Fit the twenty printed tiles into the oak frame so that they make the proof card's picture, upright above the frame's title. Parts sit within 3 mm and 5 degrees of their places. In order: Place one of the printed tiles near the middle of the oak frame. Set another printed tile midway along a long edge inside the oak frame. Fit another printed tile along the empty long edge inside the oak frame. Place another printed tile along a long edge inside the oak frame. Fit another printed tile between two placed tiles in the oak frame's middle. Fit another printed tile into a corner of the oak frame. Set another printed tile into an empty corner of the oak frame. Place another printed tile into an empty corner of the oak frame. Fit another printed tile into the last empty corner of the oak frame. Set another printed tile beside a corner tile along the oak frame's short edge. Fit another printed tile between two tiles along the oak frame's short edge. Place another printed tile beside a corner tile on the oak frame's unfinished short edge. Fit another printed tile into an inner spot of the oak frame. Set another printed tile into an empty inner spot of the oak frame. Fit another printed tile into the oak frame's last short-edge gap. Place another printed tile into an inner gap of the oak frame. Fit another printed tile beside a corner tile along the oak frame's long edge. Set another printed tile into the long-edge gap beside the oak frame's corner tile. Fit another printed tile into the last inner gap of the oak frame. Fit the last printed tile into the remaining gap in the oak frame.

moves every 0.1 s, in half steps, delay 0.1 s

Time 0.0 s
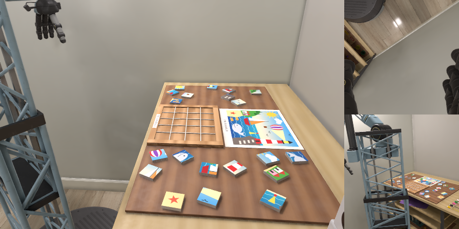C528 R349552573500600500426500567152t500408676i530590678m500590678r470590678e374377535

hold
Ri500503499r500503499
Ri500513494r500513494
Ri500520490r500520490
Ri500527483r500527483
Ri500521485r500521485
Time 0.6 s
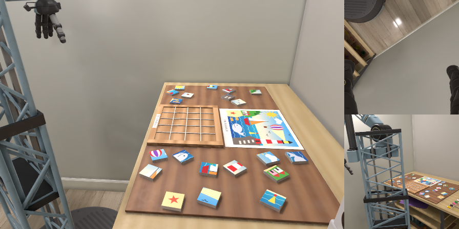C528 R349552573500600500426500567152t500408676i530606671m500590678r470606671e374377535

Ri500513489r500513489
Ri500507494r500507494
hold
hold
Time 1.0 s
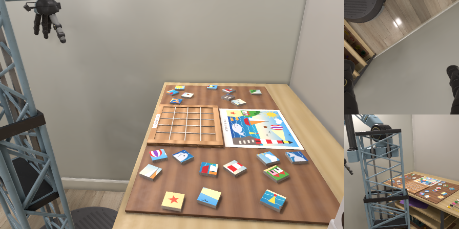C528 R349552573500600500426500567152t500407676i530624657m500590678r470624657e374377535

R510502497t500504500m500497500
R523506493t500507500m500493500
R548514489t500510500m500490500
R573522485500502500500t500510499m500490499
R591528481t500509499m500490499
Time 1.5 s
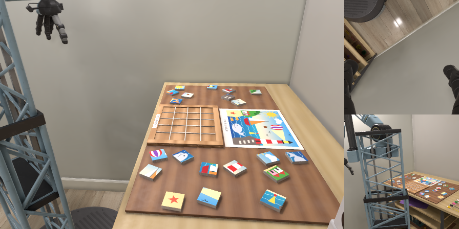C528 R354553572500600500426500567145t500415676i530625657m500583679r470625657e376377535

R601532477500502500500t500508500m500490500
R605532477502502501500t500507500m500490500
R607532478502504501500t500506500m500489500
R605532477t500507500m500489500
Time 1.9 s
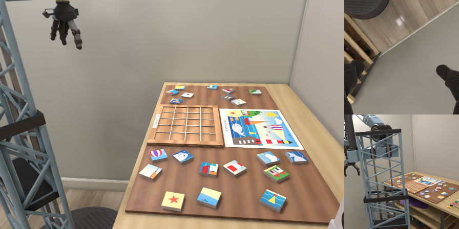C528 R373560568500600500427500568121t500425676i530625657m500570678r470625657e386379539

R605534477t500507500m500489500
R605532477500502500500t500508499m500489500
R605532477t500508499m500489500
R607532478500504500500t500509500m500489498
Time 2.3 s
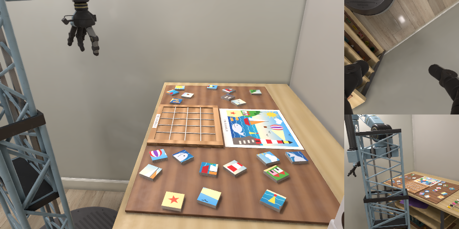C528 R398568563499600501428499570097t500434676i530625657m500554678r470625657e404385544

R605532477t500509500m500489492
R605534477t500510500m500489487
R605534477500502500500t500509500m500490485
R605534477t500509499m500496492
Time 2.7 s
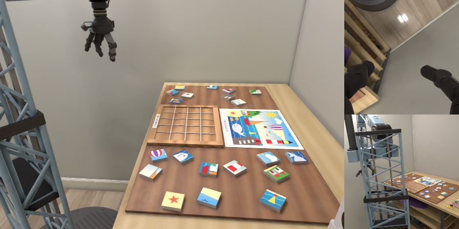C528 R417574559499600500429499571074t500443676i530625657m500540670r470625657e417390545

R607532478502504501500t500510494m500497495
R605532477t500511489
R605532477t500511485
R605532477501502498500t500505491
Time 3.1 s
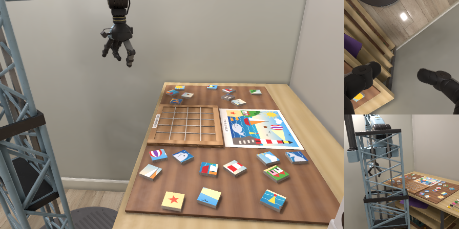C528 R438581554499600501431498572055t500456671i530625657m500534660r470625657e437396543

R605532477t500503494
R605534479500502500500t500501497
R605534477500502500500t500501499m500499500
R607534478502504501500t500501503i500497503m500494498r500497503
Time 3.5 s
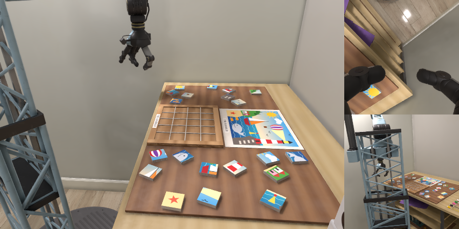C528 R460587550499600501431499573048t500463659i530625657m500534660r470625657e457403537

R605532479t500499502i500500501m500501500r500500501
R598530479t500501499m500502501
R589526480501502498500t500501497m500503501
R567522485
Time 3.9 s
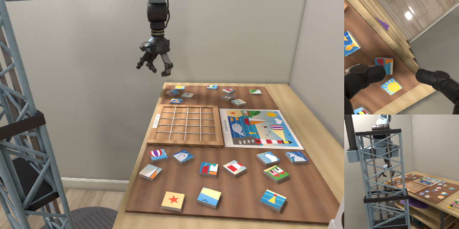C528 R481594545498600501432498574047t500463660i530624657m500533660r470624657e477411525

R543514492500502500500i500501499r500501499
R520508496
R510502497
hold
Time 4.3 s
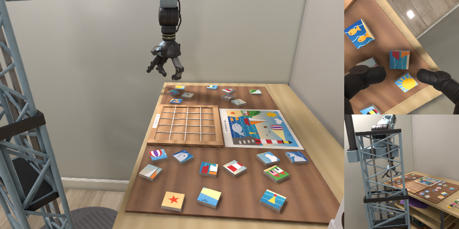C528 R492598543498600501433498575046t500464658i530623658m500534660r470623658e486416518

Ri500502498r500502498
hold
R504508501
R505524504
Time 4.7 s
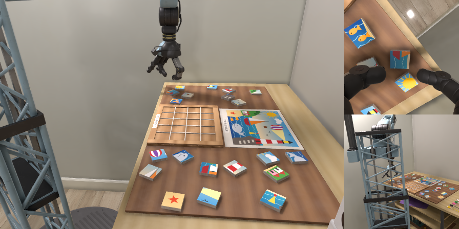C528 R492598543499600501433498575046t500464658i530623659m500534660r470623659e486415518

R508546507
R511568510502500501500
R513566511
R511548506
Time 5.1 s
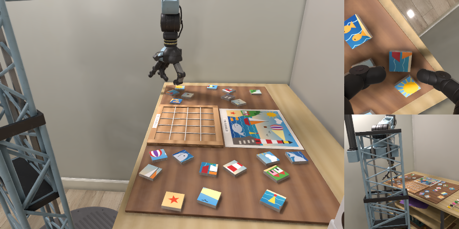C528 R494606544498600501433498575046t500464658i530623659m500534660r470623659e488424520

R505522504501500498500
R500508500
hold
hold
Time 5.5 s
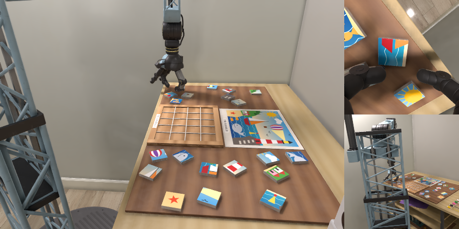C528 R495613545498600502433498575046t500464658i530623659m500534660r470623659e489430522

R499500497
R495498484500504500500
R490498469500506500500
R488500462500506500500
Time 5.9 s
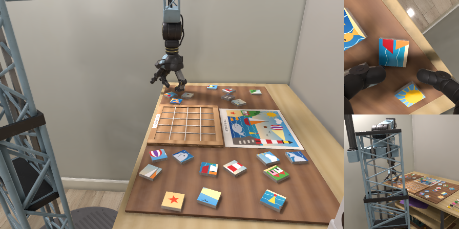C528 R495613544499600502434498575046t500464658i530623659m500534660r470623659e489430522

R490504467500506500500
R494504481
hold
hold
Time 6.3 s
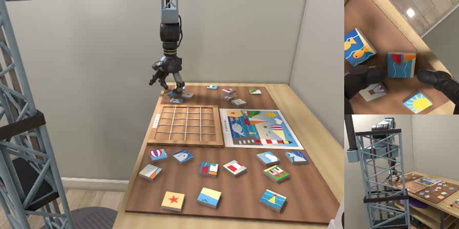C528 R493613538499600502437498578046t500464658i530623659m500534660r470623659e487429524

hold
R499508502
R499516502
R499518502
R502516501t500501500i500502498m500498500r500502498
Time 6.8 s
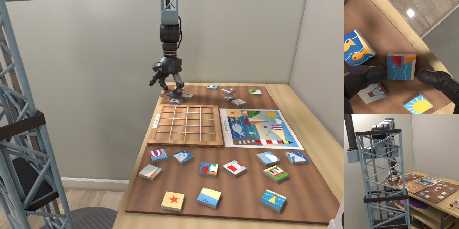C528 R493615538499600502437498578046t500464658i530623659m500534660r470623659e487431524

R500512500t500504500m500495500
R498508499
Rm500495500
R500500500m500499500
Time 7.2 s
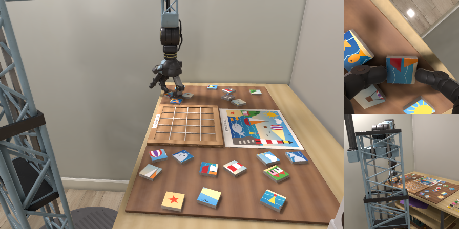C528 R493617538499600502437498578040t500466658i530622660m500530660r470622660e487433525

Rt500503499i500501499m500497499r500501499
Ri500499501r500499501
Ri500497502r500497502
Ri500497502r500497502
Ri500498502r500498502
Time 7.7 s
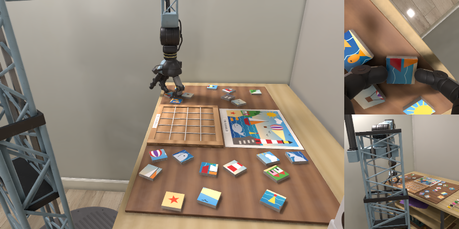C528 R493617538499600502437498578040t500467658i530619662m500530660r470619662e487433525

R500496500i500495504r500495504
R500492500
R500480500i500498501r500498501
R499472497500502500500
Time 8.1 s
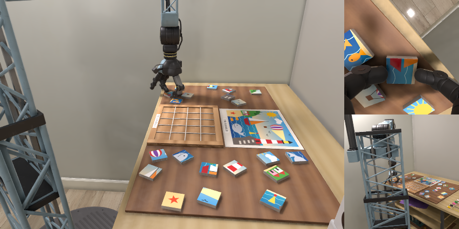C528 R493616538499600502437498578040t500467658i530614666m500530660r470614666e487432525

R502470488500510500500i500500499r500500499
R505476474500524500500
R505482453500542500500
R509484436500560500500
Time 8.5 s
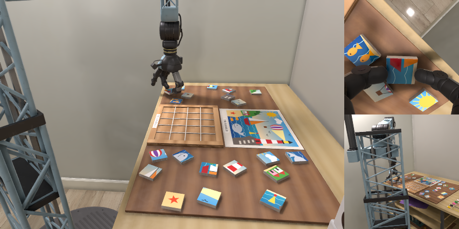C528 R493611535499600502447498584040t500467658i530614665m500530660r470614665e487427523

R510488423500572500500
R512494415499578502500
R513498413499578502500
R513500413498578499500
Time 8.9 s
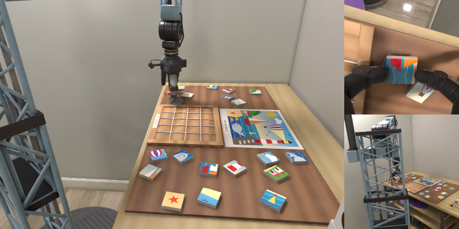C528 R495609519500600503495497600040t500467658i530614665m500530660r470614665e490424519

R510498415498578499500
R510498415500580500500i500501500r500501500
R511498413500580500500
R511500413500578500500
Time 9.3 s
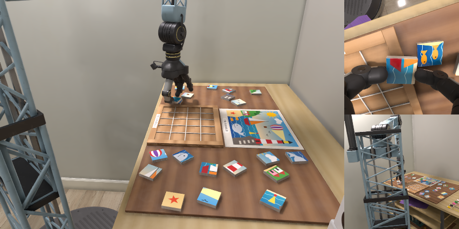C528 R498609502501600502550497587040t500467658i530615665m500530660r470615665e497424508

R510498417500578500500
R510498417500578500500
R511500413500578500500
R512502415500578500500
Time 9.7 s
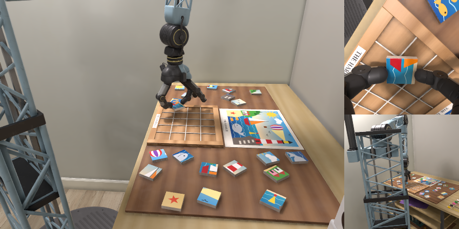C528 R500609484502600501589497546040t500467658i530615665m500530660r470615665e506424492

R510506423499572502500
R508510435500562500500
R505514453500544500500
R503514472500526500500
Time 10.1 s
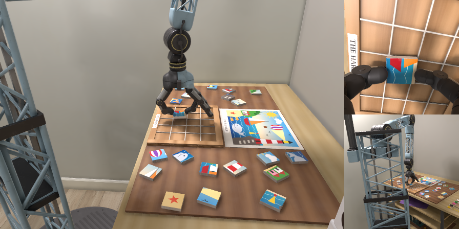C528 R502610469502600500600498499040t500467658i530615665m500530660r470615665e513426473

R502508488500512500500
hold
R500500500
hold
hold
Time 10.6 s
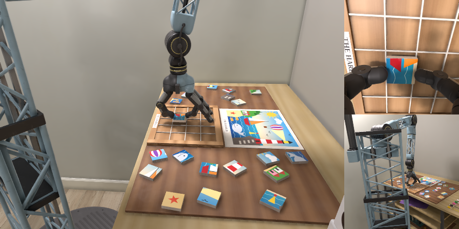C528 R502612467502600500600498491040t500467658i530615665m500530660r470615665e515428468

R499504502
R497510501
R497512501
R499512502
R499510502
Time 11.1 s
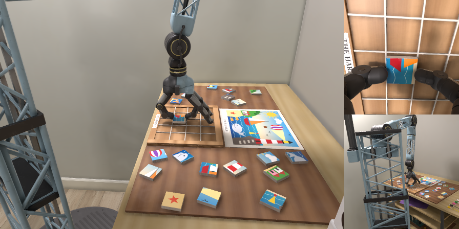C528 R502613467502600500600498491040t500467658i530615665m500530660r470615665e515430468

R500510500t500502500m500498499
R500506500t500501500m500499500
R500504500t500499500m500501500
hold
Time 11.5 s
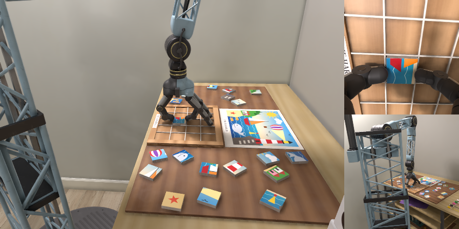C528 R502615467502600500600498491040t500467658i530615665m500530660r470615665e516432469

Rt500498500m500502500
Rt500498500
Ri500501499m500502500r500501499
R500498500i500505496r500505496
R500492500t500499500i500507494m500502500r500507494
R499484497500502500500t500499500i500507494r500507494
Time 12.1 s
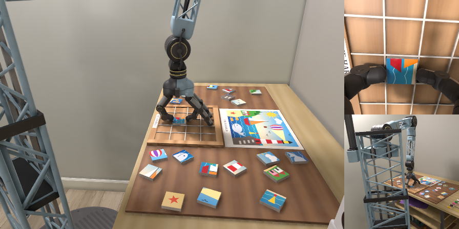C528 R502616467502600500600498491044t500465658i530616664m500533660r470616664e516432469

R493478483500512500500i500505496r500505496
R486474461500524500500
R477476431500542500500i500502499r500502499
R469482407500558500500
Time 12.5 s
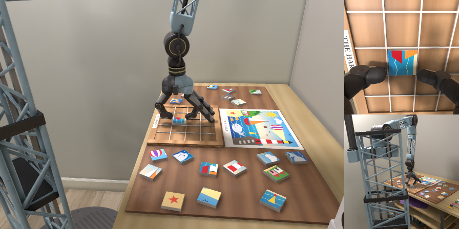C528 R501612464502600500598498483046t500464658i530624658m500534661r470624658e516428465

R462490388500572500500e509498374
R459496380502576501500e505502381
R456500377502578501500e499510386
R457504379500578500500e495512386
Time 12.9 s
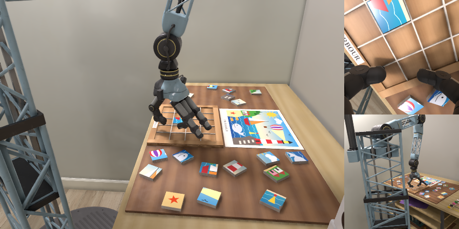C528 R493609442502600499580498440047t500464658i530625657m500534661r470625657e517427441

R460508389498572499500e489516384
R467514404498562499500e483520382
R475518432500544500500e484518404
R485518457500526500500
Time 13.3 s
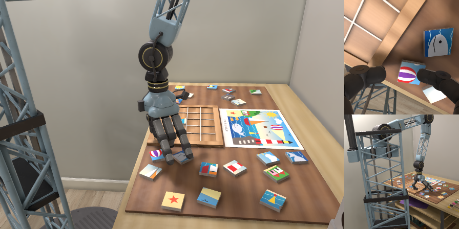C528 R486611419501600498540498409047t500464658i530625657m500534661r470625657e515430416

R494512481500512500500
hold
hold
hold
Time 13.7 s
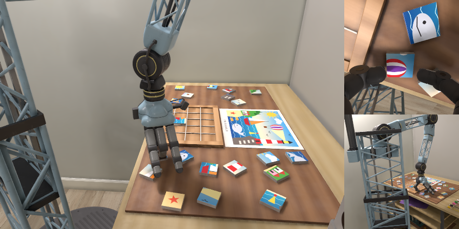C528 R484613413501600499528498404047t500464658i530625657m500534661r470625657e513433407

R501508503500498500500
R501516503
R501520503500498500500
R501516503m500499500
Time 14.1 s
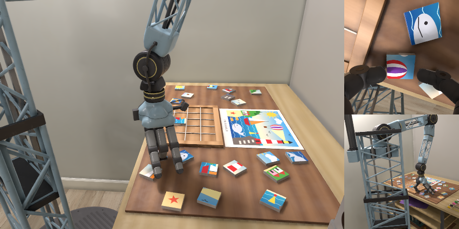C528 R484615414501600499529498404047t500464658i530625657m500534661r470625657e514435408

R499512502t500504500m500496500
R500508500
R500504500t500503500m500495500
Rt500505500m500495500
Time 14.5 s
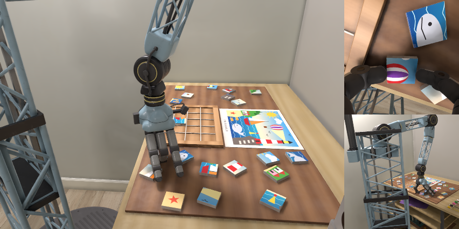C528 R484618414501600498530498405041t500466658i530625657m500531660r470625657e515437408

Rt500502499m500498499
Ri500497503m500496498r500497503
Ri500495504r500495504
Rt500502499i500494505r500494505
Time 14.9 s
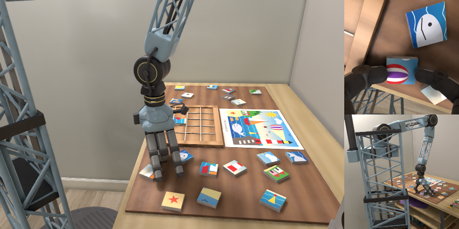C528 R484618414501600498530498405040t500467658i530623658m500530660r470623658e515437408

Ri500496503m500497499r500496503
R500498500
R500492500
R500480500
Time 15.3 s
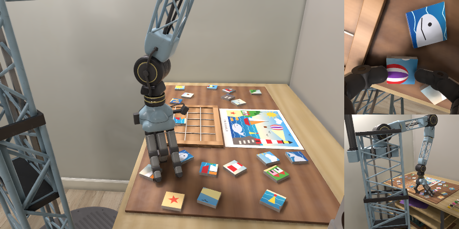C528 R484618414501600498530498405040t500467658i530613666m500530660r470613666e515437408

R501470503500498500500
R511470512500490500500i500504497r500504497
R524476527500480500500
R546482552499466502500
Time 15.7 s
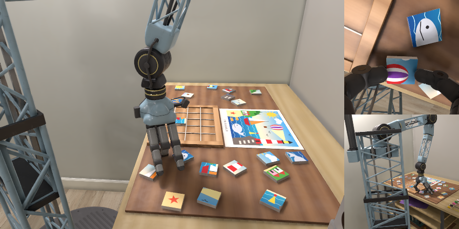C528 R485612415501600499534498406040t500467658i530614666m500530660r470614666e514432410

R565484571499454502500
R578488588500444500500
R583494592500440500500
R585496592498438499500
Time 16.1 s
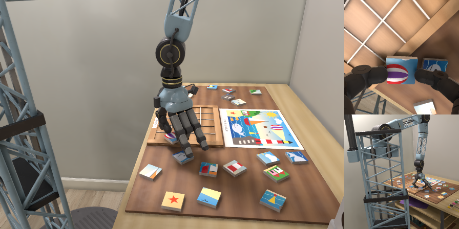C528 R498609431501600499563498423040t500467658i530615665m500530660r470615665e516427430

R586496593498436499500
R585498597500436500500
R584502594500438500500
R575506583501444498500
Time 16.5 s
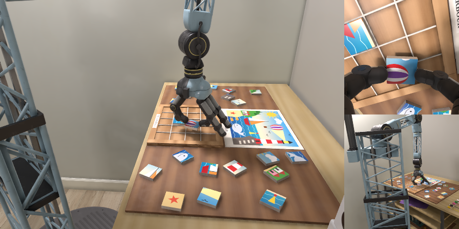C528 R516609450501600499591498458040t500467658i530616665m500530660r470615665e516424453

R564508573501452498500
R546512552501466498500
R529514531500480500500
R514510515502490501500
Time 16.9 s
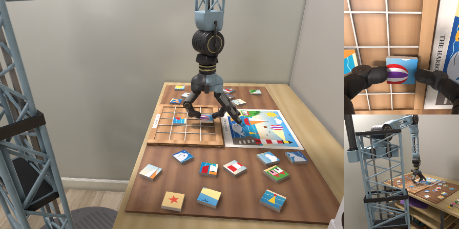C528 R528611463502600499599498488040t500467658i530616665m500530660r470615665e515426464

hold
hold
hold
R498504499
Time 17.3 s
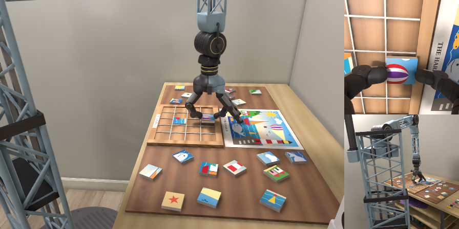C528 R529612464502600500600498491040t500467658i530616665m500530660r470615665e516428463

R498508499
R499512497
R500510500
R498510499
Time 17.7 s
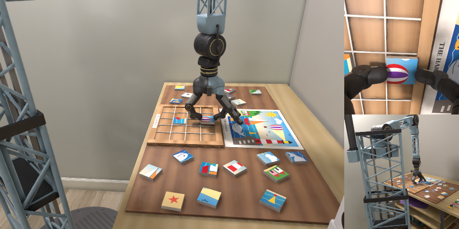C528 R529614464502600500600498491040t500467658i530616665m500530660r470615665e516429463

R498508499i500501499m500498499r500501499
R498506499t500501500i500501500m500499500
Rt500499500m500501500r500501500
R500500500i500501499
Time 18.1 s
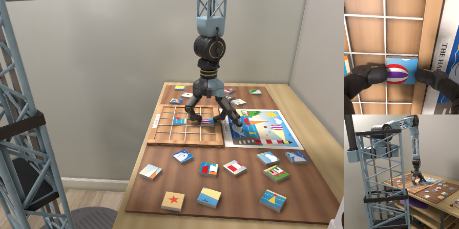C528 R529615464502600500600498491040t500467658i530615665m500530660r470614666e516431464

R500500500t500498500m500502500
Ri500505497r500506496
Ri500506495r500507494
Ri500506495r500507494
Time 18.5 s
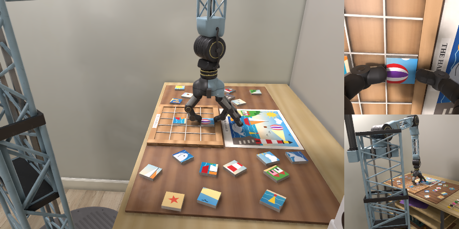C528 R529615464502600500600498491043t500465658i530619662m500532660r470619662e516431464

R500492500t500498500i500505496m500502500r500505496
R503484499500502500500r500503497
R513476487500510500500i500503497
R528476474500520500500i500503497r500501499
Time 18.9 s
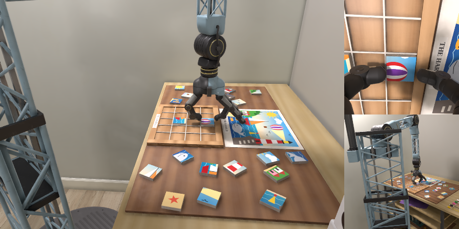C528 R529612463502600500599498488047t500464658i530622659m500534660r470623658e516428462

R552478452500534500500
R573484434500546500500i500504496
R589490420500558500500
R593496414500562500500
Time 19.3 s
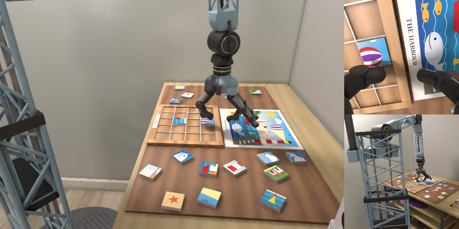C528 R541609453502600499593498464047t500464658i530622660m500534660r470625657e517426454

R596498412500564500500i500503497e508524429
R598500413500564500500
R598502413501564498500
R598502413499562497500i500503497
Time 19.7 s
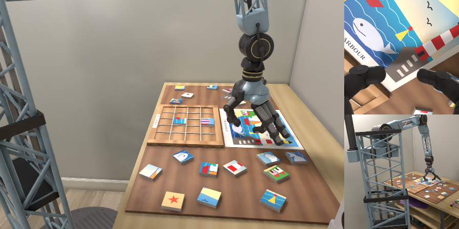C528 R560609435500600499567499426047t500464658i530621660m500534660r470625657e518431439

R596502412499562497500
R594504416499562497500
R587510420498558499500i500503497
R576514433498550499500
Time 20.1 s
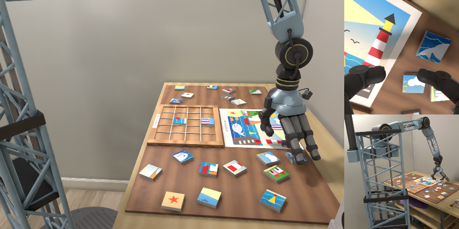C528 R580609418500600498528498404047t500464658i530620661m500534660r470625657e520440433

R554518453499534497500i500503497
R533518471499522497500i500503497
R513512486i500503497
R504506495i500503497
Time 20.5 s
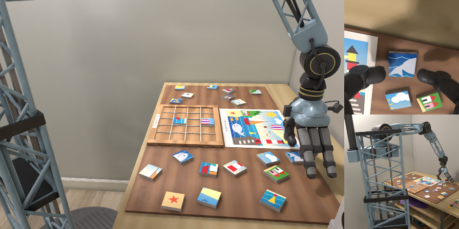C528 R590613408499600498505498400047t500464658i530617664m500534660r470625657e521454430

hold
R499500502i500505496
R499500502
R499506502i500506495
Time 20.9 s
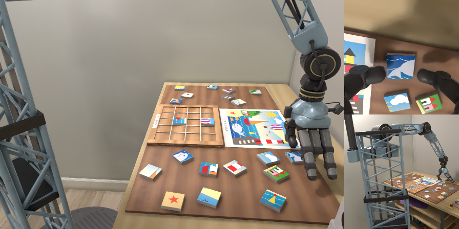C528 R590613408500600498505498400047t500464658i530617663m500534660r470625657e521454430

R497514501i500505496
R497518501i500504496
R497518501t500501500m500499500
R500512500t500504500m500496500
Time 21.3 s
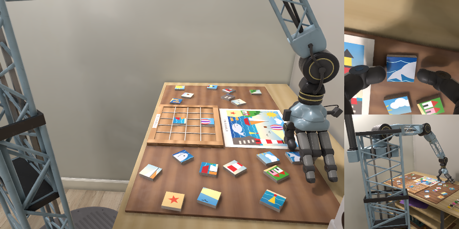C528 R590617408500600498505498400047t500464658i530623658m500534660r470625657e521457430

R500508500m500495500
R500502500i500501499m500495500
Rm500499500
Rt500503499i500497503m500497498r500497503
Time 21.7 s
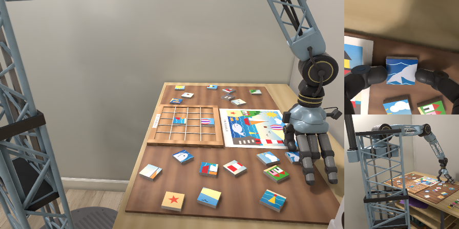C528 R590617408500600498505498400042t500466658i530624657m500531661r470625657e521458430

Ri500494505r500493506
Ri500493506r500493506
Ri500492506r500494505
Ri500492506m500497500r500494504
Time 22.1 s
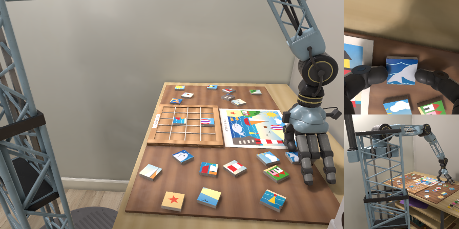C528 R590617409500600498505498400041t500467658i530619662m500531659r470618662e521458430

R500498500m500498500r500496503
R500492500i500497502r500497502e500488487
R500480500e499480491
R498470499500498500500i500501500
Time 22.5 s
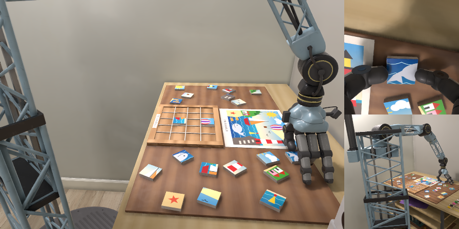C528 R590617409500600498505498400040t500467658i530612667m500531660r470614666e521457430

R487470506500488500500i500502499
R468476514500476500500
R445480524500456500500i500502498
R426484532502440501500i500501499r500501499
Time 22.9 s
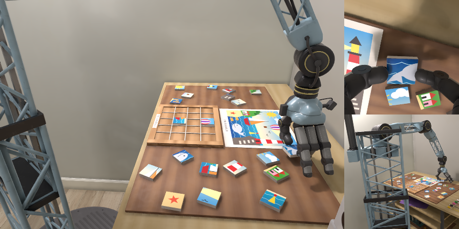C528 R586611410501600498517498401040t500467658i530613666m500531660r470613666e520449429

R410490541501428503500
R405494543499422502500
R400496546499418502500
R402496547502418501500
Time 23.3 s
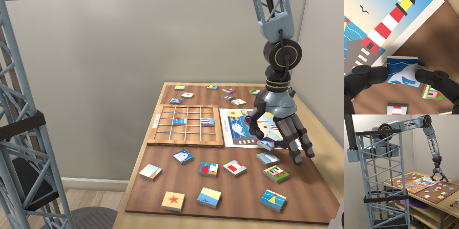C528 R568609418502600498564497423040t500467658i530614665m500531660r470614665e519437427

R400498544501418503500
R400498544501418503500
R402498545499420502500
R400498544499420502500
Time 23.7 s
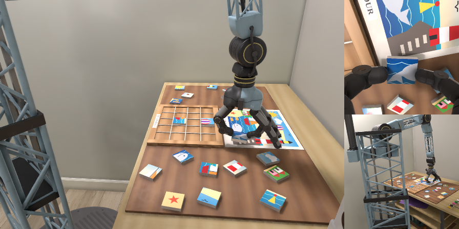C528 R545609429503600499598497480040t500467658i530614665m500531660r470614665e517427429

R400498544501420503500
R403498543501420503500
R402498545502420501500
R400498544500420500500
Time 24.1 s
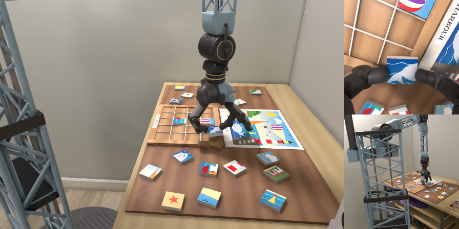C528 R525609438502600501593497537040t500467658i530614665m500531660r470614665e517424440

R402498545499420502500
R405498543499422502500e491510618
R407500542499422502500e489516606
R408502540498424499500e488518595
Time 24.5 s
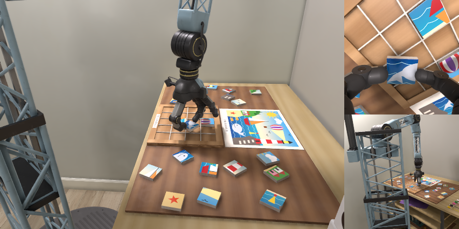C528 R508608446502600502564497577040t500467658i530614665m500531660r470614665e516425458

R414506536498428499500e486526597
R421510532498436499500e480536607
R442512527499452502500e478540596
R462514519499468502500e483532568
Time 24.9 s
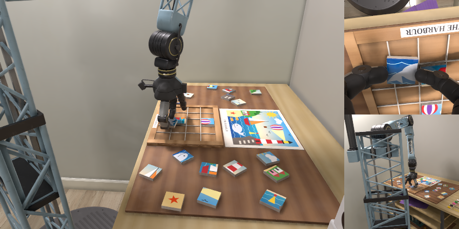C528 R490610453501600502520498598040t500467658i530614665m500531660r470614665e512430479

R483510507499484502500e490522535
R493504502e496510511
R500500500
hold
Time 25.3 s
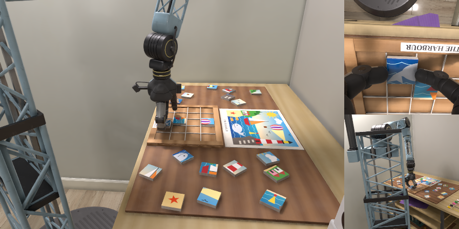C528 R487612455500600502510498600040t500467658i530614665m500531660r470614665e510435489

hold
R501504498
R501508498
R499512497500498500500
R498514499
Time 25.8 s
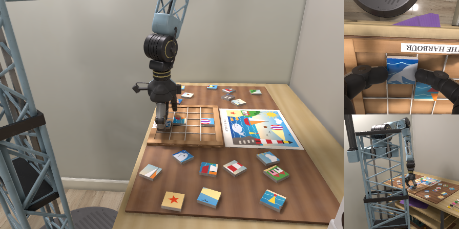C528 R487613454500600502510498599040t500467658i530614665m500531660r470614665e510436489

R498512499
R500510500t500501500
R500506500m500499500
R500504500t500499500m500501500
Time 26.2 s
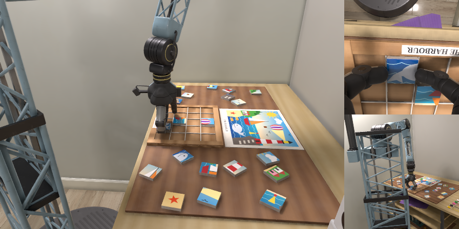C528 R487615454500600502509498600040t500467658i530614665m500531660r470614665e511439489

R500504500
hold
Rt500498500m500502500
hold
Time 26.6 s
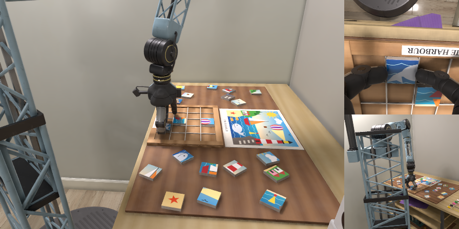C528 R487616454500600502509498600042t500466658i530614665m500532660r470614665e511439489

hold
Rm500501501
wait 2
R500498500t500505500i500510492m500497500r500511492
R500496500t500507500m500495500
Rm500495500
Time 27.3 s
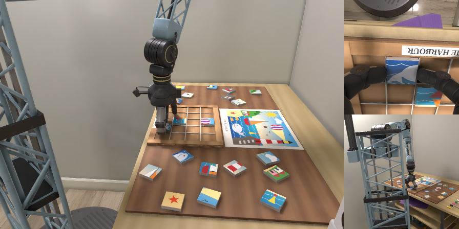C528 R487616454500600502509498600044t500466658i530617664m500533660r470617663e511439489

Rt500501500i500501499m500497499r500501499
Rt500500499i500497502m500498499r500499501
Ri500495504r500498502
Ri500495504
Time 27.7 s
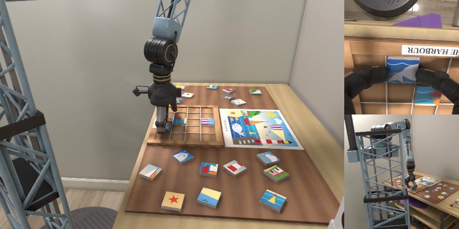C528 R487615454500600502509498600040t500468658i530620660m500532660r470622660e511439489

Rm500499499r500498501
R502500501
R502502501
R502502501r500499501
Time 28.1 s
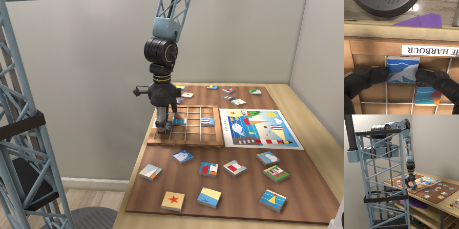C528 R487615454500600502509498600040t500468658i530618663m500532660r470619661e511439489

R500502500m500499500r500500501
Rt500499500m500501500
hold
Rt500498500m500502500
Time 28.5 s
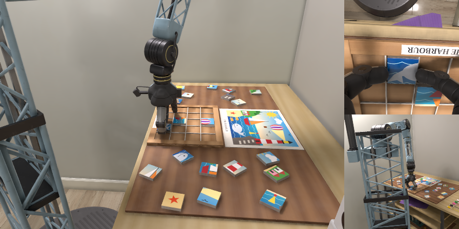C528 R487616454500600502509498600041t500468658i530617663m500532660r470620661e511439489

Rt500497500i500504497m500501500r500502498
Ri500505496r500504497
Ri500505496r500504496
Ri500504497r500503497
Rr500502498
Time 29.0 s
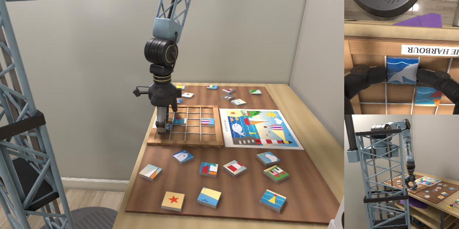C528 R487616454500600502509498600045t500465658i530624658m500533660r470623658e511439489

Ri500501499
Rt500499500m500501500r500501499
R500492500i500502498
R501484503500498500500
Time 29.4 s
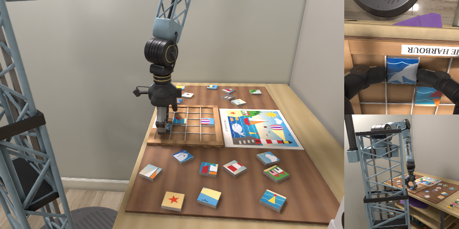C528 R487616454500600502509498600045t500465658i530623659m500533660r470624657e511439489

R503478516500490500500
R507476536500478500500
R511478567500460500500
R515482592500446500500
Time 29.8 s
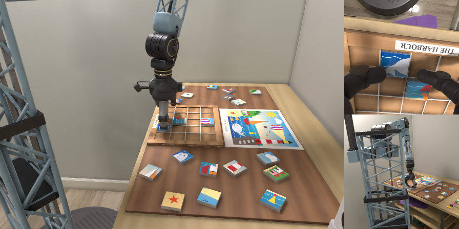C528 R488611459499600502498498600046t500464658i530623659m500534660r470624657e509435492

R520490608500436500500
R522496615500430500500
R524498620500426500500
R522500622500426500500
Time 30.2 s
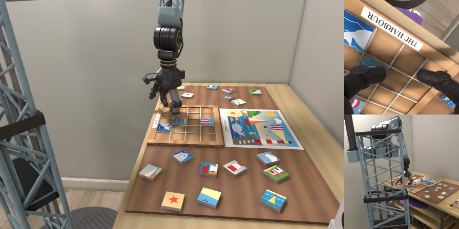C528 R492609481499600502453498588046t500464658i530623659m500534660r470624657e498429510

R520502619500428500500
R521504617501430498500
R521508606503434499500
R517514592502444501500
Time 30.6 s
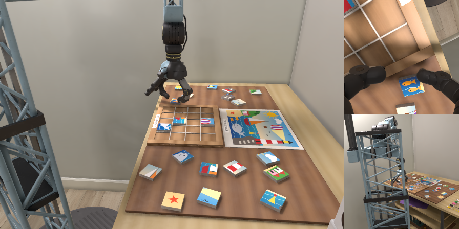C528 R497610506499600501416498554046t500464658i530623659m500534660r470624657e489426520

R514518564500460500500
R509518541500476500500
R502512520502488501500
R500506506
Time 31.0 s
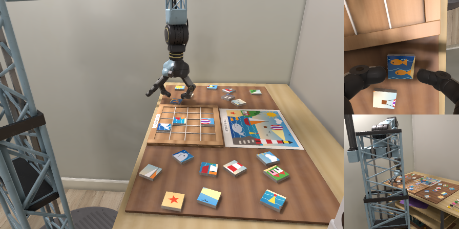C528 R499613518498600500405498530046t500464658i530623659m500534660r470624657e491428518

hold
hold
R500506500
R502514501
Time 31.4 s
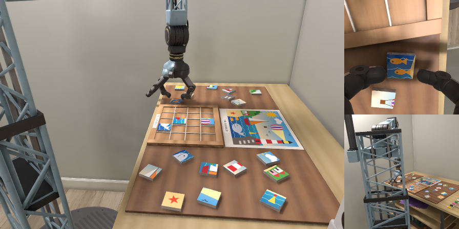C528 R499614518498600501404498529046t500464658i530623659m500534660r470624657e492429518

R503520499
R503518499i500502498m500498500
R500512500t500504500m500495500
R500506500
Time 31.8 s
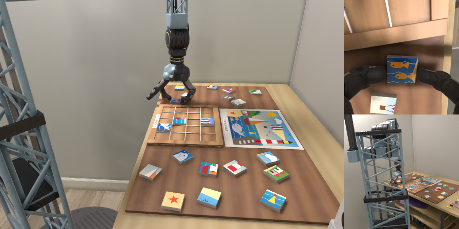C528 R500617518498600501404498529045t500464658i530622659m500533660r470624657e492432519

R500504500t500503500m500495500
Rt500501500m500499500
Rt500502499i500501499m500497499r500497503
Ri500499501r500495505
Ri500497502r500493506
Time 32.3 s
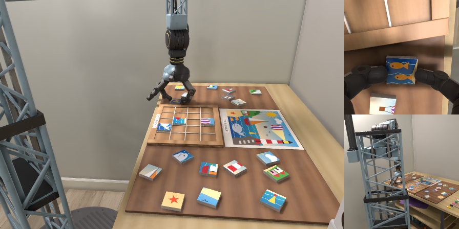C528 R500618518498600501404498529040t500467658i530621660m500530660r470623658e492433519

Ri500497502r500493506
hold
R500498500i500494504r500497502
R500492500i500493505r500499500
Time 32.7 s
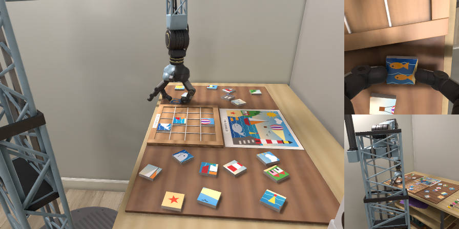C528 R499618518498600501404498529040t500467658i530617663m500530660r470616664e492433520

R500482500
R499472497r500496502
R498470489500510500500
R494474479500522500500
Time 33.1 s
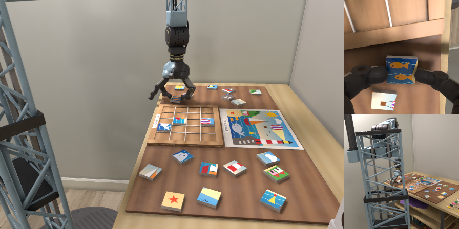C528 R499614518498600501404498530040t500467658i530611667m500530660r470613666e492430518

R490480463500540500500
R486484449500556500500
R483488437500566500500
R483492433498570499500
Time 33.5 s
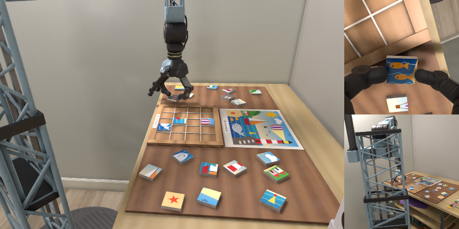C528 R497610510498600502419498558040t500467658i530611668m500530660r470611667e489426520

R484496431498572499500
R481498432500574500500
R482500430500574500500
R482500430500572500500
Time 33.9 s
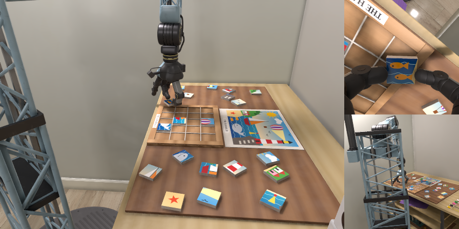C528 R493609494500600502465498593040t500467658i530611668m500530660r470611667e493426515

R483504437499564502500
R485508446499556502500
R490512461500540500500
R493514477500524500500
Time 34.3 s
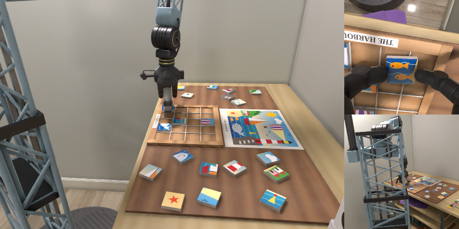C528 R490610484500600502502498600040t500467658i530611668m500530660r470611667e498428508

R497510490500512500500
hold
hold
hold
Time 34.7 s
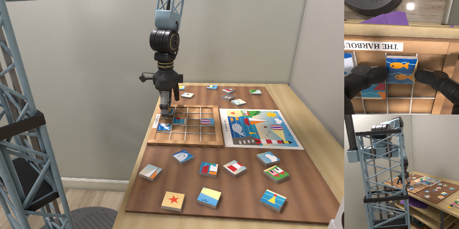C528 R490612481500600502510498599040t500467658i530611668m500530660r470611667e500431506

R500504500
R500510500
R501514498
R500512500
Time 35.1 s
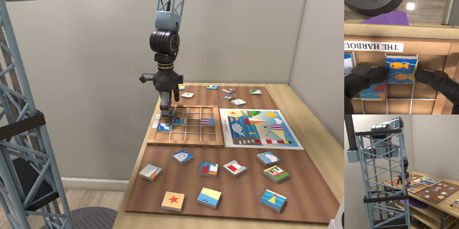C528 R490613482500600502510498600040t500467658i530611668m500530660r470611667e501432506

R498512499
R498510499t500502500
R500506500t500501500m500499500
R502502501t500499500m500501500
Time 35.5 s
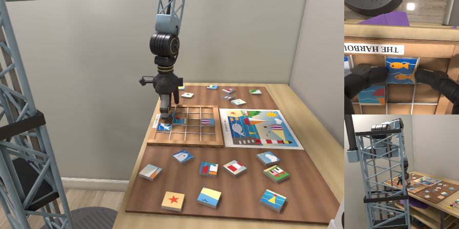C528 R489616481500600502510498600040t500467658i530611668m500530660r470611667e501434507

hold
Rt500498500m500502500
R500500500t500498500i500502498m500502500r500502498
Ri500508494r500508495
Ri500511492r500510493
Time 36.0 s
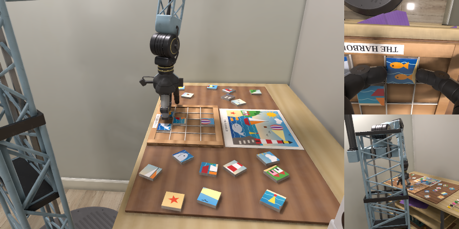C528 R490616481500600502510498600044t500465658i530612667m500532660r470612666e501435507

R500492500t500499500i500509493m500502500r500509493
R501484503i500506495r500506495
R507478517500502500500m500501500
R515476537500506500500i500503498
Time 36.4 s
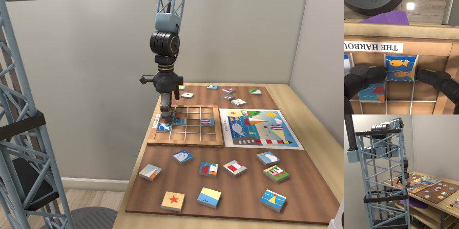C528 R490614482500600502510498600046t500464658i530622659m500534660r470623658e501433506

R530478567500512500500
R542482595500516500500
R550490612500518500500
R555496623500520500500
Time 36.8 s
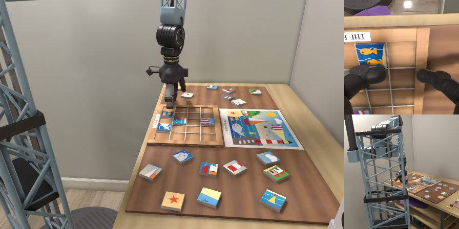C528 R496610497501600502518498598046t500464658i530625657m500534660r470624657e498426507

R556502627500520500500
R555504624500520500500
R550508612502518501500
R543514597503516499500
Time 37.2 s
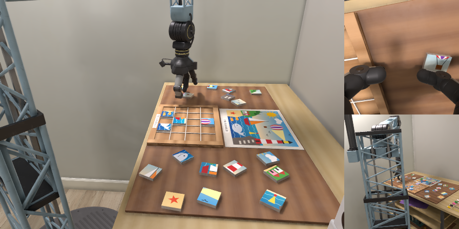C528 R508610522501600501533499595046t500464658i530625657m500534660r470624657e496425511

R531518570503512499500
R519518544501508498500
R509512518
hold
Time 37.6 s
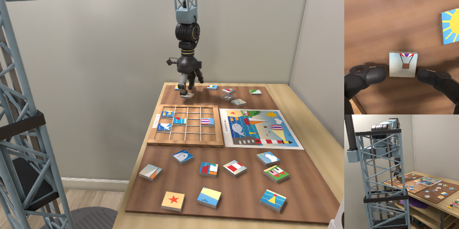C528 R513613535501600501540499592046t500464658i530625657m500534660r470624657e495431515

hold
hold
R497508501
R497516501
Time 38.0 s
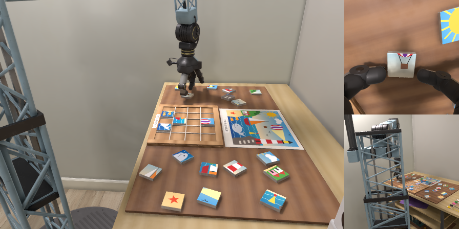C528 R514613535501600502540498592046t500464658i530625657m500534660r470624657e494432515

R498520499
R498518499m500498500
R498512499t500504500m500495500
R500506500
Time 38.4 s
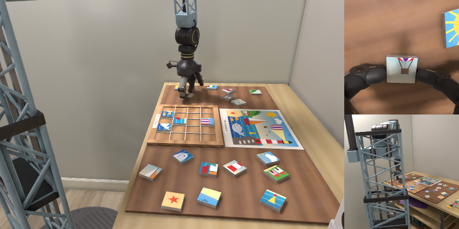C528 R513617535501600502540498592045t500464658i530625657m500533660r470624657e495435516

R500502500t500503500m500495500
Rm500499500
Rt500503499i500498502m500497499r500496503
Ri500495504r500493506
Ri500494505r500493506
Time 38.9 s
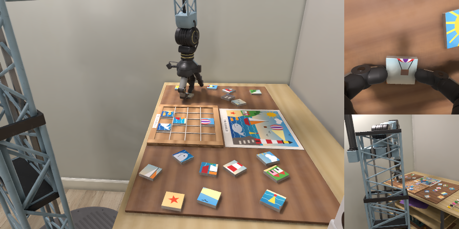C528 R513618535501600502540498592041t500466658i530624658m500531660r470622659e495435516

Ri500495504r500493505
Ri500494505r500493505
R500498500
R500494500
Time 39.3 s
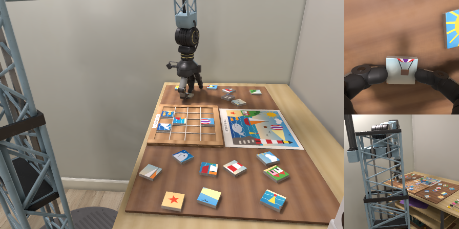C528 R513618535501600502540498592041t500467658i530617664m500531660r470613666e495436516

R500482500
R501472498500502500500i500501499r500499501
R501468492500512500500
R501474479500524500500i500500499
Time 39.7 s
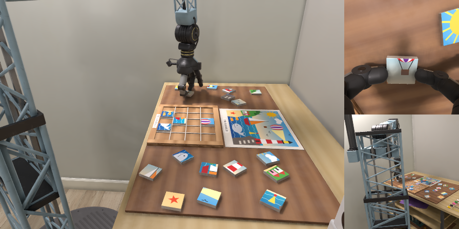C528 R513614535502600502541498591040t500467658i530615665m500531660r470612667e494432516

R502482463500542500500i500498501
R503486448500558500500i500496502
R501492437499568502500
R501494435500574500500
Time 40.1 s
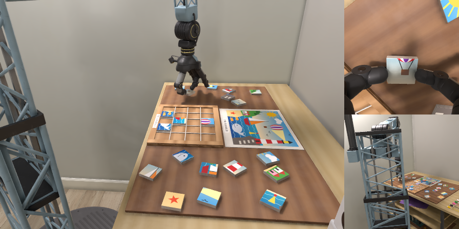C528 R513610527502600501568498573040t500467658i530612667m500531660r470611668e495428514

R502498433500576500500
R502498433500576500500
R502498431500576500500
R502498431500576500500
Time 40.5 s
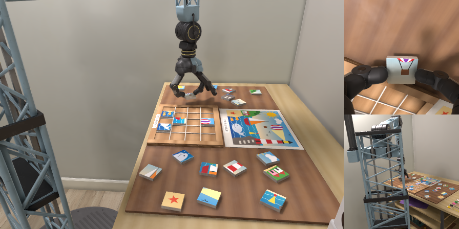C528 R514610514502600500596498527040t500467658i530611667m500531660r470611668e498426507

R502498433500576500500
R500500432500576500500
R502500433500576500500
R500500432500576500500
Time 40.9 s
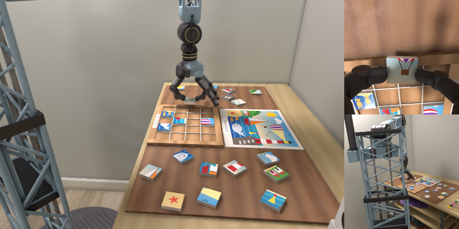C528 R514609500502600499596498472040t500467658i530611667m500531660r470611668e503425498

R500498432500576500500
R502498433500576500500
R502498433500576500500
R502500433500576500500
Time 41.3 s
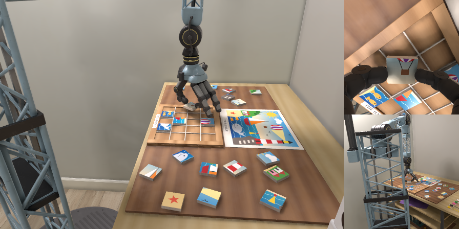C528 R514609486501600499567498426040t500467658i530611667m500531660r470611668e509424486

R502500433498576499500
R500502432500576500500
R499506441500570500500
R499510447500560500500
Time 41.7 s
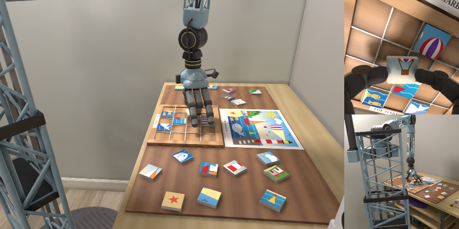C528 R515610472500600498519498402040t500467658i530611667m500531660r470611668e513425471

R500514462500542500500
R500514477500526500500
R501510490
hold
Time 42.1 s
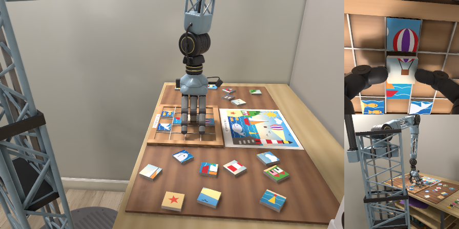C528 R515612465500600498491498400040t500467658i530611667m500531660r470611668e516427459

R499500502498500499500
hold
hold
R501504503
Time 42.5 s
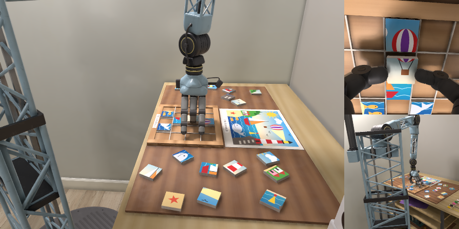C528 R515612465500600497491497400040t500467658i530611667m500531660r470611668e516428459

R502508505
R501510504
R501510503
R500508500
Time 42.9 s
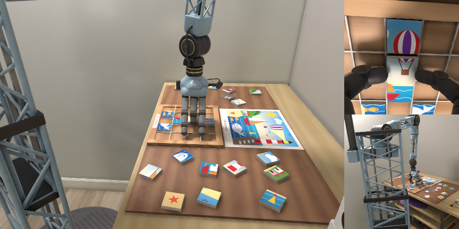C528 R515614466500600497491497400040t500467658i530611667m500531660r470611668e517429460

R500506500t500501500
R500504500m500499500
Rt500499500m500501500
R500502500
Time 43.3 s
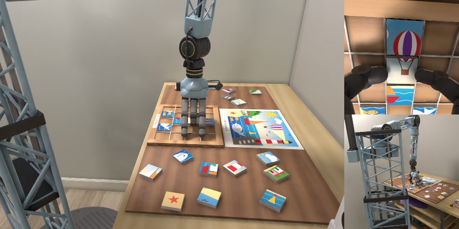C528 R515615466500600497491497400040t500467658i530611667m500531660r470611668e517431460

Rt500498500m500502500
Rt500498500i500507496m500502500r500506495
Ri500508495r500508494
R500498500i500507495r500508494
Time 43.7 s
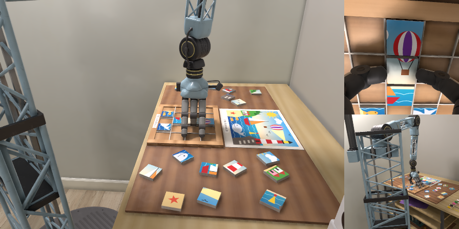C528 R515616466500600497491497400044t500465658i530615665m500532660r470614665e517431460

R500492500t500498500i500505495m500501500r500507495
R499484504t500499500i500505495m500501500r500505496
R496476518t500499500i500505496r500504497
R495474539
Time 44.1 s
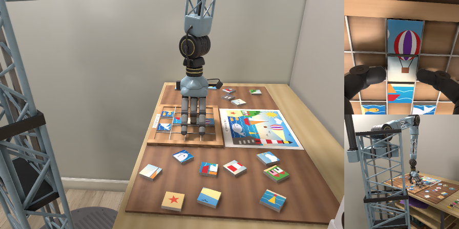C528 R515613467500600497491497400046t500464658i530622659m500533660r470623659e517430460

R493478570r500502498
R491484594
R489490606
R487496606
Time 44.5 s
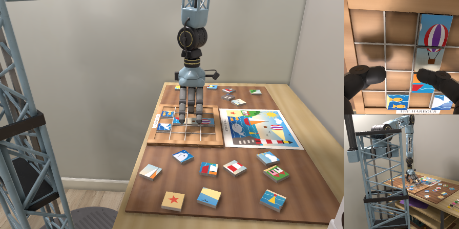C528 R514609482500600498491498400046t500464658i530625657m500534660r470624657e512425474

R488498602
R490500596
R492500597501502498500
R490500602e433506610
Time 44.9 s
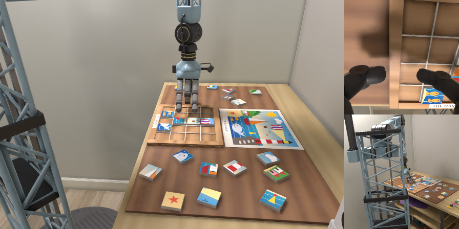C528 R511609502499600498491498400046t500464658i530624657m500534660r470624657e502425500

R488500608e428508606
R488500614e423510602
R488500623e421516595
R488500629e413518595
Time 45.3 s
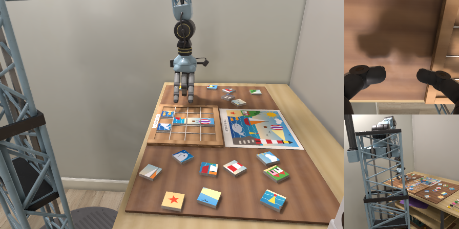C528 R509609525500600497490497401046t500464658i530624657m500534660r470624657e487426523

R488502629503502499500e404526594
R488508623e408534585
R488514610e422540568
R492516586e443538548
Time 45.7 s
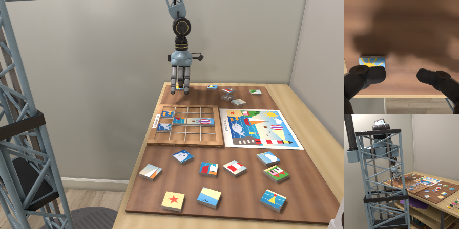C528 R506610550500600498489498401046t500464658i530624657m500534660r470624657e468432542

R496520556e467534529
R498516531e485522514
Re497508503
hold
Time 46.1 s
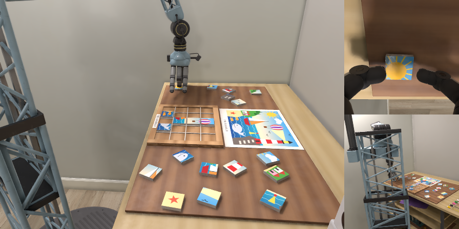C528 R505614561500600498489498401046t500464658i530624657m500534660r470624657e459439549

hold
hold
R497508501
R495516502
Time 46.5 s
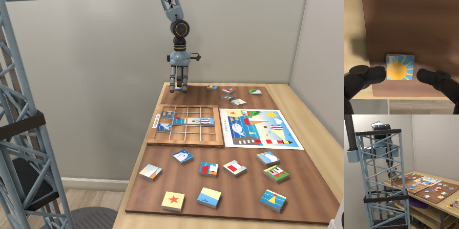C528 R504614561500600498489498401046t500464658i530624657m500534660r470624657e459439549

R495520502
R497518501t500501500m500498500
R497512501t500504500m500495500
R500506500m500495500
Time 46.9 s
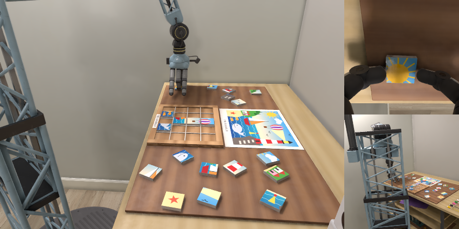C528 R504617562500600498489498401045t500464658i530624657m500533660r470624657e459442550

R500502500m500495500
Rm500498499
Rt500503499i500498502m500497498r500496504
Ri500495504r500493506
Ri500494505m500497499
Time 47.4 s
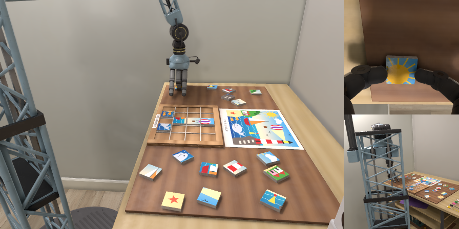C528 R504618562500600498489498401040t500466658i530624658m500530660r470623659e459442550

Ri500495504r500495504
Ri500494505r500496503
R500498500
R500494500r500496502
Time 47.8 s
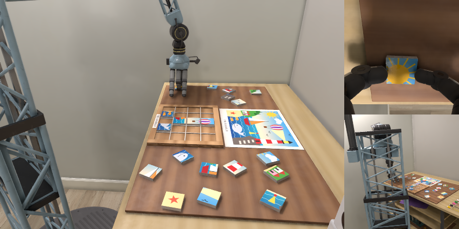C528 R504618562500600498489498401040t500466658i530616664m500530659r470616664e459442550

R500482500i500500499r500497502
R501470498500498500500r500496502
R505468485500490500500i500499500
R512476464500480500500i500496503
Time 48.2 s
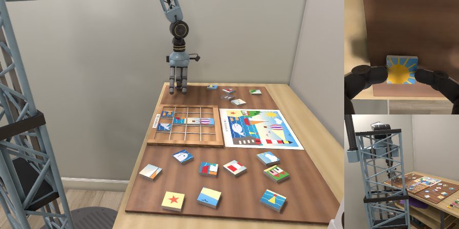C528 R504614561500600498490498400040t500467658i530614665m500530660r470611667e459439549

R525480439500462500500
R533484416499446502500
R538490401499436502500
R541494393499432502500
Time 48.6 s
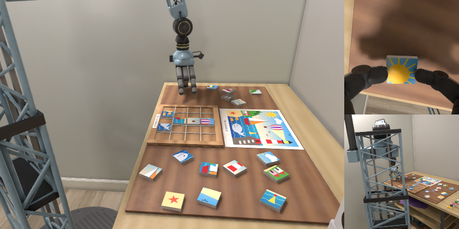C528 R509610548501600498520498402040t500467658i530610668m500530660r470610667e469432541

R542496390499430502500
R542496390499430502500
R542498390499430502500
R542498390500430500500
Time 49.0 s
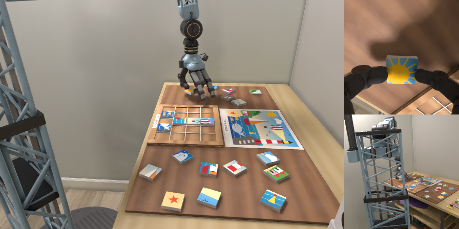C528 R518609526501600498565498424040t500467658i530610668m500530660r470610667e489428521

R544500390500430500500
R541502392500432500500
R538504401499438502500
R534508414499446502500
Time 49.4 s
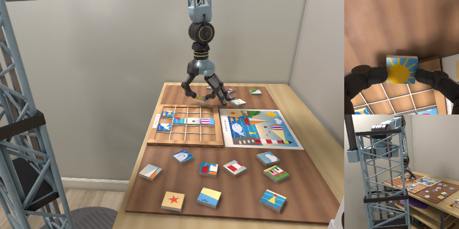C528 R527609503502600499593498465040t500467658i530610668m500530660r470610667e503427500

R525512441500460500500
R513514462500476500500
R506510483500490500500
hold
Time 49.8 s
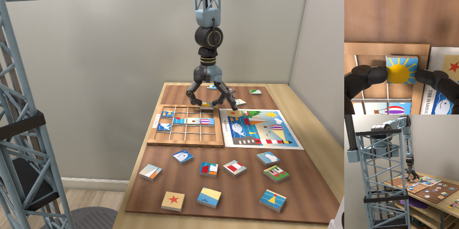C528 R531612492502600500599498489040t500467658i530610668m500530660r470610667e510428486

hold
R499498502498500499500
hold
hold
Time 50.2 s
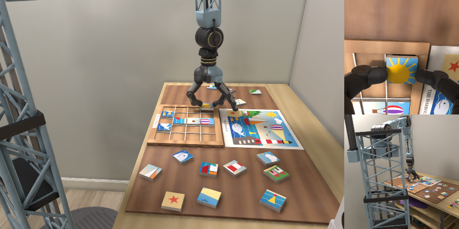C528 R532612492502600499599498490040t500467658i530610668m500530660r470610667e510429486

R497506497500500500500
R496510494500498500500
R497512497
R498510499
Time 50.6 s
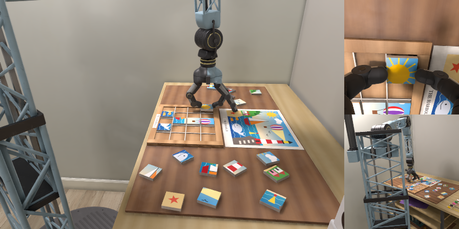C528 R531613491502600499600498491040t500467658i530610668m500530660r470610667e510430486

R500508500
R501508498m500498500
Rt500501500m500499500
R498504499t500499500m500501500
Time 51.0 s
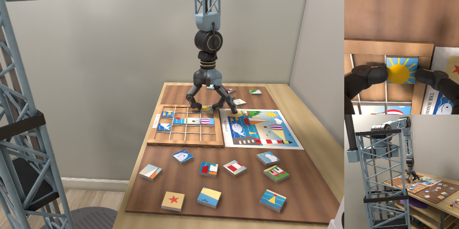C528 R531615491502600499600498491040t500467658i530610668m500531660r470610667e510432486

hold
Rt500498500m500501500
Rt500498500m500502500
Ri500506495r500506496
R500498500i500510492m500501500r500509494
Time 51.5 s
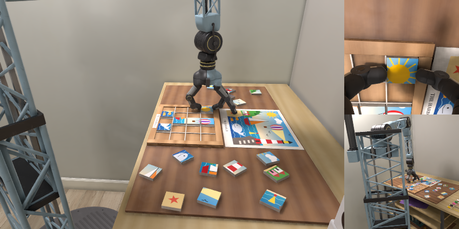C528 R531615491502600499600498491043t500465658i530610668m500532660r470610667e510432486

R500492500t500498500i500511492m500502500r500509493
R501484503i500508494r500508494
R511478512500506500500t500499500i500505496m500501500r500506495
R521474526500514500500r500504497
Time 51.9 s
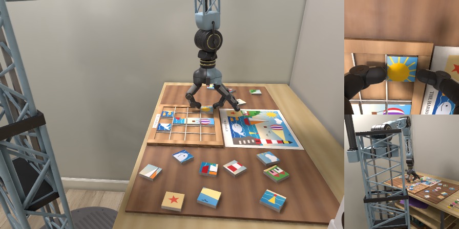C528 R531613491502600499600498491047t500464658i530622659m500534660r470622659e510431486

R539478547500526500500
R552484564500536500500r500501499
R564492577500542500500
R569496583501546498500e482524551
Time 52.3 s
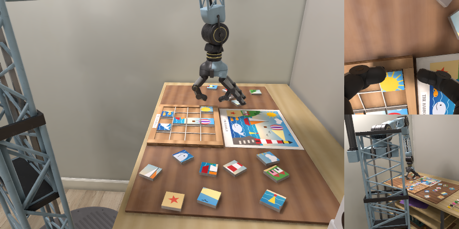C528 R540609502502600499596498470047t500464658i530624658m500534660r470624657e507429492

R570502585501548498500e481536557
R571504583501548498500
R563510576501542498500
R555514568501536498500
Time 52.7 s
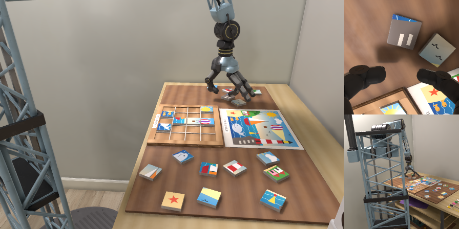C528 R555610521501600498578498437047t500464658i530624658m500534660r470624657e502439506

R539518547501526498500
R524520527501516498500
R510512514
R503504503501502498500
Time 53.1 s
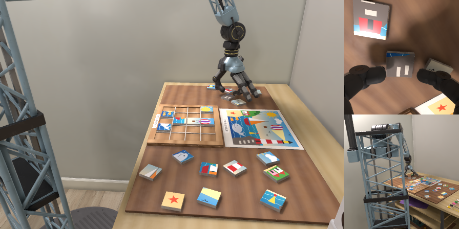C528 R561613528501600498569498428047t500464658i530624658m500534660r470624657e501446510

hold
hold
R498508499
R496516499
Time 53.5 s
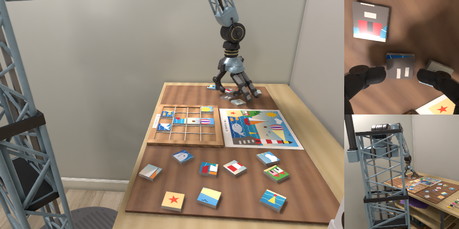C528 R561613528502600498569498427047t500464658i530624658m500534660r470624657e501446511

R496518499
R498516499500502500500t500501500m500498500
R498512499t500504500m500495500
R498508499m500495500
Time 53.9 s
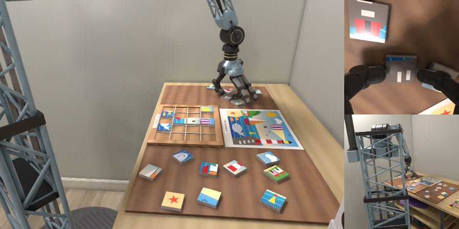C528 R560617528501600498568498427045t500464658i530624658m500533660r470624657e501449511

Rm500495500
R500502500m500499499
Rt500503499i500497503m500497498r500496504
R500502500i500495505r500495505
Ri500494505m500497499r500493506
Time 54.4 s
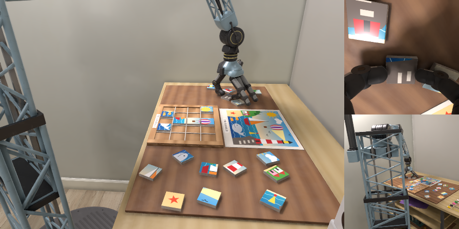C528 R560618528502600498568498427041t500466658i530624658m500531660r470624658e501450511

hold
R500500500
R500498500t500502500r500496503
R500492500m500498500
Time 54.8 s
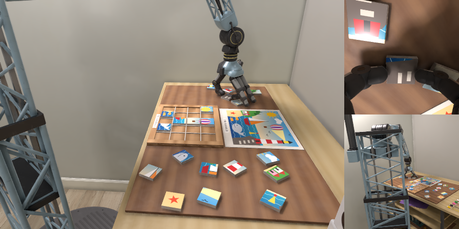C528 R560618528502600498568498427041t500467658i530615665m500530659r470617664e501450511

R500480500
R499470497
R488470485500496500500
R473476468500492500500i500504496
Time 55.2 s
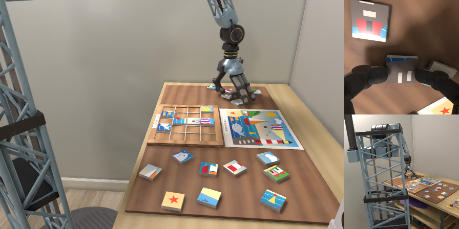C528 R560614528502600499568498427040t500467658i530614666m500531660r470614666e500447511

R452480443500486500500r500500499
R434484422499482502500
R417490408499478502500
R412494400499476502500
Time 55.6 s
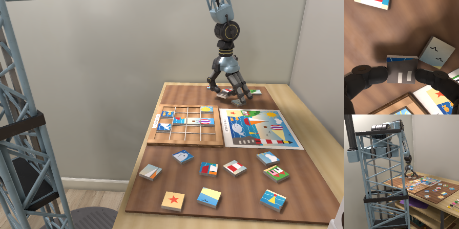C528 R550610515502600499576497435040t500467658i530613667m500531660r470613666e503433503

R409498397499476502500
R410498397499476502500
R411498396499476502500
R410498397499476502500i500506495r500501500
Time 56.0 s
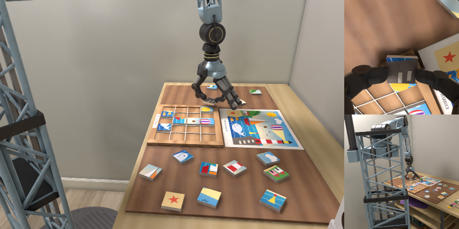C528 R533609497502600499585497447040t500467658i530613667m500531660r470614665e507427492

R411496396499476502500
R410498397499476502500
R410498397499476502500
R410498397499476502500e518504436
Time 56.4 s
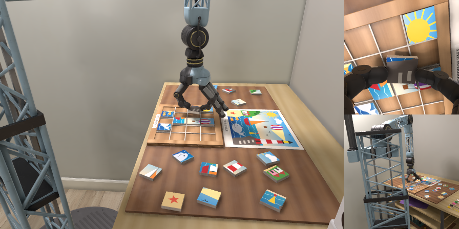C528 R515609475503600499593497463040t500467658i530613666m500531660r470615665e511424477

R410500397499476502500e517514438
R412502400499478502500e517518444
R418506406499480502500
R430508421499482502500
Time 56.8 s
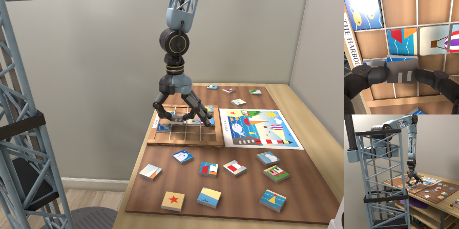C528 R497609454502600499598498479040t500467658i530614666m500531660r470615665e515426464

R450512443500486500500
R470514464500492500500
R486510485
hold
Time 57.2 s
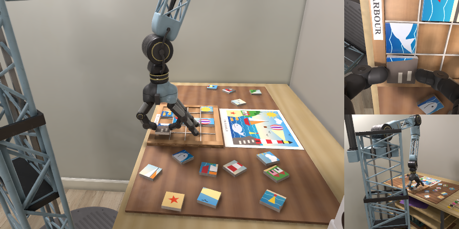C528 R486611442502600500599498490040t500467658i530614666m500531660r470615665e518432456

R500500500
hold
hold
R500504500500498500500
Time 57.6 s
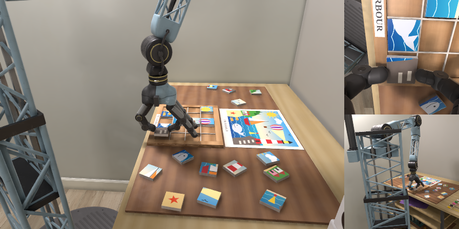C528 R486612441502600500599498490040t500467658i530614666m500531660r470615665e518433456

R500510500
R500512500
R501512498
R500510500
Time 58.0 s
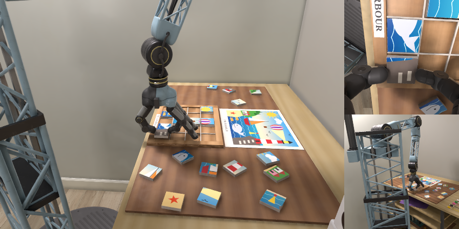C528 R486614441502600500600498491040t500467658i530614666m500531660r470615665e518435456

R500510500i500505497m500498500
Rt500501500i500502499m500499500
R500504500t500499500i500499500m500501500
Ri500498502
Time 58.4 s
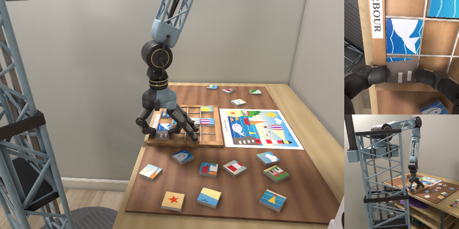C528 R486615441502600500600498491040t500467658i530616665m500531660r470615665e519437456

Rt500498500m500502500
Rt500498500i500504497r500504497
Ri500507494r500507495
Ri500508493r500508494
R500492500t500498500i500507494m500502500r500505495
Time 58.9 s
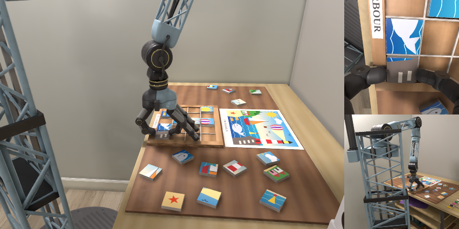C528 R486616441502600500600498491044t500465658i530619662m500532660r470620661e519437456

R501484498r500503497
R501478484r500503497
R503476465i500501499
R508478435500504500500
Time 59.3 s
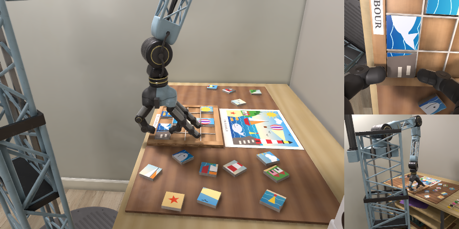C528 R486612438502600500600498491047t500464658i530624658m500534660r470622660e518433453

R512482411500506500500r500505496
R512490392500506500500
R514494386500506500500r500502498
R512498384500506500500
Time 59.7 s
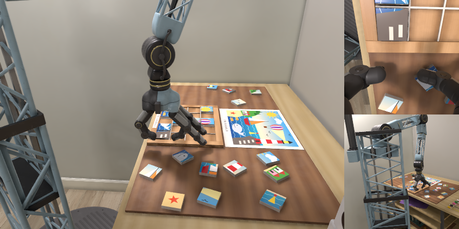C528 R488609420502600500599498487047t500464658i530624657m500534660r470625657e518430437

R515498382500508500500
R513500382500508500500
R515500382500506500500
R517502383500506500500
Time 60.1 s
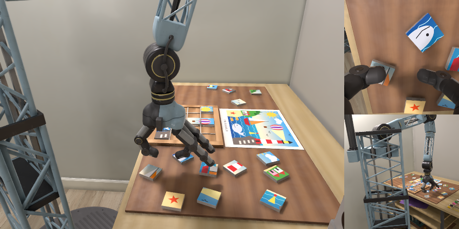C528 R491609396502600499598498482047t500464658i530624657m500534660r470625657e513427411

R516504385500506500500
R513510394501506498500
R510514408501506498500
R508518435
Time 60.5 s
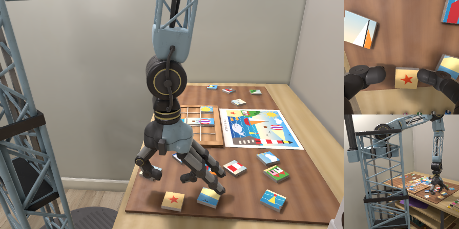C528 R494611373502600500598498478047t500464658i530624657m500534660r470625657e502426385

R505518460
R503512484
hold
hold
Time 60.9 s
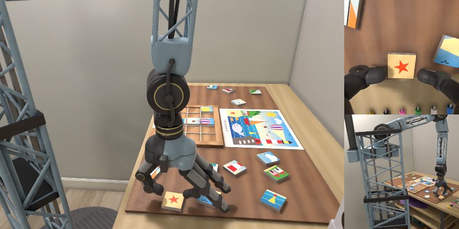C528 R495613366502600500597498477047t500464658i530624657m500534660r470625657e496429374

hold
hold
R500508500
R500516500
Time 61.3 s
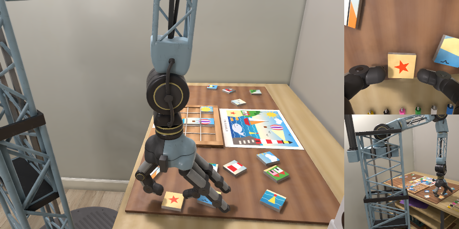C528 R495613366502600500597498477047t500464658i530624657m500534660r470625657e497429374

R501520498
R503518499t500501500m500499500
R500514500t500504500m500496500
R499508502
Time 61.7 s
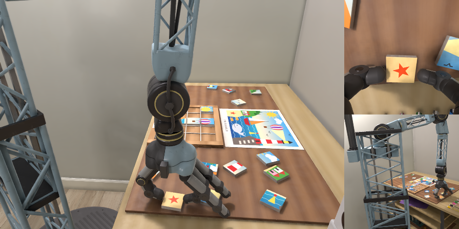C528 R495617365502600500597498477047t500464658i530624657m500534660r470625657e497432374

Rm500495500
R500500500m500499500
Rt500503499i500497503m500497498r500496503
Ri500493506r500493506
Ri500493506m500496499r500493506
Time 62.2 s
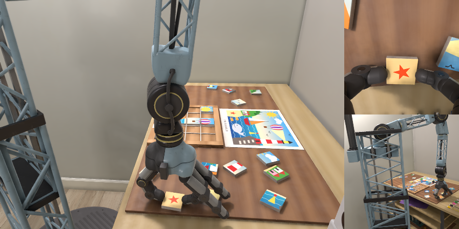C528 R495618366502600500597498477041t500466658i530623658m500531660r470622659e498433374

Rt500503499r500493506
Ri500496503m500497500r500494505
R500498500
R500494500i500496503r500499501
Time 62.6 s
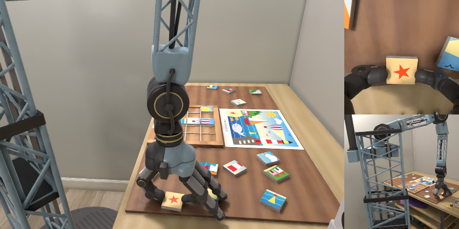C528 R495618366503600500597497477040t500467658i530617664m500530660r470615665e498433374

R500482500
R499472504i500496502r500502498
R499468516500490500500
R499474534500476500500i500498501r500502498
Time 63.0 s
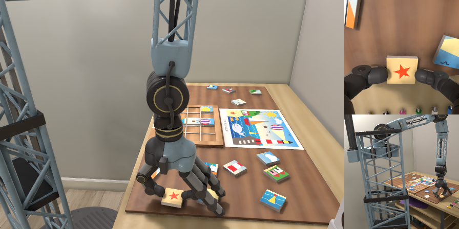C528 R495614366503600500597497478040t500467658i530612667m500531660r470614666e497430374

R498480563499456502500
R499486584499438502500
R497490602500426500500e557498617
R497494609500422500500e547502609
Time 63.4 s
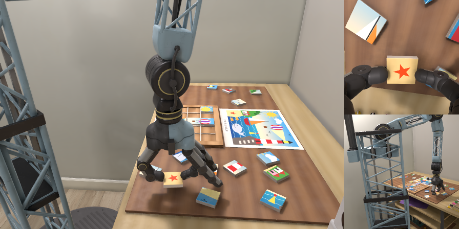C528 R495610383502600501598498519040t500467658i530611667m500531660r470611668e507426394

R494496610500420500500e539504602
R496498611498418499500e533504600
R495500613497418501500e529504601
R495500613499418502500e523504599
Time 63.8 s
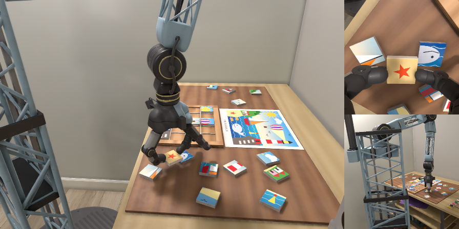C528 R494610402502600501576498565040t500467658i530611667m500531660r470611668e513427410

R495498613500418500500e518504597
R496498611500418500500e513500598
R496498611500418500500e509500598
R498498611500418500500e504498599
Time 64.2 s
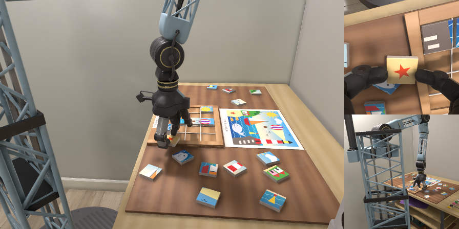C528 R493609425501600502528498596040t500467658i530611667m500531660r470611668e517428431

R497498609500422500500e500498599
R498498605500424500500e494498610
R497498602502426501500e487498624
R497498602500426500500e477498640
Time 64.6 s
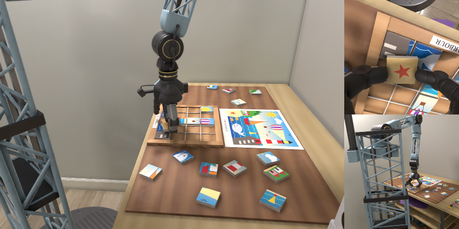C528 R492609448500600502473498596040t500467658i530611667m500531660r470611668e517427453

R496498604500424500500
R495498606500424500500
R497500607500422500500
R498502611500420500500
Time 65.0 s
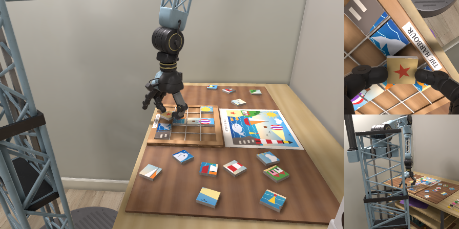C528 R491609469498600502427498568040t500467658i530611667m500531660r470611668e511427481

R495504606500424500500
R497508596500432500500
R496512575500446500500
R500514551501464498500
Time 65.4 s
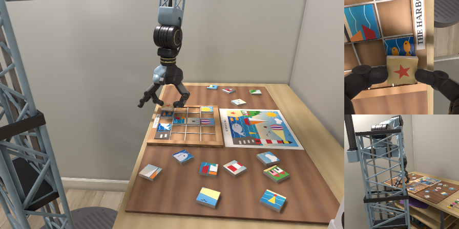C528 R491610490498600500403498522040t500467658i530611667m500531660r470611668e500426506

R499512527501480498500
hold
hold
hold
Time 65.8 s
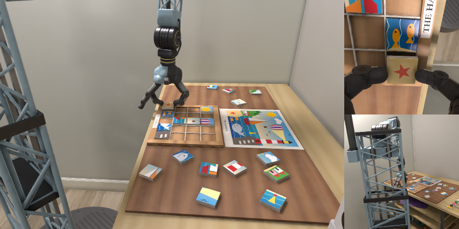C528 R491612495498600500400498510040t500467658i530611667m500531660r470611668e495429514

R500500500
hold
R501504498499498502500
R501508496
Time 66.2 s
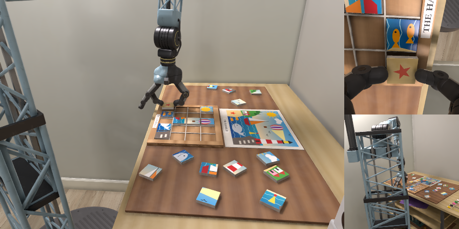C528 R491612495498600500400498510040t500467658i530611667m500531660r470611668e495429514

R503512497
R500512500
R500510500
R500508500m500498499r500504497
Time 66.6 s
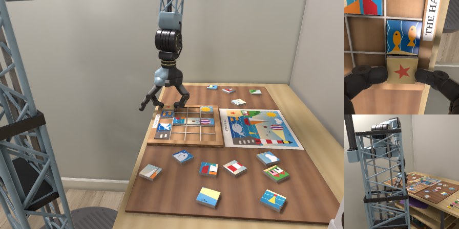C528 R491615495497600500400498509040t500467658i530611667m500531660r470611668e496431513

R502506501t500501500m500499500r500502499
R500504500t500499500m500501500r500501500
R500502500
Rt500498500m500502500
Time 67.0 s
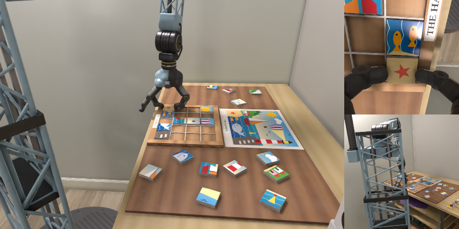C528 R491616495498600500400498509041t500467658i530611667m500531660r470612667e496432513

Rt500498500m500502500
Ri500502499r500502499
R500498500i500507495r500508494
R500492500t500498500i500510493m500501500
R501484503i500509493r500508494
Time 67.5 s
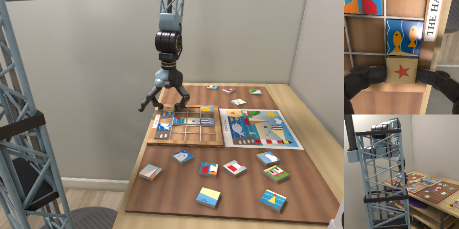C528 R491616495498600500400498509045t500465658i530615664m500533660r470616665e496432513

R512478515i500506495r500506495
R527474532499502502500i500503497r500505495
R548478557499506502500i500505496r500505496
R564484577500508500500r500504496
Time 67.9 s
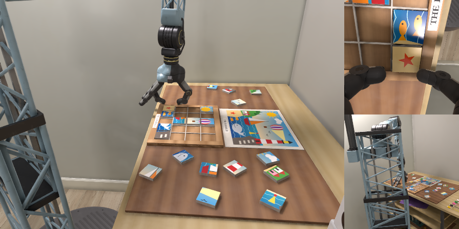C528 R495611499497600500401497510046t500464658i530621660m500534660r470621661e496428511

R580490595500508500500i500503497
R583496603500510500500r500505496
R587500604500510500500e521520476
R587500604503510499500r500503497e515526488
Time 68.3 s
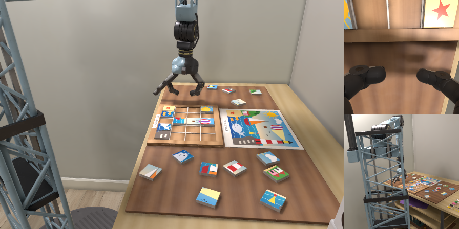C528 R511609518497600499401497517047t500464658i530625657m500534660r470623658e501425503

R588500608503510499500
R586502606501510498500
R587504604501510498500
R585506603503510499500
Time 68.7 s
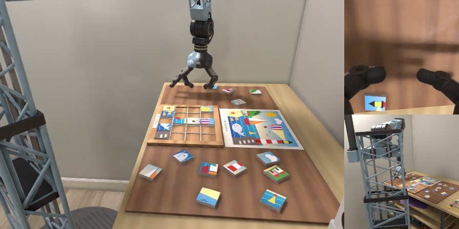C528 R529609540497600500403497523047t500464658i530625657m500534660r470625657e504433502

R579510597503508499500
R569514583501508498500
R548518559
R529520538
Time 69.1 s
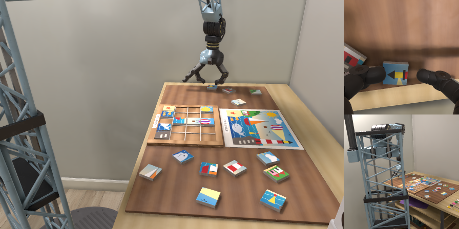C528 R544611558497600500405497530047t500464658i530625657m500534660r470625657e505447504

R514514515503502499500
hold
hold
hold
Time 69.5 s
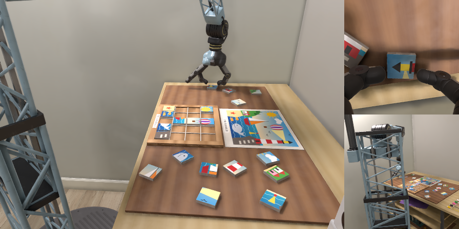C528 R547614561497600501405497531047t500464658i530625657m500534660r470625657e504453505

R498506499501500498500
R500514500
R500520500
R500518500t500501500m500498500
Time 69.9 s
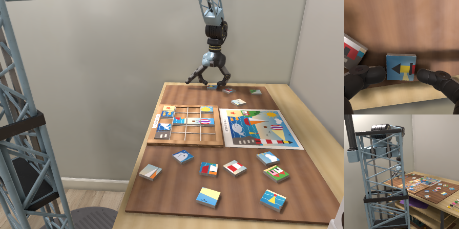C528 R547615561498600501405498531047t500464658i530625657m500534660r470625657e504454506

R500512500t500504500m500495500
R500506500m500495500
Rm500495500
R498502499i500499501m500498499r500499501
Rt500503499i500495505m500497498r500495505
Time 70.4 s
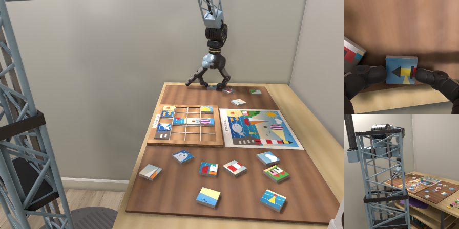C528 R547617561498600501405498531041t500466658i530625657m500531661r470625657e504456506

Ri500493506r500493506
Ri500493506r500493506
Ri500495504r500495504
Ri500496503r500496503
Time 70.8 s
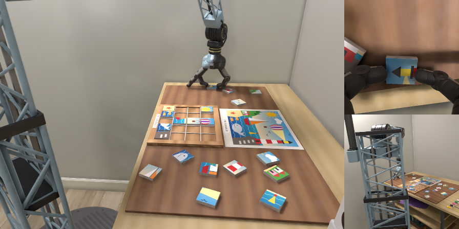C528 R547617561498600501405498531041t500466658i530618663m500530659r470618663e504456506

R500498500
R500492500i500498502m500498500r500498502
R498482499i500498501r500498501
R499472497i500499500r500499500
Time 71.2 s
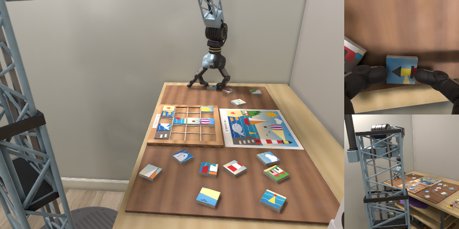C528 R547617561498600501405498531040t500467658i530615665m500530660r470615665e504456506

R498470482i500501499r500501499
R495474460i500499500r500499500
R489480428500496500500
R485484402500494500500
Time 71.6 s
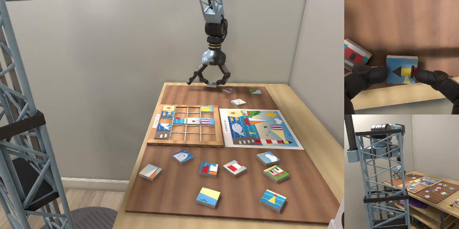C528 R546611556498600501405498531040t500467658i530613666m500531660r470613666e505449504

R480490381499494502500
R479494370499494502500
R478496368499494502500
R478498368500494500500
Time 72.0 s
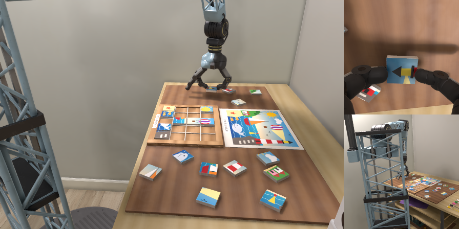C528 R541609528498600501403498525040t500467658i530612666m500531660r470612666e510436489

R478498368500494500500i500501500r500501500
R478498368499492502500
R478498368497494501500
R478498368497494501500
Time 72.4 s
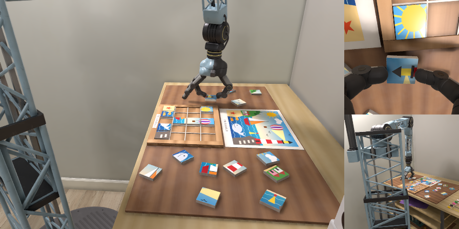C528 R537609505498600501402498521040t500467658i530613666m500531660r470613666e513431479

R476498371500494500500
R478498368500494500500
R478498368499494502500
R480498368499494502500
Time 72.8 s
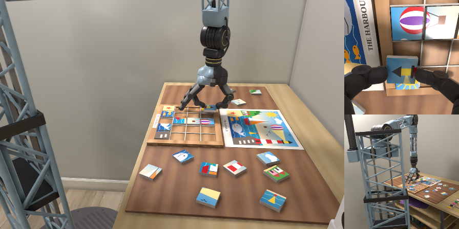C528 R533609477499600501401498517040t500467658i530613666m500531660r470613666e515427465

R479500370499492502500
R479502370500492500500
R479506383498494499500
R482510399498496499500
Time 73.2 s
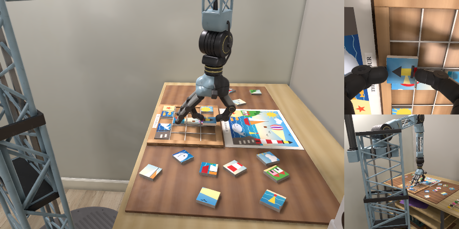C528 R529609451498600501401498511040t500467658i530613666m500531660r470613666e517425446

R486514430
R493514453
R497510478500498500500
hold
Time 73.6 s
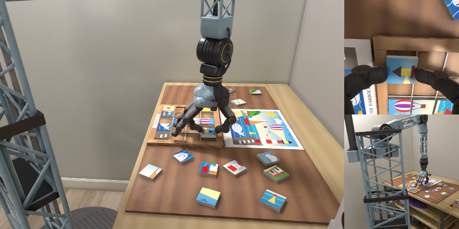C528 R526612437498600500401498510040t500467658i530613666m500531660r470613666e517427437

hold
hold
R500504500
R501508498
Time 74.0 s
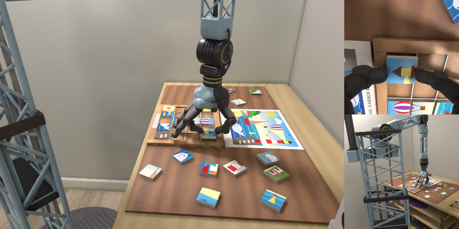C528 R526612437498600500400498509040t500467658i530613666m500531660r470613666e517428436

R500510500
R500510500
R500508500
R502506501
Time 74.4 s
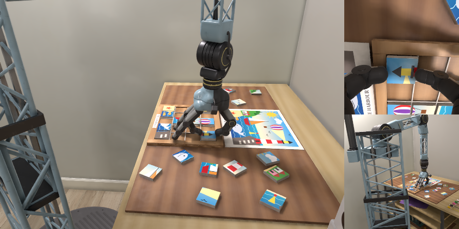C528 R526615437498600500400498509040t500467658i530613666m500531660r470613666e518430436

R502504501t500501500m500499500
Rt500499500m500501500
R500502500
Rt500498500m500502500
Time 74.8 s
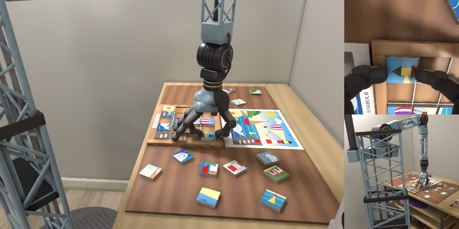C528 R526615437498600500400498509041t500467658i530613666m500531660r470613666e518431436

Rt500498500m500502500
hold
R500498500
R500492500t500498500m500501500
R500484500500502500500m500501500
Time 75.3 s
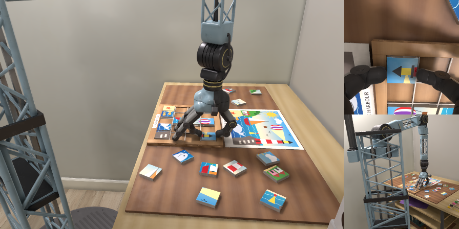C528 R526615437498600500400498509045t500465658i530613666m500533660r470613666e518431436

R504478493500510500500i500504497r500504497
R512476485500522500500i500508494r500508494
R522478472500542500500i500509493r500509493
R534482461500558500500i500507494r500507494
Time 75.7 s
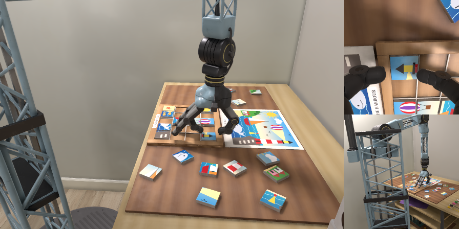C528 R528611435498600500402498520047t500464657i530619662m500534660r470618662e517427433

R541490455500570500500r500504496e491498440
R542496451500574500500r500503498e492504444
R544500452500578500500i500502499e493508451
R545500450500578500500e494510456
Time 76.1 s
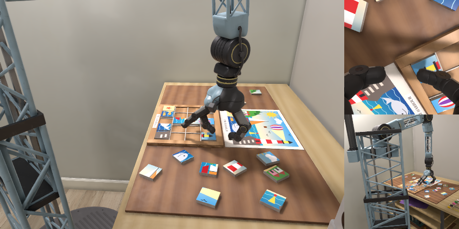C528 R536609426498600501423498564047t500464657i530624658m500534660r470624657e515426421

R543500449501576498500e495510465
R543500449501576498500
R545500450500576500500i500501499
R543500449500576500500
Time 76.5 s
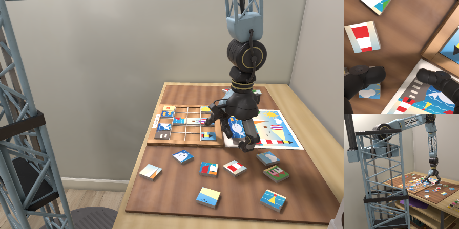C528 R545609416500600502469498595047t500464657i530623658m500534660r470625657e514428413

R543500449500576500500i500502498
R542500451498576499500
R544500452498578499500
R544500452498576499500
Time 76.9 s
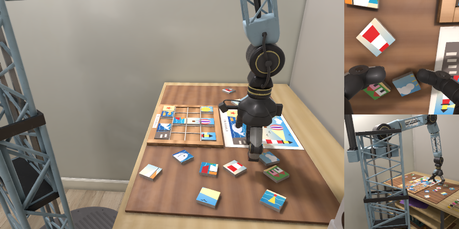C528 R554609405500600502524498597047t500464657i530623659m500534660r470625657e514431410

R545502450501576498500
R542506451501574498500
R538510456500570500500
R534512463498560499500
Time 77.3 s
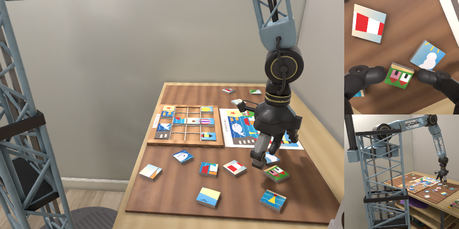C528 R563610395501600502571498570047t500464657i530623659m500534660r470625657e515435409

R524518474498542499500
R515518482499526497500e507526511
R505514491
hold
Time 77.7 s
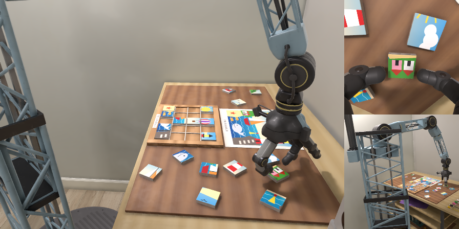C528 R568613390502600501588498548047t500464657i530623659m500534660r470625657e516442412

R502498501500500500500
hold
hold
R499508502
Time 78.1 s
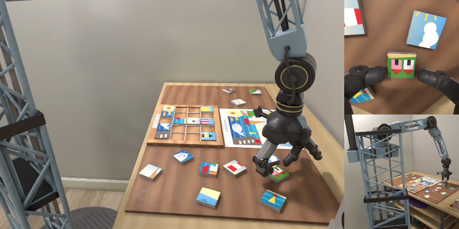C528 R568613390502600501588498547047t500463657i530623659m500534660r470625657e516442412

R499514502
R499518502
R500518500t500501501i500502498m500498500
R497514501t500504501m500495500
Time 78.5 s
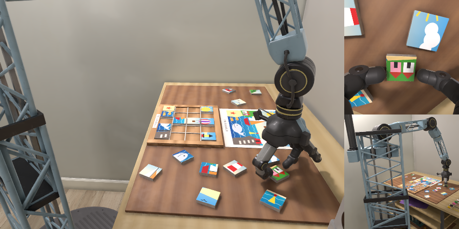C528 R568616390502600501588498548047t500464658i530623659m500534660r470625657e517445412

R500508500t500504500m500495500
Rm500499500
Rt500503499m500498499
Ri500499500m500497499r500496503
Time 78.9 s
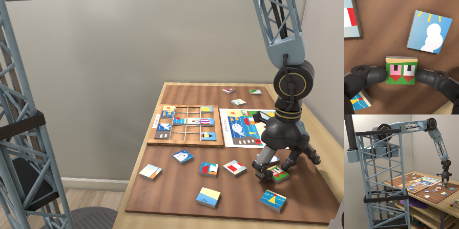C528 R568618390502600501588498548042t500466658i530622660m500531660r470625657e517446412

Ri500498502r500494505
Rt500503499i500498502r500493506
Ri500499500r500492506
R500500500
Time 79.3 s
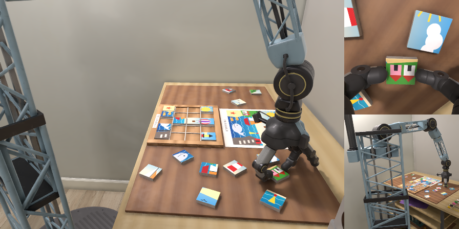C528 R568618390502600501588498548042t500466658i530618663m500531660r470617664e517446412

R500496500i500498501r500496503
R500492500i500494504r500497502
R500482500
R497472503
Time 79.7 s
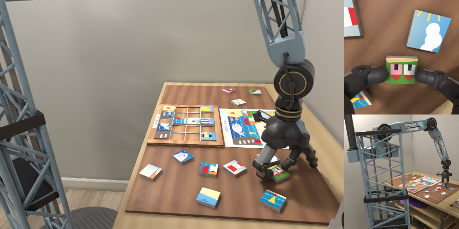C528 R568617390502600501588498548040t500467658i530614666m500530660r470612667e517446412

R490468516500496500500
R478474535500490500500
R465480560500484500500
R449486582499478502500
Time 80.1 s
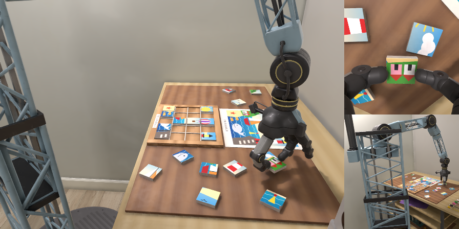C528 R565611395502600501586497552040t500467658i530611667m500530660r470611667e516439413

R439490598499474502500
R434494606500470500500
R433496608500470500500
R431498609499470502500
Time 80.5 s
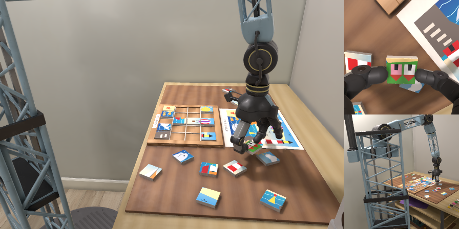C528 R553609415502600501574497567040t500467658i530611667m500530660r470611667e516431421

R433498610499470502500
R433500610501470503500
R433498608502472501500
R431498608500472500500
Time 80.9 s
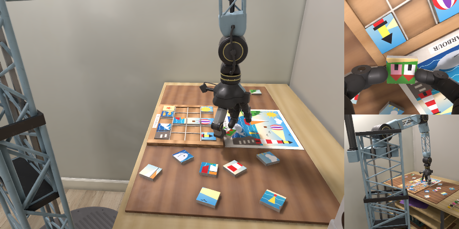C528 R539609437501600502558498581040t500467658i530611667m500530660r470611667e517427435

R433498610500470500500
R433498610499470502500
R433498608501470503500
R433498608501470503500
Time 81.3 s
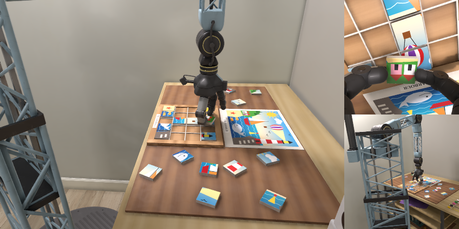C528 R525609460501600502540498592040t500467658i530611667m500530660r470611667e516424453

R433500608500470500500
R434502606500472500500
R439506598500474500500
R448508584500478500500e475510585
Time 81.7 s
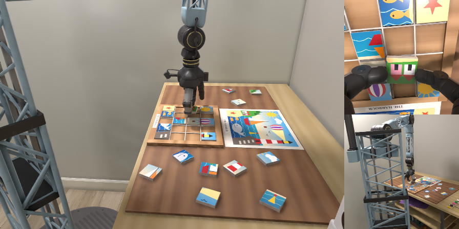C528 R511609482500600502520498598040t500467658i530611667m500530660r470611667e512424475

R463512559500484500500
R477514536500490500500
R490510516502494501500
R498504506
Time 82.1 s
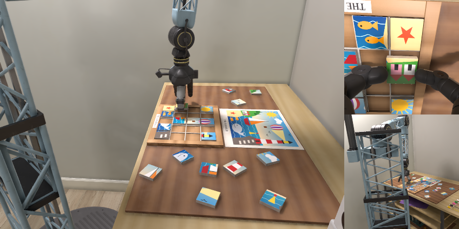C528 R504612493500600502510498599040t500467658i530611667m500530660r470611667e508427489

hold
hold
R499504504
R496508505
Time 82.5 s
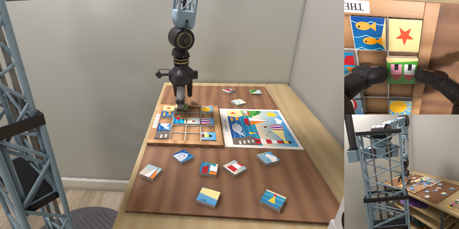C528 R504612493500600503509497600040t500467658i530611667m500530660r470611667e508427489

R497512503
R499512502
R500510500
R500508500t500502500
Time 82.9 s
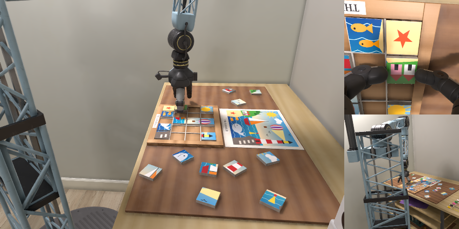C528 R504614494500600503509497600040t500467658i530611667m500530660r470611667e508429490

R500506500t500501500m500499500
Rt500499500m500501500
hold
Rt500498500m500502500
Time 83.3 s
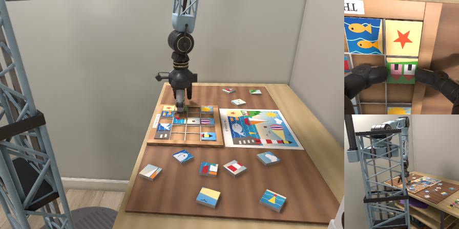C528 R504615494500600503509497600041t500467658i530611667m500531660r470611667e509431490

Rt500498500i500506496m500502500r500506496
Ri500510493r500510493
Ri500510492r500510492
R500492500t500499500i500507494m500502500r500507494
R502484501t500499500i500505496
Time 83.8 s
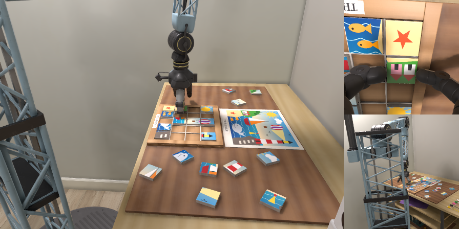C528 R504615494500600503509497600045t500465658i530621660m500533660r470621660e509430490

R514478509m500501500r500503497
R532476517
R561478532
R585482542
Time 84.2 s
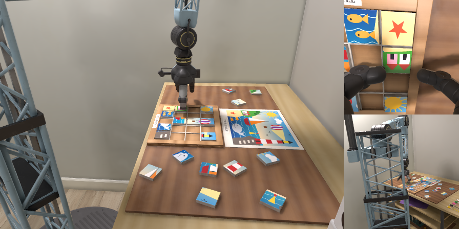C528 R508611496500600503509497600046t500464658i530625657m500534660r470624657e508427490

R601490551498498499500
R606496555499498497500
R609500558
R611500557
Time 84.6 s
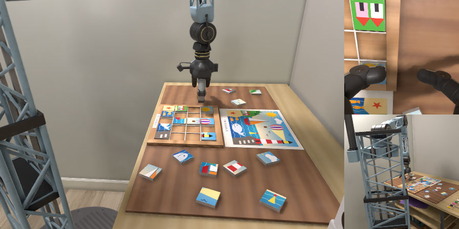C528 R529609507501600502508498600046t500464658i530625657m500534660r470624657e506426494

R613500558501500498500
R611502557e499542523
R611500557e498548525
R609500558501498496500e502556520
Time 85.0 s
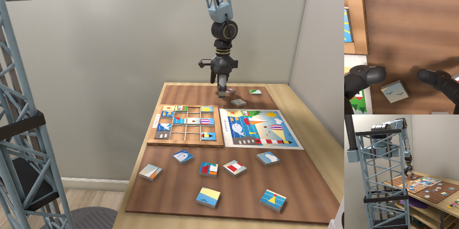C528 R552609518501600502508498600046t500464658i530625657m500534660r470624657e506434498

R611500557e505562510
R610502557e505574510
R603504552e504580506
R594504551e504586501
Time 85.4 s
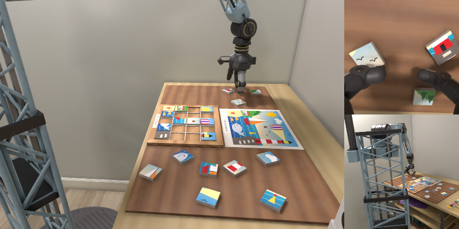C528 R574609530502600502508498600046t500464658i530625657m500534660r470624657e506447501

R584506544499500496500
R572510535
R563514532
R550518526
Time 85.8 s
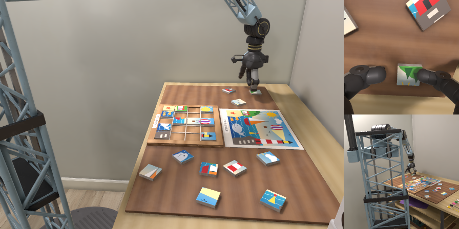C528 R591610539503600501508499600046t500464658i530625657m500534660r470624657e506466502

R536520519
R520514511
R509506505
R504500501501498498500
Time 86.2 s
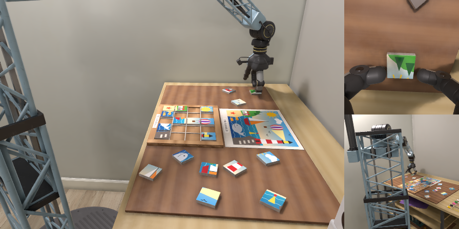C528 R597613542503600501508499600046t500464658i530625657m500534660r470624657e505484499

hold
hold
R498506499
R499514497
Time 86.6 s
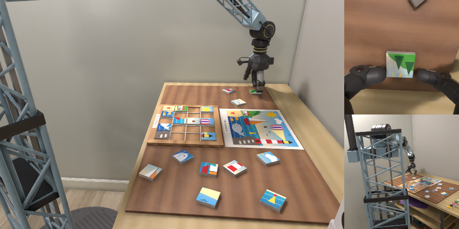C528 R597613542504600501507498600046t500464658i530625657m500534660r470624657e505484499

R499520497
R501516498m500498500
R500512500t500503500m500495500
R500508500m500495500
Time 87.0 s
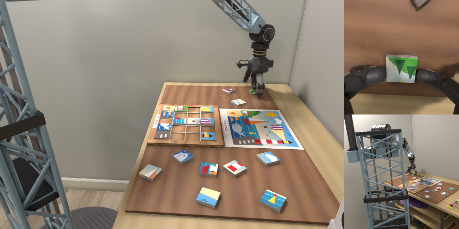C528 R597617541503600501507498600045t500464658i530625657m500533660r470624657e504488499

Rt500503500m500495500
Rm500498499
Rt500503499i500497502m500497498r500497503
Ri500495504r500495504
Ri500495504m500497499r500494505
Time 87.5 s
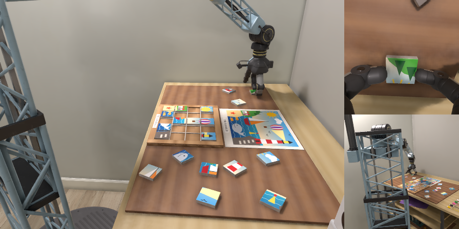C528 R597617541504600501507498600042t500466658i530623658m500531660r470624657e504490498

Ri500492506r500493506
hold
R500498500i500493505r500493505
R500492500
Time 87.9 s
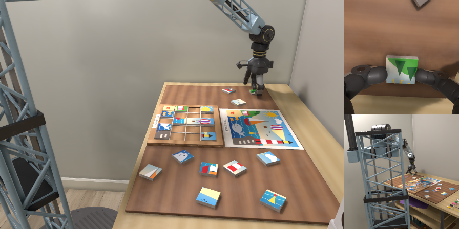C528 R597617541504600501507498600041t500466658i530615665m500531660r470617664e504490498

R500482500
R498470499
R486468491
R469472481
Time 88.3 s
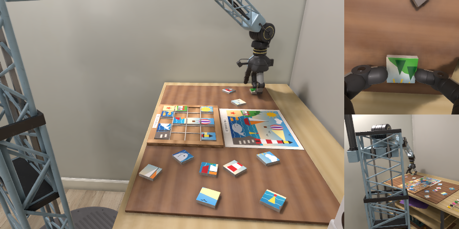C528 R597614541504600502507498600040t500467658i530611667m500530660r470611667e505484499

R451480470
R440484465
R434488458
R424492451500502500500
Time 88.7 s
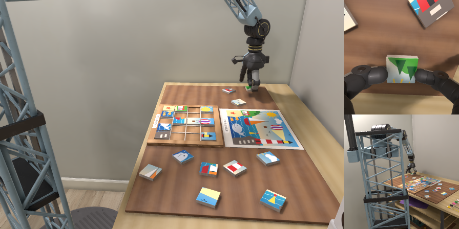C528 R589610536504600502507498600040t500467658i530611667m500530660r470611667e507463501

R411494444
R401496438499502502500
R395496436
R392498433
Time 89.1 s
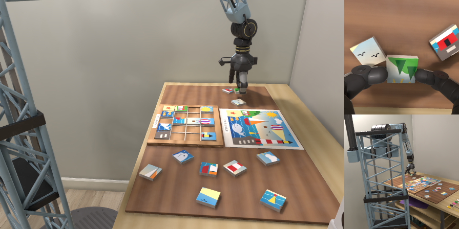C528 R569609524505600502508497600040t500467658i530611667m500530660r470611667e507441499

R390498433
R391498431
R390498433499502502500
R392500433
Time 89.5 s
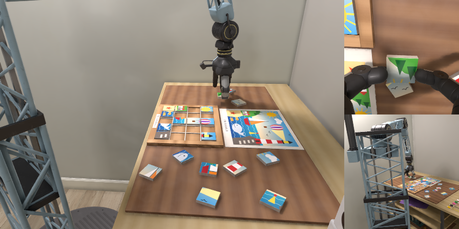C528 R549609512505600502508497600040t500467658i530611667m500530660r470611667e507432495

R394502434
R401506438
R413510447
R435514461499502502500
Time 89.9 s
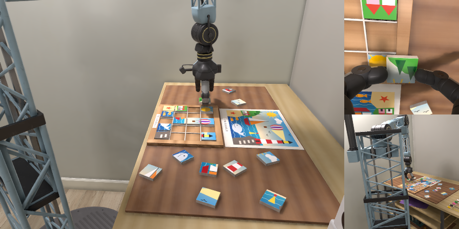C528 R528609499505600502509497600040t500467658i530611667m500530660r470611667e507426490

R456516474
R479512488
hold
R500500500
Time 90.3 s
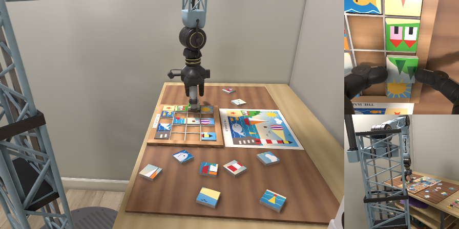C528 R517612493504600502510497600040t500467658i530611667m500530660r470611667e509427488

hold
hold
R501502498
R501506498
R501510498
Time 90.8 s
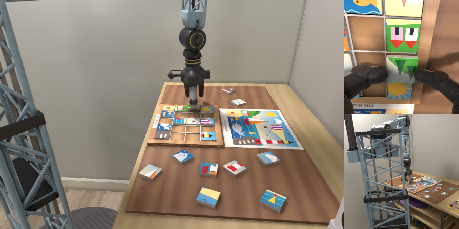C528 R518613492504600502510498600040t500467658i530611667m500530660r470611667e509428488

R501510498
R501508498
R500506500r500499501
R500506500t500501500m500499500
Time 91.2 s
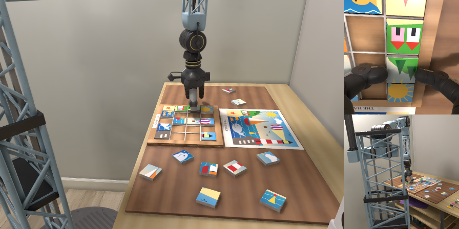C528 R518614492504600502510498600040t500467658i530611667m500530660r470611667e509430488

Rt500499500m500501500r500500499
R500502500r500500499
Rt500498500r500501499
Rt500498500i500506496m500502500r500506496
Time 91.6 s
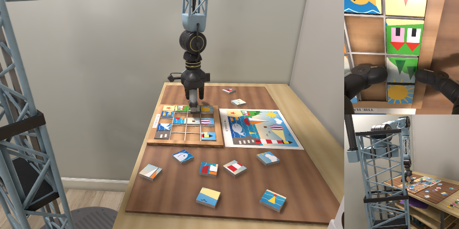C528 R518615492504600502510498600042t500466658i530611667m500531660r470610667e509430488

Ri500509493r500510493
Rt500500501i500510492m500501500r500510493
R500492500t500499500i500507494m500502500r500507495
R502486501i500505496r500505496
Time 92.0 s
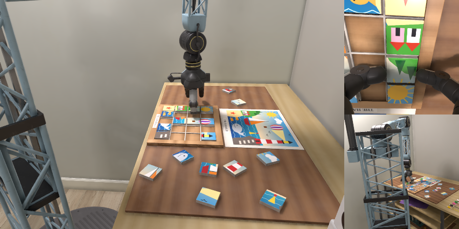C528 R518615492504600502510498600044t500465658i530620660m500533660r470621660e509431488

R511478512500496500500
R523476527500490500500
R545478554499480502500
R564482577499472502500
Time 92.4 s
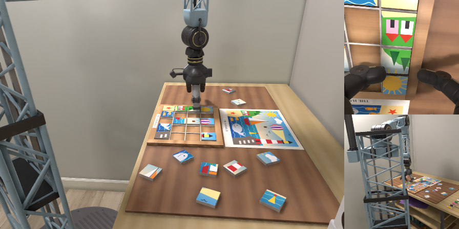C528 R522610498503600502502498600047t500464658i530624657m500534660r470624657e507426490

R580490595499466502500
R587496604499462502500e490522537
R590500607499460502500e495538534
R592500608499462502500e498548529
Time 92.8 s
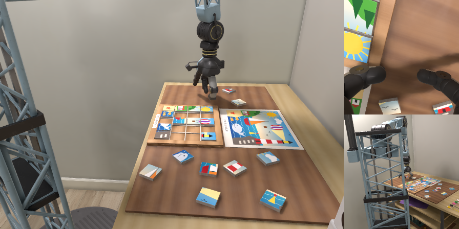C528 R537609515501600502480498598047t500464658i530624657m500534660r470624657e506429496

R591504605500462500500e500556523
R591506605502462501500e503570522
R583510598502464501500e502574518
R573512589500468500500e504580512
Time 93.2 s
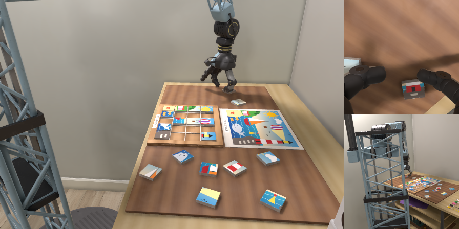C528 R556609537499600502454498589047t500464658i530624657m500534660r470624657e505440501

R554518563501478498500e504572508
R537520540501486498500e499558510
R519516519
hold
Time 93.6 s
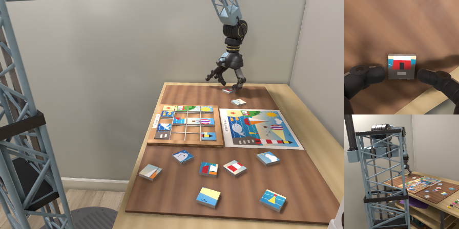C528 R566613549498600501441498581047t500464658i530624657m500534660r470624657e506455504

hold
hold
R498508499500498500500
R496516499
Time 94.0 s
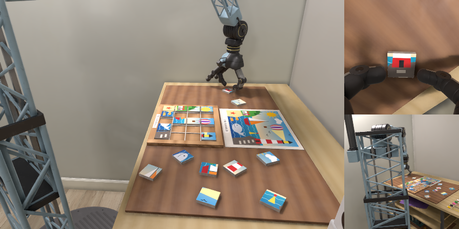C528 R566613549499600501441498581047t500464658i530624657m500534660r470624657e505457504

R496518499500498500500
R500514500m500498500
R500510500t500504500m500495500
R500508500
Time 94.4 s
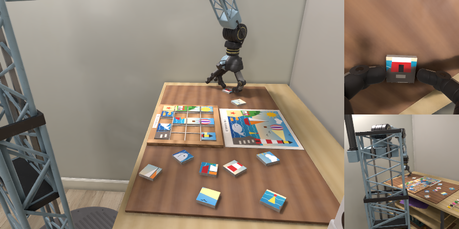C528 R566617549499600501440498580046t500464658i530624657m500533660r470624657e505459504

R500504500t500503500m500495500
Rt500501500m500499500
Rt500503499i500498502m500497499r500498502
Ri500494505r500493506
Ri500493506
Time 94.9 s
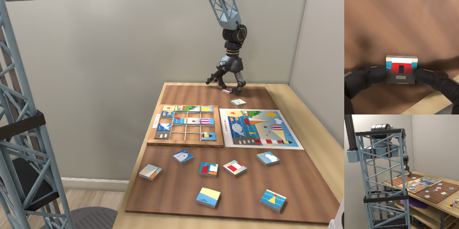C528 R566617549499600501440498580041t500466658i530623658m500531660r470623658e505460504

Rr500494505
Ri500495504r500495504
R498498499
R498494499
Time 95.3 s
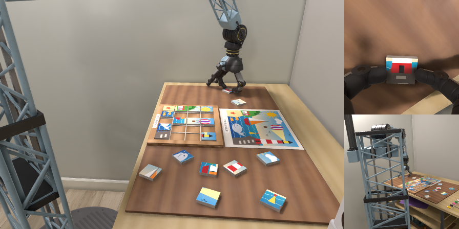C528 R566617549499600501440498580041t500466658i530617664m500531660r470616664e505460504

R500482500
R501470498500502500500i500498501
R495468490500512500500
R485474476500524500500i500498501
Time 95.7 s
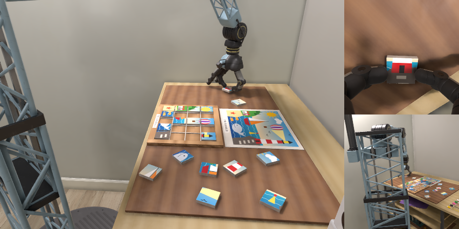C528 R566614549499600501441498580040t500467658i530614666m500530660r470614666e506457504

R473482455500544500500i500497502
R464484439500560500500
R454490425500574500500
R451494420499580502500
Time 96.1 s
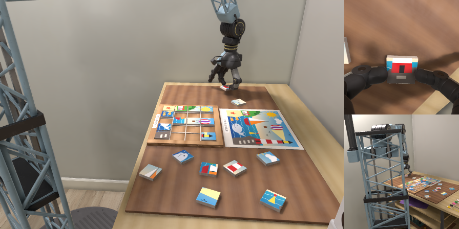C528 R561610541500600502466498594040t500467658i530611667m500531660r470614666e505446503

R450496417499582502500
R451498420500580500500
R452498418500580500500
R449498419499582502500
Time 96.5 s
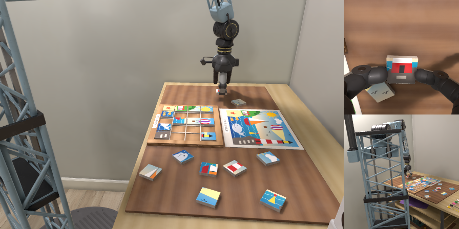C528 R551609524501600502523497597040t500467658i530610668m500530660r470614666e504436502

R452498418497582501500
R449498419497580501500
R449498419500580500500
R449498419500580500500
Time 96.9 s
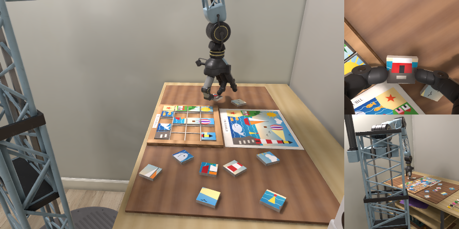C528 R541609508502600501573498569040t500467658i530610668m500531660r470614666e504430499

R450500417499580502500
R449500419499580502500
R449498419498582499500
R449498419498582499500
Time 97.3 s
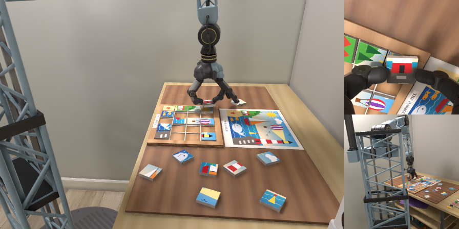C528 R531609491502600500598498517040t500467658i530610668m500531660r470614666e508426489

R451498422500580500500
R451500422500578500500
R451500420500578500500
R451498422500578500500e521502376
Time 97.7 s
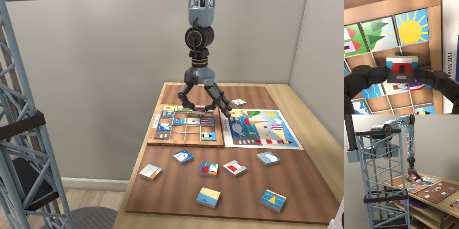C528 R521609475502600499592497460040t500467658i530610668m500530660r470614666e513424471

R451498422502580501500e514502386
R449500421502580501500e508504397
R449502421500582500500e505506406
R451502422500582500500e501510405
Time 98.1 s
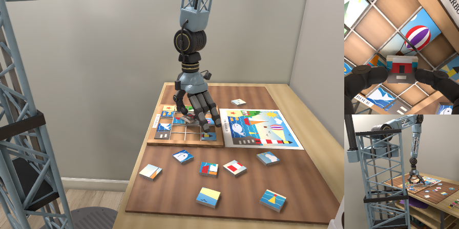C528 R511609459501600498555498417040t500467658i530610668m500531660r470614666e517425446

R455506428500574500500e498514402
R461510436500564500500e493520390
R469512454500548500500e493524411
R483514471500530500500
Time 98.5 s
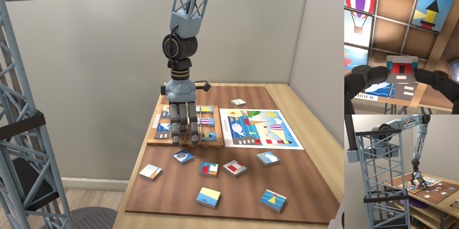C528 R501610444500600498506498400040t500467658i530610668m500530660r470614666e516428425

R491512489500514500500
R497504497
hold
R500498500500500500500
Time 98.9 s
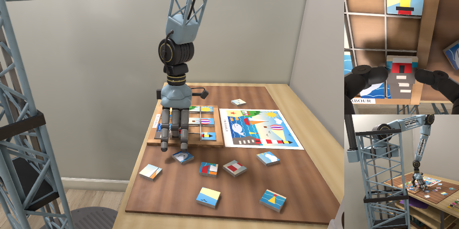C528 R499612440500600498491498400040t500467658i530610668m500531660r470614666e516431417

hold
R501504503
R504508501
R504510501
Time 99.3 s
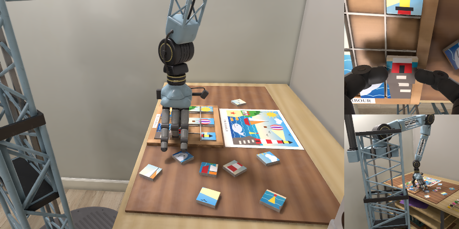C528 R499612440500600498491498400040t500467658i530610668m500530660r470614666e516431417

R502510501
R499510502
R498508499t500501500
R500506500m500499500
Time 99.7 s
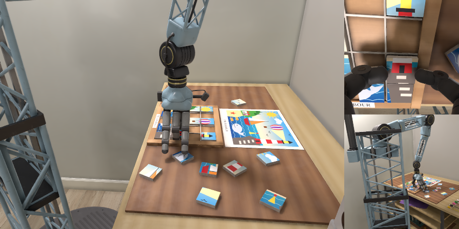C528 R500614440500600498491498400040t500467658i530610668m500531660r470614666e516433417

R500504500t500499500m500501500
hold
Rt500498500m500502500
Ri500507495r500505496
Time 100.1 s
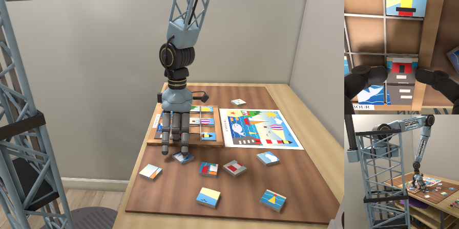C528 R500615440500600498491498400042t500466658i530610668m500531660r470614666e516434417

Ri500510492r500507494
Ri500511492r500508493
R500492500t500498500i500508494m500502500r500506495
R499484497500498500500i500505496
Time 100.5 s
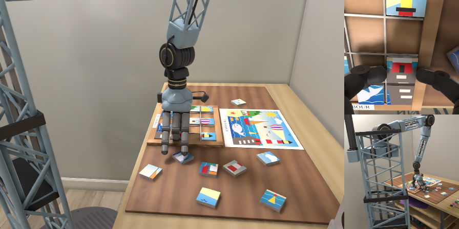C528 R500615440500600498491498400044t500465658i530622660m500532660r470621660e516434417

R494478487500490500500r500502498
R484476471500480500500
R475478445500462500500
R466482421500446500500
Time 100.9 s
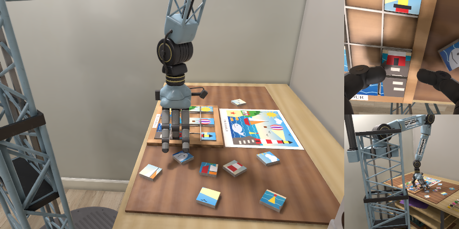C528 R498611436500600498501498400047t500464658i530624657m500534660r470624657e515430416

R458488405500434500500
R453494397500428500500
R452500393500424500500
R452504395499426502500
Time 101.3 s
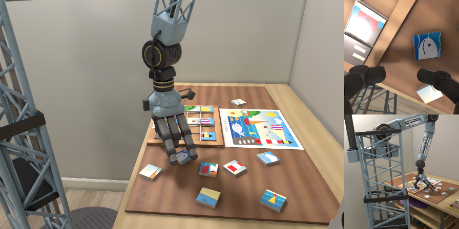C528 R488609414502600498553498415047t500464658i530624657m500534660r470624657e510427400

R457510403499432502500
R463514416500442500500
R473518438500458500500
R481520462500474500500
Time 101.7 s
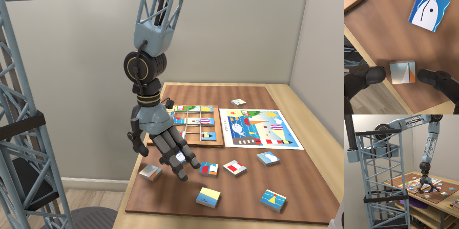C528 R481611397502600499582498443047t500464658i530624657m500534660r470624657e506429391

R491514482500486500500
hold
hold
hold
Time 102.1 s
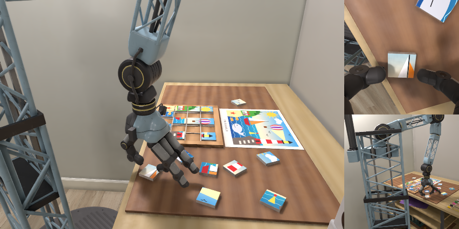C528 R479613394502600500587498450047t500464658i530624657m500534660r470624657e505432387

R499508502
R502516501
R502520501
R500518500t500501500m500498500
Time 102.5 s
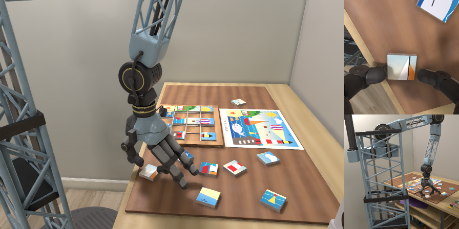C528 R479616394502600499587498450047t500464658i530624657m500534660r470624657e505434387

R499514502t500504500m500495500
R500508500m500495500
Rm500495500
Rm500499500
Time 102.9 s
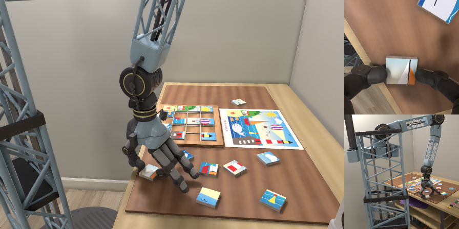C528 R479618394502600499587498450041t500466658i530624657m500530661r470624657e506437387

Rt500503499i500499501m500497498r500497503
Ri500496503r500495505
Ri500495504r500493506
Ri500495504m500497499r500494505
Ri500493505m500497500
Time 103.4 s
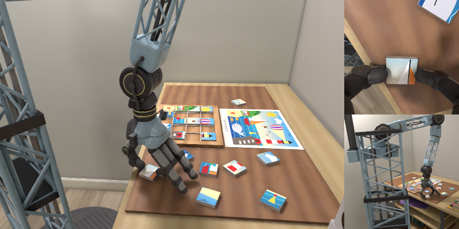C528 R479618394502600499587498450040t500467658i530620661m500530660r470619662e506437387

R500498500i500493505r500496503
R500492500r500497502
R500482500
R501472503r500498501
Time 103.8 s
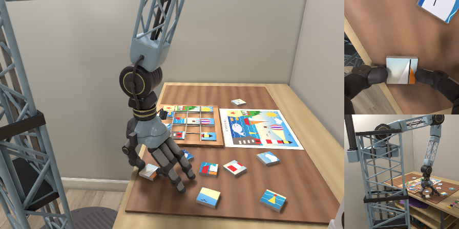C528 R479617394502600499587498450040t500467658i530613666m500530660r470614665e506436387

R507470517498506499500i500501500r500499500
R516474535500514500500
R527480564499524502500i500501499r500501499
R538484585500534500500i500502498
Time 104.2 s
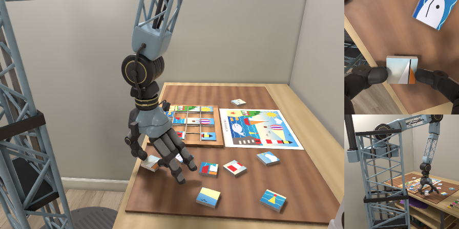C528 R481611399502600499583498444040t500467658i530614666m500530660r470613666e506431390

R547490605500540500500
R550494612500542500500i500501500r500501500
R552496615500542500500
R550496614500544500500
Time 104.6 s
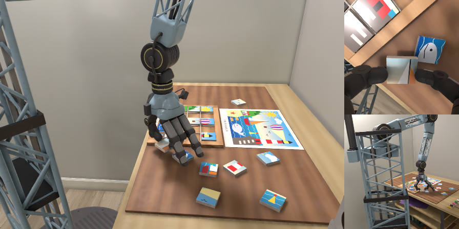C528 R492609423501600498561498421040t500467658i530616664m500530660r470615665e513427412

R552498615500544500500i500502498
R552498615500542500500i500503497
R552498615501542498500
R552496615501544498500i500498501
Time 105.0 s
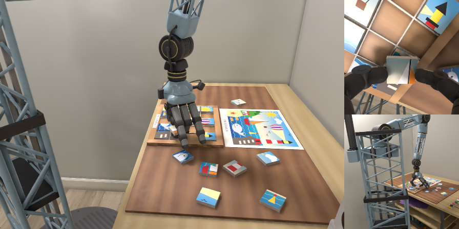C528 R501609444500600498537498407040t500467658i530617663m500530660r470614665e516426429

R552498613500544500500
R550502612500542500500
R547506605501538498500
R540508588501534498500
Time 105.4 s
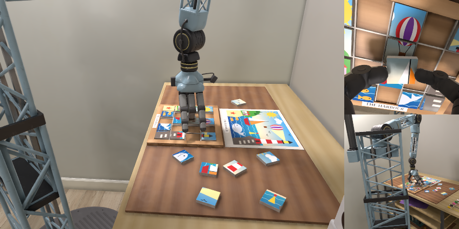C528 R513609470500600498503498400040t500467658i530615664m500530660r470614665e515425460

R530512561500524500500
R519514538500514500500
R508510520
R502502505501502498500
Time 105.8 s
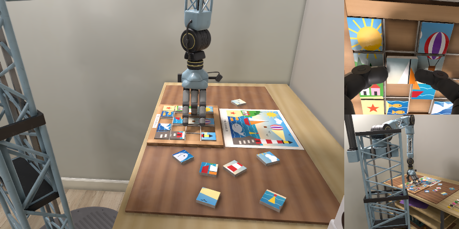C528 R517612479499600498491498400040t500467658i530615664m500530660r470614665e513427474

hold
hold
R499504502
R497508501
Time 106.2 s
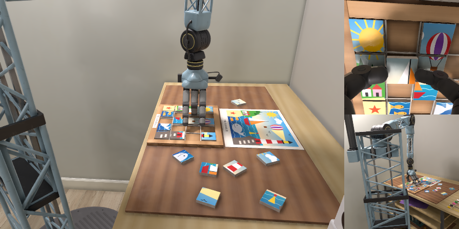C528 R517612479500600498491498400040t500467658i530615664m500530660r470614665e513427473

R496510501
R498510499
R498510499
R500508500t500501500m500498499
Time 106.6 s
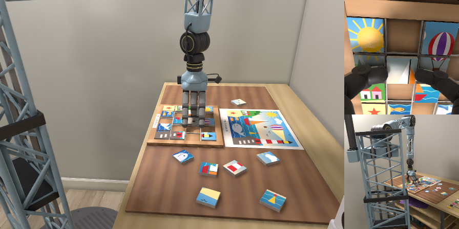C528 R517614480500600498491498400040t500467658i530615664m500530660r470614665e514429473

R500506500m500499500
R500502500t500499500m500501500
hold
Rt500498500m500501500
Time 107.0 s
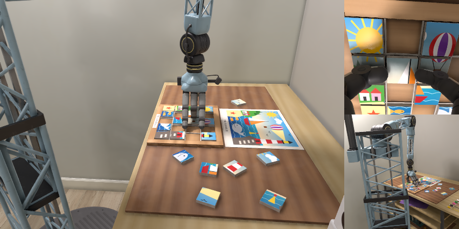C528 R517615480500600499491499400041t500467658i530615664m500531661r470614665e515430472

Rt500498500m500502500
Rt500498500
Rt500498501
Rt500498501
Rt500498501
Rt500498501
Rt500498501
hold
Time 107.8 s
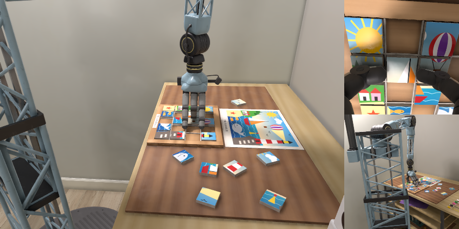C528 R517615479500600499491499400045t500464658i530615664m500533661r470614665e515430472

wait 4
R500494500t500497501m500502500
R501486498
R505478485500496500500t500498500i500502498r500502498
R510476463499492502500t500501500i500506496r500506495
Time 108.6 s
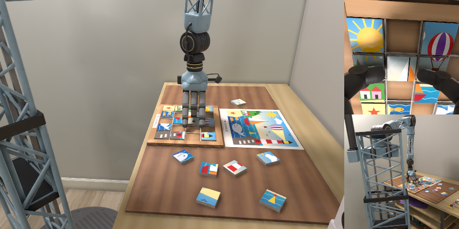C528 R517613479500600499491499400049t500462659i530615664m500534661r470614665e514429472

R523478434499484502500t500501499i500507494r500508494
R533482410500478500500i500506495m500500499r500507494
R538490390500474500500r500504496
R541496381500472500500t500501500i500505496
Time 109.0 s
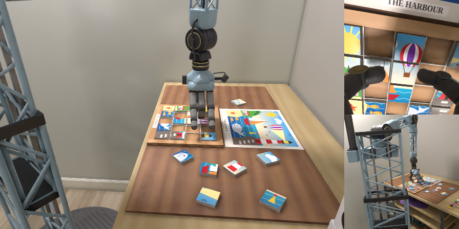C528 R523609462500600498506498400048t500463658i530619662m500534660r470621661e515424460

R543500380500470500500r500503497
R543500380500470500500r500503497
R542500379500470500500r500503497
R542500379500470500500i500503497r500506495
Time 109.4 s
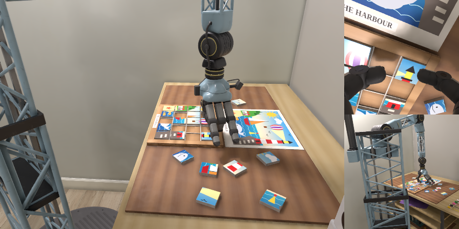C528 R531609440501600499525498403047t500464658i530623659m500534660r470618663e516424447

R542500379500470500500
R541500381498470499500r500508493
R542500379498470499500r500503497
R543500381500472500500
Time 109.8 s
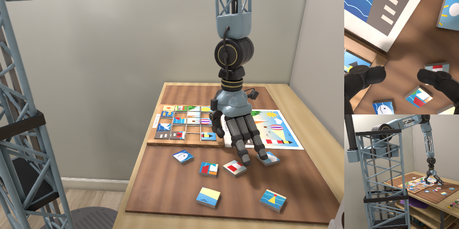C528 R539609415501600498545498411047t500464658i530622659m500534660r470625657e516426430

R543500380500472500500
R542502379500470500500
R541504381500470500500
R542504383499472497500
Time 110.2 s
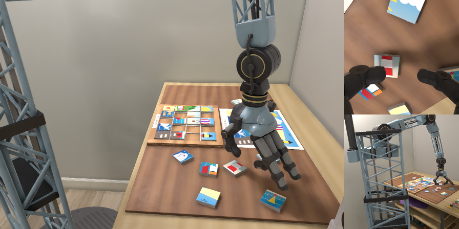C528 R548609390500600499563499423047t500464658i530622659m500534660r470625657e515430414

R539508393499474497500
R532514407500478500500
R523518432500484500500
R514520458499490497500
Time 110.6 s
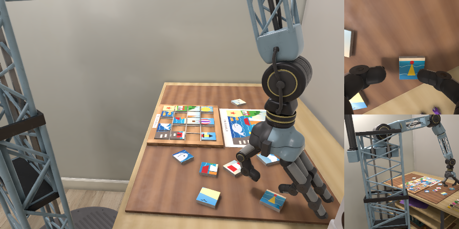C528 R555611369501600499576499435047t500464658i530622659m500534660r470625657e512437399

R508512484499494497500
R501504496
hold
hold
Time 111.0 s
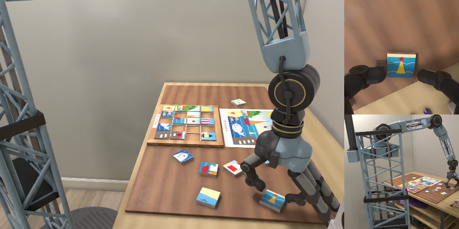C528 R557613365501600499578498438047t500464658i530622659m500534660r470625657e511442395

R499508502
R501514503
R501520503
R502516501i500502498m500498500
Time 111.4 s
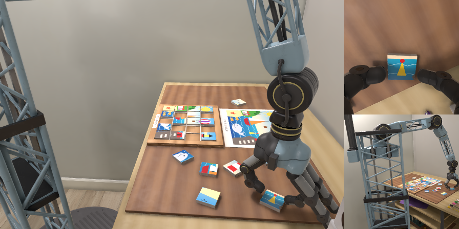C528 R557615365502600499578498438047t500464658i530622659m500534660r470625657e511443395

R497512501t500504500m500495500
R500506500
R500504500i500503497m500495500
Rt500504500m500501500
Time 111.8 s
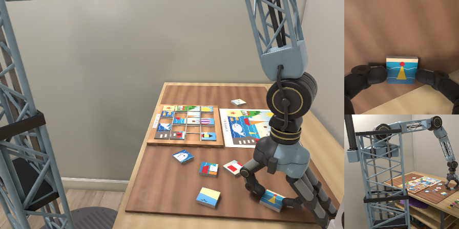C528 R557617365502600499578498438041t500467658i530621660m500531660r470625657e511445395

Rt500502500i500503497m500498500r500499501
Rt500503499i500500499m500497499r500494505
Rt500502499i500499501r500493506
Ri500499501r500492506
R500500500i500499500r500492506
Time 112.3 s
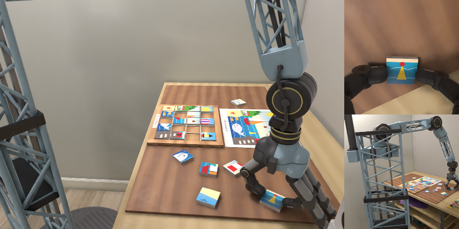C528 R557618365502600499578498438041t500467658i530618663m500531659r470618663e511445395

R500498500
R500492500i500499501r500496503
R500480500i500494504r500497502
R499470504i500495504
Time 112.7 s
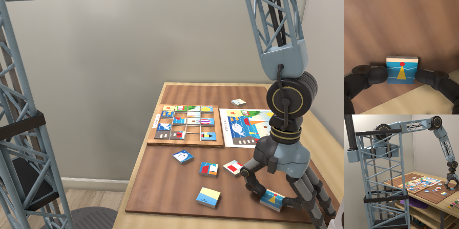C528 R557616365502600499578498438040t500467658i530616665m500531660r470612667e511444395

R490470516500504500500i500498501
R478474533500510500500i500498501
R463480557500518500500
R450484578500526500500
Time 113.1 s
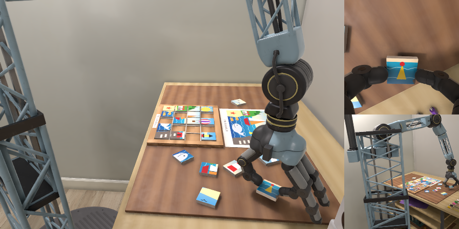C528 R554611370502600499575498434040t500467658i530611667m500531660r470611667e511438397

R440490596499530502500
R433494602499532502500
R432498606499534502500
R433498604500534500500
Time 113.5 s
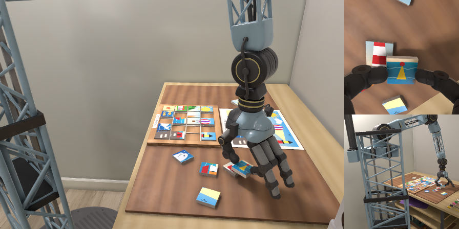C528 R542609389502600498559497419040t500467658i530611668m500531660r470611667e513430408

R432498606502534501500
R433498604502534501500
R433498604502534501500
R432498606500532500500
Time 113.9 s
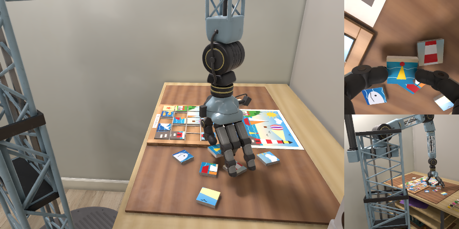C528 R528609411501600498537498407040t500467658i530611668m500531660r470611667e514425417

R432498606499532502500
R433498604499534502500
R435502604502534501500
R435504604502532501500
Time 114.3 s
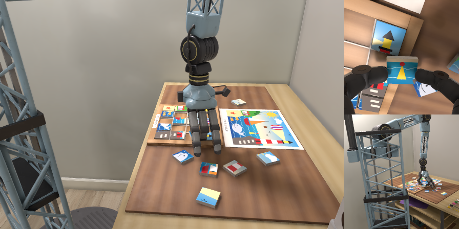C528 R514609432500600497514497401040t500467658i530611668m500531660r470611667e515424426

R438506593502530501500
R448508584502526501500e507530498
R463512557500518500500e506532487
R478514535500510500500e506528494
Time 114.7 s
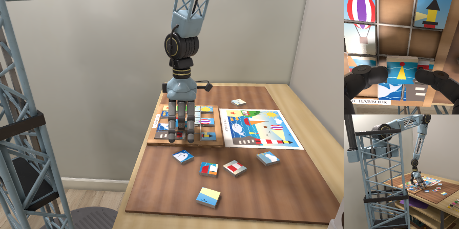C528 R503610451500600498494498400040t500467658i530611668m500531660r470611668e517428427

R488510517502504501500e503518497
hold
hold
R501500498
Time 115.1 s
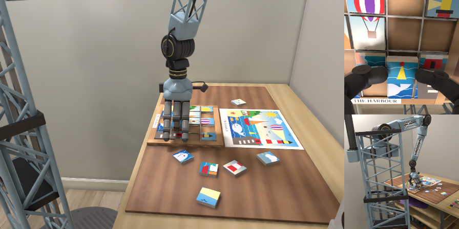C528 R501612454500600498491498400040t500467658i530611668m500531660r470611668e517432427

hold
hold
R500504500
R503508499
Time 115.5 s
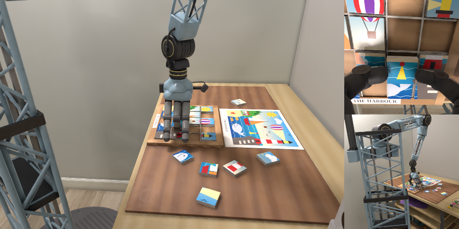C528 R501612454499600498491498400040t500467658i530611668m500531660r470611668e517432427

R503510499
R503508499
R500508500
R500506500m500498500
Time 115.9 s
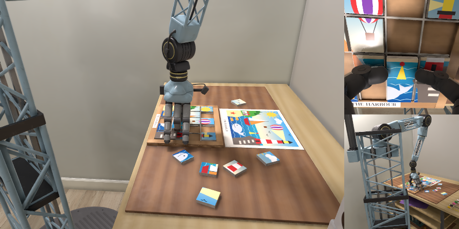C528 R501614454499600498491498400040t500467658i530611668m500531660r470611668e518434427

R500504500t500501500m500499500
Rt500499500m500501500
hold
Rt500498500m500501500
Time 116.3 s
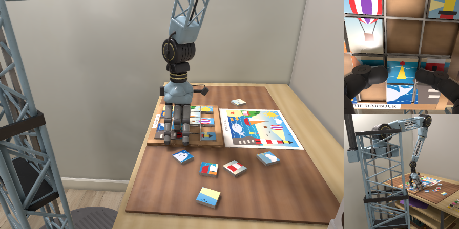C528 R501615454499600498491498400041t500467658i530611668m500531660r470611668e518435427

R500502500t500498500m500502500
Rt500498500m500501500
Rt500498500
hold
Rt500498501
hold
R500500500t500498501
hold
Rm500501500
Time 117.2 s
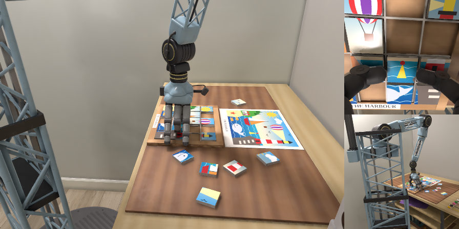C528 R501615454499600498491498400045t500464658i530611668m500533660r470611668e518435426

R500492500t500498501
R501484498
R509478486500496500500t500499500i500504497r500504497
R522476467500490500500i500509494r500509494
R539478442500480500500t500501499i500510492r500510492
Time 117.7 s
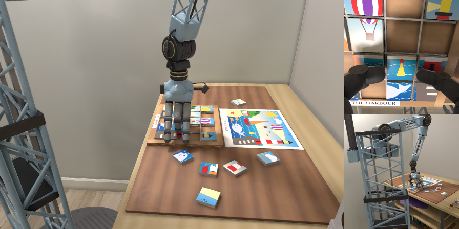C528 R502612453500600498492498400047t500463658i530611667m500533660r470611667e517432427

R554484421500472500500i500508493r500508494
R567492404500466500500t500501500i500504496r500504496
R571496398500464500500i500505496
R572500394500464500500i500508493r500505496
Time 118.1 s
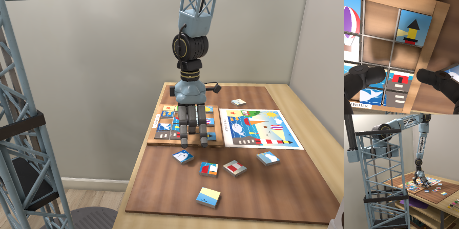C528 R512609438500600498510498400047t500463658i530618663m500533660r470620661e516425426

R572502394498464499500i500505496
R573504392498464499500i500503497
R572506396498464499500
R565510404500466500500
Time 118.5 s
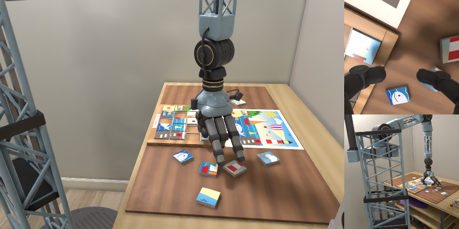C528 R527609416501600498535498407046t500464658i530624658m500533660r470624657e515425422

R556514418500472500500
R540518440498480499500
R525520464498488499500
R512514485
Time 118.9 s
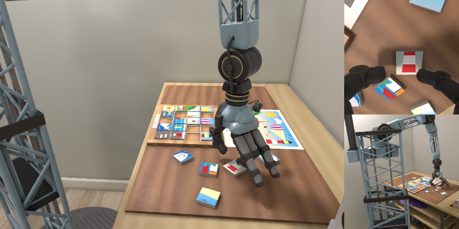C528 R538612399500600499554499416046t500464658i530625657m500533660r470625657e515430415

hold
hold
hold
hold
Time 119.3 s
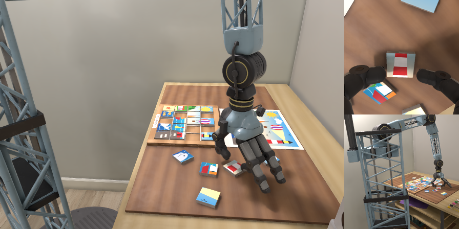C528 R540614397501600498556498417046t500464658i530625657m500533660r470625657e515432414

hold
R499506502
R501514503501498498500
R501520503
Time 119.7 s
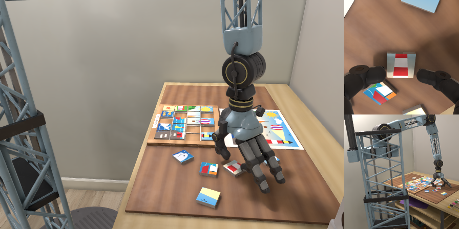C528 R540614397501600498556498417046t500464658i530625657m500533660r470625657e515433414

R502518501t500501500m500498500
R501512503t500504500m500495500
R499506502
Rm500495500
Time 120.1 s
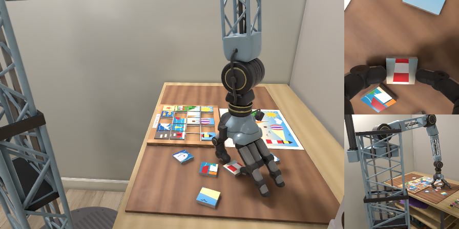C528 R540618397502600498556498417042t500466658i530625657m500531660r470625657e516436413

Rm500499500r500499501
Rt500503499i500496504m500497499r500496504
Ri500493506r500494506
Ri500493506r500494505
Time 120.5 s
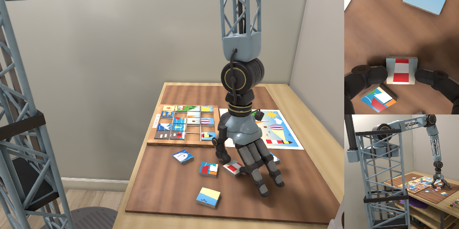C528 R540618397502600498556498417040t500467658i530623658m500530660r470623659e516436413

R500502500
Ri500495503r500498501
R500498500
R500494500i500496503r500502498
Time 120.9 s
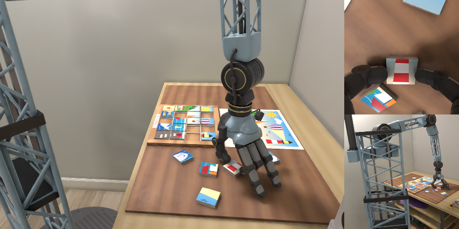C528 R540618397502600498556498417040t500467658i530615665m500530660r470613666e516436413

R500482500i500496503
R497470501500502500500
R492468512500508500500
R481474530500514500500
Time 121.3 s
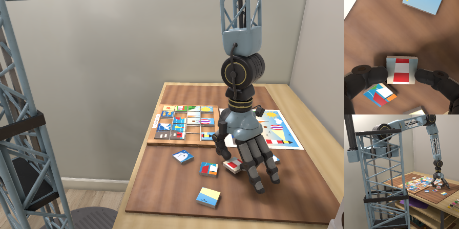C528 R540613397502600498555498417040t500467658i530611668m500531660r470611668e515433413

R467480554499524502500
R454482573499534502500
R442488588500542500500
R437494592500544500500
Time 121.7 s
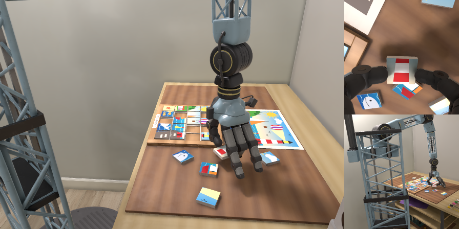C528 R533610409501600498538498408040t500467658i530611668m500531660r470611668e515427420

R436498594500546500500
R438500595500544500500
R442504588500540500500
R451508576500536500500
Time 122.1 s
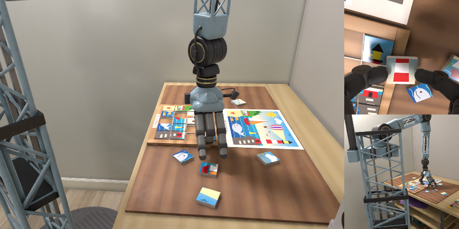C528 R520609429501600498507497400040t500467658i530610668m500531660r470611668e515424426

R465514553502526501500
R478514535502516501500
R488510515
hold
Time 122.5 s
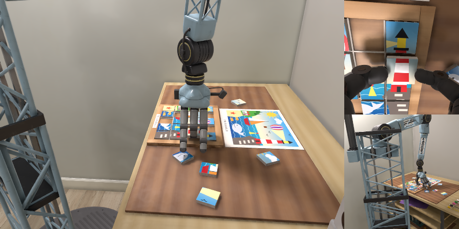C528 R513612439500600498490498401040t500467658i530610668m500531660r470611668e516428426

hold
hold
R500504500
R499508502
R499510502
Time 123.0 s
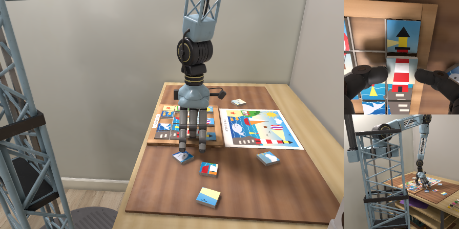C528 R513612439500600498490498400040t500467658i530610668m500531660r470611668e516428426

R499510502
R500510500
R500508500t500501500r500505497
R502506501m500499500r500502499
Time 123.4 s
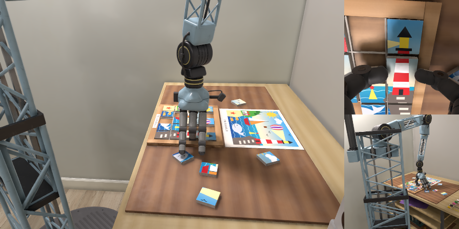C528 R513615439500600498490498400040t500467658i530610668m500531660r470611668e517431425

Rt500499500m500501500r500499500
R500502500
Rt500498500m500502500r500497502
Rt500498500i500506496r500503498
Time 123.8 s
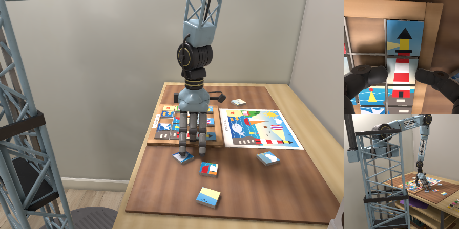C528 R513616439500600498490498400041t500466658i530610668m500531660r470610668e517432425

Ri500510493r500509493
R499498502i500511492r500512491
R500492500t500498500i500507494m500502500r500510492
R501484498500498500500i500504496r500506495
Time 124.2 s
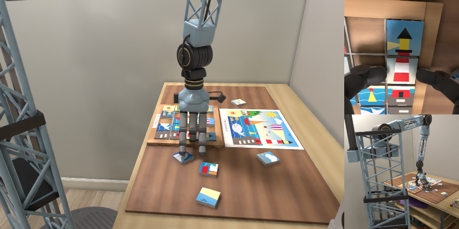C528 R513615439500600498490498400044t500465658i530621660m500533660r470620661e517432425

R502478488500490500500t500499500i500504497
R504474476500478500500i500503497r500502498
R507478456500460500500i500504496
R510482440499444502500i500502498
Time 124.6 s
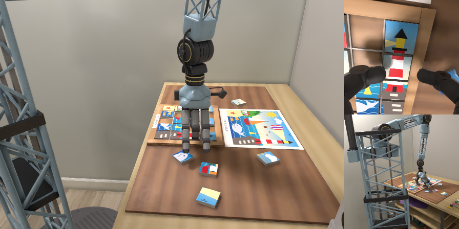C528 R514611436500600498501498400047t500464658i530623658m500534660r470624658e516427425

R514490429499432502500
R516494423500428500500
R515500420500426500500
R515500420500426500500
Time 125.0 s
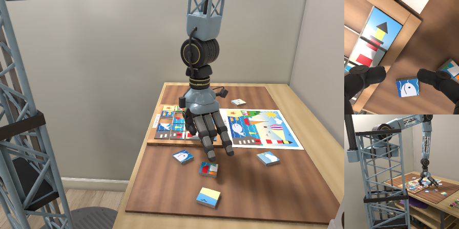C528 R517609421501600498548498412047t500464658i530624657m500534660r470625657e514424421

R515502420500424500500
R514506422500426500500
R514510429500434500500
R510514440500444500500
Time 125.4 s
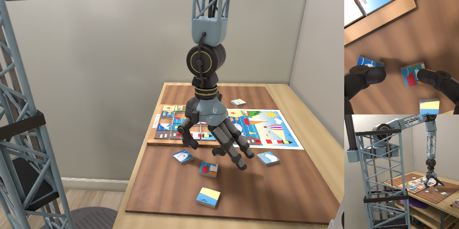C528 R520610405502600499586498449047t500464658i530624657m500534660r470625657e512425409

R509518456500460500500
R505518472500474500500
R502512488
hold
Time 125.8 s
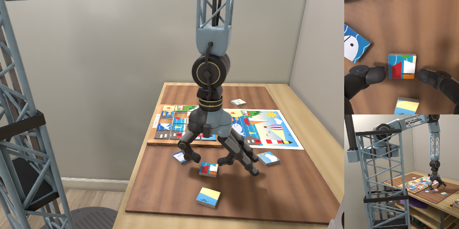C528 R521613397502600500597498474047t500464658i530624657m500534660r470625657e510428401

R500500500
hold
R500502500500500500500
R500508500
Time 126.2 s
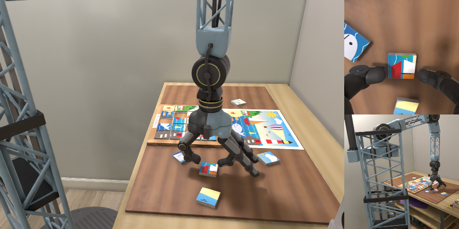C528 R521614396502600500596498474047t500464658i530624657m500534660r470625657e510429400

R501514498
R501516498
R501516498t500501500m500499500
R500512500t500504500m500496500
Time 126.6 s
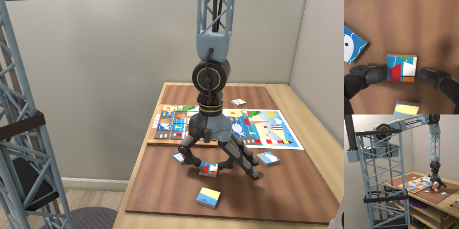C528 R521616396502600500596498474047t500464658i530624657m500534660r470625657e511431400

R499508502
Rm500495500
Rt500501500m500499500
R500500500t500502499i500498502m500497498r500498502
Rt500503499i500493506r500493506
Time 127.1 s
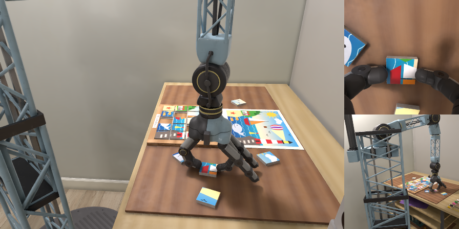C528 R521618396502600500596498474041t500467658i530624657m500531661r470625657e511433400

Rm500497499r500493506
Ri500493506r500493505
Ri500494505r500494504
R500498500i500496503r500494504
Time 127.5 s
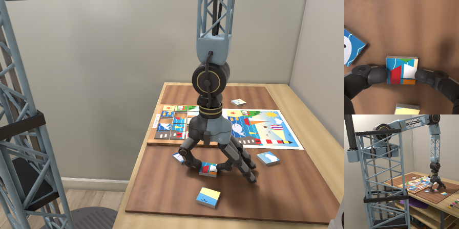C528 R521618396502600500596498474040t500467658i530617663m500531660r470616664e511433400

R500492500i500499500
R500480500i500501499r500498501
R499470504i500499501
R495470520500498500500i500498501r500501500
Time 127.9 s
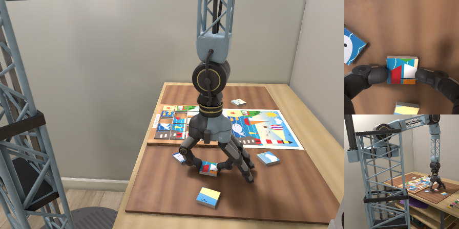C528 R521616396502600500596498474040t500467658i530614665m500531660r470612667e511431400

R493474540i500498501
R484482573500496500500r500501500
R481484599500494500500
R476490621499492502500
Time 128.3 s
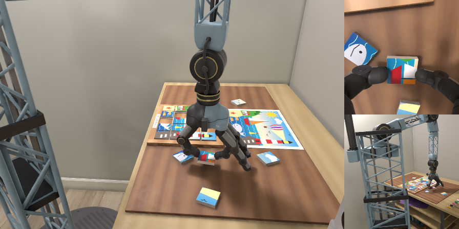C528 R520611404502600500597498475040t500467658i530613666m500531660r470613666e511426406

R475494629499492502500
R471496634500492500500
R472496632500492500500
R472498632500494500500
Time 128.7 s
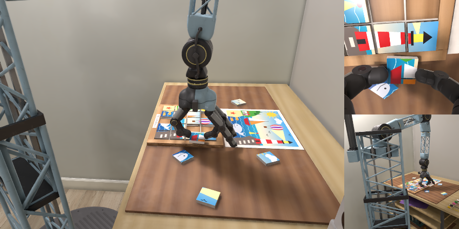C528 R515609430502600500598498480040t500467658i530613666m500531660r470613666e516424429

R473498634500492500500
R473500634500492500500
R472500630500492500500
R474504618500494500500
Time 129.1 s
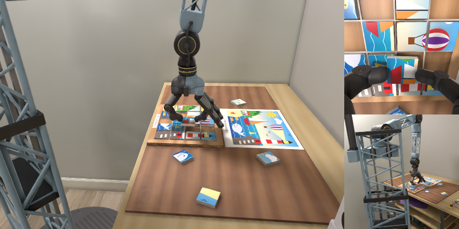C528 R509609457502600500599498486040t500467658i530613666m500531660r470613666e516424456

R480508601500494500500
R485514573
R491514545502496501500
R495510520
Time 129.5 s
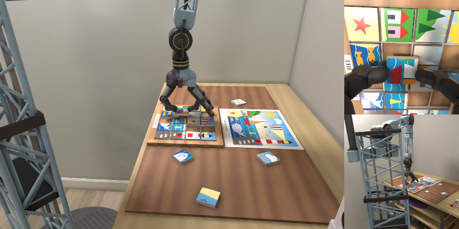C528 R504611478502600499599498489040t500467658i530613666m500531660r470613666e512426477

R500502506
hold
hold
R496504499
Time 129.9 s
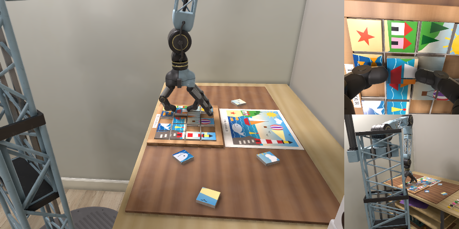C528 R504612481502600500600498490040t500467658i530613666m500531660r470613666e512427479

R494508498
R494510500
R497510501
R500508500
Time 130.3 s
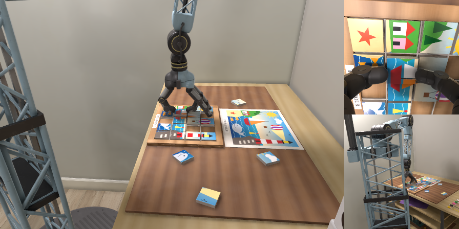C528 R503613481502600500600498490040t500467658i530613666m500531660r470613666e512429478

R500508500t500501500i500501500m500498500
Ri500501500m500499500
Rt500499500i500499500m500501500
R500502500
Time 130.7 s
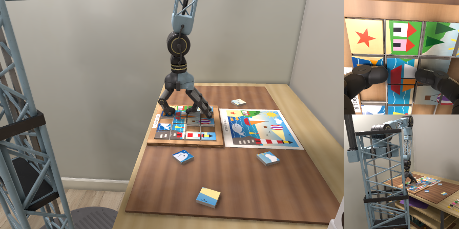C528 R503615481502600500600498490040t500467658i530614666m500531660r470614666e513430479

Rt500498500i500499500m500502500
Rt500498500m500502500
Rt500498500
Rt500498500i500499501
hold
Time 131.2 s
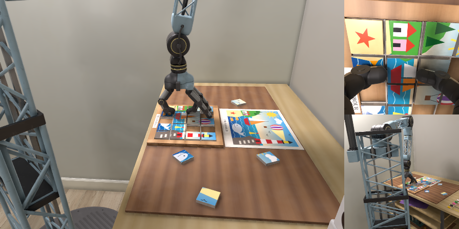C528 R503615481503600500600497490044t500465658i530614665m500533660r470614666e513430479

Rr500499501
Ri500498501
Ri500498502
Rr500499500
R500500500t500499500m500501500r500498501
R500494500i500499501r500499501
R499486496i500498501r500499501
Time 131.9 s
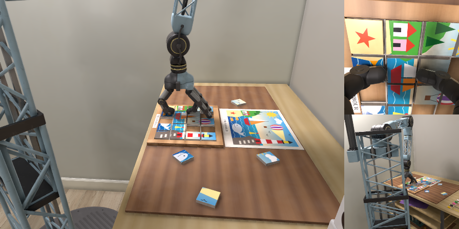C528 R503615481503600500600497491046t500464658i530613666m500533660r470614666e513430479

R502478482499502502500i500499500
R505474460499504502500i500506495r500505496
R510478427500506500500i500510492r500509493
R514484399500508500500i500510492r500509492
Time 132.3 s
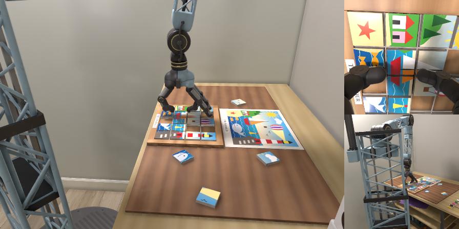C528 R503611477502600500599498489047t500464658i530613666m500534660r470614666e513426475

R514492380500510500500i500507495r500506495
R516496372500512500500i500504497r500504496
R516500368500512500500
R516500366500512500500i500501499
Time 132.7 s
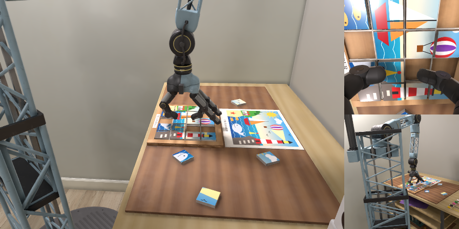C528 R506609454502600500598498483047t500464658i530624658m500534660r470621660e516424453

R516500366500512500500r500505496
R518500367500512500500r500503497
R518502369500512500500r500503497
R516502368500512500500r500501499
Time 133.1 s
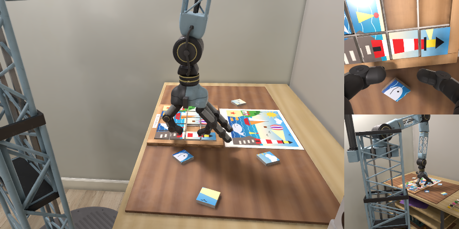C528 R510609427502600500597498475047t500464658i530625657m500534660r470624658e515424426

R516500368500512500500
R518500367500512500500
R518502369500512500500
R515506370500512500500
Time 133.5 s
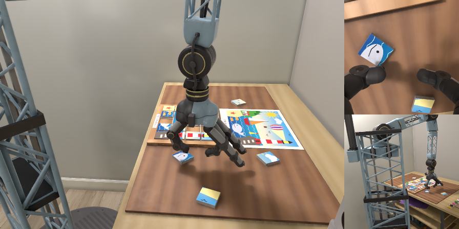C528 R514609399502600500594498467047t500464658i530625657m500534660r470625657e509424401

R514510380498512499500
R512516396498510499500
R509518429498506499500
R507518456500504500500
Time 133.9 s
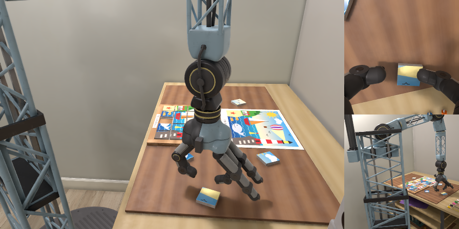C528 R517611372501600499591498459047t500464658i530625657m500534660r470625657e501428381

R502512482
hold
R501500503
hold
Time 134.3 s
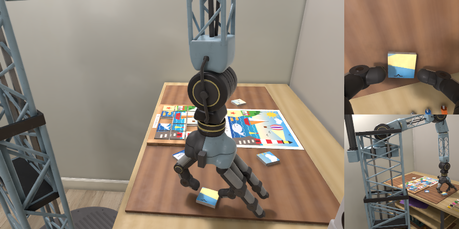C528 R517614368501600500590499457047t500464658i530625657m500534660r470625657e500430379

hold
hold
R500506500
R500514500
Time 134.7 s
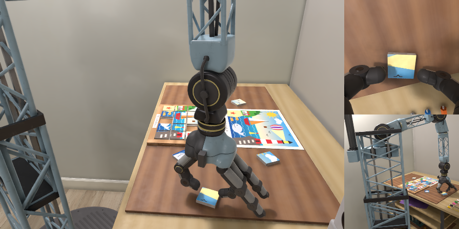C528 R518614369501600499590498457047t500464658i530625657m500534660r470625657e500431379

R500518500
R500516500t500501500m500499500
R500512500t500504500m500496500
R500508500
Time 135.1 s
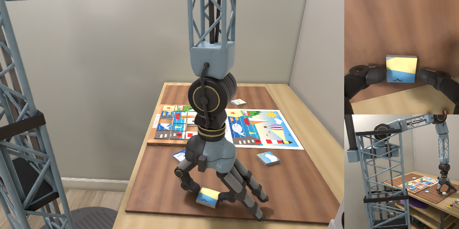C528 R518617369501600499590499457046t500464658i530625657m500534660r470625657e501433379

Rm500495500
Rt500501500m500498500
Rt500503499i500498502m500497498r500498502
Ri500493506r500494505
Ri500493506r500493506
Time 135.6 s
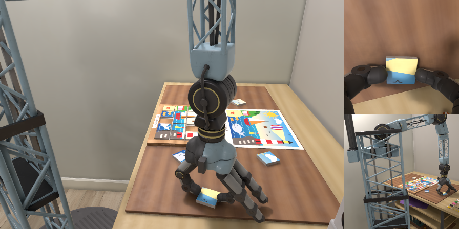C528 R518618369501600499590498457041t500466658i530625657m500531660r470625657e501434379

Ri500494505m500498500r500494505
Ri500495504r500494505
R500498500
R500492500
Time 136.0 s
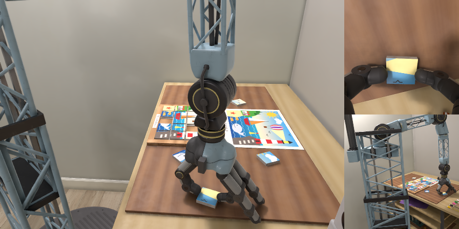C528 R518618369501600499590498457040t500467658i530617664m500530660r470617664e501434379

R500480500i500498501r500500499
R499470504500498500500m500497499r500501499
R500470517500490500500i500498501r500499500
R505476534500478500500r500497502
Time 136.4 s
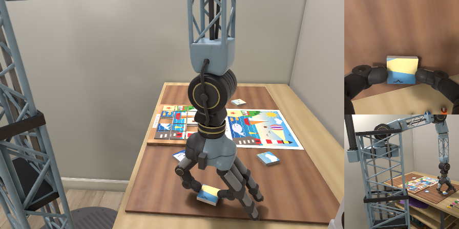C528 R518614369501600499591498458040t500467658i530613666m500531660r470614665e500431379

R509482560500460500500
R509486584500444500500
R511490603500434500500
R513494610500428500500
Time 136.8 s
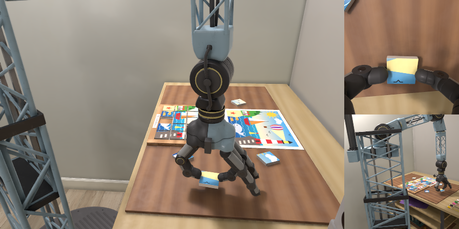C528 R519610380502600500598498483040t500467658i530613666m500531660r470612667e503426387

R512496612500426500500
R512498612500426500500
R512498612500426500500
R512498612499428502500
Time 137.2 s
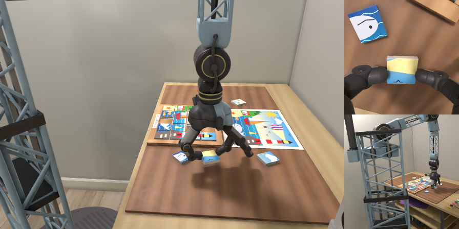C528 R522609402502600500594498534040t500467658i530612666m500531660r470612667e511425405

R512498612500428500500
R512498612502426501500
R512500612502426501500
R514502608500428500500
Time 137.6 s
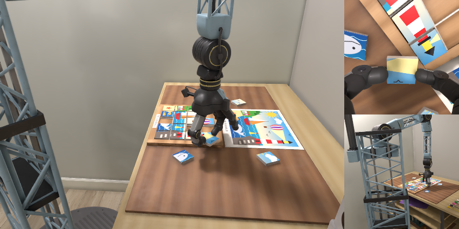C528 R524609425501600502564498577040t500467658i530612666m500531660r470612667e515424426

R512506601500434500500
R510510588500444500500
R506512561500460500500
R504514537500474500500
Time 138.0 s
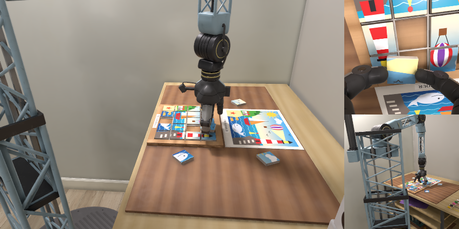C528 R527610446500600502521498598040t500467658i530612666m500531660r470612667e517426444

R503508516
hold
R500500500503500499500
hold
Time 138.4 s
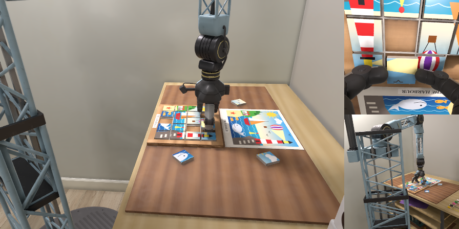C528 R527612451500600502510498599040t500467658i530612666m500531660r470612667e517428449

R500500500500500500500
hold
hold
R499502497
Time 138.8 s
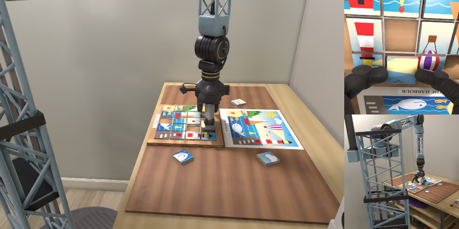C528 R527612451500600502510498600040t500467658i530612666m500531660r470612667e517428448

R500506494500498500500
R500508494
R499508496
R500508500
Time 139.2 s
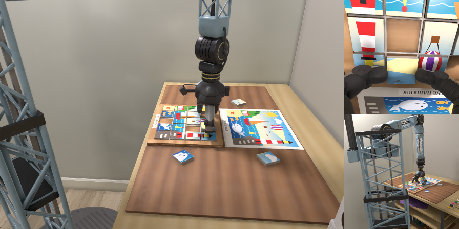C528 R528613450500600502509498600040t500467658i530612666m500531660r470612667e518429448

R500508500t500501500m500498499
Rm500499500
R500502500t500499500m500501500
hold
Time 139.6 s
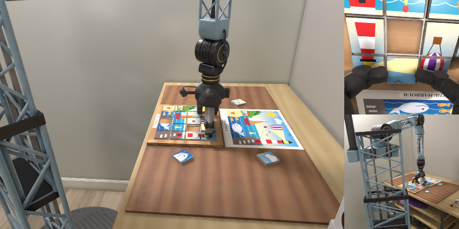C528 R527615450500600502509498600040t500467658i530613666m500531660r470612667e518430447

Rt500498500m500502500
Rt500498500m500502500
hold
hold
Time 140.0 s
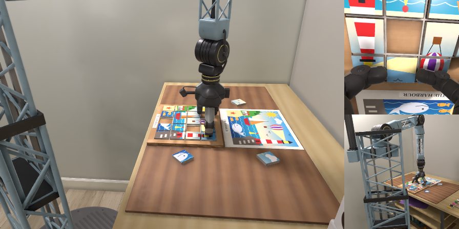C528 R527615450500600503509497600044t500466658i530613666m500533660r470612667e518430447

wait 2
R500494500t500498500m500501500
R503486499i500498501
R513478487498496499500
R527476471500492500500i500506496r500506496
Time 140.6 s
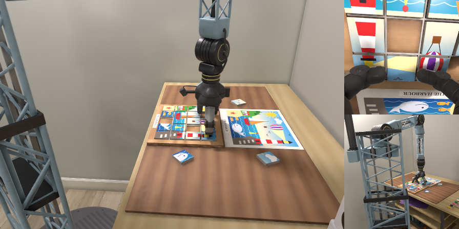C528 R528613450500600502509498600046t500464658i530612666m500534660r470612667e518429447

R550478445500486500500i500509493r500509493e494486407
R571484423500478500500i500510493r500510492
R582492414500474500500i500507494r500507494e488514367
R586498409500474500500e483526363
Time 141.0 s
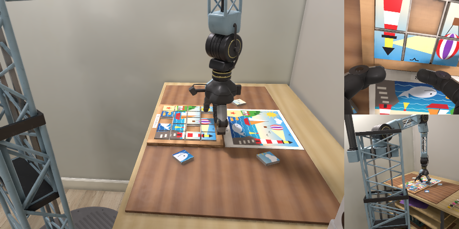C528 R537609440500600502499498600047t500464658i530620661m500534660r470620661e516426431

R591502407500474500500i500502498r500503498e480540368
R592508405500474500500e475550375
R586512411501474498500e477558395
R573516423501478498500e479558419
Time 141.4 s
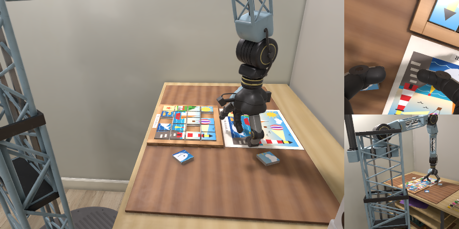C528 R555609421499600502480498598047t500464658i530624657m500534660r470625657e513434404

R554518447501484498500e488552449
R535520466501490498500
R518514485
hold
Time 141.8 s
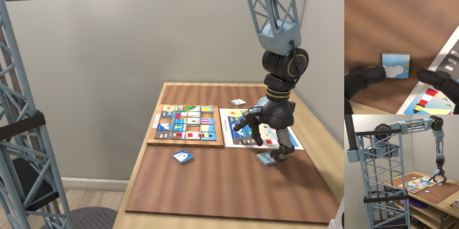C528 R567612409499600502468497595047t500464658i530624657m500534660r470625657e509445391

hold
hold
R499506497
R499514496
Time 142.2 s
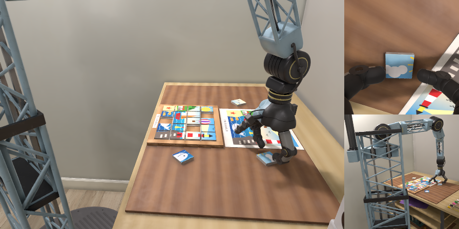C528 R568613408499600502468498595047t500464658i530624657m500534660r470625657e509446391

R499518496
R501516498t500501500m500499499
R500510500t500504500m500496499
R499506502m500495500
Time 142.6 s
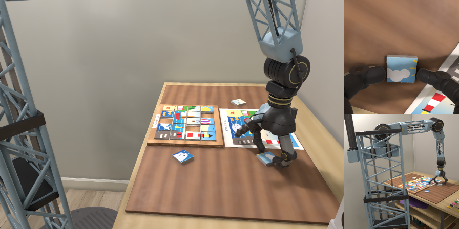C528 R568617407499600502468498595047t500464658i530624657m500534660r470625657e510449391

Rm500495500
Rt500505500m500495500
Rt500502500i500500501m500498500
Rt500503499i500495504m500498499r500497503
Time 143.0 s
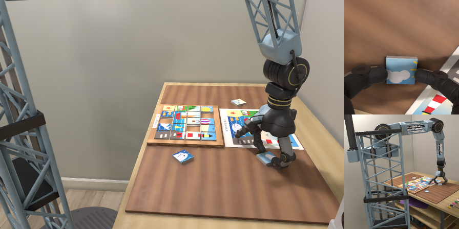C528 R568617407500600502468498595040t500467658i530624657m500530660r470625657e510449391

Ri500493506m500497499r500495505
Rr500494505
Rr500495504
R500498500
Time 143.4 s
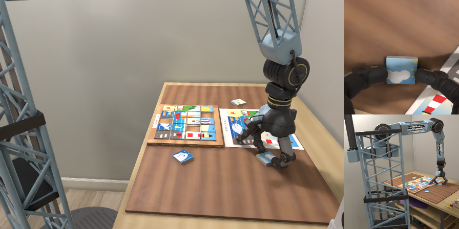C528 R568617407500600502468498595040t500467658i530615666m500530660r470618663e510449391

R500492500
R500480500i500503498r500502498
R497470503
R490470516500502500500
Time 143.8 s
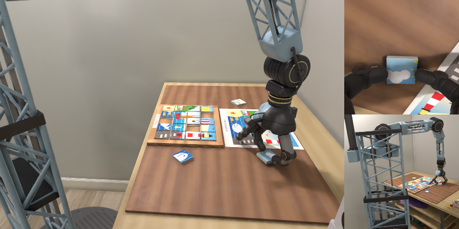C528 R568615407500600502468498595040t500467658i530615665m500530660r470613667e510448391

R482476534500506500500
R468480561499510502500
R455484582499514502500
R445488598500518500500
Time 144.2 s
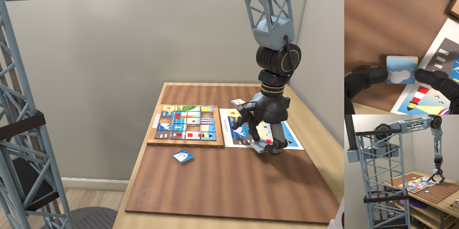C528 R562610418500600502474498596040t500467658i530617664m500530660r470611668e512438400

R440494606500520500500
R439496610499518502500
R441498611499518502500
R439498610499518502500
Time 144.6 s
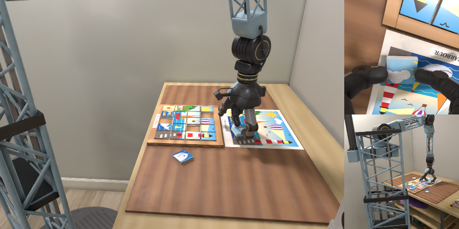C528 R551609438500600502486498599040t500467658i530617664m500530660r470611668e516431417

R440498608500520500500
R442498609500518500500
R442502609499518502500
R447506600499516502500
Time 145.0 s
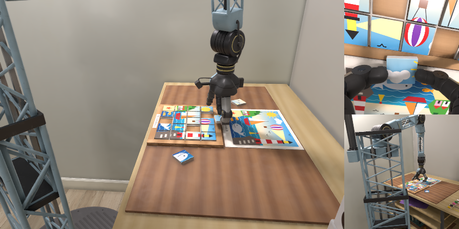C528 R539609460500600502499498600040t500467658i530617664m500530660r470611668e517427444

R454510584500514500500
R467512560500510500500
R479514537500506500500
R490510516
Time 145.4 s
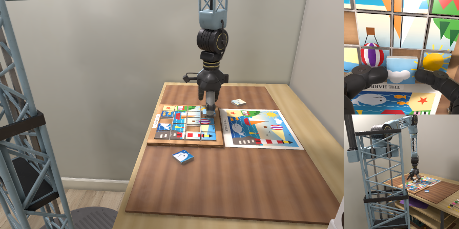C528 R531611476500600502509498600040t500467658i530617664m500530660r470611668e515427466

hold
hold
R498502499500502500500
R499506502
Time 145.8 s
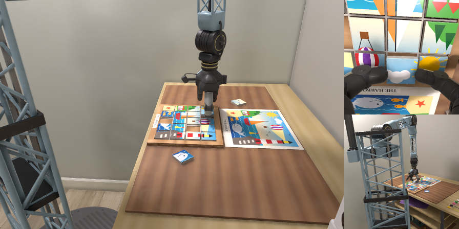C528 R530612477500600502509498600040t500467658i530617664m500530660r470611668e515428469

R499510502
R500510500
R499508497
R500506500t500501500m500498499r500504497
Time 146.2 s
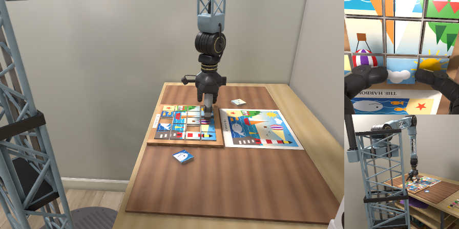C528 R530614477500600502510498599040t500467658i530617664m500530660r470611668e515430469

R500504500m500499500r500502499
Rt500499500m500501500r500501500
hold
Rt500498500m500502500
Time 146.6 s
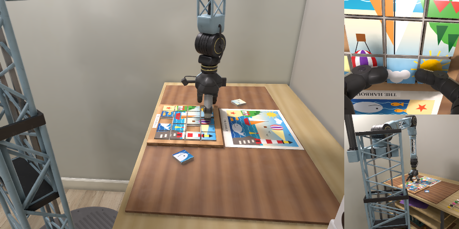C528 R530615477500600502510498599041t500467658i530617664m500531660r470612667e515431469

Rt500498500
Rt500498500
Rt500498500m500501500
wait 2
R500492500t500497500m500502500
R501484503
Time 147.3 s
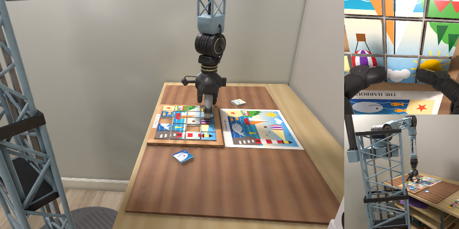C528 R530615477500600502510498599045t500464658i530617664m500533661r470611668e515431469

R513478511500496500500t500499500i500502498m500501500r500505496
R526476524500490500500i500505496r500508494
R550480545500482500500t500501500i500506495r500510492
R570484562500474500500i500505495
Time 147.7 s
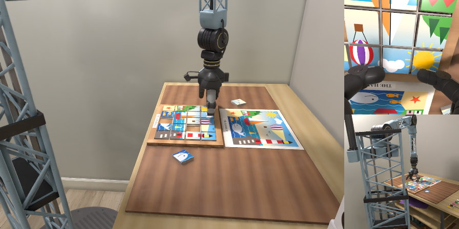C528 R535610482501600502503498600048t500463658i530621660m500534661r470616664e515427468

R582492575500470500500i500503497
R589498579500468500500i500503497r500505496
R592504582502466501500r500505496
R593506580502466501500r500505496
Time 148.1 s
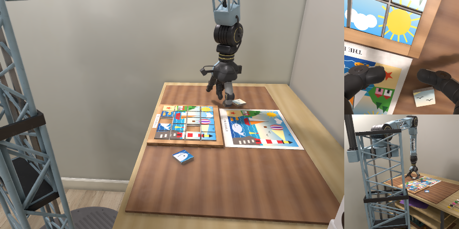C528 R551609496500600501484499599048t500463658i530621660m500534661r470621660e516431467

R583512573501470498500i500505496
R571516564501474498500
R549520548501482498500i500502498
R531522527501488498500
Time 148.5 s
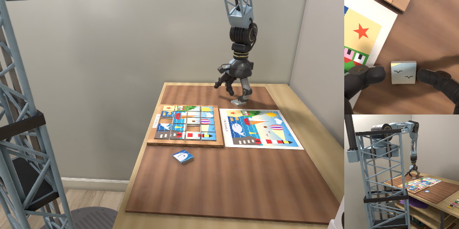C528 R567611510499600501464498593048t500463658i530625657m500534661r470624657e519445466

R515514512
hold
R499500502
hold
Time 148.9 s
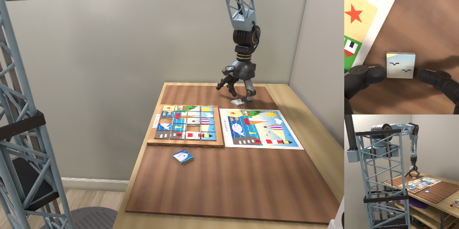C528 R570613512499600501461498592048t500463658i530625657m500534661r470624657e519451467

hold
hold
R499506497
R499512496
R499518496
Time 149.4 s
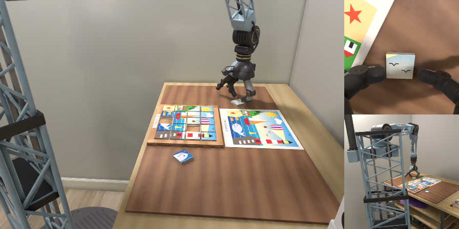C528 R570614512500600502461498592048t500463658i530625657m500534661r470625657e519451467

R501516498t500501500m500499499
R500512500t500504500m500496499
R500506500m500495500
Rm500495500
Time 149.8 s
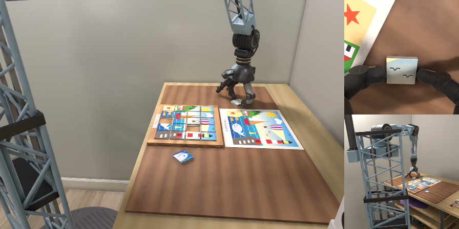C528 R570617512499600502461498592045t500464658i530625657m500533660r470625657e519454467

R500500500t500504500m500499500
Rt500503499i500499501m500498499r500499501
Ri500495505m500497499r500495504
Ri500493506r500494505
Ri500495504r500494505
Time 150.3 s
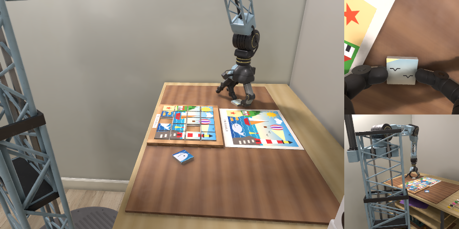C528 R570617512500600502461498592041t500467658i530624658m500531660r470623658e519454467

Ri500497502r500493505
R499498502
R499492502r500495504
R500482500
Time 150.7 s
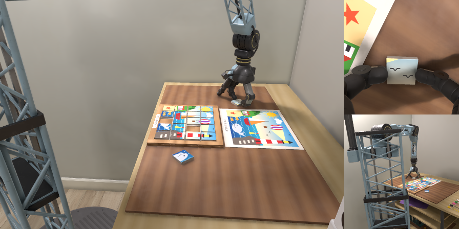C528 R570617512499600502461498592040t500467658i530613667m500531660r470614665e519454467

R499470497500502500500i500504497r500497502
R494468492502512501500t500502500r500499500
R487474487502524501500
R479482476500542500500r500499500
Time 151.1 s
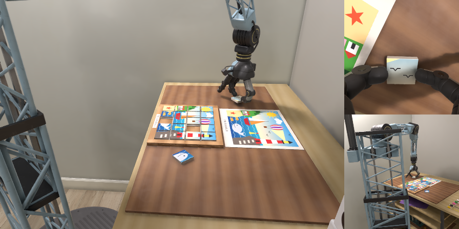C528 R569612511500600502464498593040t500467658i530613667m500531660r470611668e519449466

R469486468499558502500
R461490459499568502500
R459494454499574502500
R459496452498576499500
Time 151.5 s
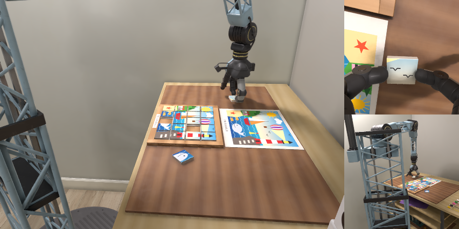C528 R562609504500600503507497600040t500467658i530614666m500531660r470610668e517438469

R459498454498576499500
R460498457500576500500
R458498456499576502500
R459498454499576502500
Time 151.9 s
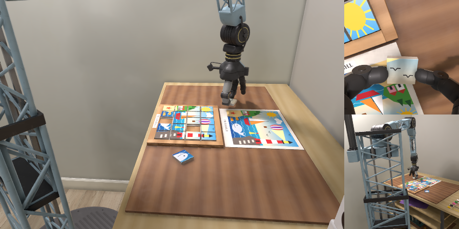C528 R555609496502600502552497585040t500467658i530614666m500531660r470610668e515433473

R459498454499576502500
R458498456498576499500
R458498456498576499500
R458498456500576500500
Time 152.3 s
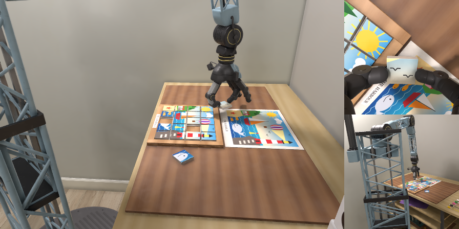C528 R547609487502600501589498545040t500467658i530614666m500531660r470610668e513429476

R459498454500576500500
R459498452500576500500
R458498456499576502500
R458498456499576502500
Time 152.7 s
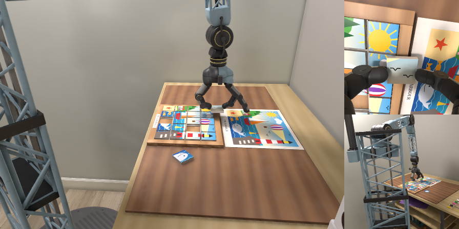C528 R538609478502600500600498491040t500467658i530614666m500531660r470610668e513426475

R458498456500576500500
R459498454500576500500
R459498454500576500500
R458500456500576500500
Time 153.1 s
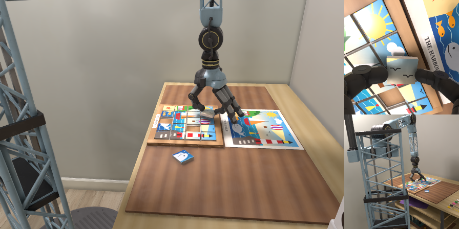C528 R529608469502600499580498440040t500467658i530614666m500531660r470610668e514424469

R456500455500576500500
R458500456500576500500
R460502457500574500500
R461506459500568500500
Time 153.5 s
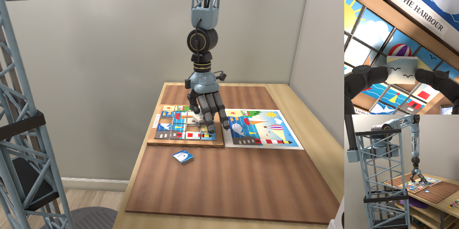C528 R521608460501600498537498407040t500467658i530614666m500531660r470610668e515424458

R466510465500558500500
R477514475500542500500
R486514487499526502500
R493508496500512500500
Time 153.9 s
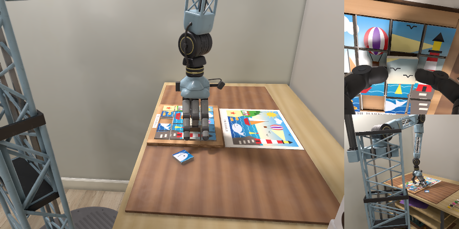C528 R514610452500600498496498400040t500467658i530614666m500531660r470610668e517426443

R498502499500504500500
hold
R500500500
hold
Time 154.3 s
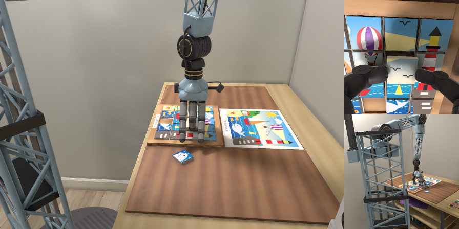C528 R514611452500600498490498401040t500467658i530614666m500531660r470610668e517427441

R501504503500498500500
R503508503
R502510505500498500500
R502510505
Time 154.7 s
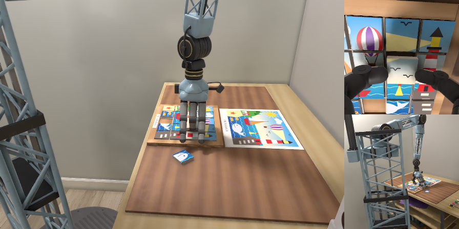C528 R514613452500600498490498400040t500467658i530614666m500531660r470610668e518429442

R501510503
R500510500m500498499
Rt500501500i500501499m500499500
Rt500499500i500501500m500501500
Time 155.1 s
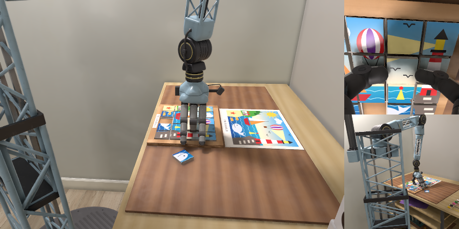C528 R514615453500600498491498400040t500467658i530614666m500531660r470610668e518430442

Ri500501500
Rt500498500m500501500
Rt500498500m500502500
Rt500498500m500501500
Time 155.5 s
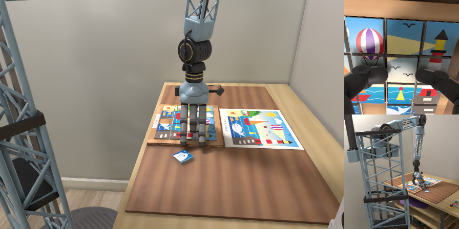C528 R514615453500600498491498400041t500467658i530614666m500532660r470610668e518431442

Rt500498500
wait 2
R500492500t500497501m500502500
R499484497500502500500
R495478484500510500500t500498500i500505496m500501500r500505497
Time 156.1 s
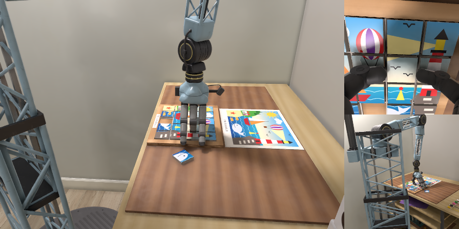C528 R514614453500600498491498400046t500464658i530612667m500533660r470610668e518429442

R490478463500522500500t500500499i500507494r500509494
R480480434500538500500i500506496r500510493
R473484412500554500500t500501500i500505496r500509493
R469492394501566498500i500505496r500506495e478496368
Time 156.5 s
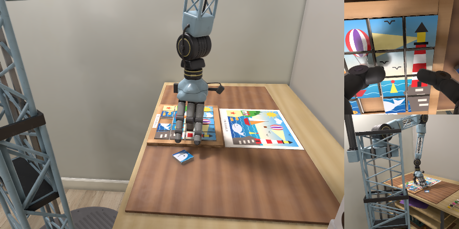C528 R512610446499600498476498403048t500463658i530615665m500534660r470618663e517426433

R467502387501570498500i500508493r500504497e474504377
R467512392500566500500e472512385
R472516404500560500500r500501499e469518388
R480518430500544500500e473522412
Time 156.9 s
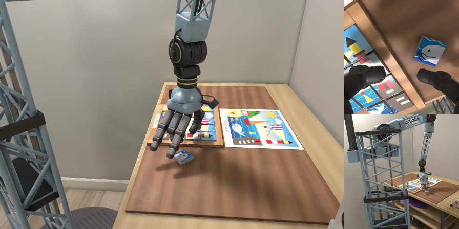C528 R506610424499600498434498424047t500464658i530622660m500534660r470625657e512427407

R488520456500528500500i500503497e481522438
R493516483500512500500r500503497
R498506495i500504497
hold
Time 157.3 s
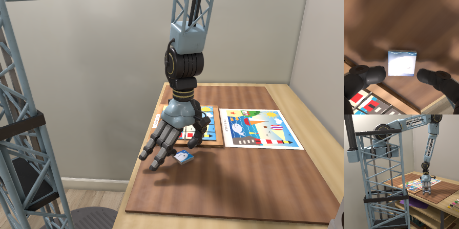C528 R503614413499600499419498442047t500464658i530622660m500534660r470622660e507431392

Ri500502498
R500500500
R501508498
R501516496500502500500
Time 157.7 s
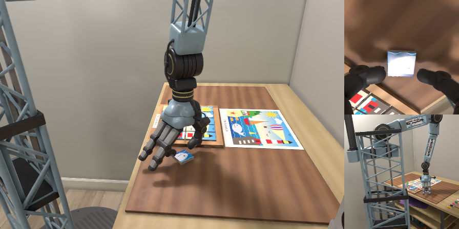C528 R503614413499600499419498442047t500464658i530625657m500534660r470622659e507431392

R501520496
R501520498m500498500r500503497
R500514500t500504500m500495500
R500508500m500495500
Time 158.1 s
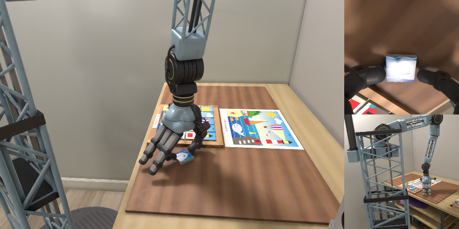C528 R503617412499600499418498442047t500464658i530625657m500534660r470622659e508435391

Rm500495500r500503497
Rt500501499i500499501m500496499r500503498
Ri500494505m500495498r500499500
Ri500493506r500498502
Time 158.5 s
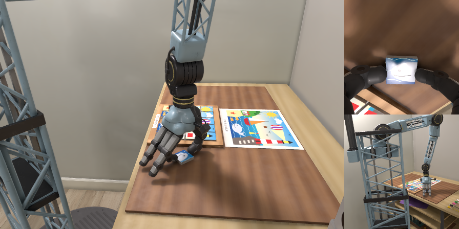C528 R503618412499600499418498442042t500465658i530625657m500531661r470622660e508436391

Ri500493506r500493505
Ri500493505m500496499r500492506
hold
R499498502r500495503
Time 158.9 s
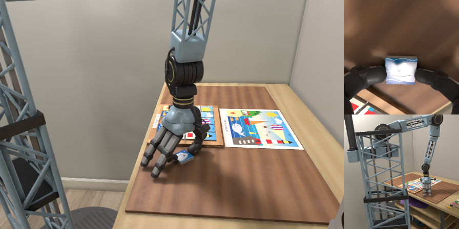C528 R503618412499600499418498442042t500465658i530616664m500530660r470616664e508436391

R499494502i500497502
R500482500
R499472502500498500500t500503500
R497470516500492500500r500501500
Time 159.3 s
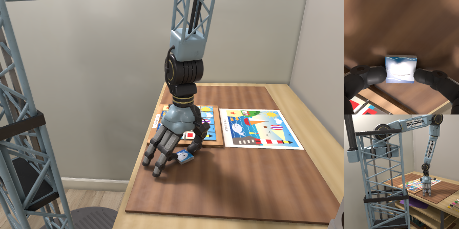C528 R503617412499600499418498442040t500465658i530612667m500529660r470611667e507434391

R490474537499484502500
R483478568499472502500t500502499
R478482596500458500500
R471488617500450500500
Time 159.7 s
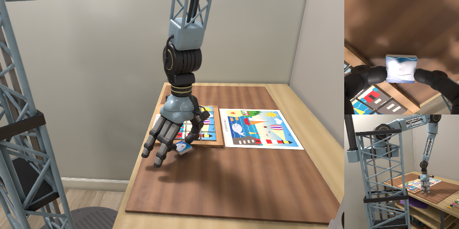C528 R501611419498600499425498434040t500466658i530611667m500529660r470612667e509429398

R467492626500446500500
R467494633500444500500
R466498630500444500500
R468502618499448502500
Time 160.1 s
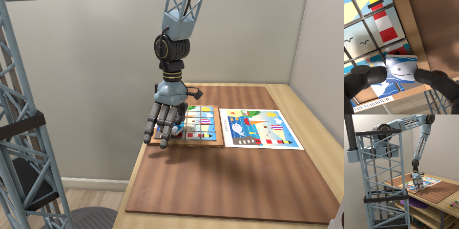C528 R495609444499600498455498411040t500466658i530611667m500529660r470612667e515430419

R475506604500454500500
R482510576502466501500
R488512547502480501500
R495510520500492500500
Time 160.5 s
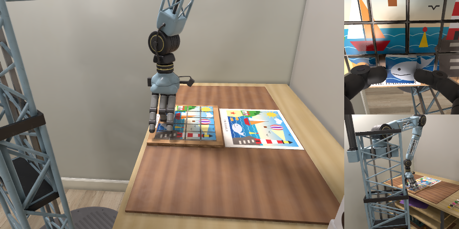C528 R489610466500600498486498401040t500466658i530611667m500529660r470612667e518432444

hold
R499500502
R500500500502500501500
hold
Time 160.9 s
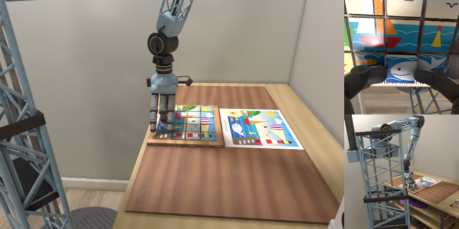C528 R489612469500600498490498401040t500466658i530611667m500529660r470612667e519433448

R501500498
hold
R498502499500498500500
R498506499
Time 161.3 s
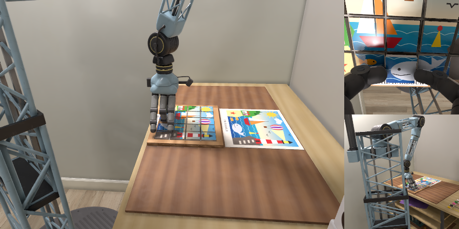C528 R489612469500600498490498400040t500466658i530611667m500529660r470612667e519433447

R499508497497498501500
R499508497
R499508502
R500508500i500501500
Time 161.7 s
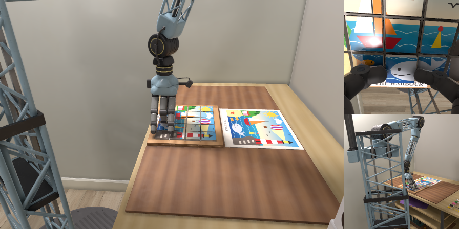C528 R488613468499600497492497400040t500466658i530611667m500529660r470612667e519435448

Rt500501500i500501500m500499500
R498502499t500499500i500499500m500501500
hold
Rt500498500i500499500m500502500
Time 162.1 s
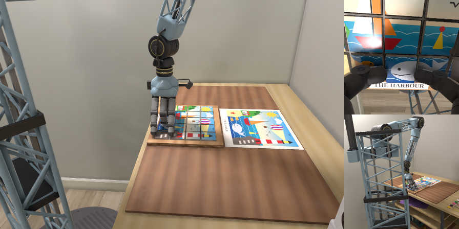C528 R488614468499600497492497400040t500466658i530612667m500529660r470612667e519436449

Rt500498500
hold
Rm500501500
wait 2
R500492500t500498500i500499501m500502500
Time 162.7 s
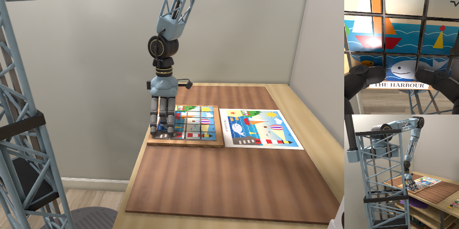C528 R488614468499600497492497400044t500464658i530611667m500531660r470612667e519436449

R500484500
R498470506t500499500i500503498m500502500r500503498
R496458511i500508494r500508494
R493432521t500501500i500510492r500510493
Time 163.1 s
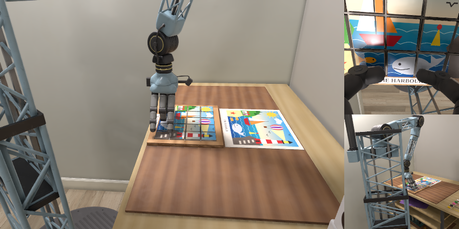C528 R488610469499600497491497400048t500462658i530612666m500533660r470613666e518433449

R489410526i500509493r500508493
R488394530i500506495r500505495
R486390529i500504497r500503497e448380539
R488394530r500503498e441382543
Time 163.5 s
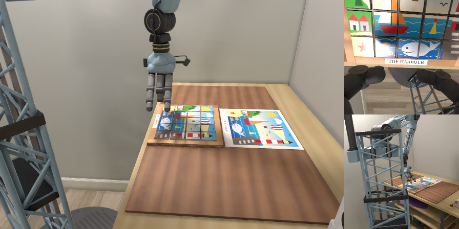C528 R486592474500600498492498400047t500463658i530623658m500534660r470622658e513414455

R488404528e434390549
R492428523e441414548
R493452514e455442538
R498476506e477470524
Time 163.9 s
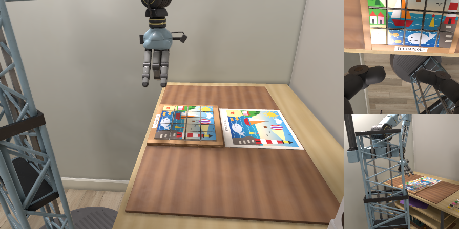C528 R484574479500600498491497400047t500463658i530624657m500534660r470625657e500393463

Re492488512
hold
hold
hold
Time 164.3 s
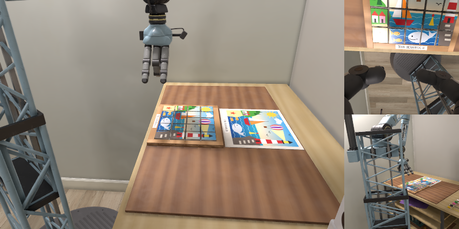C528 R483572480499600497492497400047t500463658i530624657m500534660r470625657e498389466

hold
hold
hold
hold
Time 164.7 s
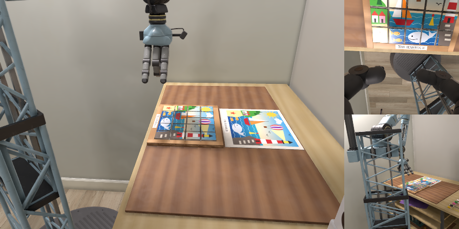C528 R483572480499600497492497400047t500463658i530624657m500534660r470625657e498389466

hold
hold
hold
hold
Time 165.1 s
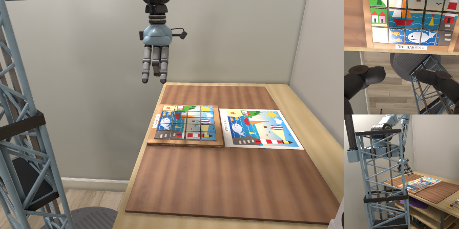C528 R483572480499600497492497400047t500463658i530624657m500534660r470625657e498389466

done
